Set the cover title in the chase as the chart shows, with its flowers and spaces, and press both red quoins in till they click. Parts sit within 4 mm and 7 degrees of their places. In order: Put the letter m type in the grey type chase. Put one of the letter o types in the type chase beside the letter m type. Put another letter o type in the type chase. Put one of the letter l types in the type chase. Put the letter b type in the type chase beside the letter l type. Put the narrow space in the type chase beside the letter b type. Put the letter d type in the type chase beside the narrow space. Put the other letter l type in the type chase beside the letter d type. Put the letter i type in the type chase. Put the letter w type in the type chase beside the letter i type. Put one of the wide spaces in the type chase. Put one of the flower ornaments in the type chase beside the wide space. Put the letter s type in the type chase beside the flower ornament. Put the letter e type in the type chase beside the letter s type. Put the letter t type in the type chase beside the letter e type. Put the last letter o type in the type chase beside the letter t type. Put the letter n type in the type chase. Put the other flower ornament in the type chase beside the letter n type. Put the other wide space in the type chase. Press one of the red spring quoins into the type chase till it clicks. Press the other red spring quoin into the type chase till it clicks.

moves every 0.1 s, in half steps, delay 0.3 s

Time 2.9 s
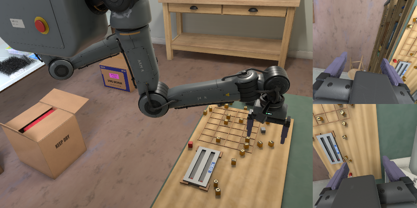C535 R576665420500600500589500455094e487624431 L473658533500600500589500455094e390621502

hold
B503499499
B512496496
B523492492
B534488488
B544485485
B551482483
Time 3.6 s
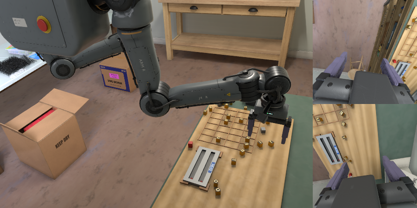C535 R578665421500600500589500455094e489624432 L476658535500600500589500455094e392621503

B556480481
B559479480
B559479480
B557479481
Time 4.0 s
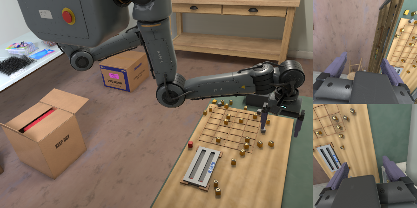C535 R592665428500600500587500450094e502624443 L496658547500600500587500450094e408621518

B553480482
B547483484
B539487487
B529490490
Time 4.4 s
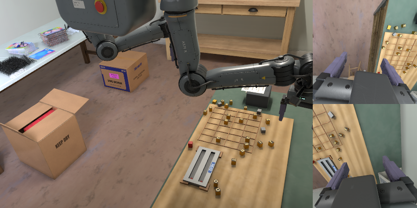C535 R611665436500600500584500445094e521624456 L522658561500600500584500445094e433621537

B518494493
hold
hold
hold
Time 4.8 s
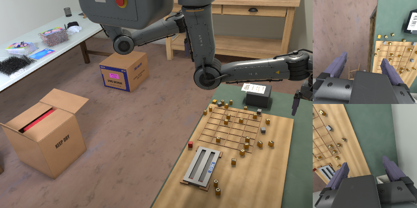C535 R622665441500600500582500442094e535624465 L538658569500600500581500442094e450621550

hold
hold
hold
hold
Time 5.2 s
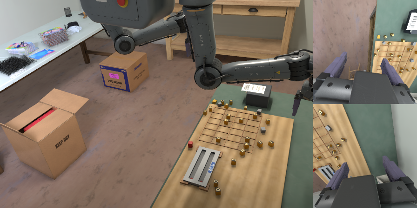C535 R622665440500600500581500442094e536624465 L538658568500600500581500442094e452621551

R498508510500490500460 L486500502500494500500
R495518526500476500460 L468500507500486500500
R489536548500456500460 L438500511500476500500
R488552568500436500500 L412500516500466500500
R484564584500422500500 L392502520500458500500
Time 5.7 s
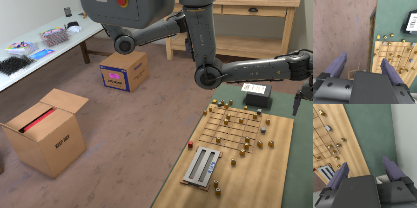C535 R622665441500600500583500444094e536624466 L537658569500600500582500443094e451621551

R482568592500414500460 L382502523500452500500
R482570596502412500460 L378500523500450502500
R484570596502410500472 L378500523500450502500
R484570596500410500500 L378500523500452500500
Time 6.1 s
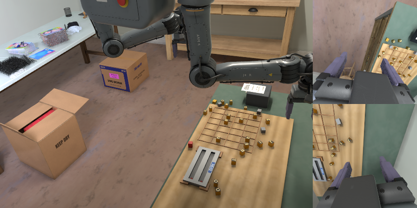C535 R620676456500600500599500487071e530625470 L519658572501600500594499465094e434624552

R482570594500410498500 L378502521500452500500
R484570596502410498500 L378502521500450502500
R484570596502412500500 L380500523500450502500
R486564588502418500500e546496487 L381500525500452502500
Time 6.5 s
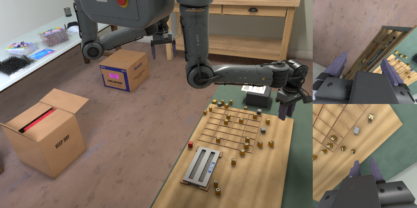C535 R616692477499600499585501553029e528625469 L492658578501600500600499503094e410623550

R488554574502430500500e544494495 L378502523500452502500
R491538552502450500500e536494499 L378502523500450500500
R499522530502470500500 L380502523500450500500
R500512512500486500500 L378502521500450502500
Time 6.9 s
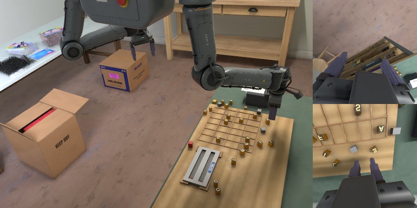C535 R613707498500600500533501594029e536624464 L465658583500600500592500540094e390617540

R500502504500496498500 L380502523500452502500
L388502523500456502500
L402504518500460502500
R502500500 L432502514500472502500
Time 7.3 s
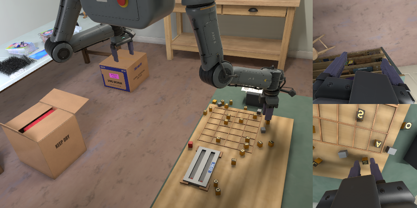C535 R611713506499600500507500600029e542623464 L439658588501600500570499572094e384612523

L460502507500484502500
L482504502500492502500
L494502500
hold
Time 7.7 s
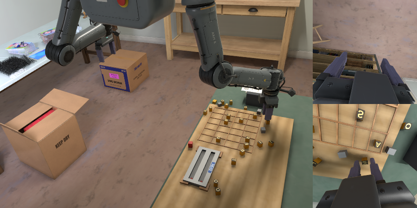C535 R611713506500600500506500600029e542623463 L418657592501600500546499589094e389612515

hold
R500514500
R500530498500502500500
R500530498
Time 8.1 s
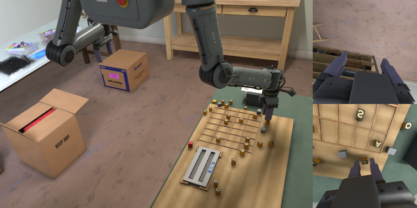C535 R611713506500600500506500600029e542623463 L415658593500600500543500590094e389612514

R500522498500502500471
R500512500500500500500
hold
hold
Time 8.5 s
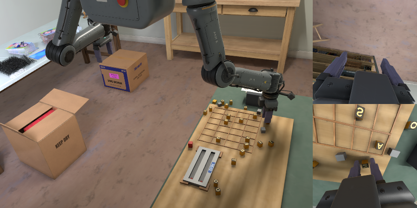C535 R611718506500600500507500600029e544623464 L415658593500600500543500590094e389612515

hold
hold
R500498500
R500484500
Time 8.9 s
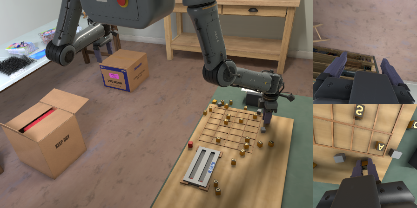C535 R611720506500600500507500600017e545623464 L415658593500600500543500590094e389612515

R498468498
R494460496500498500500
R486460490500494500500
R465468475498484500500
R443478459496474502500e443502463
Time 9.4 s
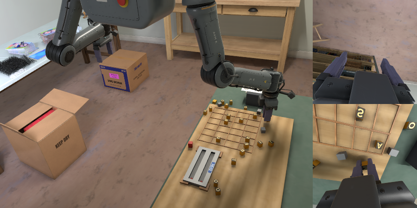C535 R611715506500600500507500600017e543623463 L415658593500600500543500590094e389612515

R423490446494464500500e435496445
R411498438494458500500
R406502434496456500500
R406500434496456500500
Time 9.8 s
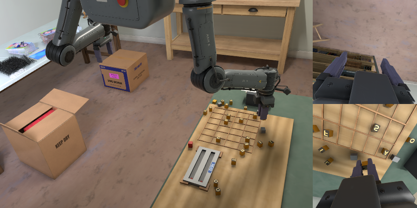C535 R602708499500600498492502600017e533624457 L415658593500600500543500590094e389612515

R406500434496456498500e466452393
R406502434496456498500e481440388
R406502434496456498500e501430390
R407500436496454498500e520422396
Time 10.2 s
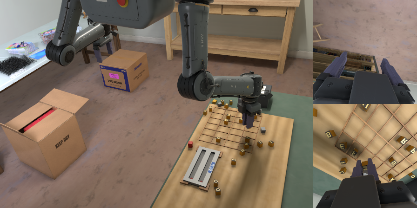C535 R580708485503600495459506591017e521619438 L415658593500600500543500590094e389612515

R407504436496456496500e536420409
R407508438498456496500
R415508444498460496500e581436450
R427508450498466496500e597456476 Le496500506
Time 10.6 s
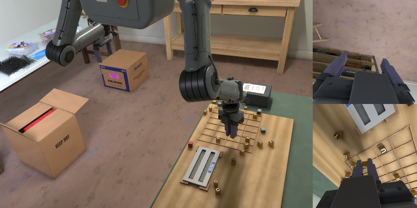C535 R559709471507599493431510571017e521603414 L415658593500600500543500590094e389612515

R449508461498476498500e580476494
R469504477500484500500e550490503
R486502490e522496503
Re506500502
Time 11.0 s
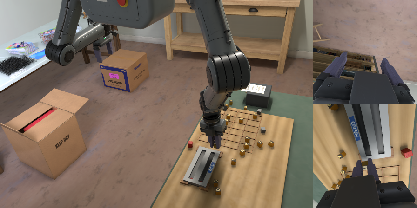C535 R541710459512599493413514548017e537589402 L415658593500600500543500590094e389611515

hold
hold
R500512500e510508510
R498524498e518516518
R500524500
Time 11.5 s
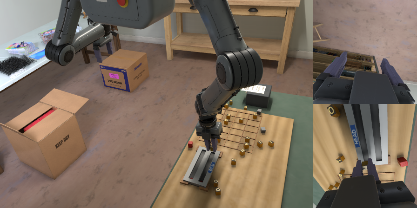C535 R539711457512599494411513544017e544588402 L415658593500600500543500590094e388611515

R498518500
R496510500 L500500500
R496506502500500502500
R500506502504500510500
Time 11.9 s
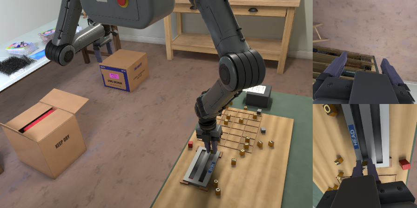C535 R539715457512599494411514544017e546590405 L415658593500600500543500590094e388611515

R502506504508500516500
R502508502508500516500
R502508504506500512500
R502504504502500506500
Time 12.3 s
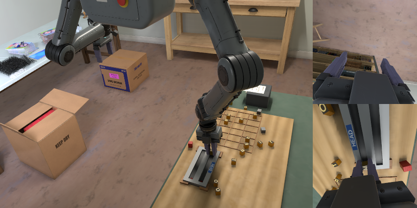C535 R539717457509599496411510545017e546591405 L415658593500600500543500590094e388611515

hold
R502500502
hold
R502500502502500500515
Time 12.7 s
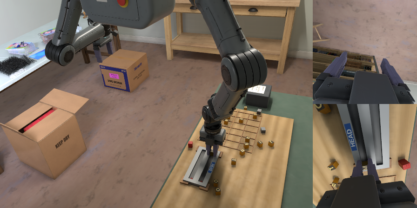C535 R539718457500600500411500545017e548590405 L415658593500600500543500590094e388611515

R502500502500500500512
R502500502500500500500
hold
hold
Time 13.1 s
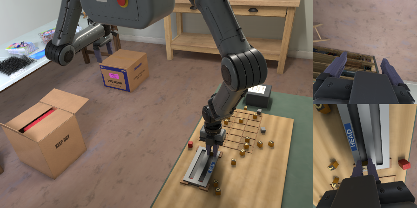C535 R539718457500600500411500545017e548590405 L415658593500600500543500590094e388611515

hold
R498498498
R498488500
R500478502
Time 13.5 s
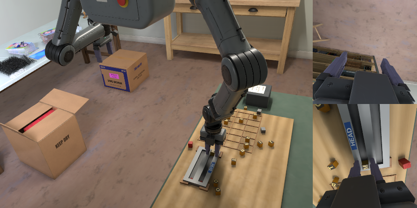C535 R539718458500600500411500545029e548590405 L415658593500600500543500590094e388611515

R506472506500504500500
R512470516500508500500
R525476539500520500500e494506502
R542484565500534500500e480528514
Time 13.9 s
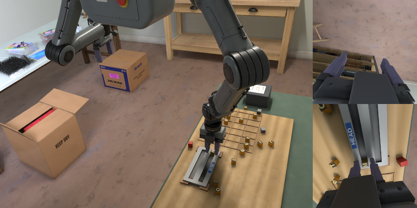C535 R539715458500600500411500545029e549589404 L415658593500600500543500590094e388611515

R556492587500544500500e471552533
R566498601500552500500e463572551
R570502606500556500500e460582569
R571500608500556500500e462584585
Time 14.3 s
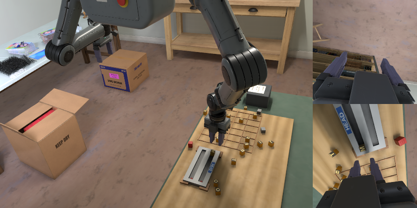C535 R546710468500600500421500562029e548590405 L415658593500600500543500590094e389611515

R571500608500554500500e468580599
R570500606500554500500e476572609
R570500606500556500500e487560616
R570500606498556500500e499548620
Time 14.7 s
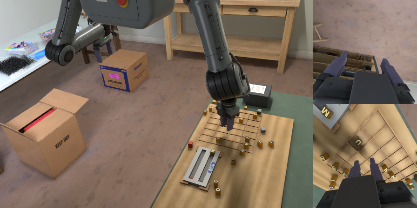C535 R562710492500600500454500589029e540607419 L415658593500600500543500590094e388611515

R569502608500556500500e513536620
R568506606500554500500e527522611
R564510597500550498500e536510601
R556508585500544498500
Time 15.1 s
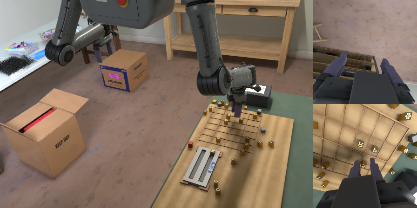C535 R578711516499600500495500600029e537620445 L415658593500600500543500590094e389611515

R539506559500532498500
R525504535500518498500
R512504514500508500500
hold
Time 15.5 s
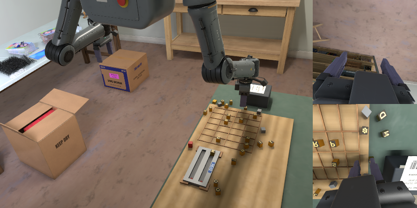C535 R592712536499600500531500595029e544623468 L415658593500600500543500590094e388612515

hold
R500500498500500498500
hold
hold
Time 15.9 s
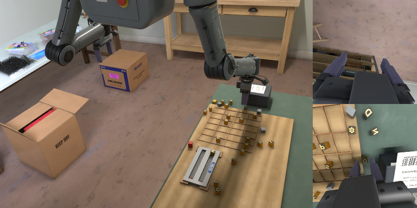C535 R594713539499600500536500593029e547623473 L415658593500600500543500590094e388612515

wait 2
R500522500
R500542500500502500500
R500542500
R500532500500500500471
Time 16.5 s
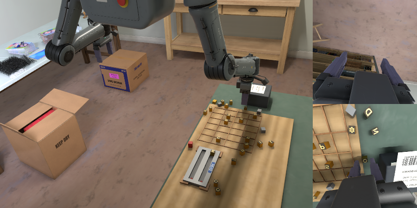C535 R594713539500600500537500593029e547623473 L415658593500600500543500590094e388612515

R500518498
hold
hold
R500500500
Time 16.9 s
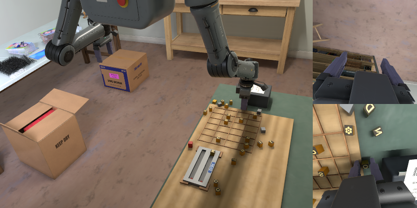C535 R594722539500600500537500593029e550622476 L415658593500600500543500590094e388612515

hold
R500496500
R500480500
R500460500
R496448494500498500500
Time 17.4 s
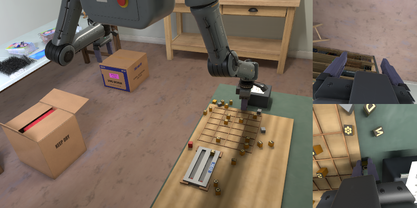C535 R594722539500600500537500593017e550622476 L415658593500600500543500590094e388612515

R490448484500492502500
R475460463498482502500
R461474443496472500500e457506445
R446488419496460500500
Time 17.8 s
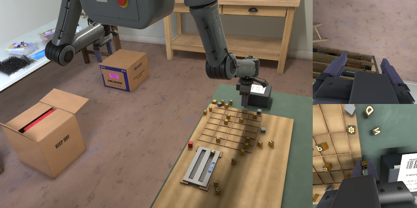C535 R594715538500600500537500593017e547623472 L415658593500600500543500590094e388612515

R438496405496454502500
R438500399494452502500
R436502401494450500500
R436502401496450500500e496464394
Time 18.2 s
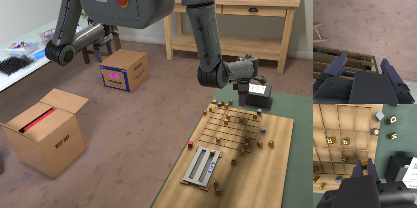C535 R585708526500600498517502599017e538624460 L415658593500600500543500590094e388611515

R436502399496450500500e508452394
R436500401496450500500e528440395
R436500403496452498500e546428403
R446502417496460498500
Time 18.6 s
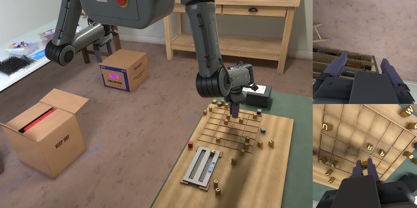C535 R571708504502600495479506598017e535618437 L415658593500600500543500590094e388612515

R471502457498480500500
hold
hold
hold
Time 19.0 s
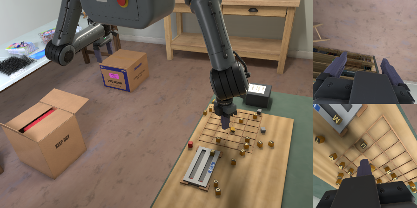C535 R557708484505600492446509584000e544603416 L415658593500600500543500590094e388611515

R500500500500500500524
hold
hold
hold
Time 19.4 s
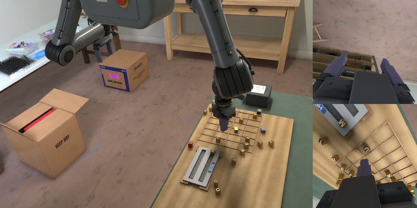C535 R556708483505600492445509583000e544602415 L415658593500600500543500590094e388611515

hold
hold
hold
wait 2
R502498502502496498500
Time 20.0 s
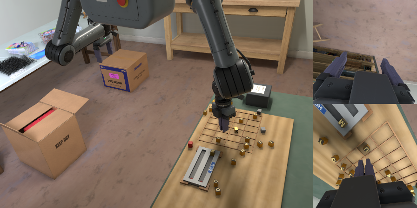C535 R556708483505600492445509583015e544602415 L415658593500600500543500590094e388611515

R506498504504492496500
R518500510514478488500
R532502519525460477500
R547502525539442473500e582446490
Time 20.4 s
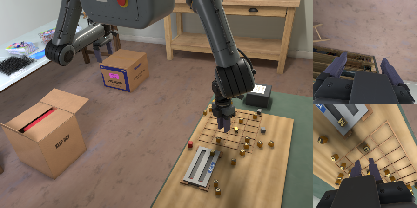C535 R556708483506600494443509582024e545602415 L415658593500600500543500590094e388611515

R553502535553426471500e558452491
R549504535559424475500
R543504533558428483500
R533502527546444491500
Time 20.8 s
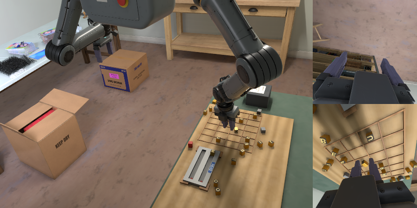C535 R564709488520596521419504559024e560593413 L415658593500600500543500590094e388612515

R518502518532464495500
R508502508518480500500
hold
hold
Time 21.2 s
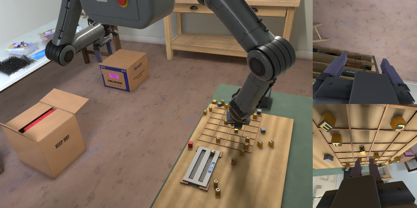C535 R573709494510578562401500516024e568589414 L415658593500600500543500590094e389611515

R500500500500500500500
hold
R500514500500496500500
R498534500500490500500
R498542502500492500500
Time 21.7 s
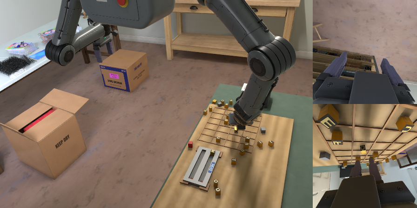C535 R573710495507574566401500510024e569589415 L415658593500600500543500590094e389611515

R500536502
R500526498
R502516498500500498476
R500508500
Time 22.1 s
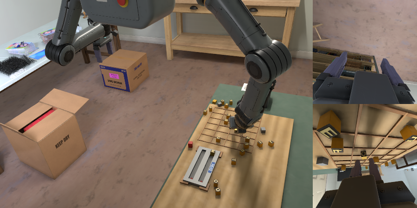C535 R573715495504574567400500506024e567594418 L415658593500600500543500590094e389611515

hold
hold
hold
hold
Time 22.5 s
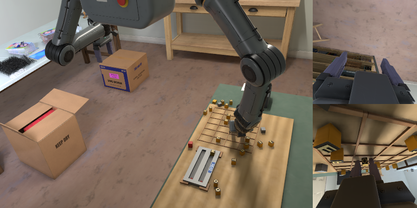C535 R573720495504574567400500505024e565597420 L415658593500600500543500590094e389611515

hold
R500488500500502500500
R500466500500508500500
R500456500492504496500
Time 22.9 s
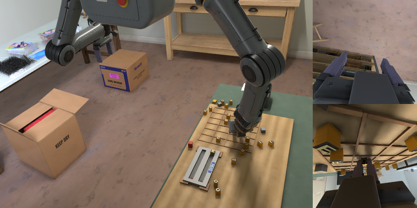C535 R573720495504574567400500505014e565597420 L415658593500600500543500590094e389611515

R500458502482492490500
R498472502468478481500
R494490498449466471500
R494500498439460465500
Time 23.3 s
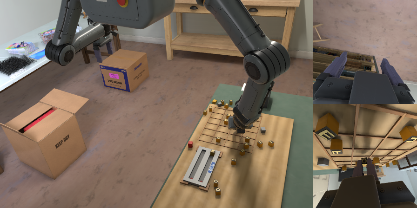C535 R573714495507576565400502508014e568592417 L415658593500600500543500590094e389611515

R496502498435458463500
R496502496433458466500e517536556
R496502498433460466500e524542579
R500500500435458463500e520550598
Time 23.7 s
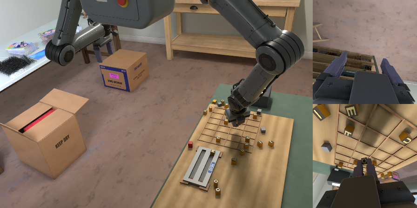C535 R572710495512592537404520482014e575588420 L415658593500600500543500590094e389611515

R502500500435458463500e502558606
R504502502435458463500e474568607
R504502506435458461500e446576603
R500502506445466467500
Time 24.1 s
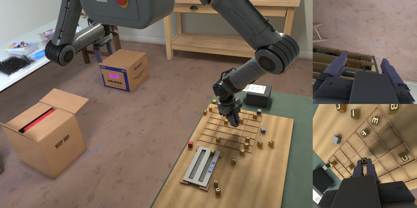C535 R571710494532595496423524441014e580596436 L415658593500600500543500590094e388612515

R498502506459476477500e445546561
R500514502476486489500
R500532504490494496500e481516554
R498538500e489510552
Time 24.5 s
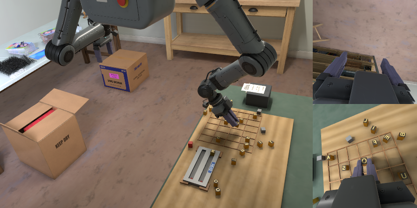C535 R572711494561574470449507414014e572610456 L415658593500600500543500590094e388612515

R498532502e493506538
R500522498e497504526
R500512500e498502518
R500506500
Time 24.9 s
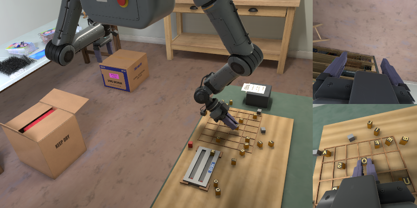C535 R572716495567567467456500410014e567615468 L415658593500600500543500590094e389611515

hold
hold
R500500502502500500515
R500500500500500500510
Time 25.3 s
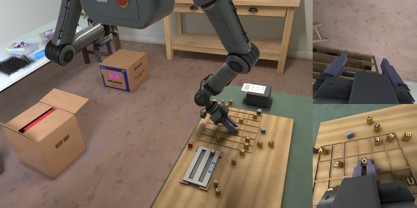C535 R572720494566567467455500411014e566615472 L415658593500600500543500590094e388611515

hold
hold
R500500504502500500508
R500490504
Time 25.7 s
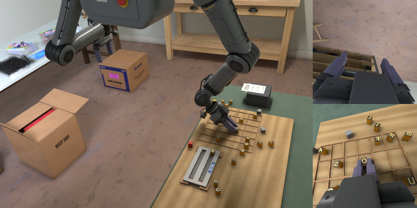C535 R573720495566567467455500411014e566615472 L415658593500600500543500590094e388611515

R500474506e504498486
R500462500502504500500e499500472
R500458496502510504500
R500464494506522510500
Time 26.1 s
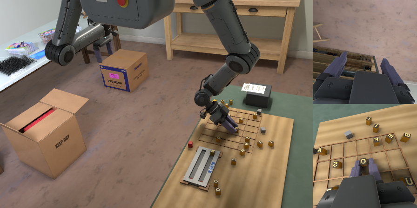C535 R572719494566567467455500411026e567615471 L415658593500600500543500590094e389612515

R498476490512540518500
R498490488521560524500
R496500488527574525500
R496504490535582525500
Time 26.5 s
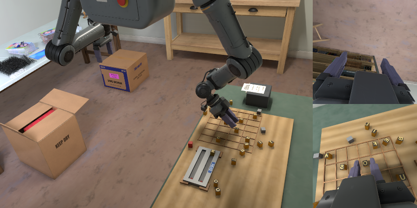C535 R572710494560571463448500415029e565615462 L415658593500600500543500590094e389611515

R496506494540584521500e459500443
R502508496542584513500
R504510500544582505500e478480428
R506510504542578499500e476476425
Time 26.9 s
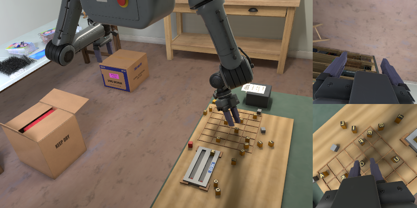C535 R570710492522588458411500454029e555617449 L415658593500600500543500590094e389612515

R508510504540572495500e470474429
R508508504532554491500e473478443
R506506502520534492500
R504504502510518496500
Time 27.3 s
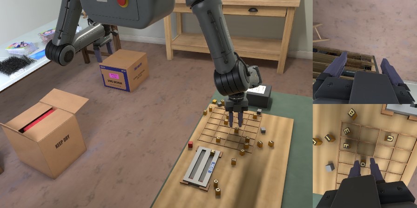C535 R571712492498598483401500516029e548614435 L415658593500600500543500590094e389611515

R502502502504508498500
hold
hold
R500502500
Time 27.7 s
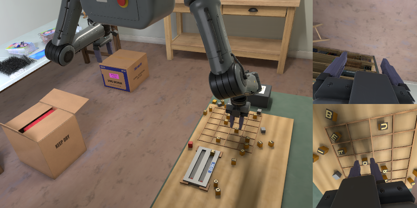C535 R572713492500600500410500544029e543611426 L415658593500600500543500590094e388612515

R502514500
R502528502
R500530502
R500524500500500500471
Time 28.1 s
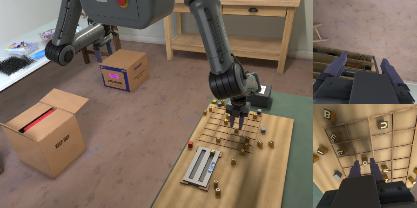C535 R572713492500600500411500545029e543611426 L415658593500600500543500590094e388612515

hold
R502502500
hold
hold
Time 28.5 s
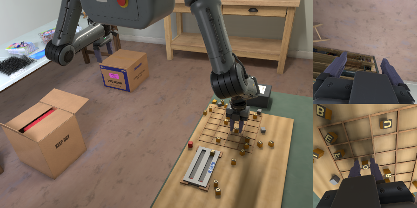C535 R573719492500600500411500545029e545612428 L415658593500600500543500590094e388612515

hold
R498498500
R498484500
R498468500e490496488
R496460494e484492482
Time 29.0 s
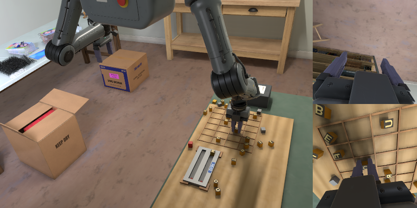C535 R573719492500600500411500545017e545612428 L415658593500600500543500590094e388612515

R486460484498500498500
R469466467
R453478445498500496500
R434492425498500492500e482444428
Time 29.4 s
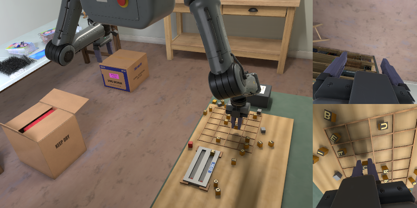C535 R572712492500600500411500545017e543611426 L415658593500600500543500590094e388612515

R424500414496500492500e488434426
R418504408496500492500e499432436
R420506410496498490500e509438448
R424508418498498492500e533452469
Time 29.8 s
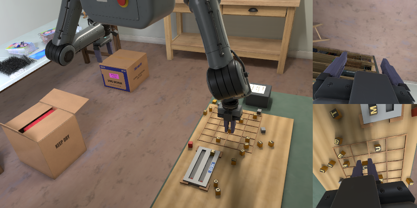C535 R560709478504600498411505545017e539602413 L415658593500600500543500590094e389611515

R434508427498500492500e552466489
R459506447498500494500e544484501
R475506469e530494505
R488502486498500500500e516500506
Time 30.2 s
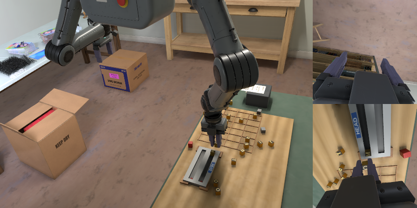C535 R542710459510599495411512544017e542589402 L415658593500600500543500590094e388612515

hold
hold
hold
R500514500
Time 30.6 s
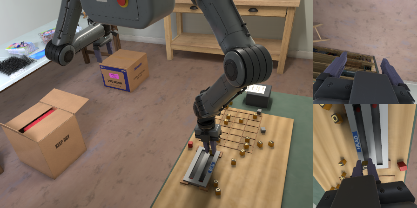C535 R537711453512599494411514544017e549586403 L415658593500600500543500590094e388611515

R500526500
R500526502
R498518500
R498510500
R496506502502500502500
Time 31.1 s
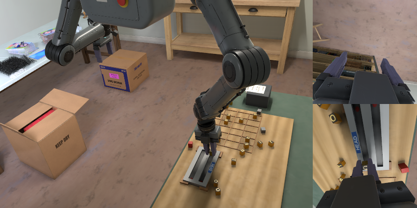C535 R537714453512599494411514544017e548588404 L415658593500600500543500590094e388611515

R500506504506500510500
R502506504508500516500
R502506502508500516500
R504508502506500512500
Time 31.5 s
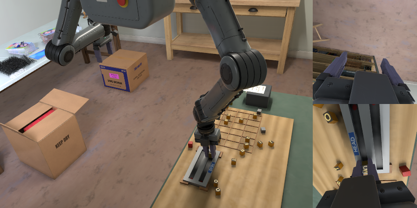C535 R537717453512599494411513544017e547590405 L415658593500600500543500590094e388611515

R502504502502500506500
R502502502500500502500
hold
hold
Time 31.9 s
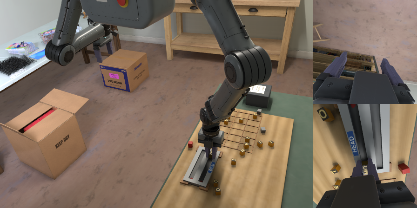C535 R537718454501600500410501544017e550589404 L415658593500600500543500590094e388611515

R500500500500500500500
hold
hold
hold
R500500500500500500514
R500500500500500500512
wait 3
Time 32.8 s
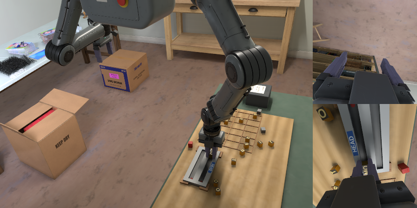C535 R537718454500600500410500544017e550588405 L415658593500600500543500590094e388611515

hold
hold
R500492500
R502480500
R502472496500506500500
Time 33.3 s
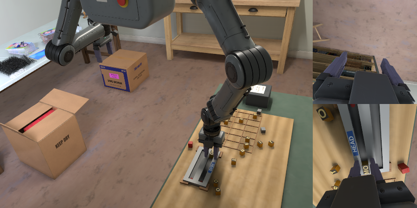C535 R537718454500600500410500544029e550588405 L415658593500600500543500590094e388611515

R500470492500512500500
R497476474500528500500
R497484458500550500500
R493492440500570500500e459468469
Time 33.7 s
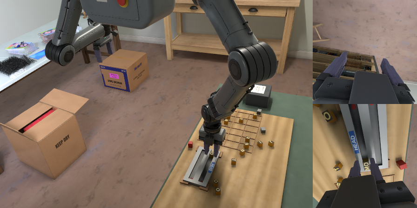C535 R537714453500600500412500547029e552586403 L415658593500600500543500590094e388611515

R492498428500584500500e443468465
R492504422500590500500e437472469
R496508422500592498500
R494510428500586498500e468482487
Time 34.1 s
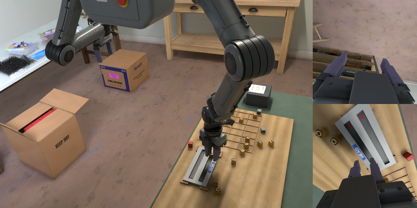C535 R536710443500600500440500580029e548579398 L415658593500600500543500590094e389611515

R495510436500576500500e508486496
R499508454500556500500e520492500
R497506470500534500500e514494500
R498502486500516500500e508498500
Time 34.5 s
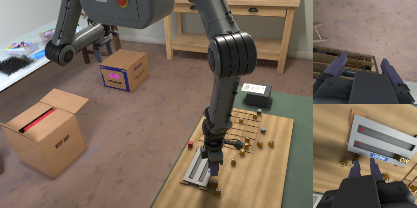C535 R535712427500600500503500600029e537574393 L415658593500600500543500590094e388611515

hold
R500500500
hold
R500502500
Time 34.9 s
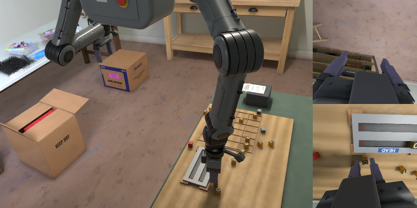C535 R534713421500600501525499597029e540572393 L415658593500600500543500590094e388612515

R500512500500502500500
R498526500
R496530500500502500500
R500526500500502500471
R500516500
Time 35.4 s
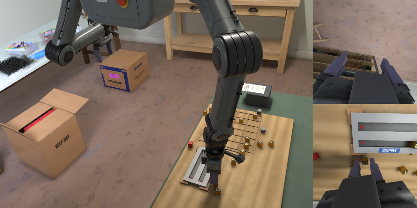C535 R534715421500600500526500597029e539573393 L415658593500600500543500590094e388612515

hold
hold
hold
hold
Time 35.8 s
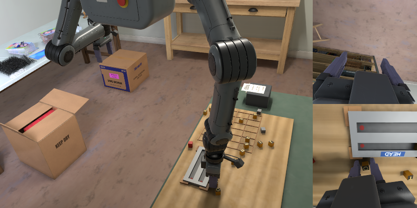C535 R534720421500600500527500596028e537578395 L415658593500600500543500590094e388612515

hold
R500486500
R500470500
R502460502498494500500e528466491
R500458508498488500500e552470499
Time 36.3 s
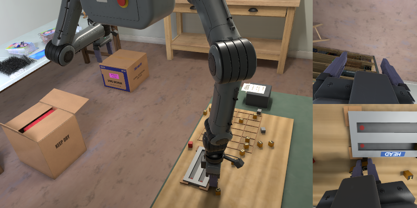C535 R534720421500600500527500596017e537578395 L415658593500600500543500590094e388612515

R501466522498470500500e576482512
R499476538496450500500e591500528
R499488554492430500500e593520546
R501496560490416500500e567532546
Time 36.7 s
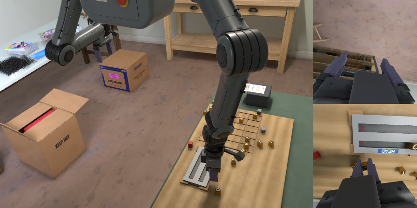C535 R534712422500600499523500597017e544571393 L415658593500600500543500590094e389611515

R503502564490410498500e533536535
R500506566492408496500
R501508564494414494500
R501508558496424494500
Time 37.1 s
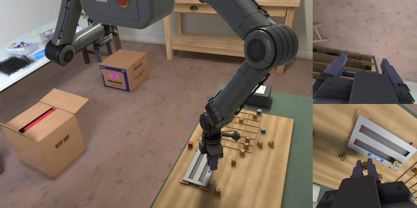C535 R535709433502600495472506596017e562575401 L415658593500600500543500590094e388611515

R501508542496444496500
R501506526498464498500
R500502514500482498500
hold
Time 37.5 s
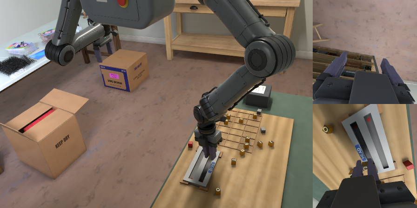C535 R535710446510599493420512559017e564584408 L415658593500600500543500590094e388612515

R500500500500500500500
hold
hold
R500510500
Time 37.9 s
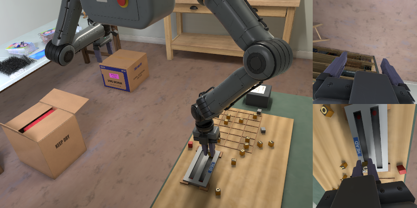C535 R535711450513599494411514544017e564586410 L415658593500600500543500590094e388612515

R500524498
R500526498
R500520500
R498512502
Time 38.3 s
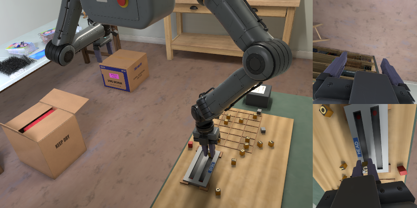C535 R535713450513599494411514544017e564587410 L415658593500600500543500590094e388612515

R496506502500500502500
R498504502504500510500
R502506502508500516500
R502508504508498516500
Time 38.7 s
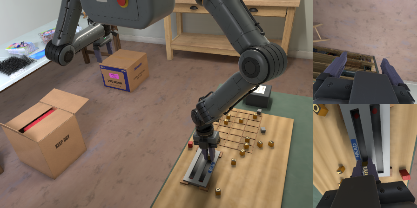C535 R535717450512599494411514544017e562590411 L415658593500600500543500590094e388612515

R504508504506500514500
hold
hold
hold
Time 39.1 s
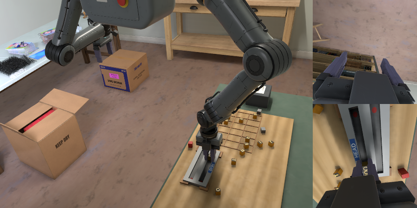C535 R535718450502600499410502544017e564588411 L415658593500600500543500590094e388612515

hold
hold
R502500504
hold
hold
R502500504502500500514
R502500504502500500512
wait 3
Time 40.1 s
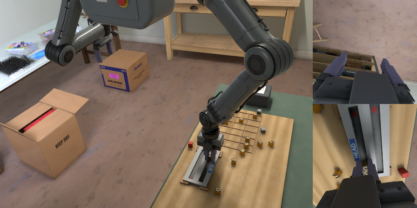C535 R535718450500600500411500545017e565587411 L415658593500600500543500590094e388612515

hold
R500496498
R500486500
R502476500
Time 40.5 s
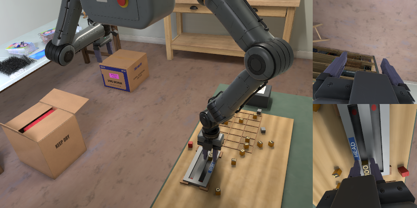C535 R536718451500600500411500545029e565587411 L415658593500600500543500590094e388612515

R510470502500502500500
R528472505498506500500
R554478515500514500500
R583486524500522500500
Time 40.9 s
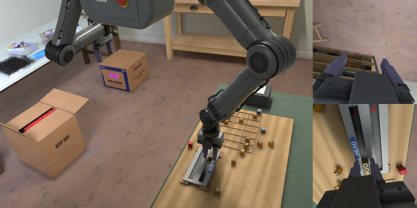C535 R536715451500600500411500545029e567585411 L415658593500600500543500590094e388612515

R607494528500528500500
R619500531500530500500e526488515
R623502531500532500500
R623502531500532502500
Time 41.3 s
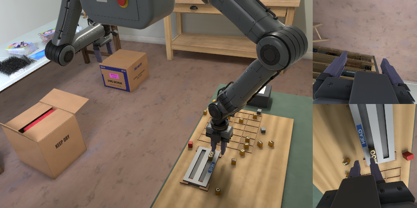C535 R547710454500600500416500554029e574580412 L415658593500600500543500590094e388612515

R625504533500532500500
R619506531500532500500
R607510528500528500500
R591510522498522500500
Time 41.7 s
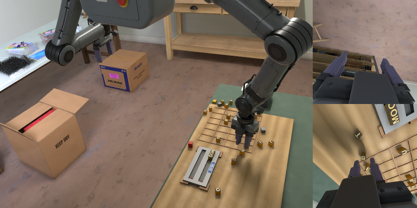C535 R574711460500600500431500572029e579578416 L415658593500600500543500590094e389611515

R560508517500516500500
R532504509500510500500
R512502502
hold
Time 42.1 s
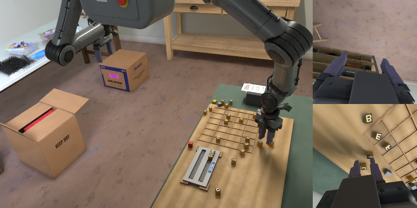C535 R598713466500600500448500585029e581584422 L415658593500600500543500590094e389611515

hold
R500500500
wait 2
R500500498
hold
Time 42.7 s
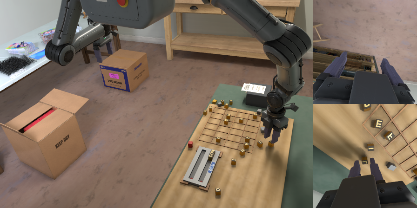C535 R603713467500600500452500588029e582585424 L415658593500600500543500590094e389611515

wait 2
R500514500
R500528498
R498530500
R498524500500500500471
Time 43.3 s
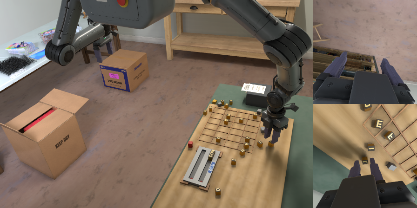C535 R603713467500600500452500588029e582585424 L415658593500600500543500590094e389611515

R500514500
hold
hold
hold
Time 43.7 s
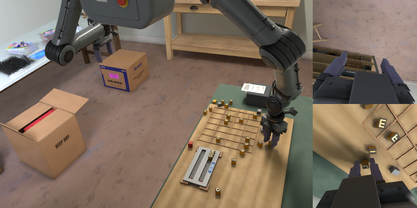C535 R603719467500600500452500588029e580590427 L415658593500600500543500590094e388611515

hold
R500496500
R500484500
R500468498
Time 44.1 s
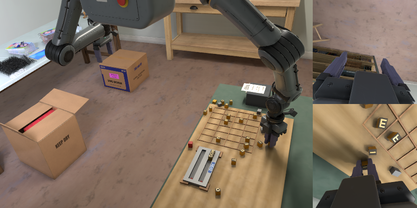C535 R603720467500600500452500588017e579590427 L415658593500600500543500590094e389611515

R494458498500498500500
R484458494500496500500
R462468487498490498500
R438478481496484498500
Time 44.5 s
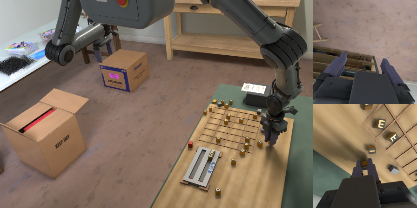C535 R603716467500600500452500588017e581587425 L415658593500600500543500590094e389611515

R413490474496478498500
R399498468496474496500e485486472
R395500466496474496500
R393500468496474496500
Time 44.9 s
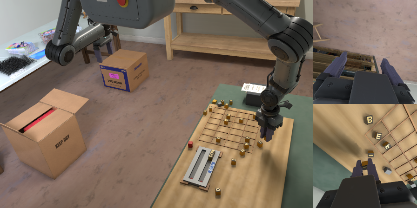C535 R594709464501600498445502584017e583579420 L415658593500600500543500590094e389611515

R395500468496474496500
R393502466496474496500
R395504468496474494500
R395508468498474494500
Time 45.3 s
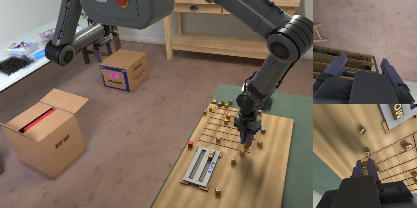C535 R571708458505600496430506571017e579577415 L415658593500600500543500590094e388612515

R403510472498474496500
R417508474498478496500
R442506483498486496500
R464504489498492498500
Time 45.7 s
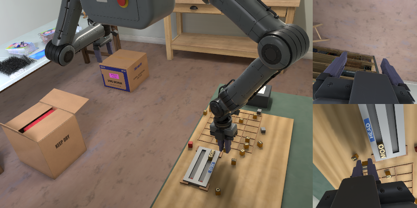C535 R548709451509599494417511555017e572580411 L415658593500600500543500590094e388612515

R486504496500496500500
hold
R500500500
hold
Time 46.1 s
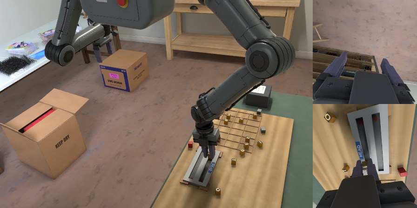C535 R534711447512599493412514545017e565586410 L415658593500600500543500590094e388612515

R500502500
R500512500
R500524502
R500524502
R500518500
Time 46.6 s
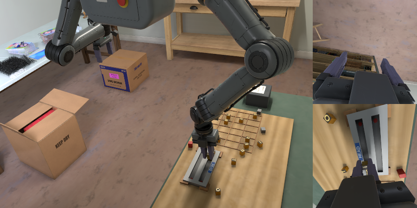C535 R534711446512599494411514544017e565586410 L415658593500600500543500590094e388612515

R498510500
R496504502502498502500
R498506504506498510500
R502508504508500516500
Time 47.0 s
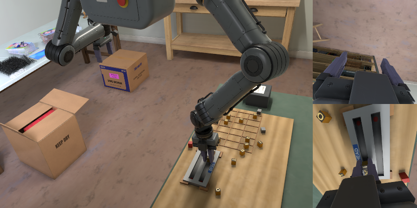C535 R534716447512599494411514544017e563589411 L415658593500600500543500590094e388612515

R502508504506500516500
R502506504504500512500
R502504502
R502502502502500502500
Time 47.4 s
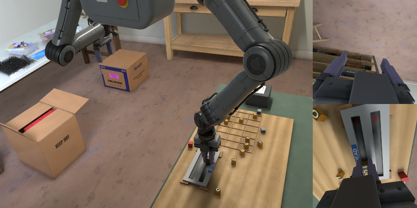C535 R534718447504600498410505544017e564588411 L415658593500600500543500590094e388612515

hold
hold
R502500502500500500515
R502500502500500500512
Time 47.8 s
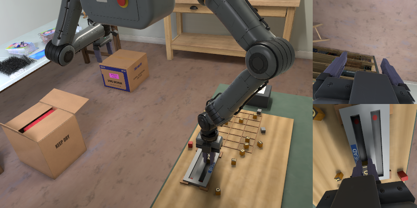C535 R534718447500600500410500544017e566587411 L415658593500600500543500590094e388612515

hold
hold
hold
hold
R498498498
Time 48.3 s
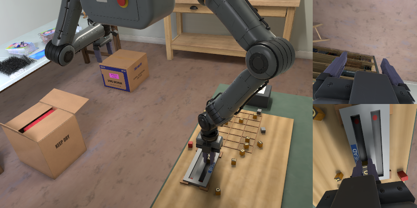C535 R534718447500600500410500544017e566587411 L415658593500600500543500590094e388612515

R498488498
R500478500
R508472502500494500500
R520470506500486500500
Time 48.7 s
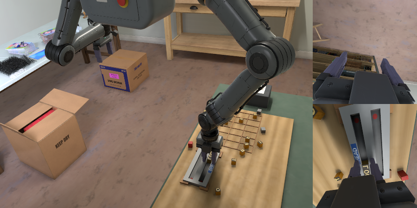C535 R534718448500600500410500544029e566587411 L415658593500600500543500590094e388612515

R544476509500466500500
R570486516500446500500
R597496526500428500500
R611506527500416500500
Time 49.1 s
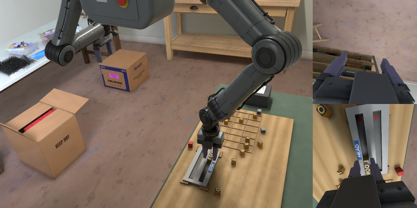C535 R536712448500600500408500539029e570582411 L415658593500600500543500590094e388612515

R607510526500418500500
R593510522500428500500
R566508516500448500500
R542504511498470500500
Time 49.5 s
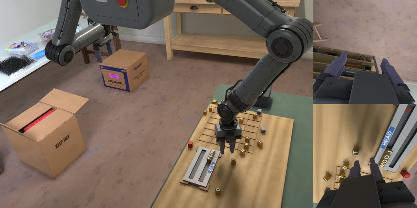C535 R556711453501600500401501488029e581577417 L415658593500600500543500590094e388612515

R518502504498486500500
hold
hold
hold
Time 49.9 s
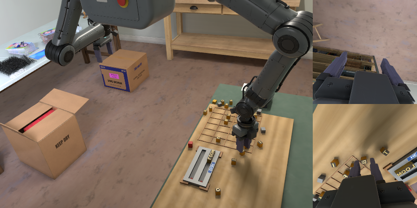C535 R571713456500600500414500449029e585576421 L415658593500600500543500590094e388612515

R500516500
R500530500e482526500
R498530502e482526500
R498522500500498500471
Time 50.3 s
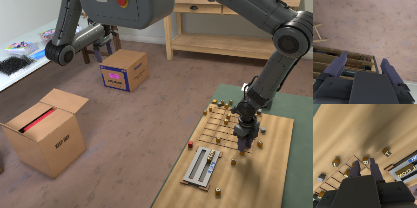C535 R572713456500600500415500447029e586576421 L415658593500600500543500590094e388612515

R502512500
R500504500
hold
hold
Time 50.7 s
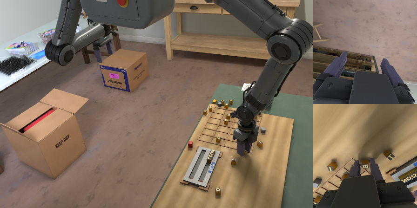C535 R572719457500600500415500447029e582582422 L415658593500600500543500590094e388612515

hold
R500498500
R500484500
R500468500500502500500
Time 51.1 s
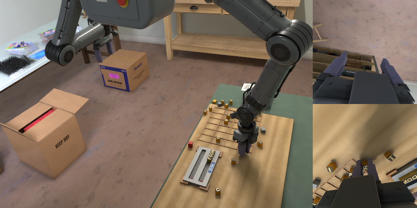C535 R572720457500600500415500447017e582582422 L415658593500600500543500590094e388611515

R496458498500504500500
R486458494502510500500
R464468487502526498500
R446480481502540494500
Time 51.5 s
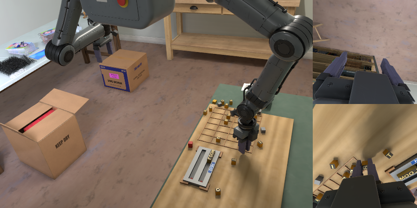C535 R572715457500600500415500448017e584579421 L415658593500600500543500590094e388611515

R423490478502554492500
R411498472502564492500
R407504468502568490500
R409506468502566490500
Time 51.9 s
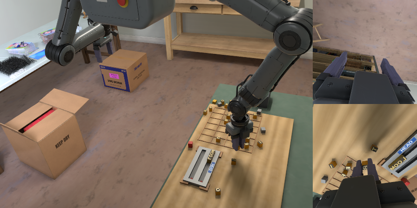C535 R563708454503600501405503469017e585574418 L415658593500600500543500590094e388612515

R413508470500560492500
R425510474498554492500
R448508481498538494500
R468504489498522496500e466514487
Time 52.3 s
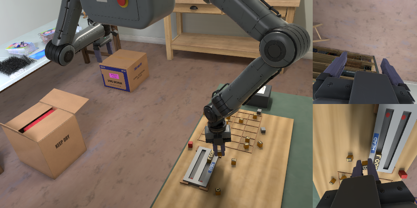C535 R542709447510600498402510520017e574579412 L415658593500600500543500590094e388612515

R488502494500510498500
hold
hold
hold
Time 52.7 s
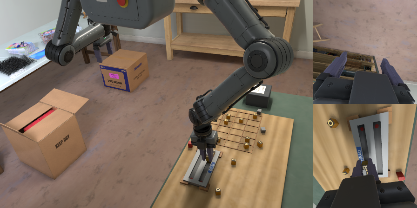C535 R532711443513599494411514544017e564585408 L415658593500600500543500590094e388612515

R500514502
R500526502
R500524502
R500518500
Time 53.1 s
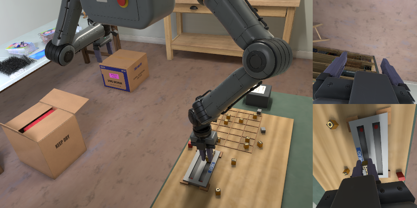C535 R532711443513599494411514544017e563585408 L415658593500600500543500590094e388612515

R498510500500500502500
R496504502500500504500
R500506504504500510500
R502508504508500516500
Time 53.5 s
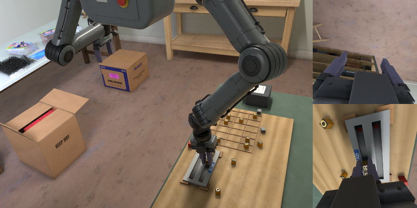C535 R532716443512599494411514544017e561588409 L415658593500600500543500590094e388612515

R502508504508500516500
R502506502506500512500
R502504502
R502502502500500502500
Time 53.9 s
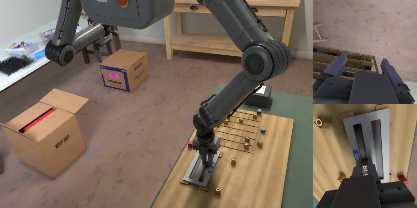C535 R532718444504600498410505544017e563587409 L415658593500600500543500590094e388612515

hold
hold
R500502502500500500514
R500502502500500500507
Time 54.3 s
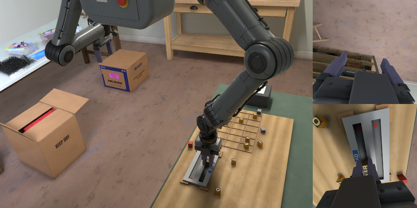C535 R532718444500600500410500544017e565586410 L415658593500600500543500590094e388612515

hold
hold
hold
hold
R500498500
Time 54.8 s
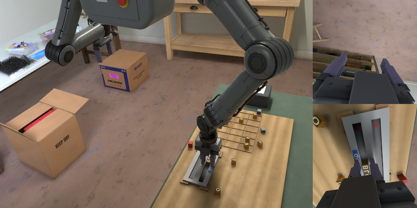C535 R532718444500600500410500544030e565586410 L415658593500600500543500590094e388612515

R500488500
R500476500
R502470506
R506470518500496500500
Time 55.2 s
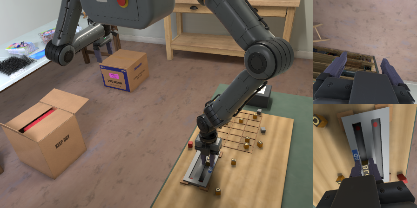C535 R532718444500600500410500544024e565586410 L415658593500600500543500590094e388612515

R513478544500490500500
R522486572500484500500
R528492597500478500500
R533498613500474500500
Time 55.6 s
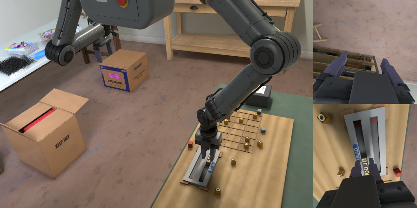C535 R533712447500600500409500542024e568583409 L415658593500600500543500590094e388612515

R535500619500472500500
R535500619500472500500e497550548
R537500617500472500500e493554554
R535500619500472502500e493556564
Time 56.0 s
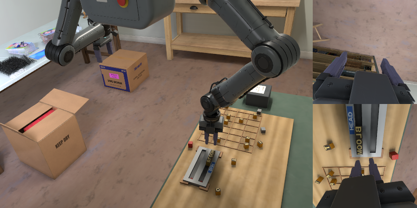C535 R540710469500600500403500526024e571588416 L415658593500600500543500590094e388612515

R537500619500472502500e494556576
R535500619500472500500
R535500619500472500500
R535500619500472500500
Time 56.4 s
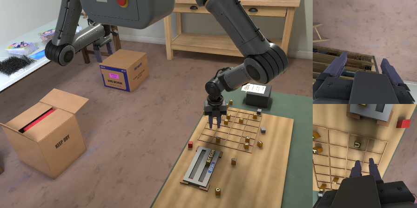C535 R548710496500600500400500504024e570599428 L415658593500600500543500590094e388611515

R535504617500472500500
R533506615498474500500e494526608
R530508607500476500500e492518604
R526510595500478500500e498506594
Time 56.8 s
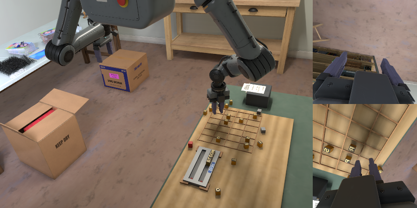C535 R557711522500600501402500482024e570609448 L415658593500600500543500590094e388611515

R522508566500484500500e500500570
R513504540500490500500
R504502516
hold
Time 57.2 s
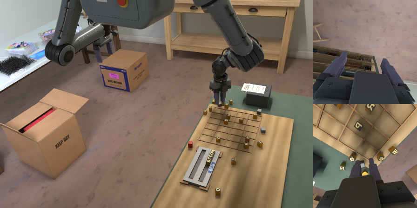C535 R563713545500600500406500465024e570613472 L415658593500600500543500590094e388611515

hold
hold
R502516498
R502530498
R500530498
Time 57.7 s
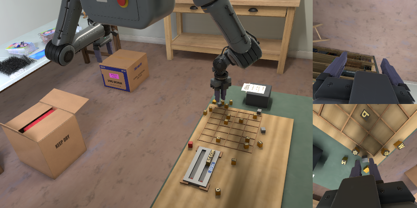C535 R564713548500600500407499462024e570613478 L415658593500600500543500590094e388612515

R500524500502502498476
R502514500
R500504498500500500500
R500500500
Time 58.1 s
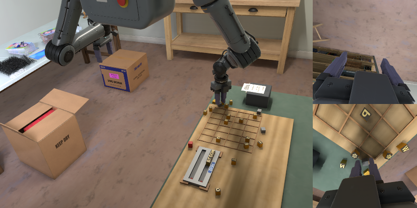C535 R564718548499600500407499462024e569613479 L415658593500600500543500590094e388612515

hold
hold
R500496500
R500484500
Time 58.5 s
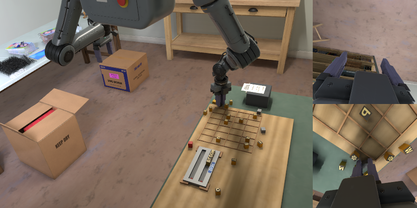C535 R565720548500600500407500463017e569613479 L415658593500600500543500590094e388612515

R500468498
R498460492500502500500
R496458484500504500500
R489468460500508498500e501500450
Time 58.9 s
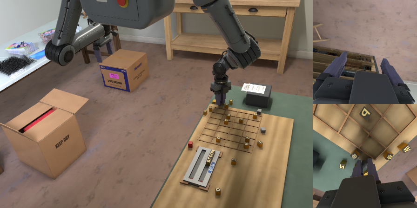C535 R565717548500600500407500463017e569613479 L415658593500600500543500590094e388612515

R481480436500514498500e496502428
R470492411500520498500
R470498397500524496500
R467500391500524496500
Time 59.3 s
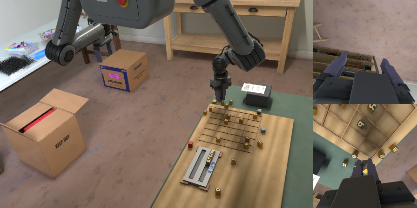C535 R563709541501600501405501467017e571613471 L415658593500600500543500590094e389611515

R465500391502524496500e500470402
R465500391502524496500e500464406
R465502389500524496500
R467502391500524496500
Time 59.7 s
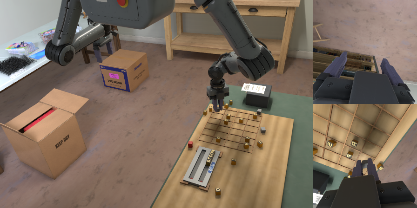C535 R555708519504600500401504485017e571610450 L415658593500600500543500590094e388612515

R467500391500524496500
R467500391500524496500
R465500391500524496500e503456448
R465500391500524496500e497460452
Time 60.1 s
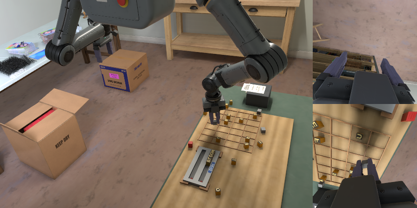C535 R548708494507600499400507504017e571601432 L415658593500600500543500590094e389611515

R465502391500524496500
R467504391500526496500
R469506391500524496500
R470508399498522496500
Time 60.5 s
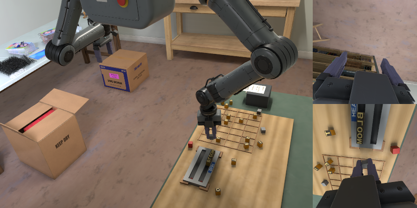C535 R540708470509600498403510522017e572591420 L415658593500600500543500590094e389611515

R474510415498520496500
R481508440500514496500
R487504462500508498500
R496502484
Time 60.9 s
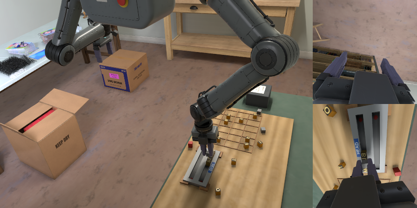C535 R533710447511599495409513539017e570586413 L415658593500600500543500590094e389611515

R498502496
hold
hold
R502512500
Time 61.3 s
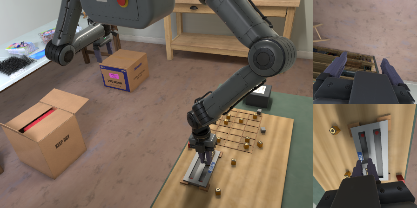C535 R530711440512599494411514544017e567586411 L415658593500600500543500590094e389611515

R502526500
R498526502
R498518500
R498510500
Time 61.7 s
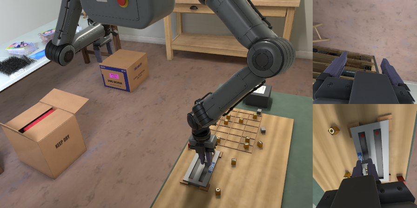C535 R530713440512599494411514544017e567586411 L415658593500600500543500590094e389611515

R498504502502500502500
R500504502504500510500
R502508502508500518500
R502508504508500516500
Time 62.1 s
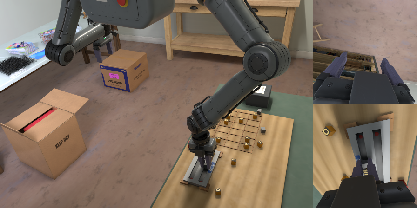C535 R530717440512599494411514544017e565589412 L415658593500600500543500590094e388611515

R502506502504500512500
R502504500502500508500
hold
hold
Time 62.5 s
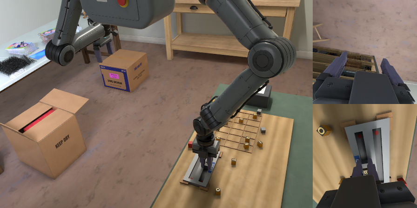C535 R530718440502600499410502544017e568587413 L415658593500600500543500590094e389611515

hold
R500502500500500498515
R500502500500500498512
R500502500500500500500
hold
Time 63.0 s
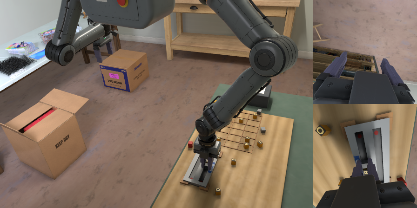C535 R531718440500600500410500544017e569586413 L415658593500600500543500590094e388611515

hold
hold
R500492500
R500482500
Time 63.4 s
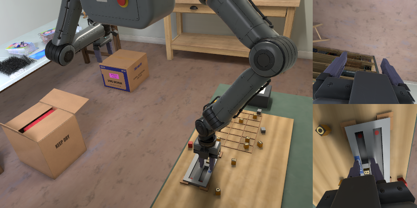C535 R531719440500600500410500544032e569586413 L415658593500600500543500590094e389611515

R500474504500504500500
R504470510500510500500
R511472528500528500500
R519480550500552500500
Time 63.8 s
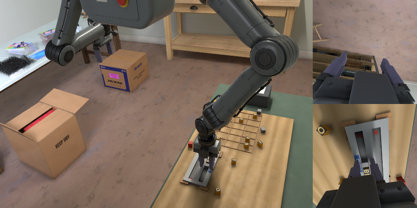C535 R531717440500600500410500544029e569585412 L415658593500600500543500590094e388611515

R524490575500574500500
R530496595500594500500e482522502
R534500605500606500500
R534500603500608500500
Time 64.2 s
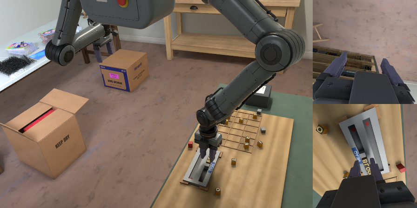C535 R533711447500600500423500564029e572582412 L415658593500600500543500590094e389611515

R536500607500608500500
R536500607500610500500
R536500607500610500500e417574528
R534500605500608500500e401580540
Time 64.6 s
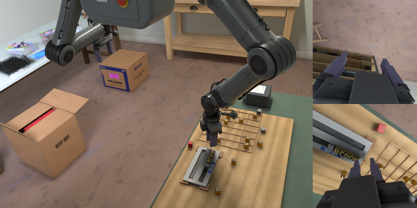C535 R540710469500600500489500599029e566589413 L415658593500600500543500590094e388611515

R534500605500608500500
R536500607500608500500
R536500607500610500500
R536500607500610500500
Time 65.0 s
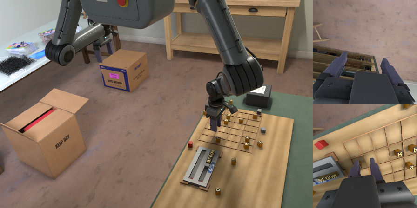C535 R549710492500600500566500575029e549605420 L415658593500600500543500590094e388611515

R536500607500608500500
R536500607500606498500
R536500607500608498500
R538504607500608498500
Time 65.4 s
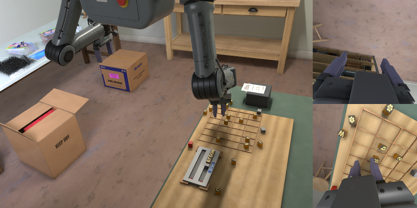C535 R557711516499600500600501500029e529620440 L415658593500600500543500590094e388611515

R536508603500602498500
R534508593500594498500
R528508573498574498500
R519506548500548498500
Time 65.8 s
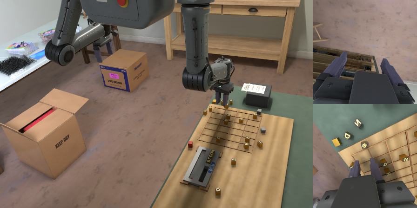C535 R565711539499600500567501426029e526625464 L415658593500600500543500590094e388611515

R511502524500526498500
R504502506500510498500
hold
hold
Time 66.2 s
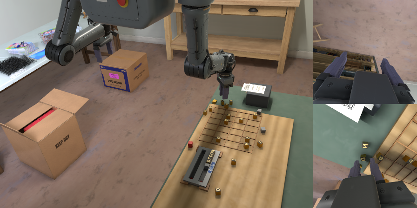C535 R571713556499600500517500401029e529624483 L415658593500600501543500590094e388611515

hold
R500520500
R500540500
R500542502
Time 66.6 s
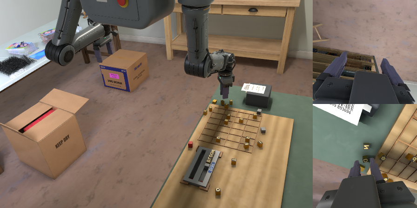C535 R571713557500600500512500401029e529624485 L415658593500600500543500590094e388611515

R502532502500500500471
R500518500
hold
R500500498
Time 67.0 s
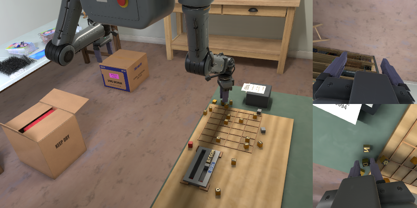C535 R571720557500600500512500401029e530623488 L415658593500600500543500590094e388612515

hold
hold
R500496500
R500480500
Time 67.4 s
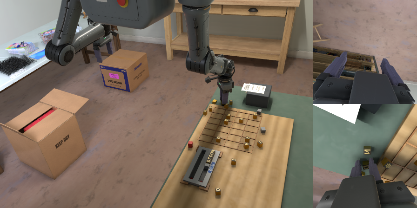C535 R571722557500600500512500401018e531623489 L415658593500600500543500590094e388611515

R500460500
R500448494500494500500
R494448482500482500500
R485460458500460500500
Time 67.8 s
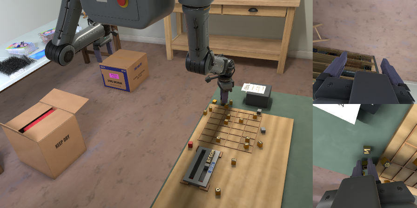C535 R571720557500600500512500401017e530623488 L415658593500600500543500590094e388612515

R476474435502436502500
R468488411502414502500
R464498395502398502500
R459502389502392504500
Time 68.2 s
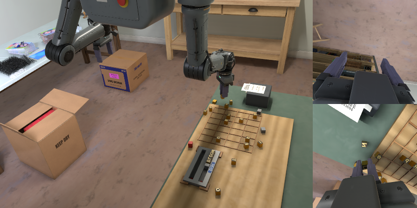C535 R570710553500600500528500404017e527625478 L415658593500600500543500590094e388612515

R459500387502392506500
R459500387500392504500e500476408
R461502387500392504500
R463502387498392504500
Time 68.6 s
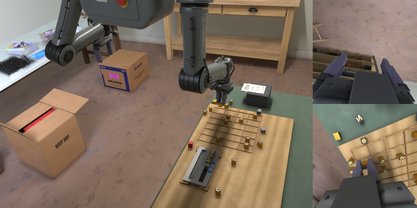C535 R562708531498600502585503448017e521624455 L415658593500600500543500590094e388612515

R461502389498392504500
R459500389498392504500
R461500387496392504500
R463502387496392504500e609422435
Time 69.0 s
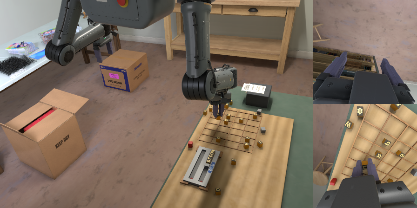C535 R553708506495600498596505529017e525617433 L415658593500600500543500590094e388611515

R463502387496392504500e607420454
R461502387496392502500e603422474
R463502389496394500500e590432490
R465504391498394498500e566450500
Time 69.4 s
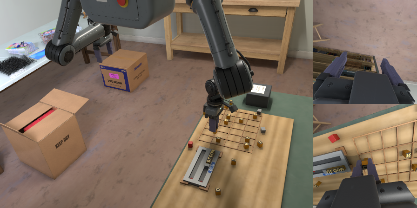C535 R544708481497600492542508590017e547601415 L415658593500600500543500590094e388612515

R468506393498396498500e542468503
R468506401498404498500e518486502
R472508415498414498500
R481508436498436498500
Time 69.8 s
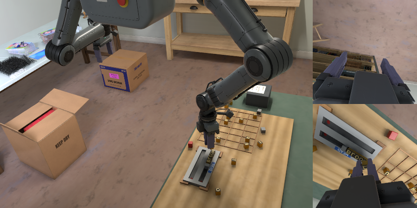C535 R535709457504599490463511592017e566587411 L415658593500600500543500590094e388611515

R487504460500460498500
R492502484500480498500
hold
R500500500
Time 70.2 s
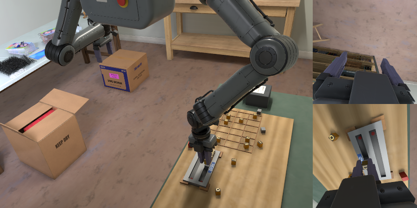C535 R529710438511599493416513552017e568585412 L415658593500600500543500590094e388612515

hold
R500500500
hold
hold
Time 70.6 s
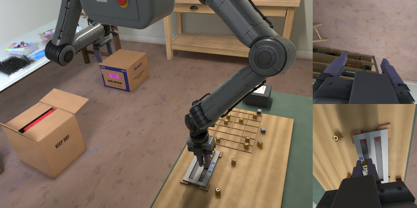C535 R528710435513599494411514544017e568586411 L415658593500600500543500590094e388612515

hold
R498500502
hold
R500500500
hold
R500506500
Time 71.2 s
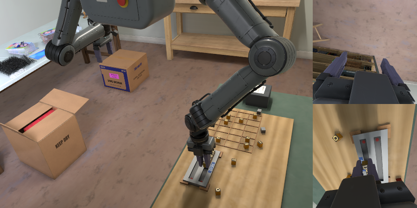C535 R528711436513599494411514544017e568586411 L415658593500600500543500590094e388612515

R500518500
R500526500
R500522500
R500514500
R498508502500500502500
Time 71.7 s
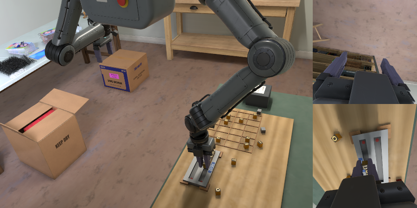C535 R528712435513599494411514544017e567587412 L415658593500600500543500590094e388612515

R498506502502500506500
R500508502506500514500
R502506502508500518500
R504506502506500514500
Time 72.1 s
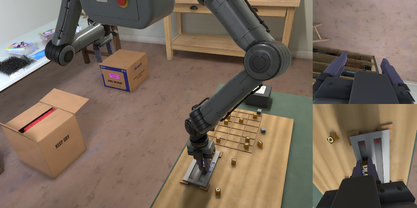C535 R528716436512599494411514544017e565589412 L415658593500600500543500590094e388611515

R504506504504500510500
R504504508
R506502510
hold
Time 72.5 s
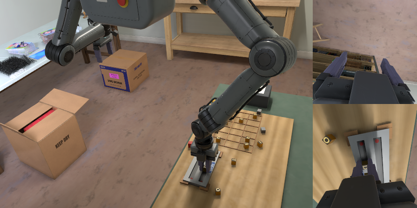C535 R528718436502600499411502545017e569587413 L415658593500600500543500590094e388612515

hold
hold
R500500500
hold
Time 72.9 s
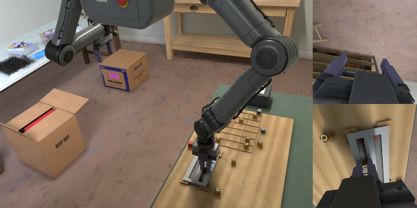C535 R529718437500600500411500545017e570586413 L415658593500600500543500590094e388612515

hold
hold
R500500500500500500514
R500500500500500500512
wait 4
R500498500
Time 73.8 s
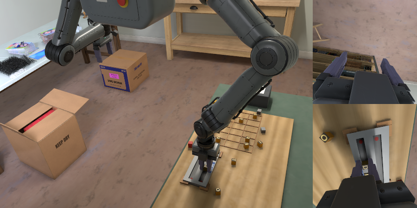C535 R529718437500600500411500545027e570586413 L415658593500600500543500590094e388612515

R500492500
R502486502
R504482510500500500497
R507482524
R511486548
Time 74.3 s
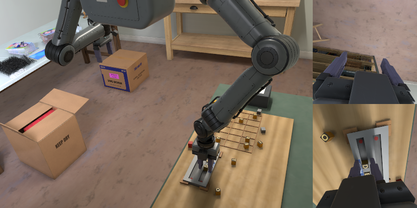C535 R529717437500600500411500545029e570586413 L415658593500600500543500590094e388612515

R516492572500502500500
R522498594500504500500
R525500609500504500500
R527500615
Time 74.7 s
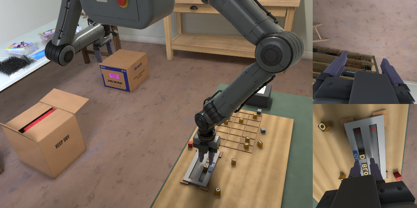C535 R531713445500600500411500545026e573584414 L415658593500600500543500590094e388612515

R527500613500504500500
R527500611
R527500613500502500500
R527500615500504500500
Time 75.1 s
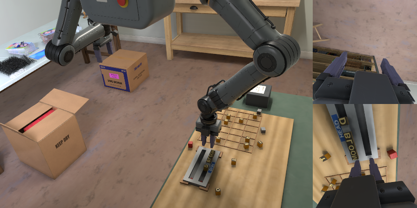C535 R537713469500600500412500547026e574590420 L415658593500600500543500590094e388612515

R527500613
R525500613500504502500e475552563
R525500613e474552569
R525500611500504500500e476546581
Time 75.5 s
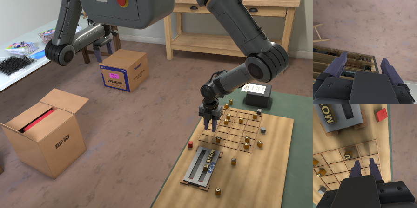C535 R543713494500600500413500550026e572600430 L415658593500600500543500590094e388612515

R527500613e480540588
R527500613500504500500e480534594
R527500613
R527502611500504500500
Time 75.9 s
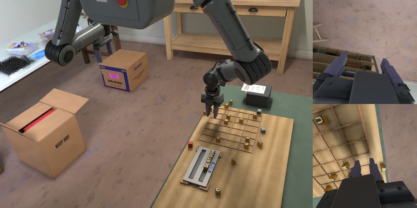C535 R549713519500600500415500552026e567611446 L415658593500600500543500590094e388612515

R525506609
R522510602500502500500
R520510584500502500500
R513506558500502498500
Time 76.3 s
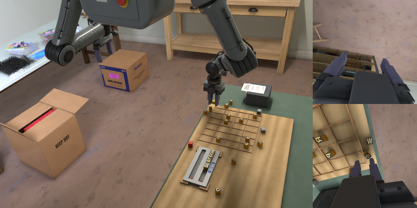C535 R555714544500600500416500554026e564617468 L415658593500600500543500590094e388611515

R507504534
R504502512
R502500502
hold
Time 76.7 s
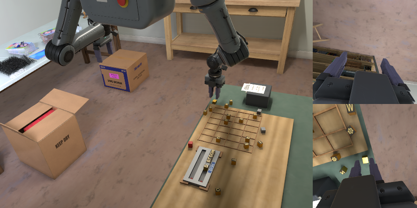C535 R559716561500600500417500555026e562615488 L415658593500600500543500590094e388611515

hold
hold
hold
R500500498
hold
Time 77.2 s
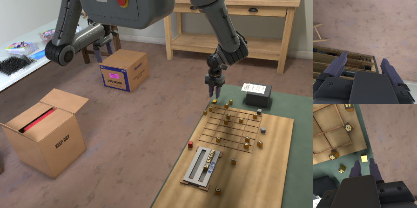C535 R559716561500600500417500555026e562615489 L415658593500600500543500590094e388612515

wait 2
R502514500500502500500
R504530500
R502534500
R502528500
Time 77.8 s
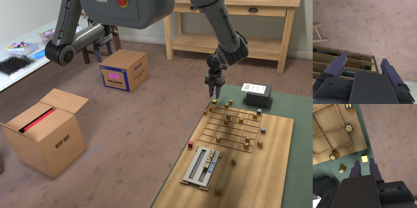C535 R559716561500600500417500555026e562615489 L415658593500600500543500590094e388612515

R500520500
R500512500500500500474
R500506500
hold
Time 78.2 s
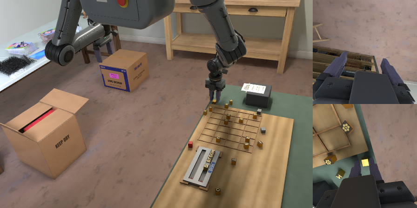C535 R560722561500600500417500556026e560615493 L415658593500600500543500590094e388612515

hold
hold
hold
R500498500
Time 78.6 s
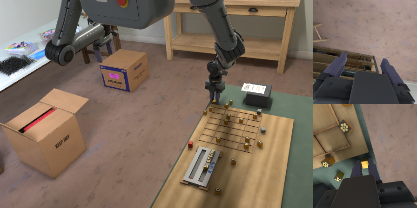C535 R560724561500600500417500556018e560615494 L415658593500600500543500590094e388612515

R498482500
R498462500e505506474
R498452496500506502500
R496452490500518502500
R498462480500542500500
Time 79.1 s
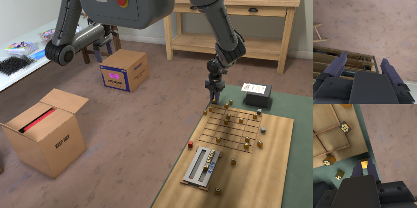C535 R560721561500600500417500556017e560615493 L415658593500600500543500590094e388612515

R493476466500566500500
R491490454498590500500
R491498446498606500500e438526427
R489500444500612500500e428522424
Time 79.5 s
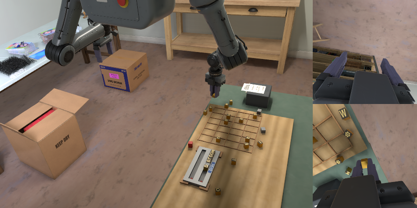C535 R559712558500600501433499574017e560617484 L415658593500600500543500590094e388612515

R489502440500614498500e428516426
R491502442500614498500
R489500442500612500500
R489500442500612500500
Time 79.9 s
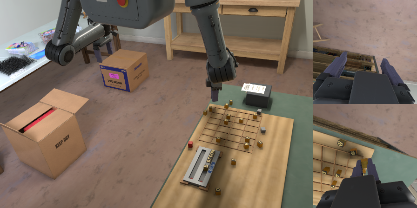C535 R557711546499600500507500600017e547623469 L415658593500600500543500590094e388611515

R491502442498614500500
R491504444498612500500
R489506444500610498500
R489510448500602498500
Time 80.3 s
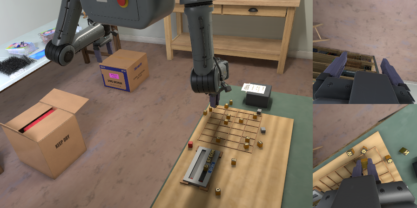C535 R554711533499600500581500558017e531624455 L415658593500600500543500590094e388612515

R493510454500590500500
R495506470500564500500
R496506482498538500500
R498518492498518500500
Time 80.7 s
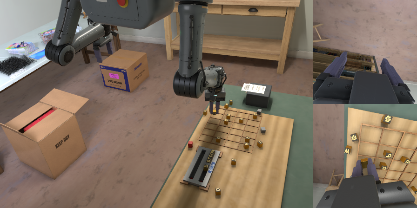C535 R552713521500600500598501480017e517621447 L415658593500600500543500590094e388612515

R500530498
R500530500
R500524502
R500516500
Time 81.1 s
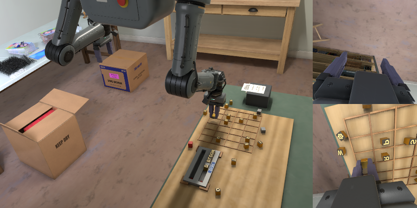C535 R551716517499600500589500455017e510620447 L415658593500600500543500590094e388612515

R500510500
hold
hold
R500502500500500500515
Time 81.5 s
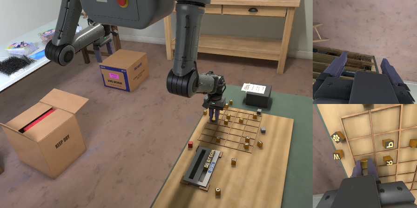C535 R551721517499600500589500455017e511621450 L415658593500600500543500590094e388612515

R500502500500500500510
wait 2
R500496500
R500480500
R500462500502500498500
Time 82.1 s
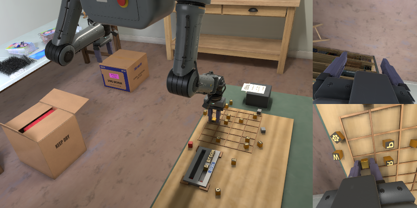C535 R551721517500600500589500455032e512621450 L415658593500600500543500590094e388612515

R500452500506500498500
R500452498512500496500
R500466498526500487500e453474459
R498484498542500479500
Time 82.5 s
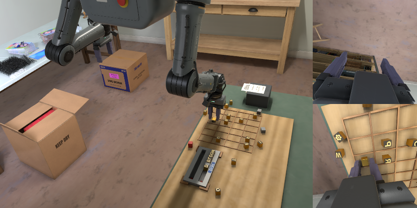C535 R551717517500600500589500455027e511621447 L415658593500600500543500590094e388612515

R496500498551500473500
R500506496555500473500
R498504496544500479500
R498502498528500487500
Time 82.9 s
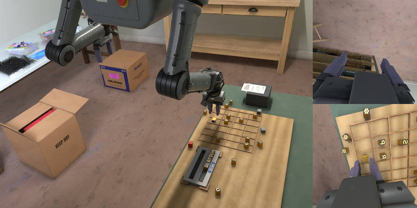C535 R551709517509598520589500455027e501615439 L415658593500600500543500590094e388612515

R500502500514500494500
R500500500
hold
hold
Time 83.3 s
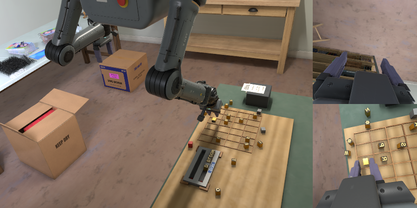C535 R551710517524584548589500455027e496609431 L415658593500600500543500590094e388612515

R500522502500504500500
R500542502500508500500
R500542504
R500532500
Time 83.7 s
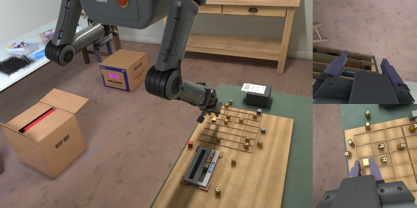C535 R551710517525583550589500455027e496609431 L415658593500600500543500590094e388612515

R500522498
R500514500500500500473
R500506500
hold
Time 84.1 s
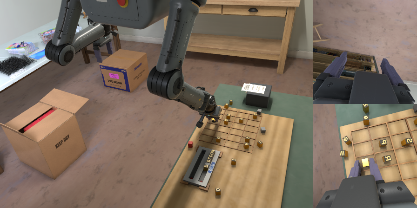C535 R551719517527583549588500452027e497612435 L415658593500600500543500590094e388612515

hold
hold
hold
R500496502
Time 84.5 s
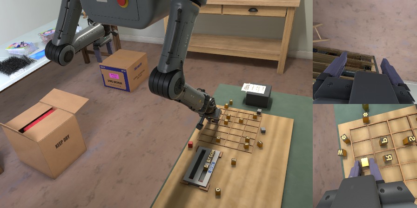C535 R551720517527583549588500452023e498613436 L415658593500600500543500590094e388612515

R500478500500496500500
R500460498500490498500
R500454496496484492500
R502458498492476480500
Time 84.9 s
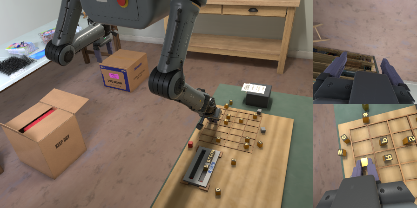C535 R551720517527583549588500452017e498613436 L415658593500600500543500590094e388612515

R502476498483462464500
R504494498477448453500
R504502498475444449500e526502487
R504502498475442449500
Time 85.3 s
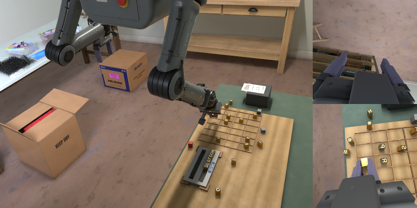C535 R551711516527583549593492464017e498609430 L415658593500600500543500590094e388612515

R502500500475442449500
R504500500475442447500
R502500500475442447500
R500500500475442447500
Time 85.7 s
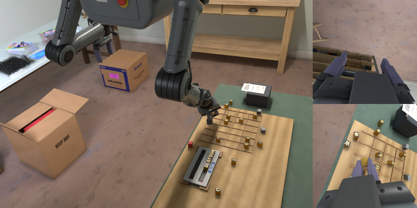C535 R552710516537580547588454508017e504609426 L415658593500600500543500590094e388612515

R502498500475440447500
R502498502475440447500
R500500502475442449500
R498500502475442449500
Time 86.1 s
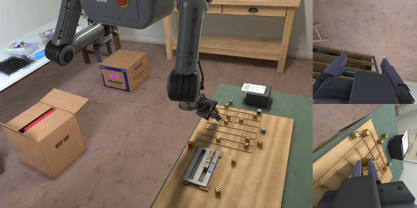C535 R552710516546572551550431552017e512610424 L415658593500600500543500590094e388612515

R500500502475442447500
R500500502475442447500
R496500502475442449500
R496500502475442449500
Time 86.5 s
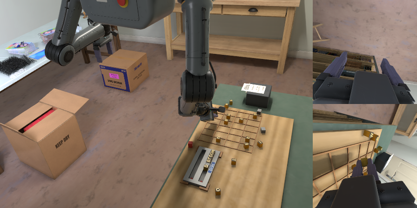C535 R552710516549564559492436576017e522611423 L415658593500600500543500590094e388612515

R498500502475442449500
R498502502477444451500
R498502500483456462500
R498504500487470474500
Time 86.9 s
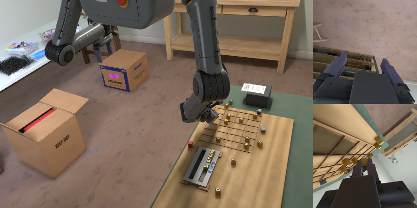C535 R552710517545558568437466570017e532611424 L415658593500600500543500590094e388612515

R498520500494484486500
R498536502
R496536502
R500528500
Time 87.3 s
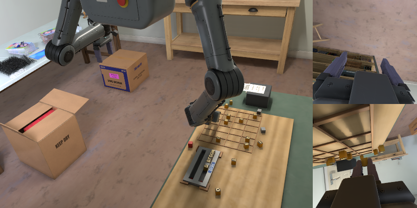C535 R551711517537556574411498546017e541611425 L415658593500600500543500590094e388612515

R502518498
R500512498
hold
hold
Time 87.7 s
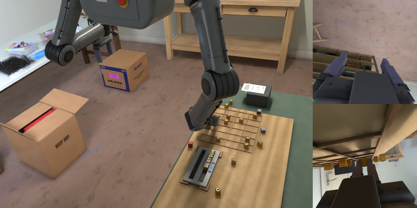C535 R551718517537555575410500544017e538614430 L415658593500600500543500590094e388612515

R500500500500500500500
hold
hold
hold
R500500500500500500514
R500500500500500500510
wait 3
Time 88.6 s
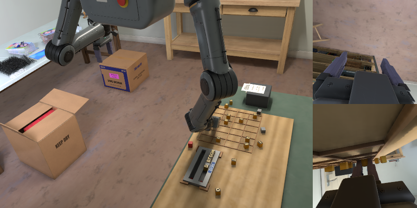C535 R551719517537555575410500544017e537615430 L415658593500600500543500590094e388612515

R500486500498500500500
R500470500
R500460498494500502500
R500458500490500506500
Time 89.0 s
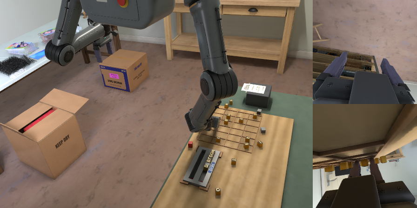C535 R551719517537555575410500544027e537615430 L415658593500600500543500590094e388612515

R502468502476500513500
R502484502458500521503
R500500502447500527500
R498510500441500529500
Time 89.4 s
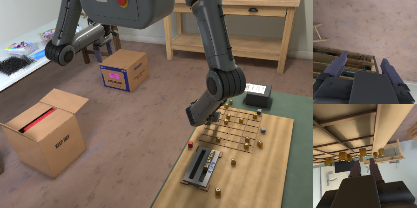C535 R551711517535560572410500544027e542610424 L415658593500600500543500590094e388612515

R496514496441500529500
R500514496445500525500
R500512496447500523500e469542551
R500510496456500521500e439550551
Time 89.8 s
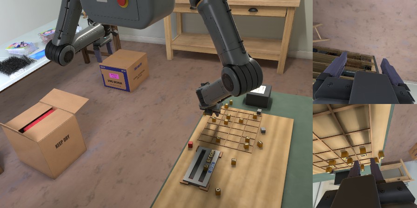C535 R551710517521587544411499545030e554606424 L415658593500600500543500590094e388612515

R498508494468500517500
R498506494480500510500
hold
hold
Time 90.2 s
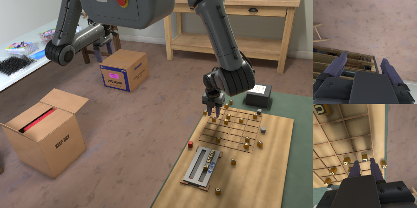C535 R551713516505600509411500545030e549613434 L415658593500600500543500590094e388612515

hold
hold
hold
R500514500
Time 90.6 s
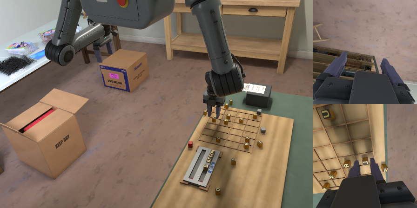C535 R550713515500600500410500544030e545617438 L415658593500600500543500590094e388612515

R502528502500502500500
R502530502
R500524502500500500470
R500512498
hold
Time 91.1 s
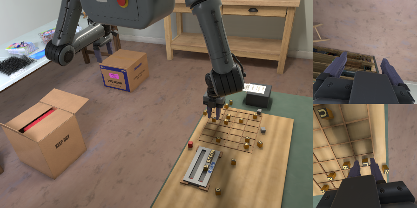C535 R551716515500600500411500545030e546617440 L415658593500600500543500590094e388612515

R500500500
hold
hold
R500498502
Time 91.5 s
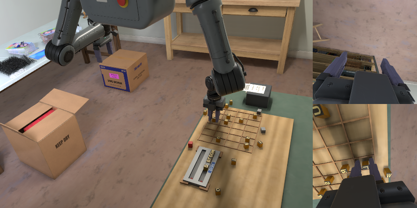C535 R551720516500600500411500545018e547617441 L415658593500600500543500590094e388612515

R500484502
R500468498
R498460490
R496458482e481492472
R489468460
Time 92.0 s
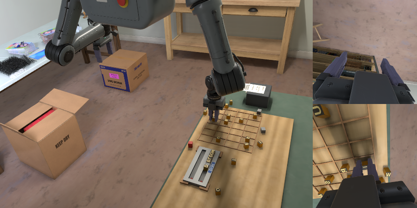C535 R551718516500600500411500545017e547617441 L415658593500600500543500590094e388612515

R481480436498500498500
R476490413498500496500
R472496399498500494500e528442423
R471500391498500494500e532436429
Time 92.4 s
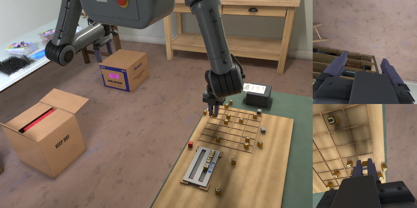C535 R549710511500600500411500545017e544615434 L415658593500600500543500590094e388611515

R469500391498500496500e537436439
R472500393498500496500e535438451
R469500391498500496500e529442459
R469500391498498494500e523448465
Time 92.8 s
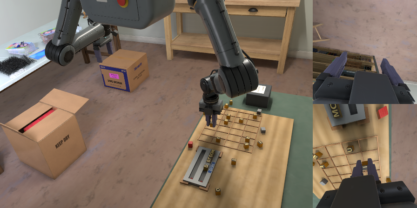C535 R543708490504600498411504545017e550603418 L415658593500600500543500590094e388612515

R470502393498498494500e515456472
R470504393498500496500e505462476
R472506393498500496500e495470478
R474508401498500494500
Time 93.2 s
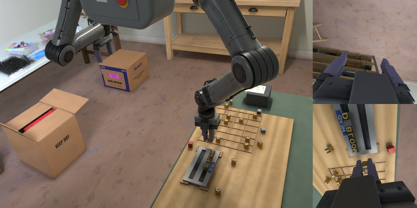C535 R536708466507600496411508545017e556590408 L415658593500600500543500590094e388612515

R476510415498500494500
R483508440
R489504464
R496502484
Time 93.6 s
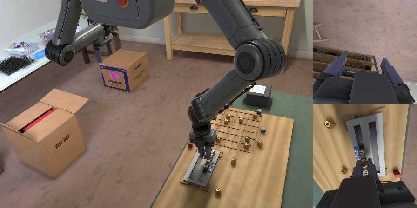C535 R530710442511599495411512544017e556583403 L415658593500600500543500590094e388612515

R498500496498500500500
hold
hold
R502514500
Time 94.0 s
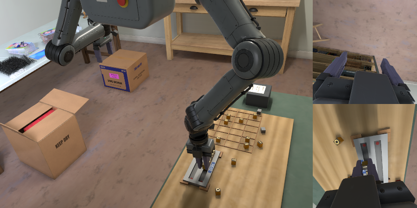C535 R527711433512599494411513544017e554582402 L415658593500600500543500590094e388612515

R502526500
R500526500
R500518500
R496510500
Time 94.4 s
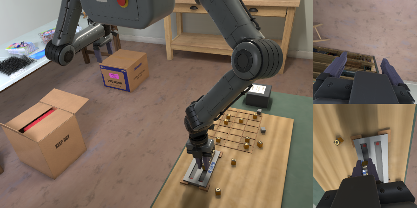C535 R527712433512599493411514544017e554583402 L415658593500600500543500590094e388612515

R496506502502500502500
R498508504506500510500
R502510504508500518500
R504508504508500518500
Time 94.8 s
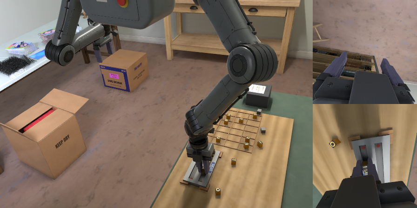C535 R527716433512599493411514544017e552585403 L415658593500600500543500590094e388611515

R504506502506500512500
R502504502502500506500
hold
hold
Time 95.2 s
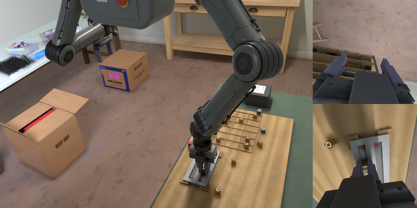C535 R527718434502600499411503545017e556584403 L415658593500600500543500590094e388612515

R500502502500500500515
R500502502500500500512
hold
hold
hold
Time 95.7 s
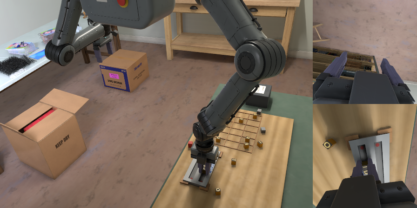C535 R527718434500600500411500545017e557583404 L415658593500600500543500590094e388612515

hold
R500498498
R500488498
R502476500
R508470504500502500500
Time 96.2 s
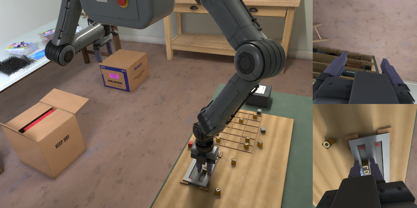C535 R527719434500600500411500545029e557584404 L415658593500600500543500590094e388612515

R516470510500504500500
R534476519500512500500
R557486531500520500500
R579494544500526500500e530488511
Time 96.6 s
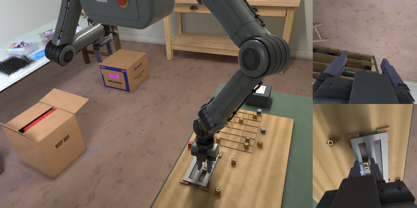C535 R528714434500600500411500545029e559580403 L415658593500600500543500590094e388612515

R591498550500530500500e528492513
R595500552500532500500
R597500554500532500500
R597500554500532500500
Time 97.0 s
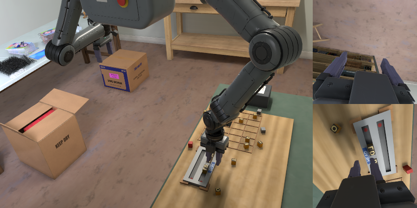C535 R540710441500600500418500557029e566577404 L415658593500600500543500590094e388611515

R597502554500532500500
R597504554500532500500
R595506552500532500500
R587510548500528500500
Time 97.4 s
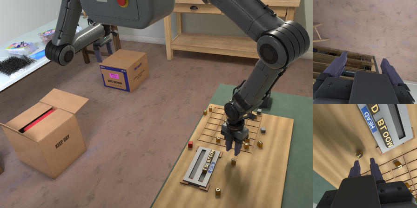C535 R561710452500600500434500576029e572577409 L415658593500600500543500590094e388611515

R575510542500524500500
R553508531500518500500
R532504517500512500500
R514502508
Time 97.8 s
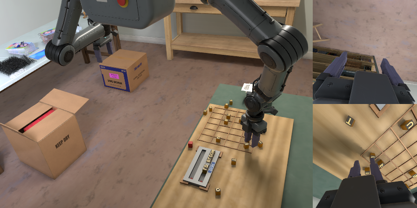C535 R583712463500600500454500589029e574583415 L415658593500600500543500590094e388611515

hold
hold
hold
R500516498
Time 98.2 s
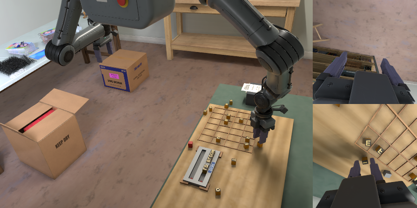C535 R591713468500600500463500593029e575587419 L415658593500600500543500590094e388611515

R500530496
R498530500
R500524500500500500471
R500514500
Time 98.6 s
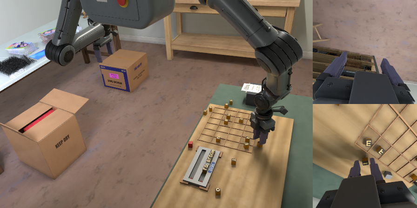C535 R591716468500600500463500593029e574588419 L415658593500600500543500590094e388611515

hold
hold
hold
hold
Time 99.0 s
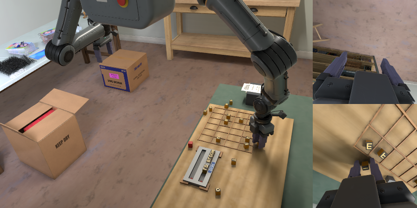C535 R591720468500600500463500593029e573592422 L415658593500600500543500590094e388611515

R500496500
R502482500e500492490
R500468498
R494460496500498500500
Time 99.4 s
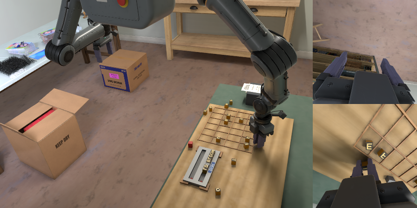C535 R591720468500600500463500593017e573592421 L415658593500600500543500590094e388611515

R486458490498496500500
R463466477498488500500
R439478463496480498500
R419492452496474498500
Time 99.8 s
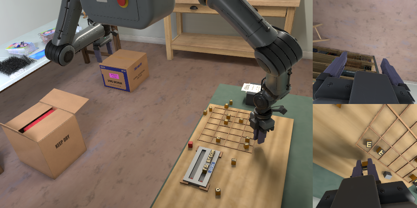C535 R590712467500600500462500593017e574588418 L415658593500600500543500590094e388612515

R407498446496470498500
R401500440496468496500
R399500440496468496500
R399500440496468496500
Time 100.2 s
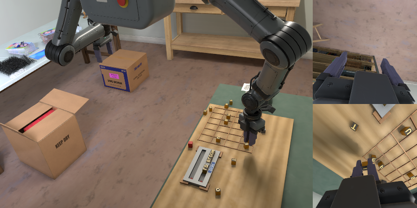C535 R575708458501600497447503585017e575579413 L415658593500600500543500590094e388612515

R401502440496468494500
R401504440496468494500e453510475
R401506442496468494500
R409508446498470496500
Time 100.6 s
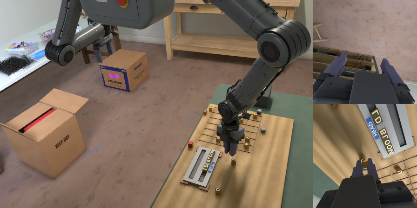C535 R553708445506600494428508569017e571576407 L415658593500600500543500590094e388612515

R423508454498474496500
R447506469498482496500
R468506483498490498500
R486504492500494498500
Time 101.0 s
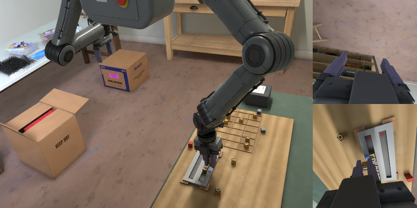C535 R531710433510599494414512550017e561579403 L415658593500600500543500590094e388611515

hold
hold
hold
hold
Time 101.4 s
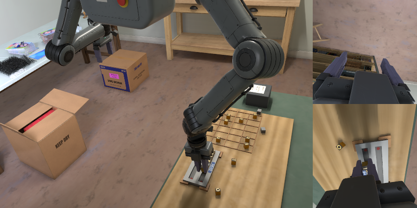C535 R525711430513599494411514544017e555582402 L415658593500600500543500590094e388611515

R500512500
R500524500
R498524500
R500518498
R498512500500502502500
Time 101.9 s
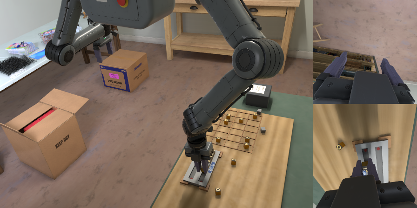C535 R525712430513599494411514544017e555583402 L415658593500600500543500590094e388611515

R496506502502502504500
R500504504504500510500
R502506504508498516500
R504508504508500516500
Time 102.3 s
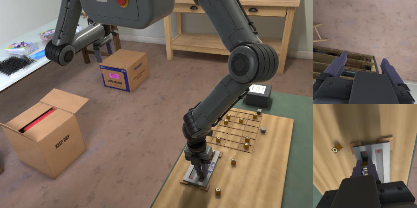C535 R525716430512599494411514544017e553585403 L415658593500600500543500590094e388611515

R502508502504500514500
R502504502
hold
hold
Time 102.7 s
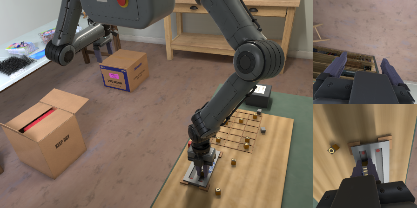C535 R525718430503600499410503544017e557584404 L415658593500600500543500590094e388611515

R502500502502500500500
R502500500502500500514
R502500500500500500512
hold
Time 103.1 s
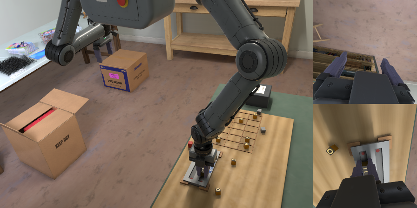C535 R525718430500600499410500544017e558583404 L415658593500600500543500590094e388611515

hold
hold
hold
R498498500
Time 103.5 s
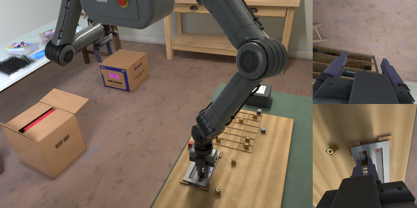C535 R526718430499600500410500544022e558583404 L415658593500600500543500590094e388611515

R498488500
R500478502
R502472508500504500500
R502470518500510500500
R507476542500520498500
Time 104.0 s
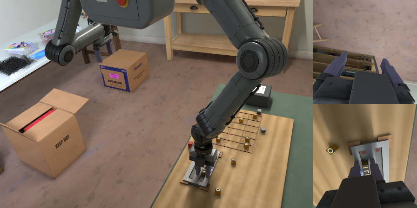C535 R525717430499600500410500544029e558583404 L415658593500600500543500590094e388611515

R510484570500532500500e492506500
R512494598500546500500e482522504
R515498612500554500500e474538511
R517500618500556500500
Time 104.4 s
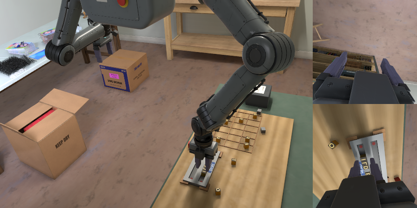C535 R526711435500600500414500552029e561580403 L415658593500600500543500590094e388612515

R517500618500556500500
R517500620500556500500
R515500620500556500500e431568534
R515500620500556500500e421572544
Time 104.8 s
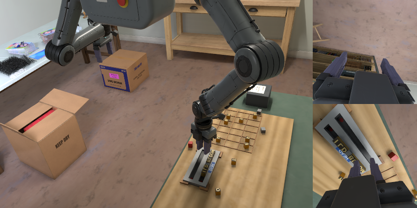C535 R530710459500600500440500580029e556587405 L415658593500600500543500590094e388612515

R515500618500556500500e421572558
R517500618500556500500e426568572
R517502618500556500500e434564582
R517504618500556500500e448558593
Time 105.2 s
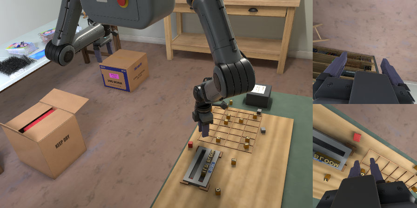C535 R533710485500600500480500598029e542601413 L415658593500600500543500590094e388612515

R515506618500556500500e464550599
R514508608500550498500e480540594
R512510594500544498500e492530584
R510508566500532500500
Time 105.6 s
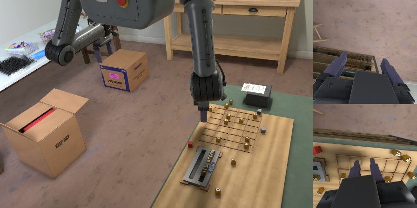C535 R538711511499600500523500597029e527616431 L415658593500600500543500590094e388612515

R507504540500518500500
R502502516500508500500
hold
hold
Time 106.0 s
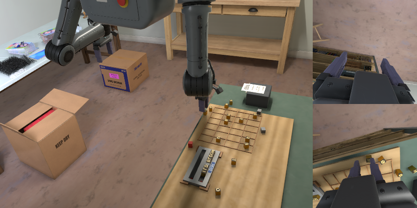C535 R540713532499600500554500584029e524623450 L415658593500600500543500590094e388612515

R500516498500502498500
R500530498
R502530500500502500500
R502522500502502500471
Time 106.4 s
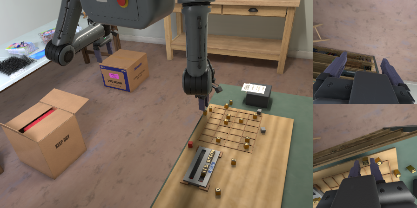C535 R541713534499600500557501582029e524623452 L415658593500600500543500590094e388612515

R500512500
hold
hold
hold
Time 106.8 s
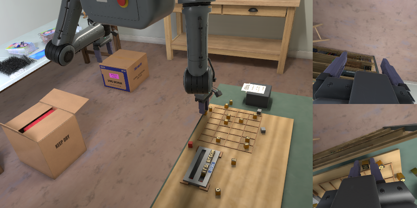C535 R541719534500600500559500581029e525624454 L415658593500600500543500590094e388612515

hold
R500498500
R500484500
R500468498
R500460492500496500500
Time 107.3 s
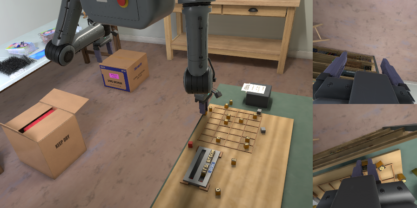C535 R541720534500600500559500581017e525624454 L415658593500600500543500590094e388612515

R498458480498490500500
R493466454498478502500
R488478428498466502500
R484492400496456502500
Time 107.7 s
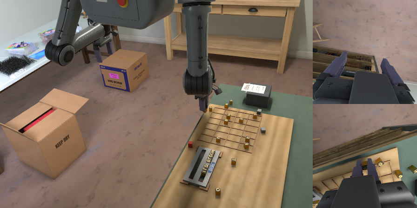C535 R541714533500600501558499582017e524623451 L415658593500600500543500590094e388612515

R483498382496448502500
R481500376496444500500e532450405
R481502376494442500500
R479502376494442500500
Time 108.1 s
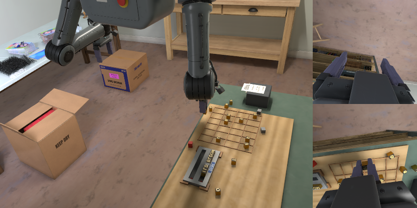C535 R538708518499600498536502593017e524618437 L415658593500600500543500590094e388612515

R481500376496444500500
R483500376496444500500e591430450
R481500376494444500500e585432466
R481500376494444498500e576440480
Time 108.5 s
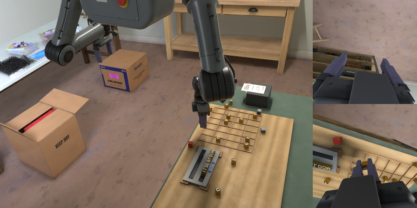C535 R533708491501600495493505600017e536606417 L415658593500600500543500590094e388612515

R483502378496444498500e560450487
R483504378496444498500e540462489
R483506378498444496500
R483508388498448496500
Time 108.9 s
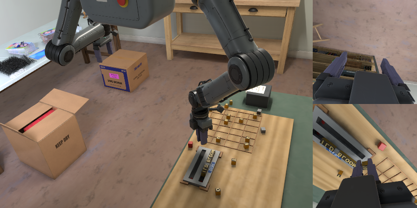C535 R529708463504600492451509587017e555591409 L415658593500600500543500590094e388611515

R486510404498454496500
R490508432498468498500
R493504460498480498500
R498502482
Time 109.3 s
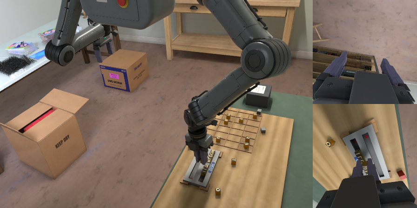C535 R525710437510599493420512559017e562584406 L415658593500600500543500590094e388612515

R498500496500498500500
R500500500
hold
R500502500
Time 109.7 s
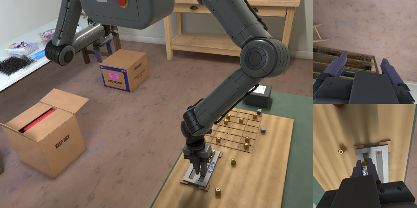C535 R524711426513599494411514544017e560584406 L415658593500600500543500590094e388612515

R500514502
R500524502
R500524500
R498518500
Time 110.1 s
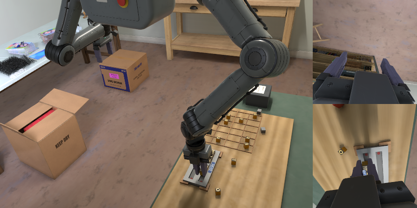C535 R523711426512599494411514544017e560584406 L415658593500600500543500590094e388612515

R498510502
R496506504502500502500
R498508504506500510500
R502508502508500518500
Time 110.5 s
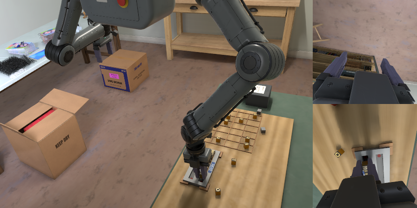C535 R523716426512599494411514544017e558587407 L415658593500600500543500590094e388612515

R502508504508500518500
R504506504504500512500
R502502500502500506500
hold
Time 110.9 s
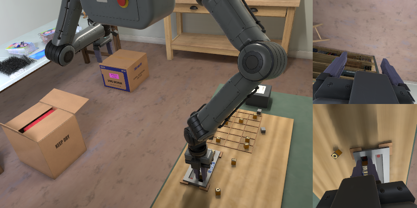C535 R523718427506600498411506544017e560586407 L415658593500600500543500590094e388612515

R500502500
hold
R500500500500500500500
hold
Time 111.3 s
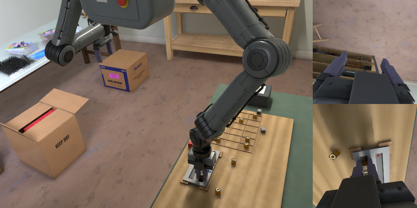C535 R524718427500600500410500545017e563585407 L415658593500600500543500590094e388612515

hold
hold
R500500500500500500514
R500500500500500500512
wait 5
R500492500
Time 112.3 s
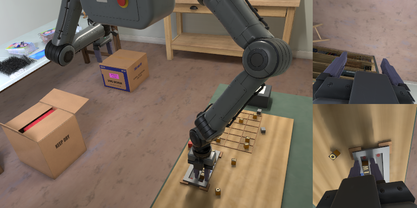C535 R524718427500600500410500544029e563585407 L415658593500600500543500590094e388612515

R500480500
R504472504
R510470512
R527476531
R543484549
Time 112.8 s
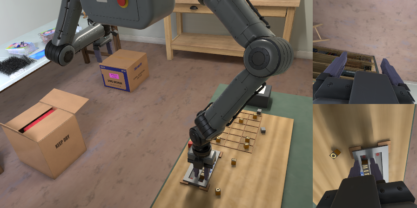C535 R524716427500600500410500545029e564583407 L415658593500600500543500590094e388612515

R560492571500502500500
R568498582
R576500590500502500500
R576500590
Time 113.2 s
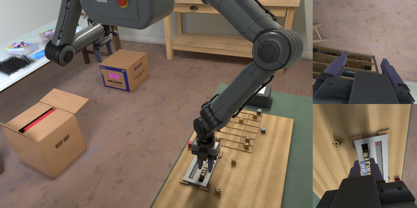C535 R530711434500600500410500545029e570579408 L415658593500600500543500590094e388612515

R578500590500502500500
R576500590
R576500590
R576500590500502500500
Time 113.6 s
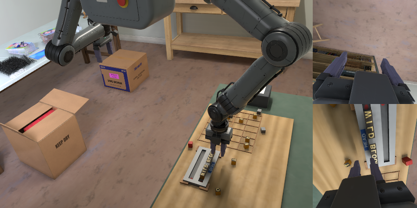C535 R546711452500600500411500546029e577579414 L415658593500600500543500590094e388612515

R576500592
R576500590498502502500
R576500590
R576498590500502500500
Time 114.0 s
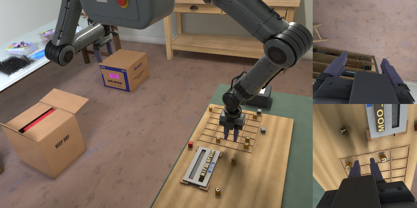C535 R563711472500600501412500547029e581584421 L415658593500600500543500590094e388612515

R574500590e501540560
R576500590500502500500e500540570
R576502590
R576506590500502498500
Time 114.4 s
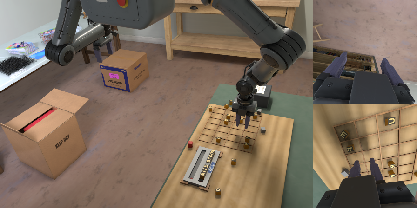C535 R580710492500600500412500548029e583592433 L415658593500600500543500590094e388612515

R570510584
R562510575500502500500
R545508555
R529504533
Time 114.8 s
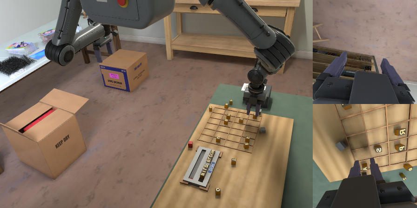C535 R598711512500600500413500550029e583600451 L415658593500600500543500590094e388611515

R514504514
hold
R500500500
hold
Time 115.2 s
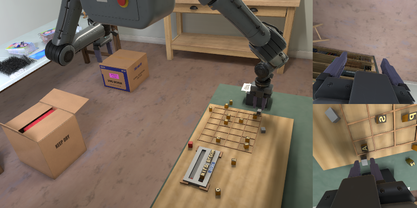C535 R608713525500600500414500550029e584602467 L415658593500600500543500590094e388611515

hold
R502512498
R502528498
R500530500
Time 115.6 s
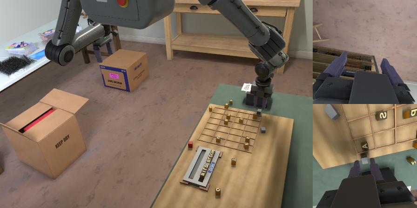C535 R609713526500600500414500550029e584602467 L415658593500600500543500590094e388611515

R500524502500498500471
R502514500
hold
hold
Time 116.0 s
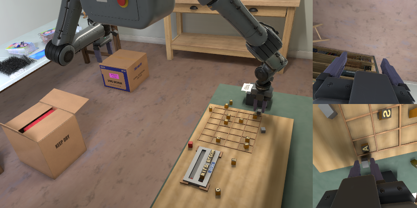C535 R609718525500600500413500550029e583604470 L415658593500600500543500590094e388612515

hold
hold
hold
R500488500
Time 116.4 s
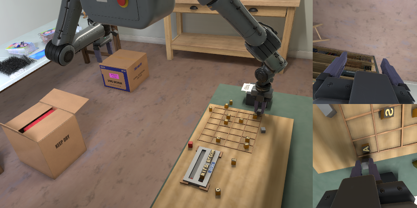C535 R609720525500600500413500550018e582604472 L415658593500600500543500590094e388611515

R498470500
R496460496
R490458490
R473464477498500498500
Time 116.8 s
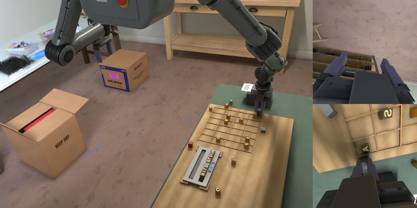C535 R609718525500600500413500550017e583604471 L415658593500600500543500590094e388612515

R451476459e496496434
R431490442498498498500
R416498430498498496500
R412500426498498496500
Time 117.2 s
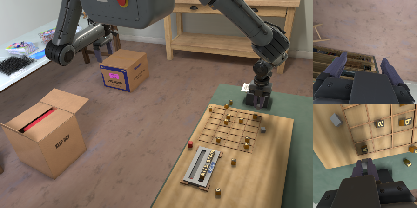C535 R604709522501600499413501550017e585601462 L415658593500600500543500590094e388612515

R410500426498498496500
R410500428
R408500426498498498500
R410500426498498496500
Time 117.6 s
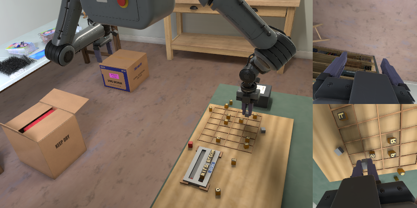C535 R586708506504600498412505548017e583599445 L415658593500600500543500590094e388612515

R410502426498498496500e483482450
R410502424498498496500e481484454
R410502424498498496500
R410502426498498496500
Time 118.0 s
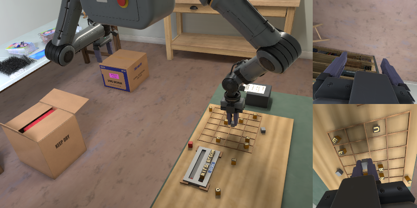C535 R566708490507600496412508547017e580594432 L415658593500600500543500590094e388612515

R410504428498498496500
R416508432500498496500
R427510440500498496500
R447508453
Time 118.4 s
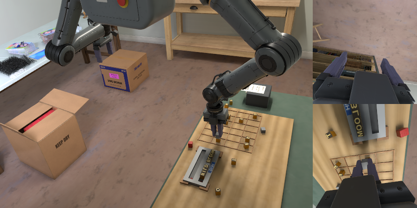C535 R545709474510599494412511545017e576591424 L415658593500600500543500590094e388612515

R467506473500500498500
R484502488
hold
R500500500
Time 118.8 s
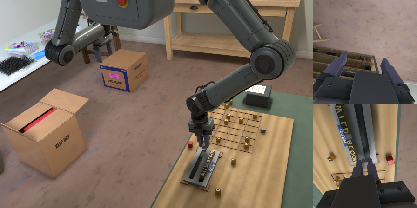C535 R531711462512599494411513544017e572593421 L415658593500600500543500590094e388612515

hold
hold
R502512500
R502524500
R500526502
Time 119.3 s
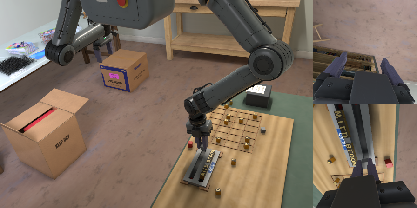C535 R530711461512599494411514544017e571594421 L415658593500600500543500590094e388612515

R498520502
R498512500
R496506502500500502500
R498508502504500510500
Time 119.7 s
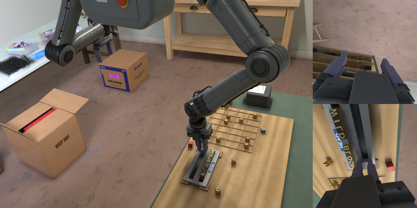C535 R530716461512599494411514544017e569596422 L415658593500600500543500590094e388612515

R500512504508500518500
R504510502508498516500
R504506502506500512500
R502504502502500508500
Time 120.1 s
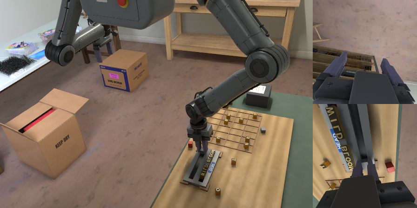C535 R530717461508600496411509545017e569596422 L415658593500600500543500590094e388612515

hold
hold
R500500500500500500500
hold
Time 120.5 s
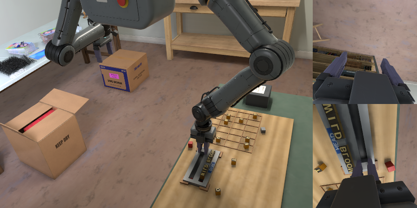C535 R530718462499600500410500544017e572593422 L415658593500600500543500590094e388612515

hold
hold
R500500500500500500515
R500500500500500500512
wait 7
R500494502
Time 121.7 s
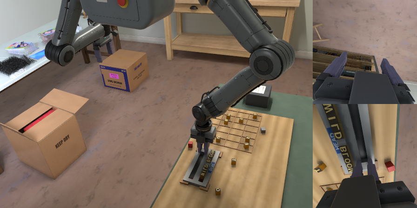C535 R530718462499600500410500544017e572593422 L415658593500600500543500590094e388612515

R502484502
R504476506500502498500
R504470512500506498500
R507474534500514500500
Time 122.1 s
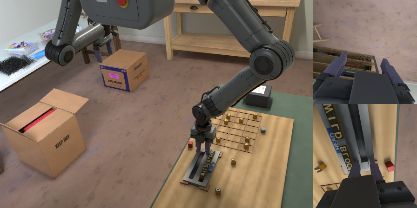C535 R530718462499600500410500544029e572593422 L415658593500600500543500590094e388612515

R513482560500526500500
R518490590500536500500
R522496608500544500500
R527498617500550500500
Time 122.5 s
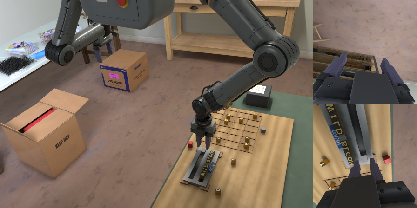C535 R531712465500600500413500549029e574591421 L415658593500600500543500590094e388612515

R527500619500550500500
R527500619500550500500
R527500621500550500500e437568557
R527504619500550500500e432566568
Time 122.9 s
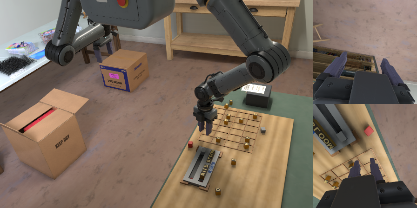C535 R536710488500600500433500575029e570599427 L415658593500600500543500590094e388612515

R525506619500552500500
R525508613500548500500
R522510602500542500500
R518508578500532500500
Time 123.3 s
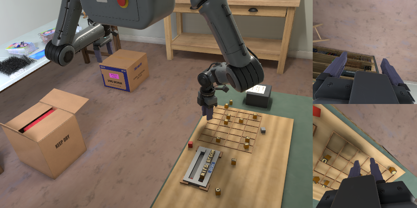C535 R543711514500600500467500594029e557614440 L415658593500600500543500590094e388612515

R511506550500522500500
R507504524500512498500
hold
hold
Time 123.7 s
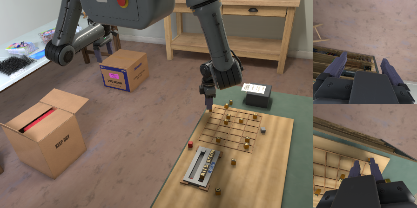C535 R547713537499600500498500600029e549622458 L415658593500600500543500590094e388612515

R500502500
R502514500500500500500
R502526500500502500500
R502528500
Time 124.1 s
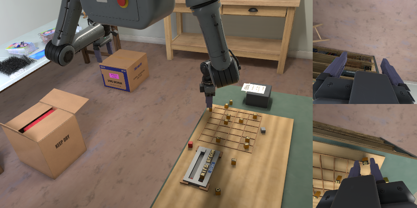C535 R548713540500600500504500600029e548622461 L415658593500600500543500590094e388612515

R500524500500500500471
R500514498
hold
hold
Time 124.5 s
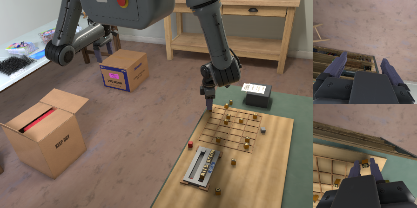C535 R549718540500600500505500600029e549622463 L415658593500600500543500590094e388612515

hold
hold
R500496500
R500482500
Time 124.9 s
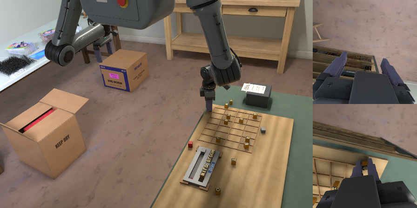C535 R548720540500600500504500600017e550622463 L415658593500600500543500590094e388612515

R500468500
R498460494500498500500
R496460482500494500500
R491468458498484500500
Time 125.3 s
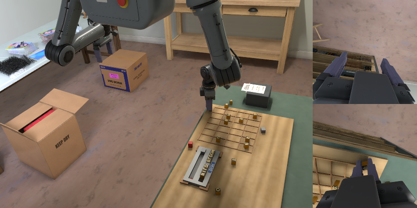C535 R549718540500600500504500600017e549622462 L415658593500600500543500590094e388612515

R482478434496474500500
R478490410494466500500e512480432
R474498397494460500500e526470425
R473502391494456500500e544460427
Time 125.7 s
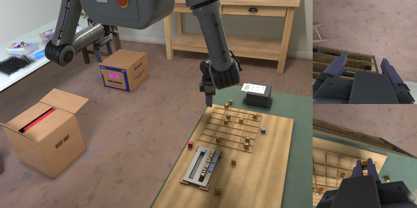C535 R547710535500600500498500600017e548621456 L415658593500600500543500590094e388612515

R473502391494456498500e554452433
R473500389496456498500e559446441
R471500389496456498500
R473500391496458498500
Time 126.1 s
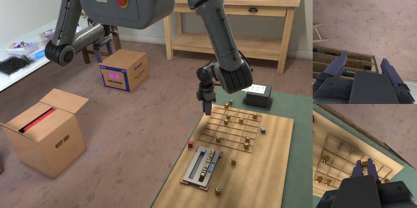C535 R542708513502600496469504595017e554615440 L415658593500600500543500590094e388612515

R474502393496458498500
R473504391496456496500
R473506391496456496500
R478508400498460496500
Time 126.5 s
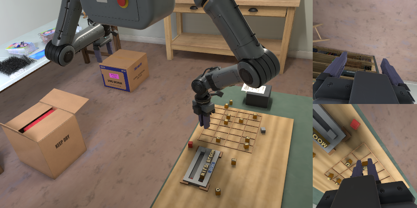C535 R535708489505600493439508579017e568602429 L415658593500600500543500590094e388612515

R482510414498466496500
R487508438498476498500
R489504464500486498500
R496502484500494498500
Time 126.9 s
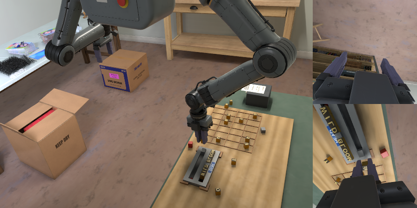C535 R529710465510599493417512555017e576594427 L415658593500600500543500590094e388612515

hold
hold
hold
hold
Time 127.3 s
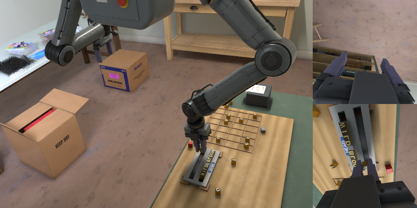C535 R527711456513599494411514544017e576594427 L415658593500600500543500590094e388612515

hold
R498500502
hold
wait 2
R500512500
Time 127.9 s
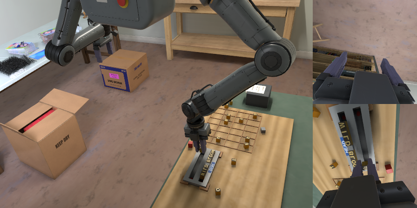C535 R527711456513599494411514544017e576594427 L415658593500600500543500590094e388612515

R500526498
R500526498
R500518500
R498510502
R496504502502500504500
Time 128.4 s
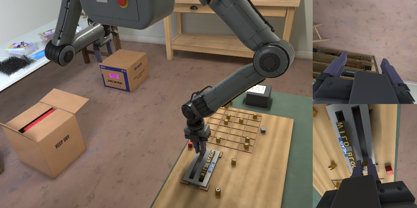C535 R527714456513599494411514544017e575596428 L415658593500600500543500590094e388612515

R500504502506500510500
R502508502508500516500
R502508504506500516500
R504506504504500512500
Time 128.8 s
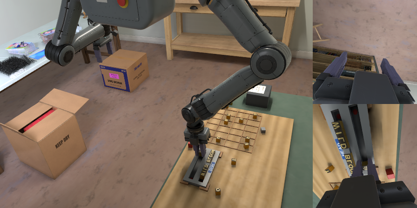C535 R527717456512599494411513544017e574597428 L415658593500600500543500590094e388612515

R502504504504500506500
hold
hold
hold
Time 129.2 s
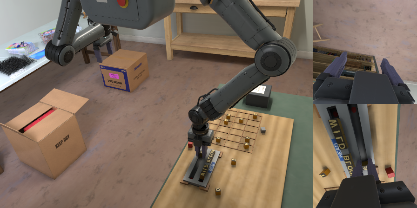C535 R527718457501600499411501545017e577594427 L415658593500600500543500590094e388612515

hold
R502500502500500500514
R502500502500500500512
hold
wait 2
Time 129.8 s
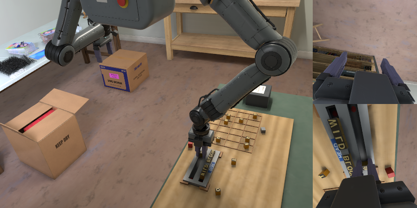C535 R527718457500600500410500545017e577594427 L415658593500600500543500590094e388612515

hold
R498494498
R498482498
R502474502
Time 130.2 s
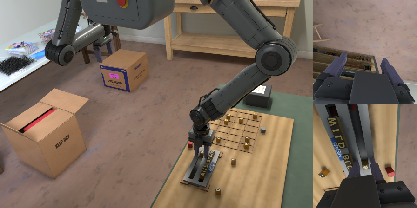C535 R528718457500600500410500545031e577594427 L415658593500600500543500590094e388612515

R508470506
R522472521
R541480539500502500500
R557490559500504500500
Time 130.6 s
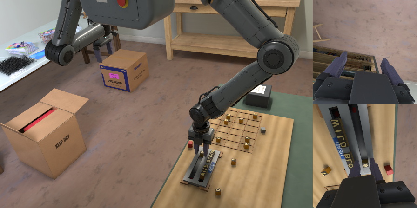C535 R528715457500600500410500545029e578592426 L415658593500600500543500590094e388612515

R572496572500504500500
R580498580500504502500
R584500582500506502500
R584500580498506500500
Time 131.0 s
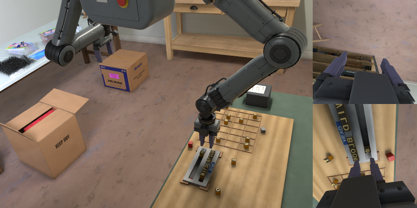C535 R536710465501600500411500546029e583588428 L415658593500600500543500590094e388612515

R582500582498504500500
R582502584500504500500
R582506582500506500500
R576508576
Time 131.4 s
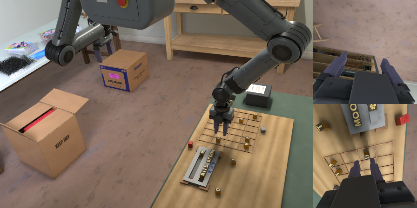C535 R554710483500600500413500549029e587588434 L415658593500600500543500590094e388612515

R570510570500504500500
R555510555
R537506537500502500500
R520504520
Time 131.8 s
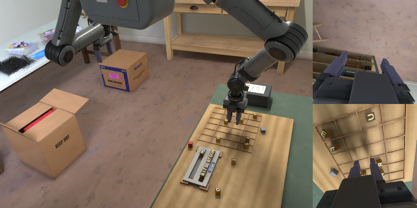C535 R573711500500600500415500552029e589592445 L415658593500600500543500590094e388612515

hold
hold
hold
R502514500
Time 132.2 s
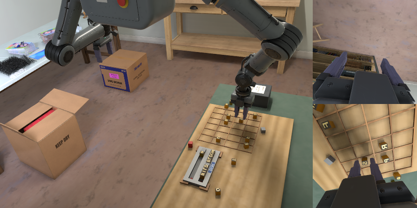C535 R582713509500600500416500554029e589594452 L415658593500600500543500590094e388612515

R502528498
R500530500
R500524500500500498471
R500514500
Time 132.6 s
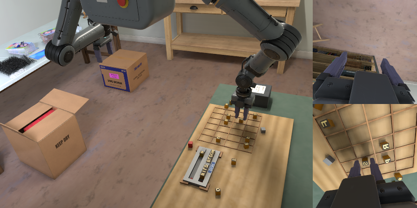C535 R582715509500600500416500554029e589595452 L415658593500600500543500590094e388612515

R500504498500500500500
hold
hold
hold
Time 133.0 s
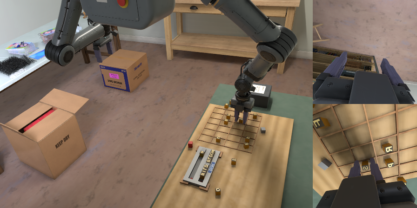C535 R582720509501600500416500554028e587598454 L415658593500600500543500590094e388612515

R500498500
R500484500
R500468500
R496458494
R488458486
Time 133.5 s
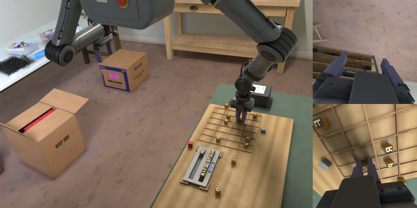C535 R582719509500600500416500554017e587597454 L415658593500600500543500590094e388612515

R467468467498498498500
R449478447
R430490430498496496500
R420498418496494494500
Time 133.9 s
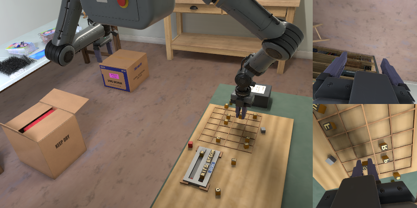C535 R581711508500600500416500554017e590593450 L415658593500600500543500590094e388612515

R414500414496494494500
R414500412498496496500
R414502412498496496500
R414502412498496494500
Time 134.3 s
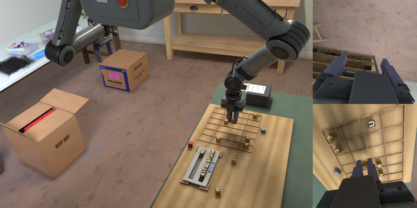C535 R566708493504600498414504551017e589589440 L415658593500600500543500590094e388612515

R414504414498494494500
R414506412498494494500
R422508420498496494500
R434510431498498496500
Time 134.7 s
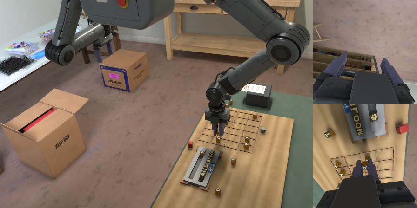C535 R547708474508600496413509548017e585588432 L415658593500600500543500590094e388612515

R453508453498498496500
R471504471
R488502486
hold
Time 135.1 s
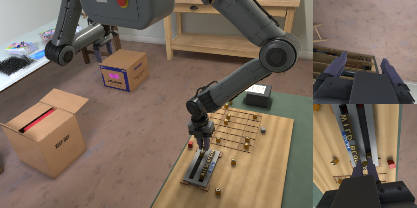C535 R529710456511599494412513545017e579592428 L415658593500600500543500590094e388612515

R500500502
hold
R500502500
R500514500
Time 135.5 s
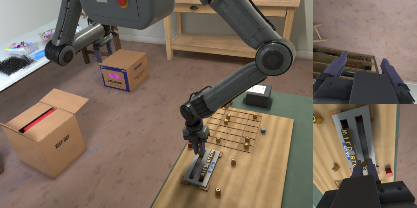C535 R525711452513599494411514544017e577595428 L415658593500600500543500590094e388612515

R500524500
R498524500
R500518500
R498510502
R496506504502500504500
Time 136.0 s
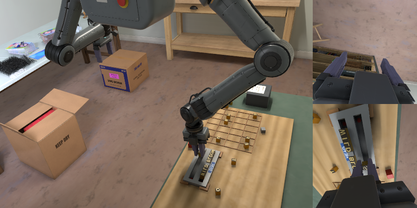C535 R525714453513599494411514544017e576596429 L415658593500600500543500590094e388612515

R498506504506500510500
R500508504508500518500
R502508504508500516500
R502506504506500512500
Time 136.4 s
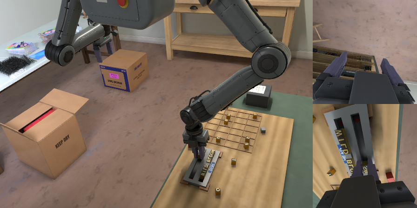C535 R525717453512599494411513544017e575597430 L415658593500600500543500590094e388612515

R502504502
hold
hold
R500500500
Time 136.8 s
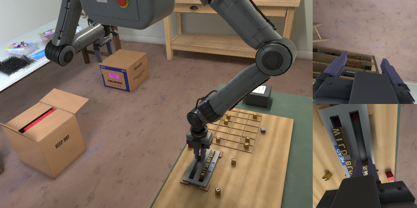C535 R526718453501600500411501545017e577594428 L415658593500600500543500590094e388612515

hold
hold
hold
R500500500500500500515
R500500500500500500512
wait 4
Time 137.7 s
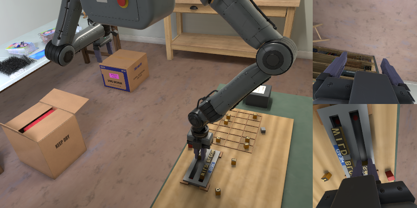C535 R526718453500600500411500545017e578594428 L415658593500600500543500590094e388612515

R500496500
R500486502
R504476502500498500500
R512470502500496500500
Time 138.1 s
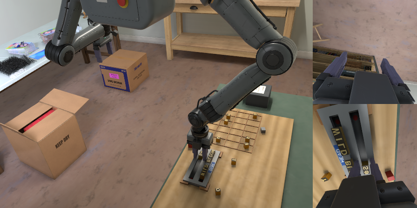C535 R526718453500600500411500545029e578594428 L415658593500600500543500590094e388612515

R526472505500492500500
R552480513500482500500
R581488522500472500500
R603494528500464500500
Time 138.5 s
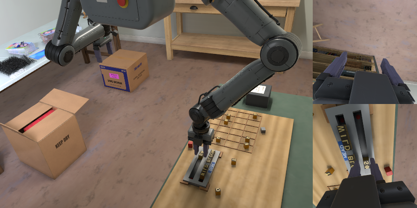C535 R527713454500600500410500543029e580591427 L415658593500600500543500590094e388612515

R617500529500460502500
R621504529500458502500
R617508527500460500500
R607510526498464500500
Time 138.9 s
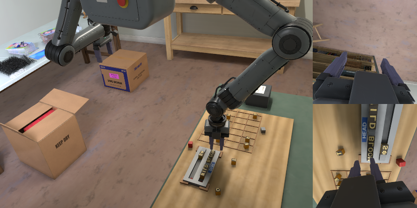C535 R547711459501600500402500521029e588582429 L415658593500600500543500590094e388612515

R589510522498470500500
R560506517500478500500
R532504507500488500500
R512502502500496500500
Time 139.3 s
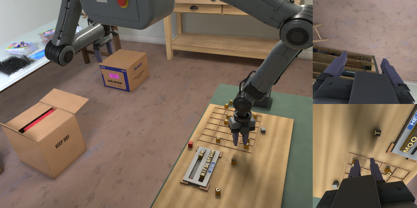C535 R572712464500600500400500491029e593576432 L415658593500600500543500590094e388612515

hold
hold
R500516500
R500530500
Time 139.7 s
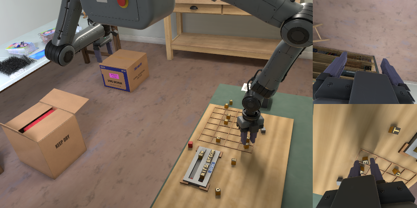C535 R578713466500600500401500483029e595576434 L415658593500600500543500590094e388612515

R498530500500502500500
R500524500
hold
R500504500
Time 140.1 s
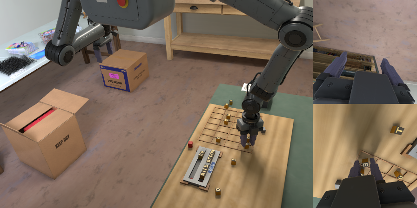C535 R578717466500600500401500484029e594578435 L415658593500600500543500590094e388612515

hold
R500500500500500498471
hold
hold
hold
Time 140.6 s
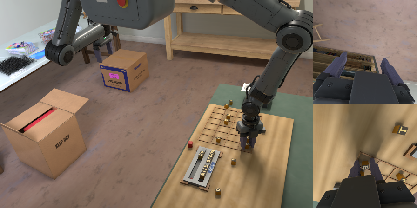C535 R578720466500600500401500484029e593581436 L415658593500600500543500590094e388612515

hold
hold
R500492498
R500476498
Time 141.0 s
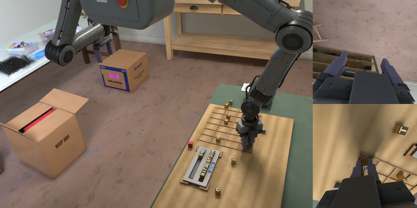C535 R578720466501600500401501484017e593581436 L415658593500600500543500590094e388612515

R498462498
R492456498500502500500
R474462495500508500500
R452474485500516498500
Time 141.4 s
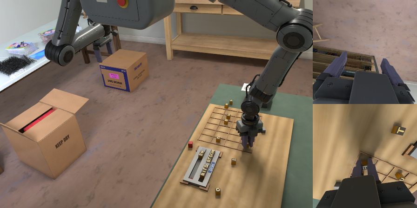C535 R578717466501600500401501484017e593579435 L415658593500600500543500590094e388612515

R429486478502524494500
R411494472502530492500
R401500470500532492500
R399502470500532494500
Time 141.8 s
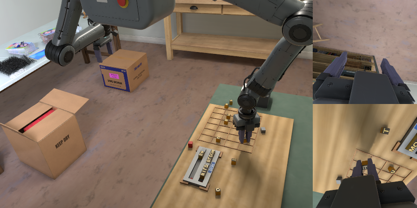C535 R572709464501600500400501491017e594573431 L415658593500600500543500590094e388612515

R399502468500532494500
R401504466498532492500
R403508470498532492500
R411510474498528494500
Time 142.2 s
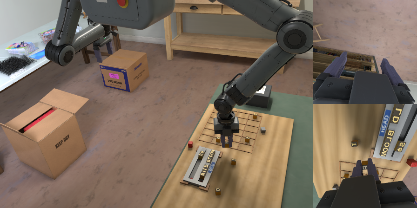C535 R551709458507600499401507515017e589579428 L415658593500600500543500590094e388612515

R431508478498522494500
R456506485500514496500
R478504493500508498500
R492502496
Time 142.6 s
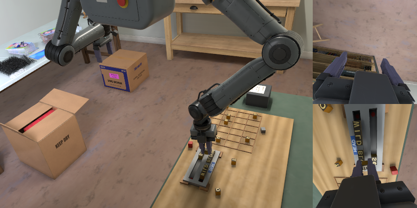C535 R530710451511599495408512537017e579591427 L415658593500600500543500590094e388612515

hold
hold
hold
hold
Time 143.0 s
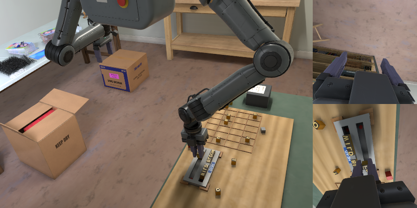C535 R524711449513599494411514544017e575595426 L415658593500600500543500590094e388612515

hold
R502500502
hold
R502498500
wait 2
R500514502
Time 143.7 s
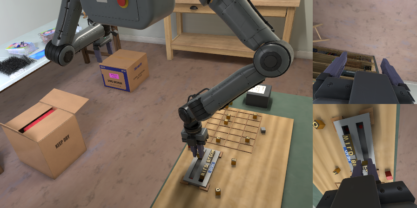C535 R524711449513599494411514544017e575595426 L415658593500600500543500590094e388612515

R500526502
R500526502
R500518500
R498510500500500502500
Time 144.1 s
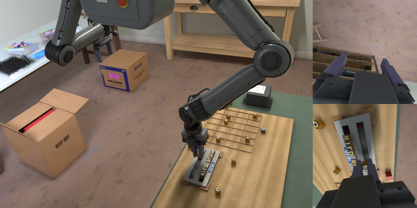C535 R524712449513599494411514544017e575595427 L415658593500600500543500590094e388612515

R496506502502500504500
R498508504506500510500
R500512504508500518500
R502510502506500518500
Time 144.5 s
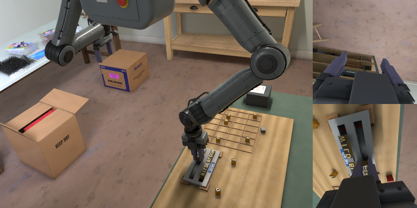C535 R524716450513599494411514544017e573597427 L415658593500600500543500590094e388612515

R504506504504500512500
R502502502502500506500
R502502502
hold
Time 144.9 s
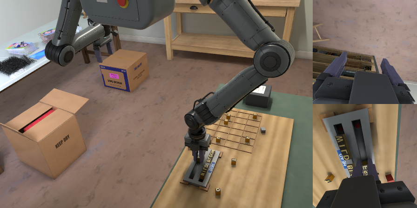C535 R524718450503600499411503545017e575595427 L415658593500600500543500590094e388612515

hold
R500500500
hold
hold
hold
R500500500500500500514
R500500500500500500512
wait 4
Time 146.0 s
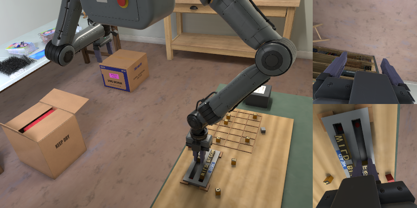C535 R524718450500600500410500545017e576594427 L415658593500600500543500590094e388612515

R500496500
R500486502
R504476500
R510472498502498500500
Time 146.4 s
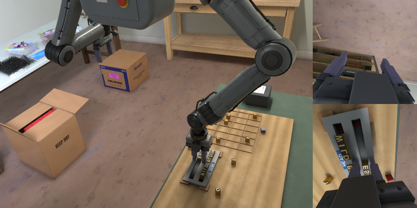C535 R524718450500600500410500545029e576594427 L415658593500600500543500590094e388612515

R524472495500496500500
R548480491500490500500
R572490488500486500500
R592500484500482500500
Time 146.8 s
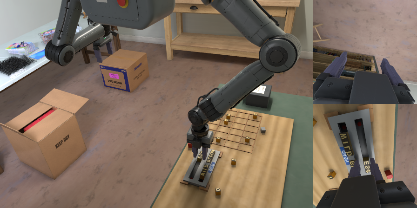C535 R526713450500600500410500544029e578590425 L415658593500600500543500590094e388612515

R600506484500482500500
R596510484500482500500
R578510486500484500500
R554506491500490500500
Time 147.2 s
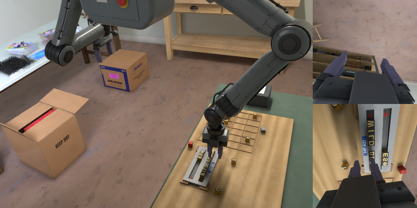C535 R543711447500600500406500533029e585581425 L415658593500600500543500590094e388612515

R530504495
R512502498500498500500
hold
hold
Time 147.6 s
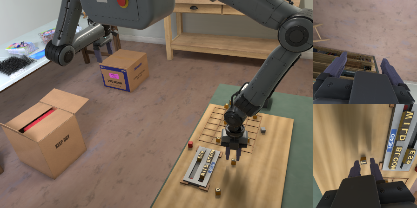C535 R558713444500600500403500524029e589576425 L415658593500600500543500590094e388612515

R500516500500502500500
R500530498500504500500
R498530500
R498522500500500500471
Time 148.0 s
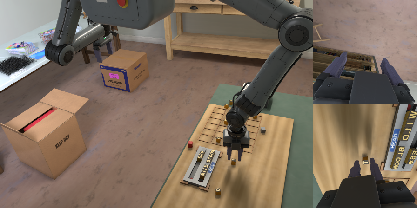C535 R559714444500600500403500523029e590575425 L415658593500600500543500590094e388612515

R500512500
hold
hold
hold
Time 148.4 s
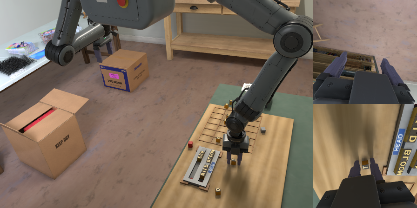C535 R559720444500600500403500525029e588580426 L415658593500600500543500590094e388612515

hold
R500498500
R500484500
R498468500
R494458500500502500500
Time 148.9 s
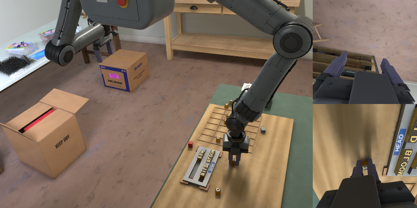C535 R559720444500600500403500524017e587581427 L415658593500600500543500590094e388612515

R482458500500504498500
R458468501498508496500
R430480502498510492500
R406494506498514490500
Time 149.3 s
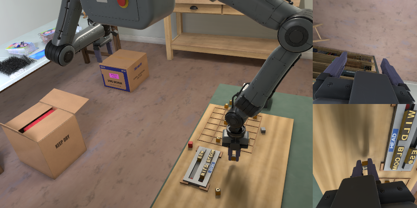C535 R558712444500600500403500525017e589576425 L415658593500600500543500590094e388612515

R392504504496518488500
R394508504496518490500
R408510504496516490500
R436508501498510492500
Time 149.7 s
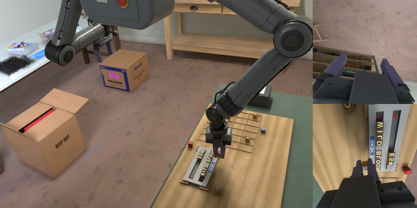C535 R541709445506600498406507534017e586579423 L415658593500600500543500590094e388612515

R460504503498506496500
R484502500
hold
hold
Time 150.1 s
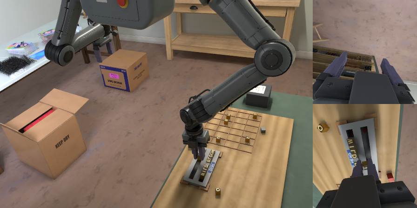C535 R523711446512599494411513543017e575593424 L415658593500600500543500590094e388612515

hold
R500512500
R500524500
R500526500
R500518502
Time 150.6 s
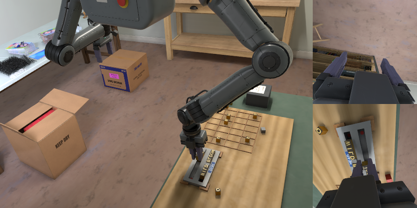C535 R522711446512599494411514544017e573594424 L415658593500600500543500590094e388612515

R498510502
R496506502502500502500
R498506502506500510500
R502506502508500518500
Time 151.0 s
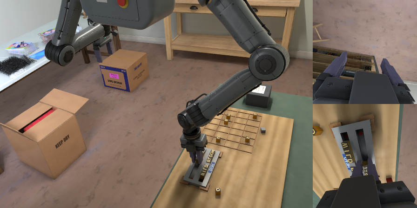C535 R522716446512599494411514544017e571597425 L415658593500600500543500590094e388612515

R504508504508500516500
R504508504506500512500
hold
R502500502500500502500
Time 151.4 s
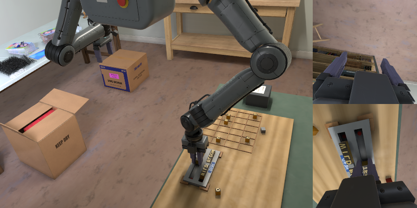C535 R522717446506600497411506544017e573595425 L415658593500600500543500590094e388612515

hold
hold
R500500502500500500515
R500500502500500500512
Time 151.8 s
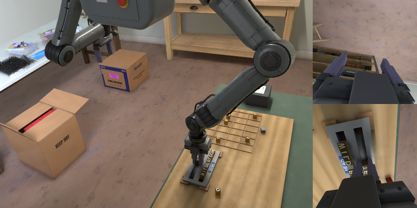C535 R523718447500600500410500544017e575594425 L415658593500600500543500590094e388612515

hold
hold
R500498498
R500488498
R500478498
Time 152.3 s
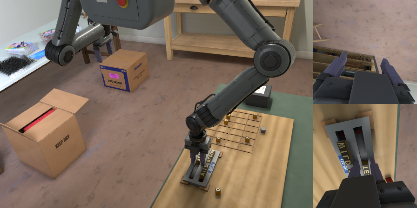C535 R523718447500600500410500545032e575594425 L415658593500600500543500590094e388612515

R504472490500498500500
R508470480500492500500
R517476456500484500500
R526486429500474500500
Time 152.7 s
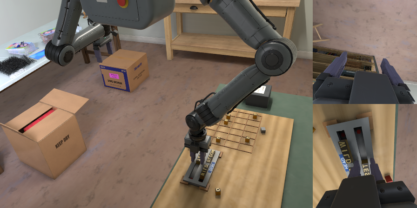C535 R523716447500600500410500544029e576592424 L415658593500600500543500590094e388612515

R538498403500464500500
R541506389502460500500
R540508391502460500500
R536510403500464500500
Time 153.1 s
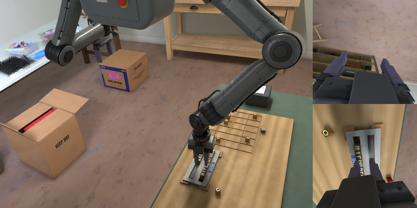C535 R526711437500600500406500533029e579586421 L415658593500600500543500590094e388612515

R526508433500476500500
R515506460500486500500
R506502482
R500500496500498498500
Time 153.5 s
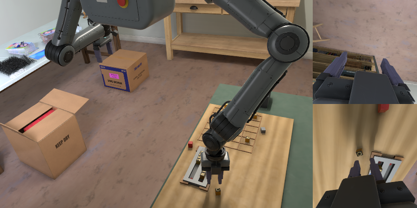C535 R535713414500600500400500504029e580581418 L415658593500600500543500590094e388612515

R500500500
hold
R500504502
R500516502
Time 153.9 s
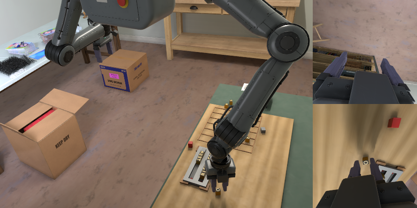C535 R537713408500600500400500497029e579581418 L415658593500600500543500590094e388612515

R500528502
R500528500
R500524500498498502471
R500514500
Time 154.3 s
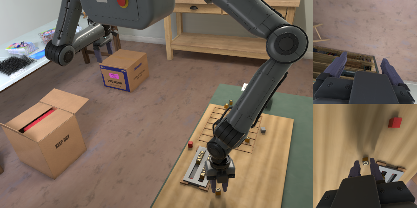C535 R537715408501600500400501497029e578583418 L415658593500600500543500590094e388612515

R500504500500500500500
hold
hold
hold
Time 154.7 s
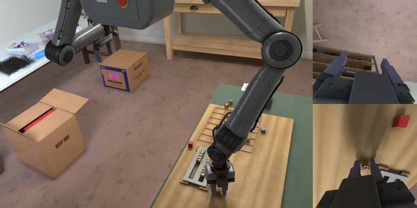C535 R537720409500600500400500496029e577586419 L415658593500600500543500590094e388612515

R500498502
R500484500e512490504
R500468500
R500458506500504498500
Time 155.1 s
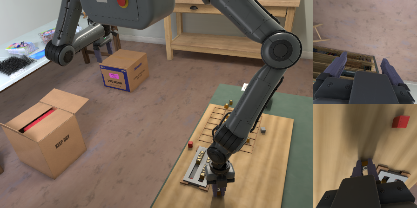C535 R536720408500600500400500497017e576586419 L415658593500600500543500590094e388612515

R492458516500508498500
R481468540500516496500
R469480565500526492500
R456494587500536490500
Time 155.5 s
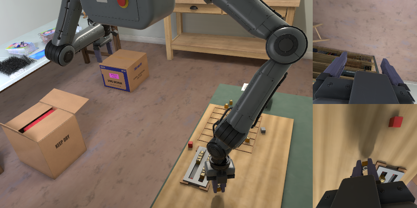C535 R536714409500600500400500498017e580582419 L415658593500600500543500590094e388612515

R450504599498540488500
R452508597498540488500
R460508583498536490500
R471506557498526494500
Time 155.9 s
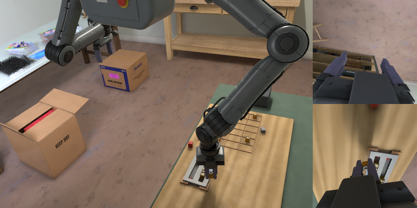C535 R530709422505600499402505517017e579583419 L415658593500600500543500590094e388612515

R483504536498514496500
R492502516500506498500
hold
R500500498500500500500
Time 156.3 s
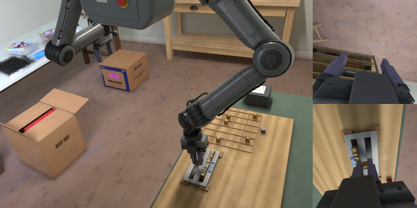C535 R521711440512599495410513542017e572593422 L415658593500600500543500590094e388612515

hold
R500502500
R500514500
R500524500
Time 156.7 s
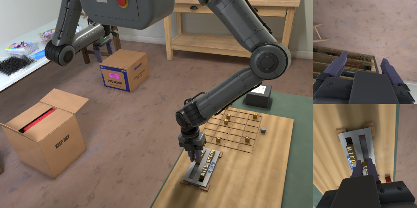C535 R520711443512599494411514544017e571594422 L415658593500600500543500590094e388612515

R500524500
R500518500
R498510500
R496506502500500504500
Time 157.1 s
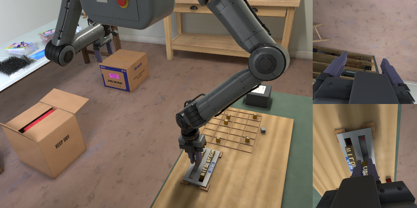C535 R520714442513599494411514544017e570596423 L415658593500600500543500590094e388612515

R498506502504500510500
R502508504508500516500
R504508504508500516500
R504506504506500512500
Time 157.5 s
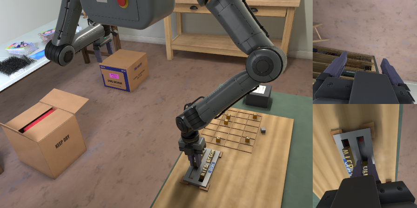C535 R520717443511599494411513544017e569597423 L415658593500600500543500590094e388612515

R502504502
R502502502500500502500
hold
hold
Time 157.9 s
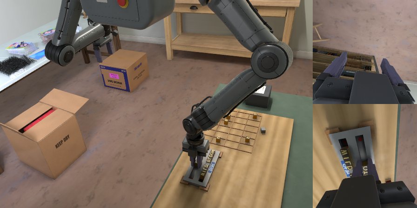C535 R521718443501600500410501545017e573594423 L415658593500600500543500590094e388612515

R502500502500500500514
R500500502500500500512
hold
hold
hold
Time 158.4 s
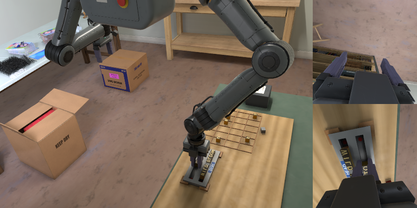C535 R521718443500600499410500545017e573593423 L415658593500600500543500590094e388612515

R500500498
R500498498
R500488498
R500478500500502500500
R504472506500508500500
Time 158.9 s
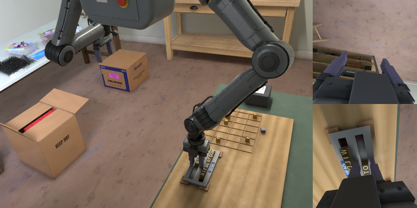C535 R521718443500600500410500545029e573593423 L415658593500600500543500590094e388612515

R510470516500518500500
R521476538500540500500
R531486559500566500500
R544494583500590500500
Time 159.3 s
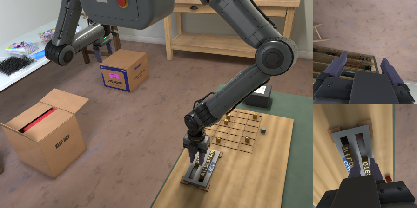C535 R521713444500600500413500549029e575591422 L415658593500600500543500590094e388612515

R552498597500606500500
R556500603500612500500
R554500605500614500500
R554500603500614500500
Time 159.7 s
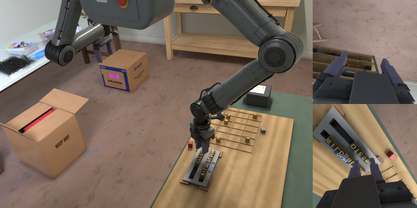C535 R530711459500600500452500588029e577588422 L415658593500600500543500590094e388612515

R554500601500614500500
R554500601498614500500
R554500603498614500500
R556500605500614500500
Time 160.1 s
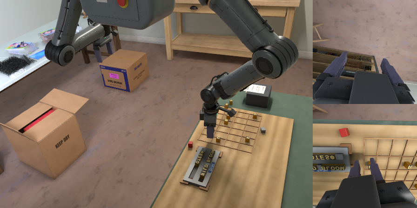C535 R542711482500600500536500593029e575593424 L415658593500600500543500590094e388612515

R556500603500614500500
R554500603500616500500
R554500603500614498500
R556500603500614498500
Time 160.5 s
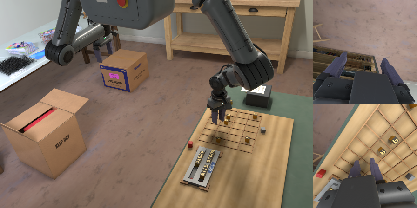C535 R555711505500600500595500532029e563606431 L415658593500600500543500590094e388612515

R554500603500614500500
R554504603500612500500
R554506601500610498500
R552508593498604498500
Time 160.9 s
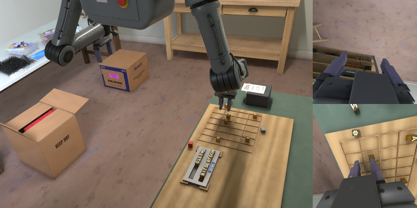C535 R567711527500600500585500447029e547620449 L415658593500600500543500590094e388612515

R548508581500590498500
R535506559500564496500
R525504535500540496500
R512502516500518496500
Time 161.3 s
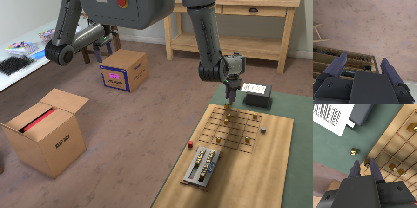C535 R578713548498600500520500402029e541624473 L415658593500600500543500590094e388612515

R506500504
R504500498500500498500
hold
hold
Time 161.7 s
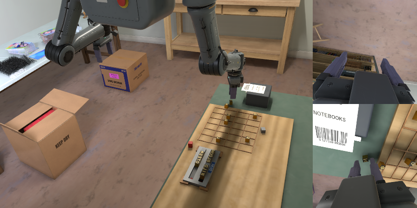C535 R582714555500600500493500400029e543623483 L415658593500600500543500590094e388612515

hold
R500520500
R502540500500502500500
R502542502
R500532502500500500471
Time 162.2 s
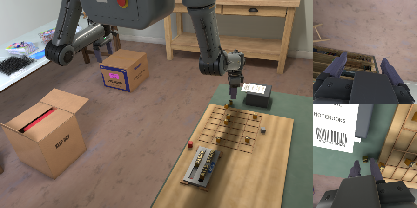C535 R582713555500600500493500400029e543623483 L415658593500600500543500590094e388612515

R498516500
R500504500
hold
hold
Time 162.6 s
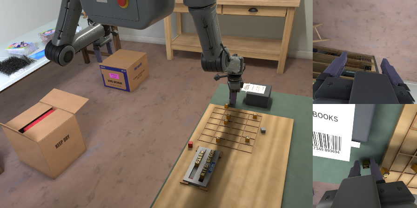C535 R583722555500600499493499400029e545622487 L415658593500600500543500590094e388612515

R500500500
R500498500
R500480500
R500460498
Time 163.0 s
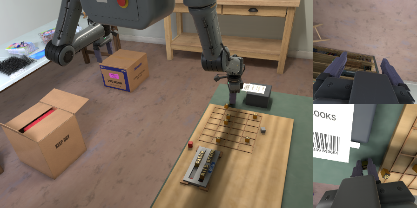C535 R583722555500600499493500400017e546622487 L415658593500600500543500590094e388612515

R498448492500494500500
R492448482502482500500
R479460460502458502500e485508442
R465474439502434502500
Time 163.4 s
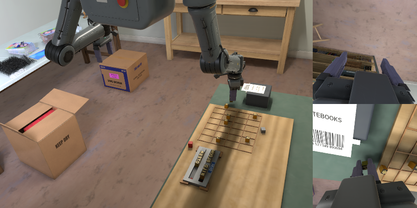C535 R583716555500600500493500400017e544622485 L415658593500600500543500590094e388612515

R454488415502410502500
R444498399502394502500
R442500393502386502500
R439502391502384504500e536474397
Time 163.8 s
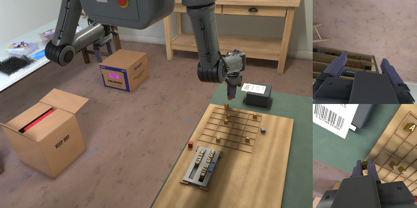C535 R577708545500600502532502405017e540624472 L415658593500600500543500590094e388612515

R439502391500384506500
R439502391498384506500
R437502391498384506500
R439502389498386506500
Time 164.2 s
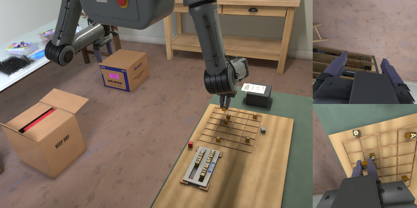C535 R564708522497600502593503462017e542621448 L415658593500600500543500590094e388612515

R441502387498386506500
R441500389498386504500
R441500391496386502500
R441500391496386502500
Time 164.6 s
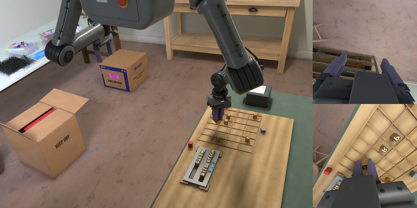C535 R550708498494600496588507548017e557609430 L415658593500600500543500590094e388612515

R446500395496390502500
R450500399496394502500
R452502405498398500500
R452506407498400500500
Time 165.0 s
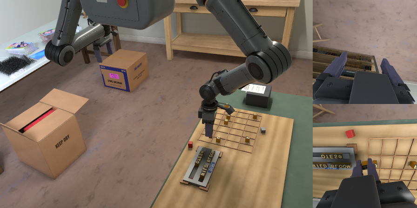C535 R537708474499600490520510598017e570596422 L415658593500600500543500590094e388612515

R452508409498402498500
R456508415498406498500
R462506431498422498500
R475506453500448498500
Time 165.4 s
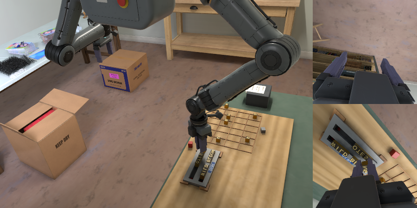C535 R526709453506599490446512583017e575590422 L415658593500600500543500590094e388612515

R487504476500472498500
R496502490
R498500498500498500500
hold
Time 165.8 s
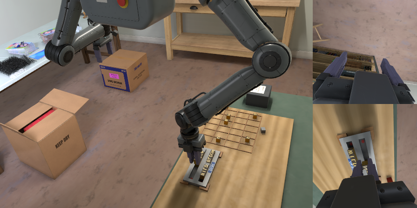C535 R519710440512599494412514546017e573595424 L415658593500600500543500590094e388612515

hold
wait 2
R498500500
hold
hold
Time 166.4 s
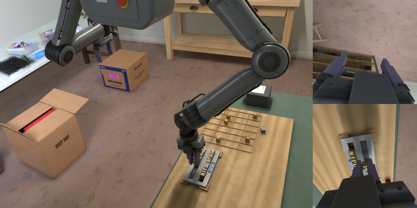C535 R519711439512599494411514544017e572595424 L415658593500600500543500590094e388612515

hold
R500512500
R500526500
R500526502
R500518500
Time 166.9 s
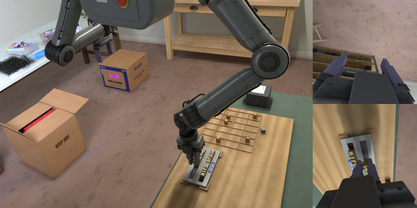C535 R518711439512599494411514544017e572596424 L415658593500600500543500590094e388612515

R498510502
R496506502502500504500
R500506502504500510500
R502506504508500516500
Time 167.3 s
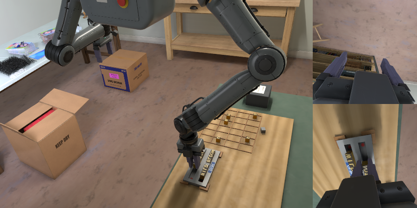C535 R518716439512599494411514544017e570598425 L415658593500600500543500590094e388612515

R502506506508500516500
R502506504504500512500
R502504502502500506500
hold
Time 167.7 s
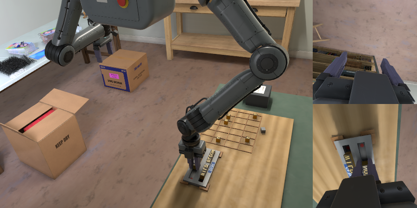C535 R519717439506600497411506545017e572596425 L415658593500600500543500590094e388612515

hold
hold
hold
hold
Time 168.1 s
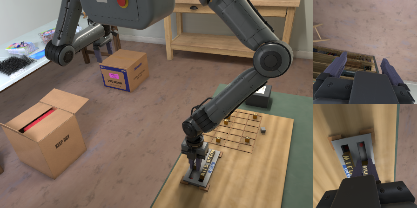C535 R519718440500600500411500545017e574594425 L415658593500600500543500590094e388612515

R502500502
hold
hold
R502502500500500500514
R502502500500500500512
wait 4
R500492500
R500482500
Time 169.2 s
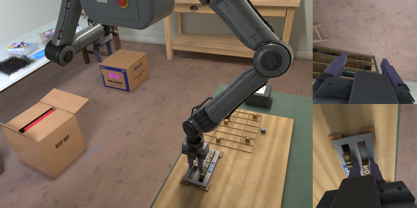C535 R520718440500600500411500545029e574594425 L415658593500600500543500590094e388612515

R502474504
R504472510
R515474526
R525482549500502500500
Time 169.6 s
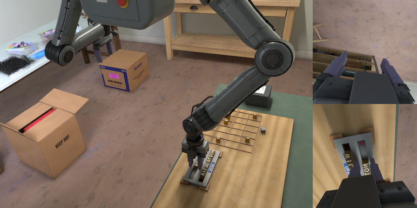C535 R519716440500600500410500545029e575593424 L415658593500600500543500590094e388612515

R536490573500504500500
R544496593500504500500
R550500601500504500500
R552500605500506502500
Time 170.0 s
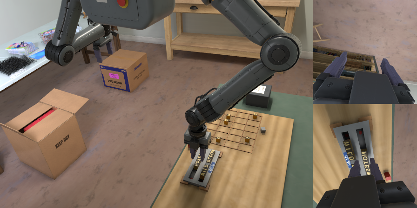C535 R524711448500600500411500546029e579590425 L415658593500600500543500590094e388612515

R550500605500506502500
R550500603500504500500
R550500603500504500500
R552500603500504500500
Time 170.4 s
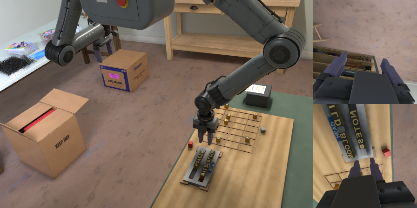C535 R535710471500600500413500549029e583590431 L415658593500600500543500590094e388612515

R550500603500504500500
R550500603498506500500
R550500605498506500500
R550500605500504500500
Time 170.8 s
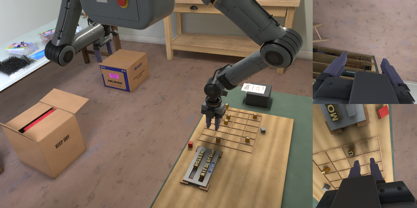C535 R547711493500600500414500552029e585594440 L415658593500600500543500590094e388612515

R550502603500504500500
R552506603500504500500
R548508599500504500500
R544510589500504500500
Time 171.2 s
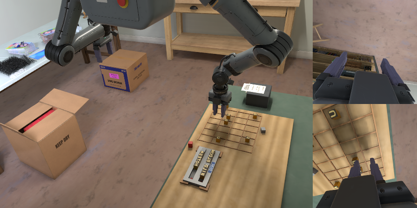C535 R558711517500600500416500555029e584600454 L415658593500600500543500590094e388612515

R534508569500504500500
R523506545
R513504524
hold
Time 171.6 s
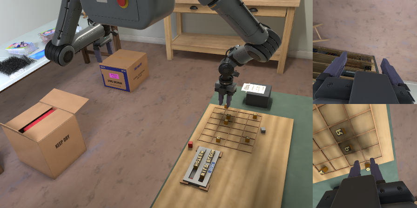C535 R569713537500600500418500558029e582604471 L415658593500600500543500590094e388612515

R500500502
hold
hold
R502514498
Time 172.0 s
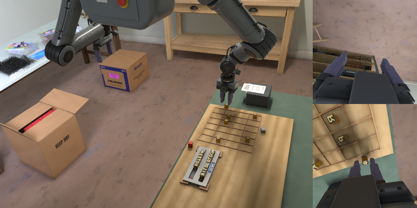C535 R571713542500600500419500558029e581605478 L415658593500600500543500590094e388612515

R502530498
R500532500
R498522500500500500471
R502512500
hold
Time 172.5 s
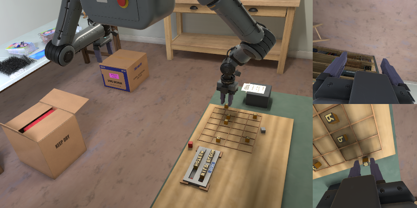C535 R571717542500600500419500558029e580606478 L415658593500600500543500590094e388612515

hold
hold
hold
R500496500
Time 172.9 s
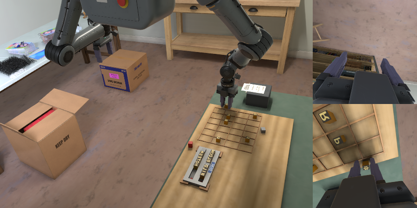C535 R571720542500600500419500558029e579607480 L415658593500600500543500590094e388612515

R500484500
R500468498
R498458492
R492458482
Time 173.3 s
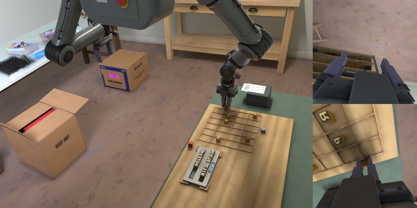C535 R571719542500600500419500558017e579607480 L415658593500600500543500590094e388612515

R479468460498498498500
R467480437
R456492413498496498500
R450498397498496496500
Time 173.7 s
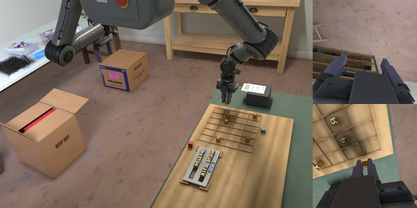C535 R570711540500600500419500558017e582604475 L415658593500600500543500590094e388612515

R445500391498496496500
R446500393498494498500
R448500393498494498500
R448500393498496496500
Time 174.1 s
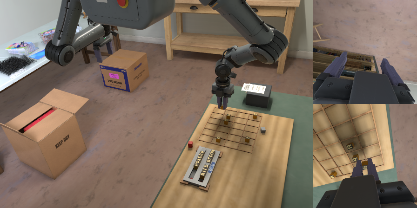C535 R561708522503600499417503556017e584602460 L415658593500600500543500590094e388612515

R445500391498496496500
R445500391498496498500
R447500391498494496500
R448500393498494496500
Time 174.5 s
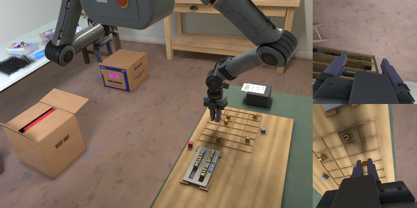C535 R549708498505600497415506553017e585597446 L415658593500600500543500590094e388612515

R446502393498496496500
R448502393500496496500
R445504391500496496500
R448506395500496496500
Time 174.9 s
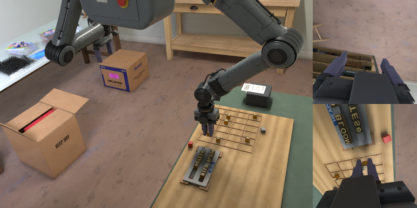C535 R537708474508600495413509549017e584592436 L415658593500600500543500590094e388612515

R452508403498496496500
R460508417498496496500
R471508441
R481506464
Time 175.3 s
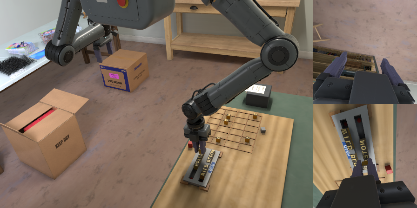C535 R524709450510599494412512546017e580594431 L415658593500600500543500590094e388612515

R494502486
R498500496
hold
hold
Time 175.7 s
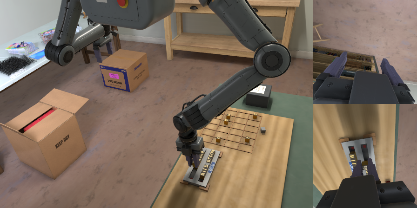C535 R517711436512599494411514544017e574598430 L415658593500600500543500590094e388612515

R500514502
R500526502
R498524502500498500500
R500518500
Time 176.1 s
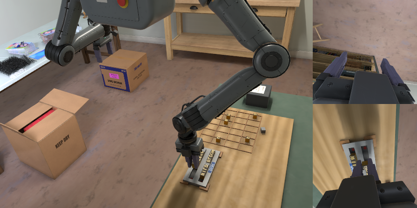C535 R517711436512599494411514544017e574598429 L415658593500600500543500590094e388612515

R500510502
R496506504502500502500
R500506502506500510500
R500506502508500518500
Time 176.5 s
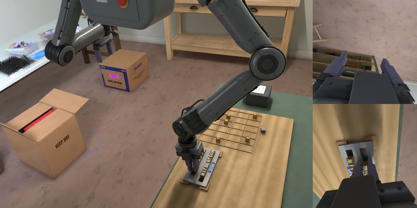C535 R517716436512599494411514544017e572600430 L415658593500600500543500590094e388612515

R502508504506500516500
R502508504504500512500
R502504502
R500500502502500502500
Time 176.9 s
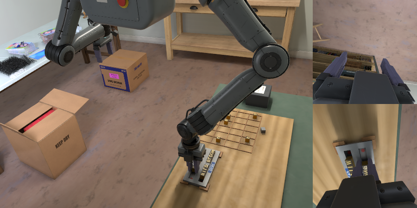C535 R517718436504600498410504544017e574598430 L415658593500600500543500590094e388612515

R500500502
hold
R500502502500500500515
R500502502500500500512
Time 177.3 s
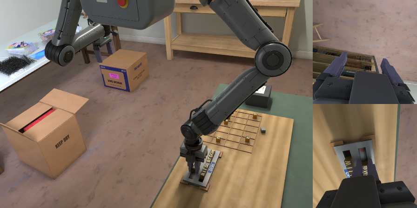C535 R517718437500600500410500544017e576597430 L415658593500600500543500590094e388612515

hold
hold
R500498500
R502486498
R502476500500502500500
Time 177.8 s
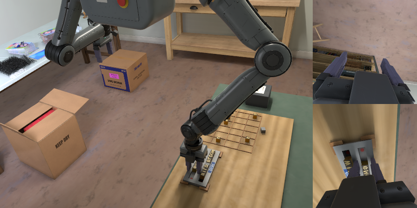C535 R517719437500600500410500544032e576597430 L415658593500600500543500590094e388612515

R508472504500506500500
R514470510500514500500
R535476523500534500500
R557486537500554500500
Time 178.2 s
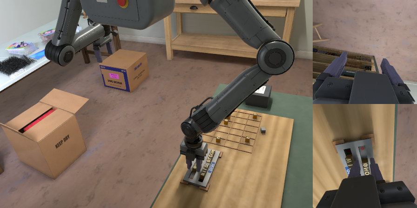C535 R518715437500600500411500545029e577595429 L415658593500600500543500590094e388612515

R579494552500572500500
R591498562500586500500
R597500564500590500500
R597500564500592500500
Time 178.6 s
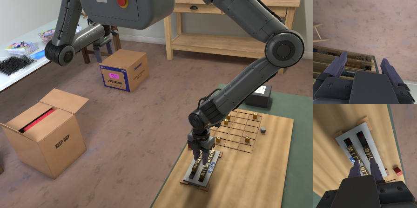C535 R527711443500600500430500571029e582588427 L415658593500600500543500590094e388612515

R598498566500594500500
R598498566500592500500
R597500564500592500500
R597502564500594500500
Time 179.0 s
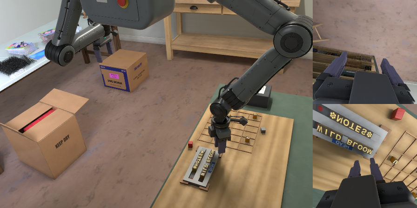C535 R549710457500600500492500600029e588580427 L415658593500600500543500590094e388612515

R597502564500594502500
R596500566500592502500
R596502566500592500500e507518532
R595506564500592500500e505524538
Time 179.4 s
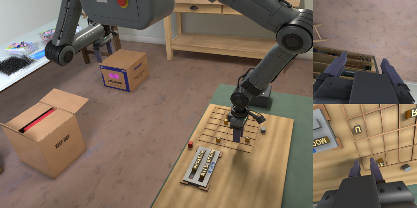C535 R571711471500600500559500581029e591578430 L415658593500600500543500590094e388612515

R587510560500584500500
R575510550500572500500
R553508535500552500500
R532506521498532500500
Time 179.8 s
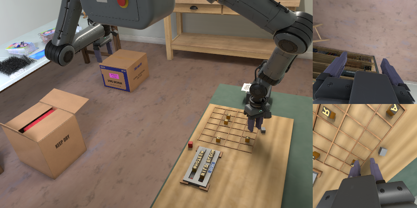C535 R593711486500600500597500524029e592582436 L415658593500600500543500590094e388612515

R514504510498514500500
hold
R502498500500500498500
hold
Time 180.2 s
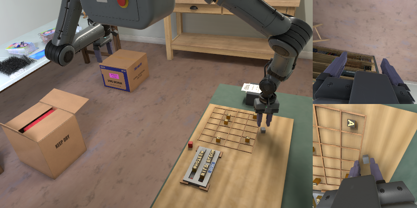C535 R603713492499600500599501489029e591588443 L415658593500600500543500590094e388612515

hold
R500516498500502500500
R500530496
R498532498
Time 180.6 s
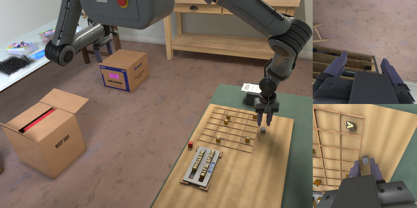C535 R603713493500600500599500489029e591588443 L415658593500600500543500590094e388612515

R500524500502500500471
R500512500
R500504500
hold
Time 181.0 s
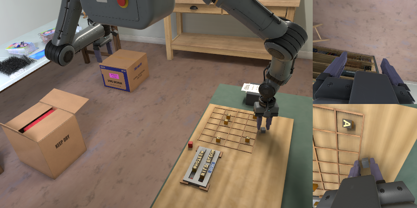C535 R603719492500600500599500488029e590591445 L415658593500600500543500590094e388612515

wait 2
R500498500
R500484500
R500468498
R496460494498494500500
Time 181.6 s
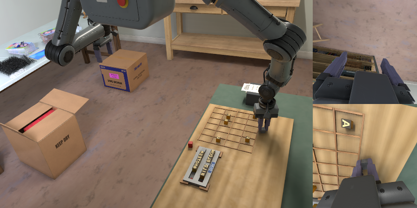C535 R603720492500600500599500488017e589592446 L415658593500600500543500590094e388612515

R484458488500486502500
R461466475500466502500
R439478457500446502500
R419490446498428504500
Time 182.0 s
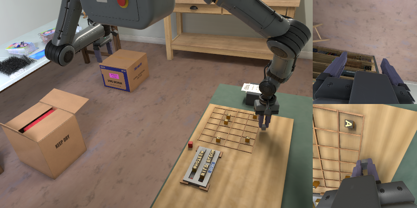C535 R603714492500600500599500490017e591588442 L415658593500600500543500590094e388612515

R404498434498414504500
R400502430498408504500
R398502428496408504500
R398500430496408504500
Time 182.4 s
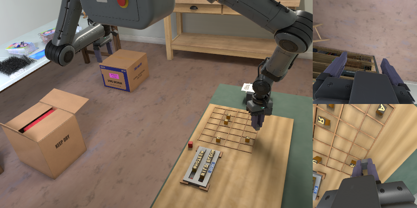C535 R590708483498600499596502529017e593581435 L415658593500600500543500590094e388612515

R398500430496408504500
R400500428496408502500
R402500430496408500500e488512492
R402500430496408500500
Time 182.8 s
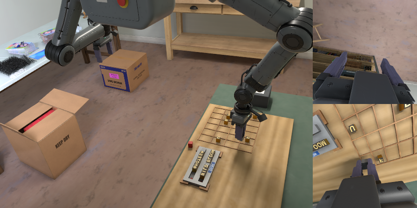C535 R567709468497600495554506584017e591578430 L415658593500600500543500590094e388612515

R402500432496408500500
R400504430496406498500
R400506432496408498500
R411508438498416496500
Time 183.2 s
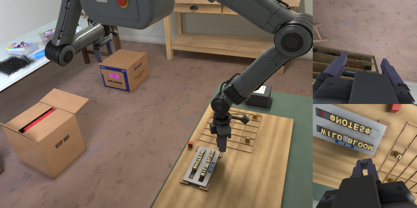C535 R545709453501600491487509599017e588580428 L415658593500600500543500590094e388612515

R425510448498426496500e454566521
R447508463500446498500
R470504481500468498500
R488502490500484498500
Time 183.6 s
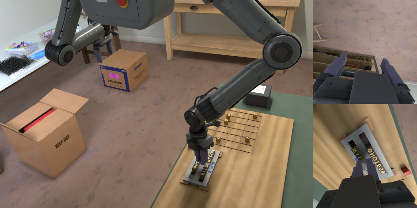C535 R524710438509599491427512568017e579592428 L415658593500600500543500590094e388612515

R496502498
hold
hold
R500512500
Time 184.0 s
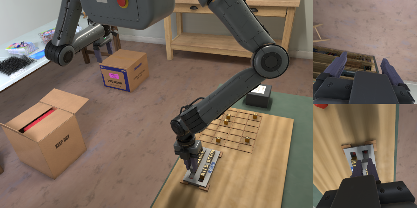C535 R515711432512599494411514544017e574600431 L415658593500600500543500590094e388612515

R500524500
R498524500
R500518500
R498510502
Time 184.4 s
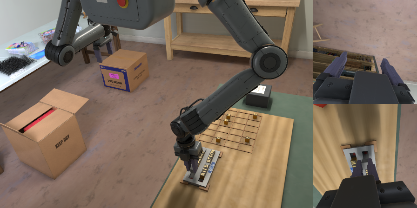C535 R515713432513599494411514544017e573600431 L415658593500600500543500590094e388612515

R496506504500500504500
R498508504504500512500
R502506504508500518500
R502506504508500516500
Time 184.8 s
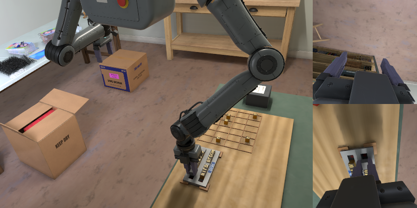C535 R515716432512599494411514544017e572602432 L415658593500600500543500590094e388612515

R502508504506500512500
hold
R502502502
hold
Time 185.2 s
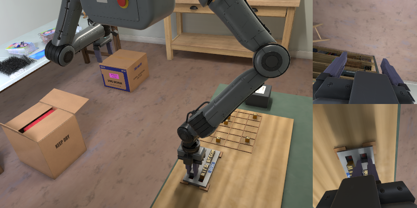C535 R516718433502600499410502544017e575599431 L415658593500600500543500590094e388612515

hold
R500500500
hold
hold
hold
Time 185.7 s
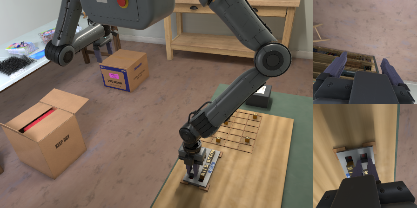C535 R516718433500600500410500544017e576598431 L415658593500600500543500590094e388612515

R500500500500500500515
R500500500500500500512
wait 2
R500496500
R500486500
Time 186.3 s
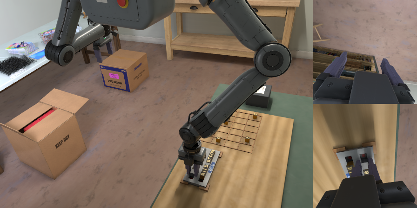C535 R516718433500600500410500544028e575598431 L415658593500600500543500590094e388612515

R502476504500502500500
R502470508500508500500
R500472520500518500500
R499480544500536500500
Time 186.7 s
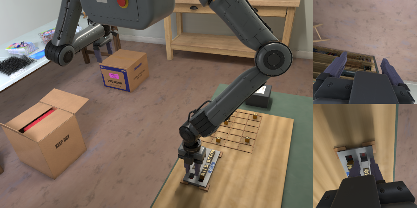C535 R516716433500600500411500545029e576597431 L415658593500600500543500590094e388612515

R500488566500556500500
R500496584500574500500
R500500594500584500500
R498504600500586500500
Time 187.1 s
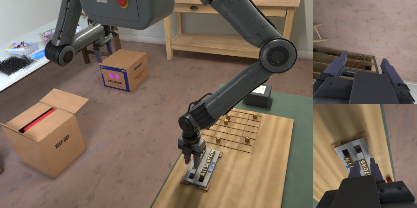C535 R516711440500600500422500563029e578594430 L415658593500600500543500590094e388612515

R500508596500582500500
R500510586500576500500
R500510570500564500500
R499508548500544500500
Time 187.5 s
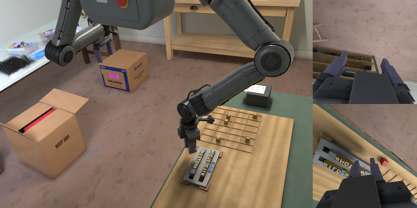C535 R516711461500600500474500597029e577596430 L415658593500600500543500590094e388612515

R501504528500524500500
R502502512500510500500
R502500502
hold
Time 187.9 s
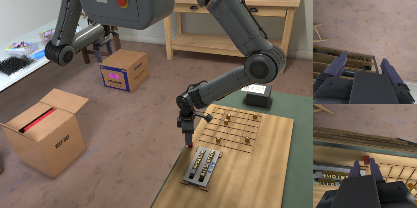C535 R516713475500600500516500599029e571601430 L415658593500600500543500590094e388612515

hold
R498514498500506500500
R498528498500512500500
R498528500500510502500
R500522502500504500471
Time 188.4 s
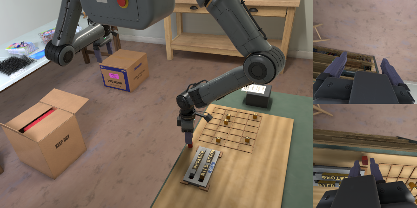C535 R516713476500600500518500598029e570602430 L415658593500600500543500590094e388612515

R502512500
hold
hold
R500500500
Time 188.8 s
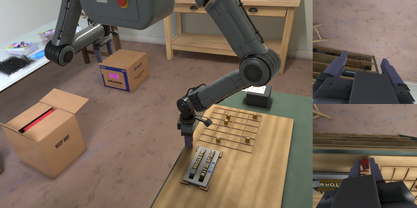C535 R516719475500600500524500597029e568604431 L415658593500600500543500590094e388612515

hold
R500498500
R500484500
R500468498
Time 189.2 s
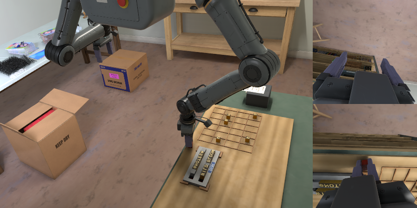C535 R516719475500600500524500597017e567604431 L415658593500600500543500590094e388612515

R500460492500494500500
R502460480498486500500
R505468456496468502500
R508478428494446500500
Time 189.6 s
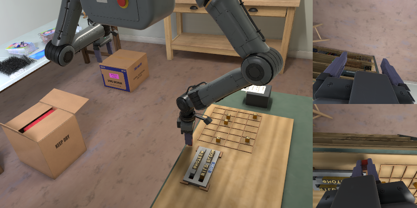C535 R516714475500600500524500597017e569603430 L415658593500600500543500590094e388612515

R512490402494428498500
R513498386492416498500
R515504380492410496500
R515508380492410496500
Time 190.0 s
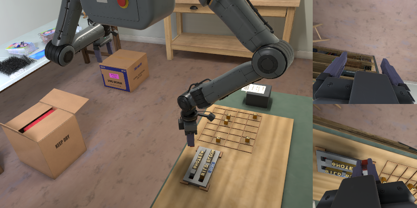C535 R517708463501600496492504600017e575596428 L415658593500600500543500590094e388612515

R513508390494416494500
R512508406496428494500e492514506
R508508434496448496500
R507506462498468496500
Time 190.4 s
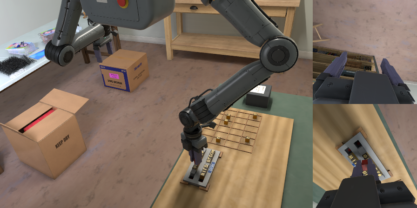C535 R520709436507600493432510572017e579592428 L415658593500600500543500590094e388612515

R502502482498486498500
hold
R502500500
R502500500500500500500
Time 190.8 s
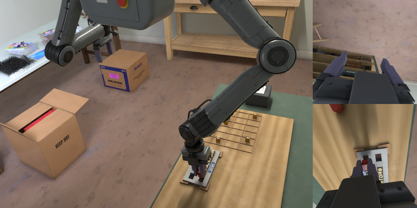C535 R522711424512599494412514545017e577595429 L415658593500600500543500590094e388612515

R500502500
R500512500
R500524500
R500524502
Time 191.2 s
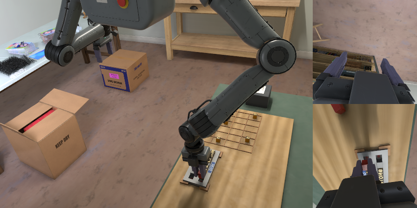C535 R522711423512599494411514544017e577595429 L415658593500600500543500590094e388612515

R498518502
R498510500
R496506502502500502500
R498506502506500512500
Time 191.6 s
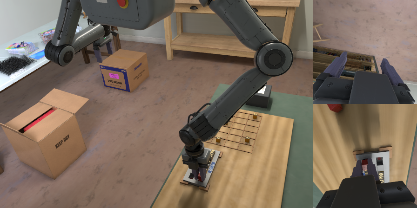C535 R522715423512599494411514544017e575597429 L415658593500600500543500590094e388612515

R502508500508500518500
R502508500508500516500
R502508498504500512500
R502506498502500506500
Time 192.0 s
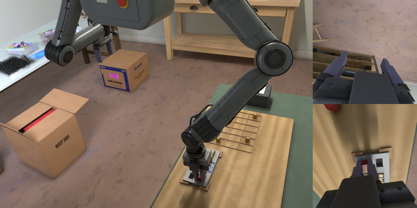C535 R522717423507600497411507545017e576597429 L415658593500600500543500590094e388612515

R500506500
hold
hold
hold
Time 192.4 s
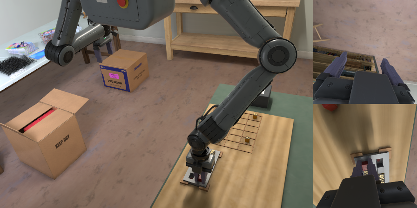C535 R522718423500600500411500545017e578595429 L415658593500600500543500590094e388612515

R500500500
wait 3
R500500500500500500515
R500500500500500500512
hold
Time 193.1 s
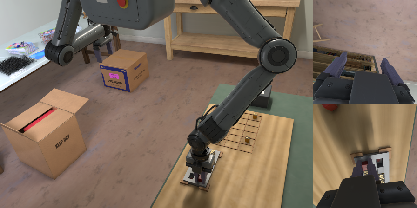C535 R522718423500600500411500545017e578595429 L415658593500600500543500590094e388612515

hold
hold
hold
R500496500
R500488500
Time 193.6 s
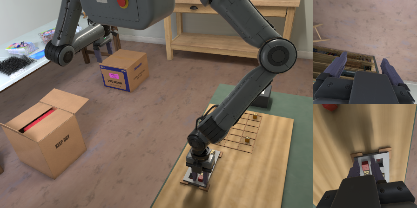C535 R522718423500600500411500545031e578595429 L415658593500600500543500590094e388612515

R502480496
R500474490500498500500
R495472474500494500500
R491478448500490500500
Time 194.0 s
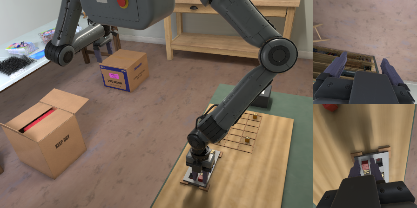C535 R522717423500600500411500545029e578594429 L415658593500600500543500590094e388612515

R486488422500484500500e475496469
R484500400500480500500e461506465
R481506388500480500500e451510461
R484510396502480500500e449512465
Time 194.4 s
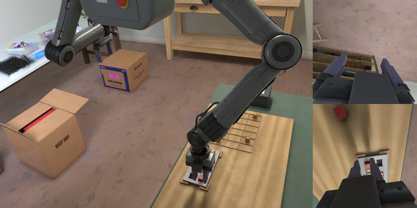C535 R521711417500600500409500541029e579591426 L415658593500600500543500590094e388612515

R486510412500484500500
R491508444500488500500
R495504470
R500502486
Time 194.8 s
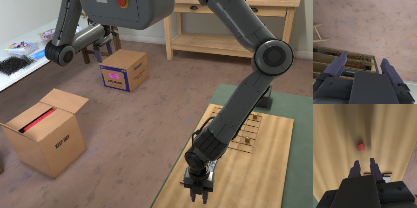C535 R517712394500600500404500526029e569593418 L415658593500600500543500590094e388612515

hold
hold
R500514500500498498500
R500526500
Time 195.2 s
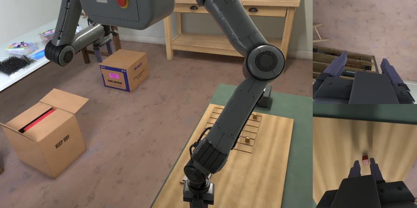C535 R516713386499600500402499521029e564594416 L415658593500600500543500590094e388612515

R498528502
R500522502
R500512500
hold
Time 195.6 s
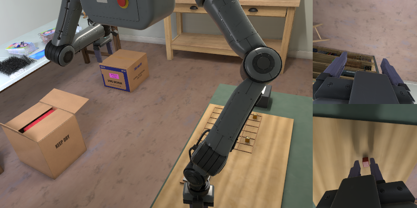C535 R516716386500600500402500520029e562596416 L415658593500600500543500590094e388612515

hold
R502500500498500500471
hold
hold
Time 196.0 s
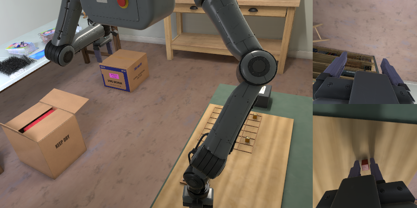C535 R515719386500600500402500520029e560598417 L415658593500600500543500590094e388612515

hold
hold
hold
R500498500
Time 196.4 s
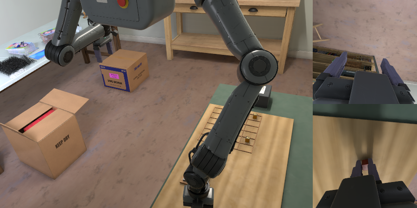C535 R516719386500600500402500520018e560598417 L415658593500600500543500590094e388612515

R500484500
R500468500
R500458506
R498458516502502498500
R497468536500506496500
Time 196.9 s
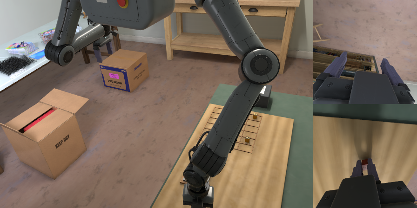C535 R516717386500600499402500520017e561597417 L415658593500600500543500590094e388612515

R493478556500510496500
R496490580500514494500
R494500592498516492500
R492504598496518490500
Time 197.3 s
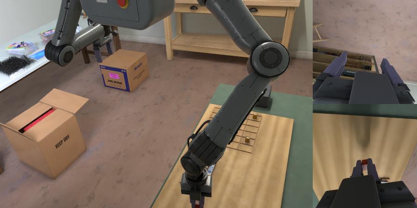C535 R515709392502600499403502523017e567592416 L415658593500600500543500590094e388612515

R492506598498518490500
R492508588498516492500
R494510576498512494500
R495508556498510496500
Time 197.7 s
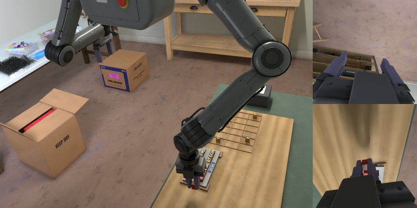C535 R514708412508600497407509536017e570593419 L415658593500600500543500590094e388612515

R497506532
R498502514500502498500
hold
hold
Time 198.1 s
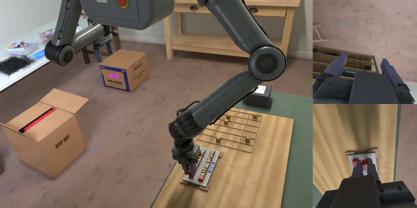C535 R513710427512599494411513543017e569597423 L415658593500600500543500590094e388612515

hold
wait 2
R502514500
R502526502
R500526504
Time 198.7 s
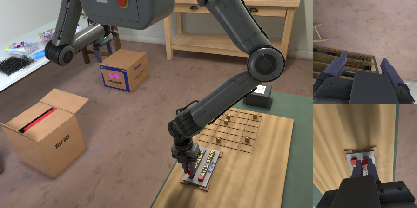C535 R513710428513599494411514544017e569598423 L415658593500600500543500590094e388612515

R500518502
R498510500
R496506502500500504500
R498506502504500512500
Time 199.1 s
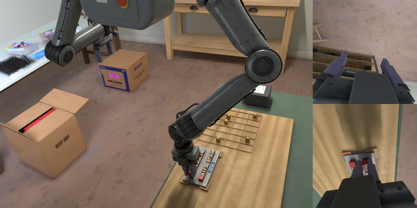C535 R513715428513599494411514544017e567599424 L415658593500600500543500590094e388612515

R500508500510500518500e526484503
R500508500508500516500e522488503
R502508500504500512500
R500506500
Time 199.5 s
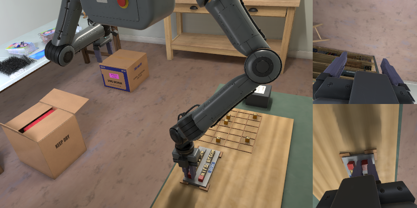C535 R513717428509599495411510544017e568599424 L415658593500600500543500590094e388612515

R500506500
hold
hold
R500500500
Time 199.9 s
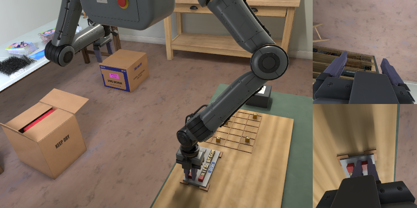C535 R513718428500600500410500544017e571597424 L415658593500600500543500590094e388612515

hold
hold
hold
R500500500500500500515
R500500500500500500512
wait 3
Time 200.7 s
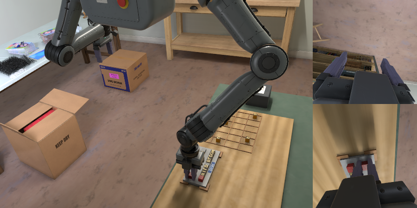C535 R513718428500600500410500544017e571597424 L415658593500600500543500590094e388612515

R500500500
R500484500500500500531
R500442500
R504404502
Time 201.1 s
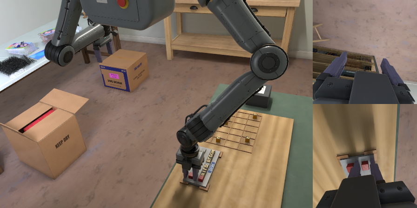C535 R513718428500600500410500544029e571597424 L415658593500600500543500590094e388612515

R508384510
R513388526
R521414546
R529446561
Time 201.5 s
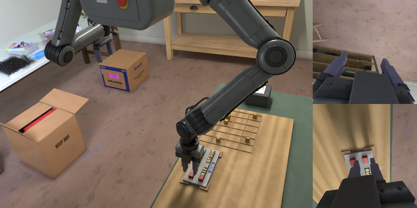C535 R513706428500600499410500544037e576590422 L415658593500600500543500590094e388612515

R534478573
R536496577
R534500571
R529498557
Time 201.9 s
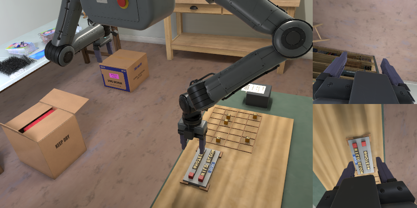C535 R518687437500600499410500544060e583579420 L415658593500600500543500590094e388612515

R519500538
R511500522
hold
R502500502
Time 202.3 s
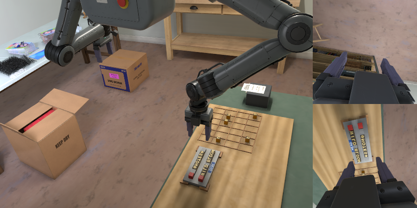C535 R525686452500600500410500544060e588576423 L415658593500600500543500590094e388612515

hold
hold
hold
hold
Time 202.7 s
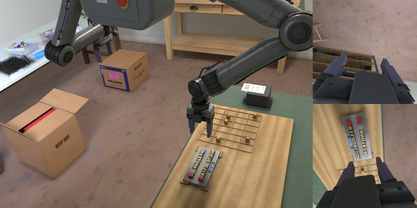C535 R527686455500600499410500544060e589575424 L415658593500600500543500590094e388612515

hold
hold
hold
hold
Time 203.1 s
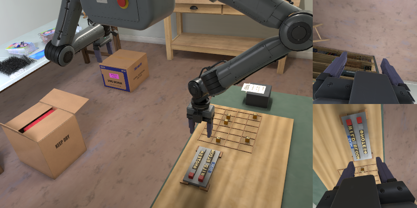C535 R527686455500600500410500544060e589575424 L415658593500600500543500590094e388612515

hold
hold
hold
hold
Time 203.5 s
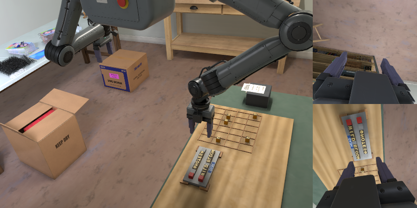C535 R527686455500600500410500544060e589575424 L415658593500600500543500590094e388612515

done
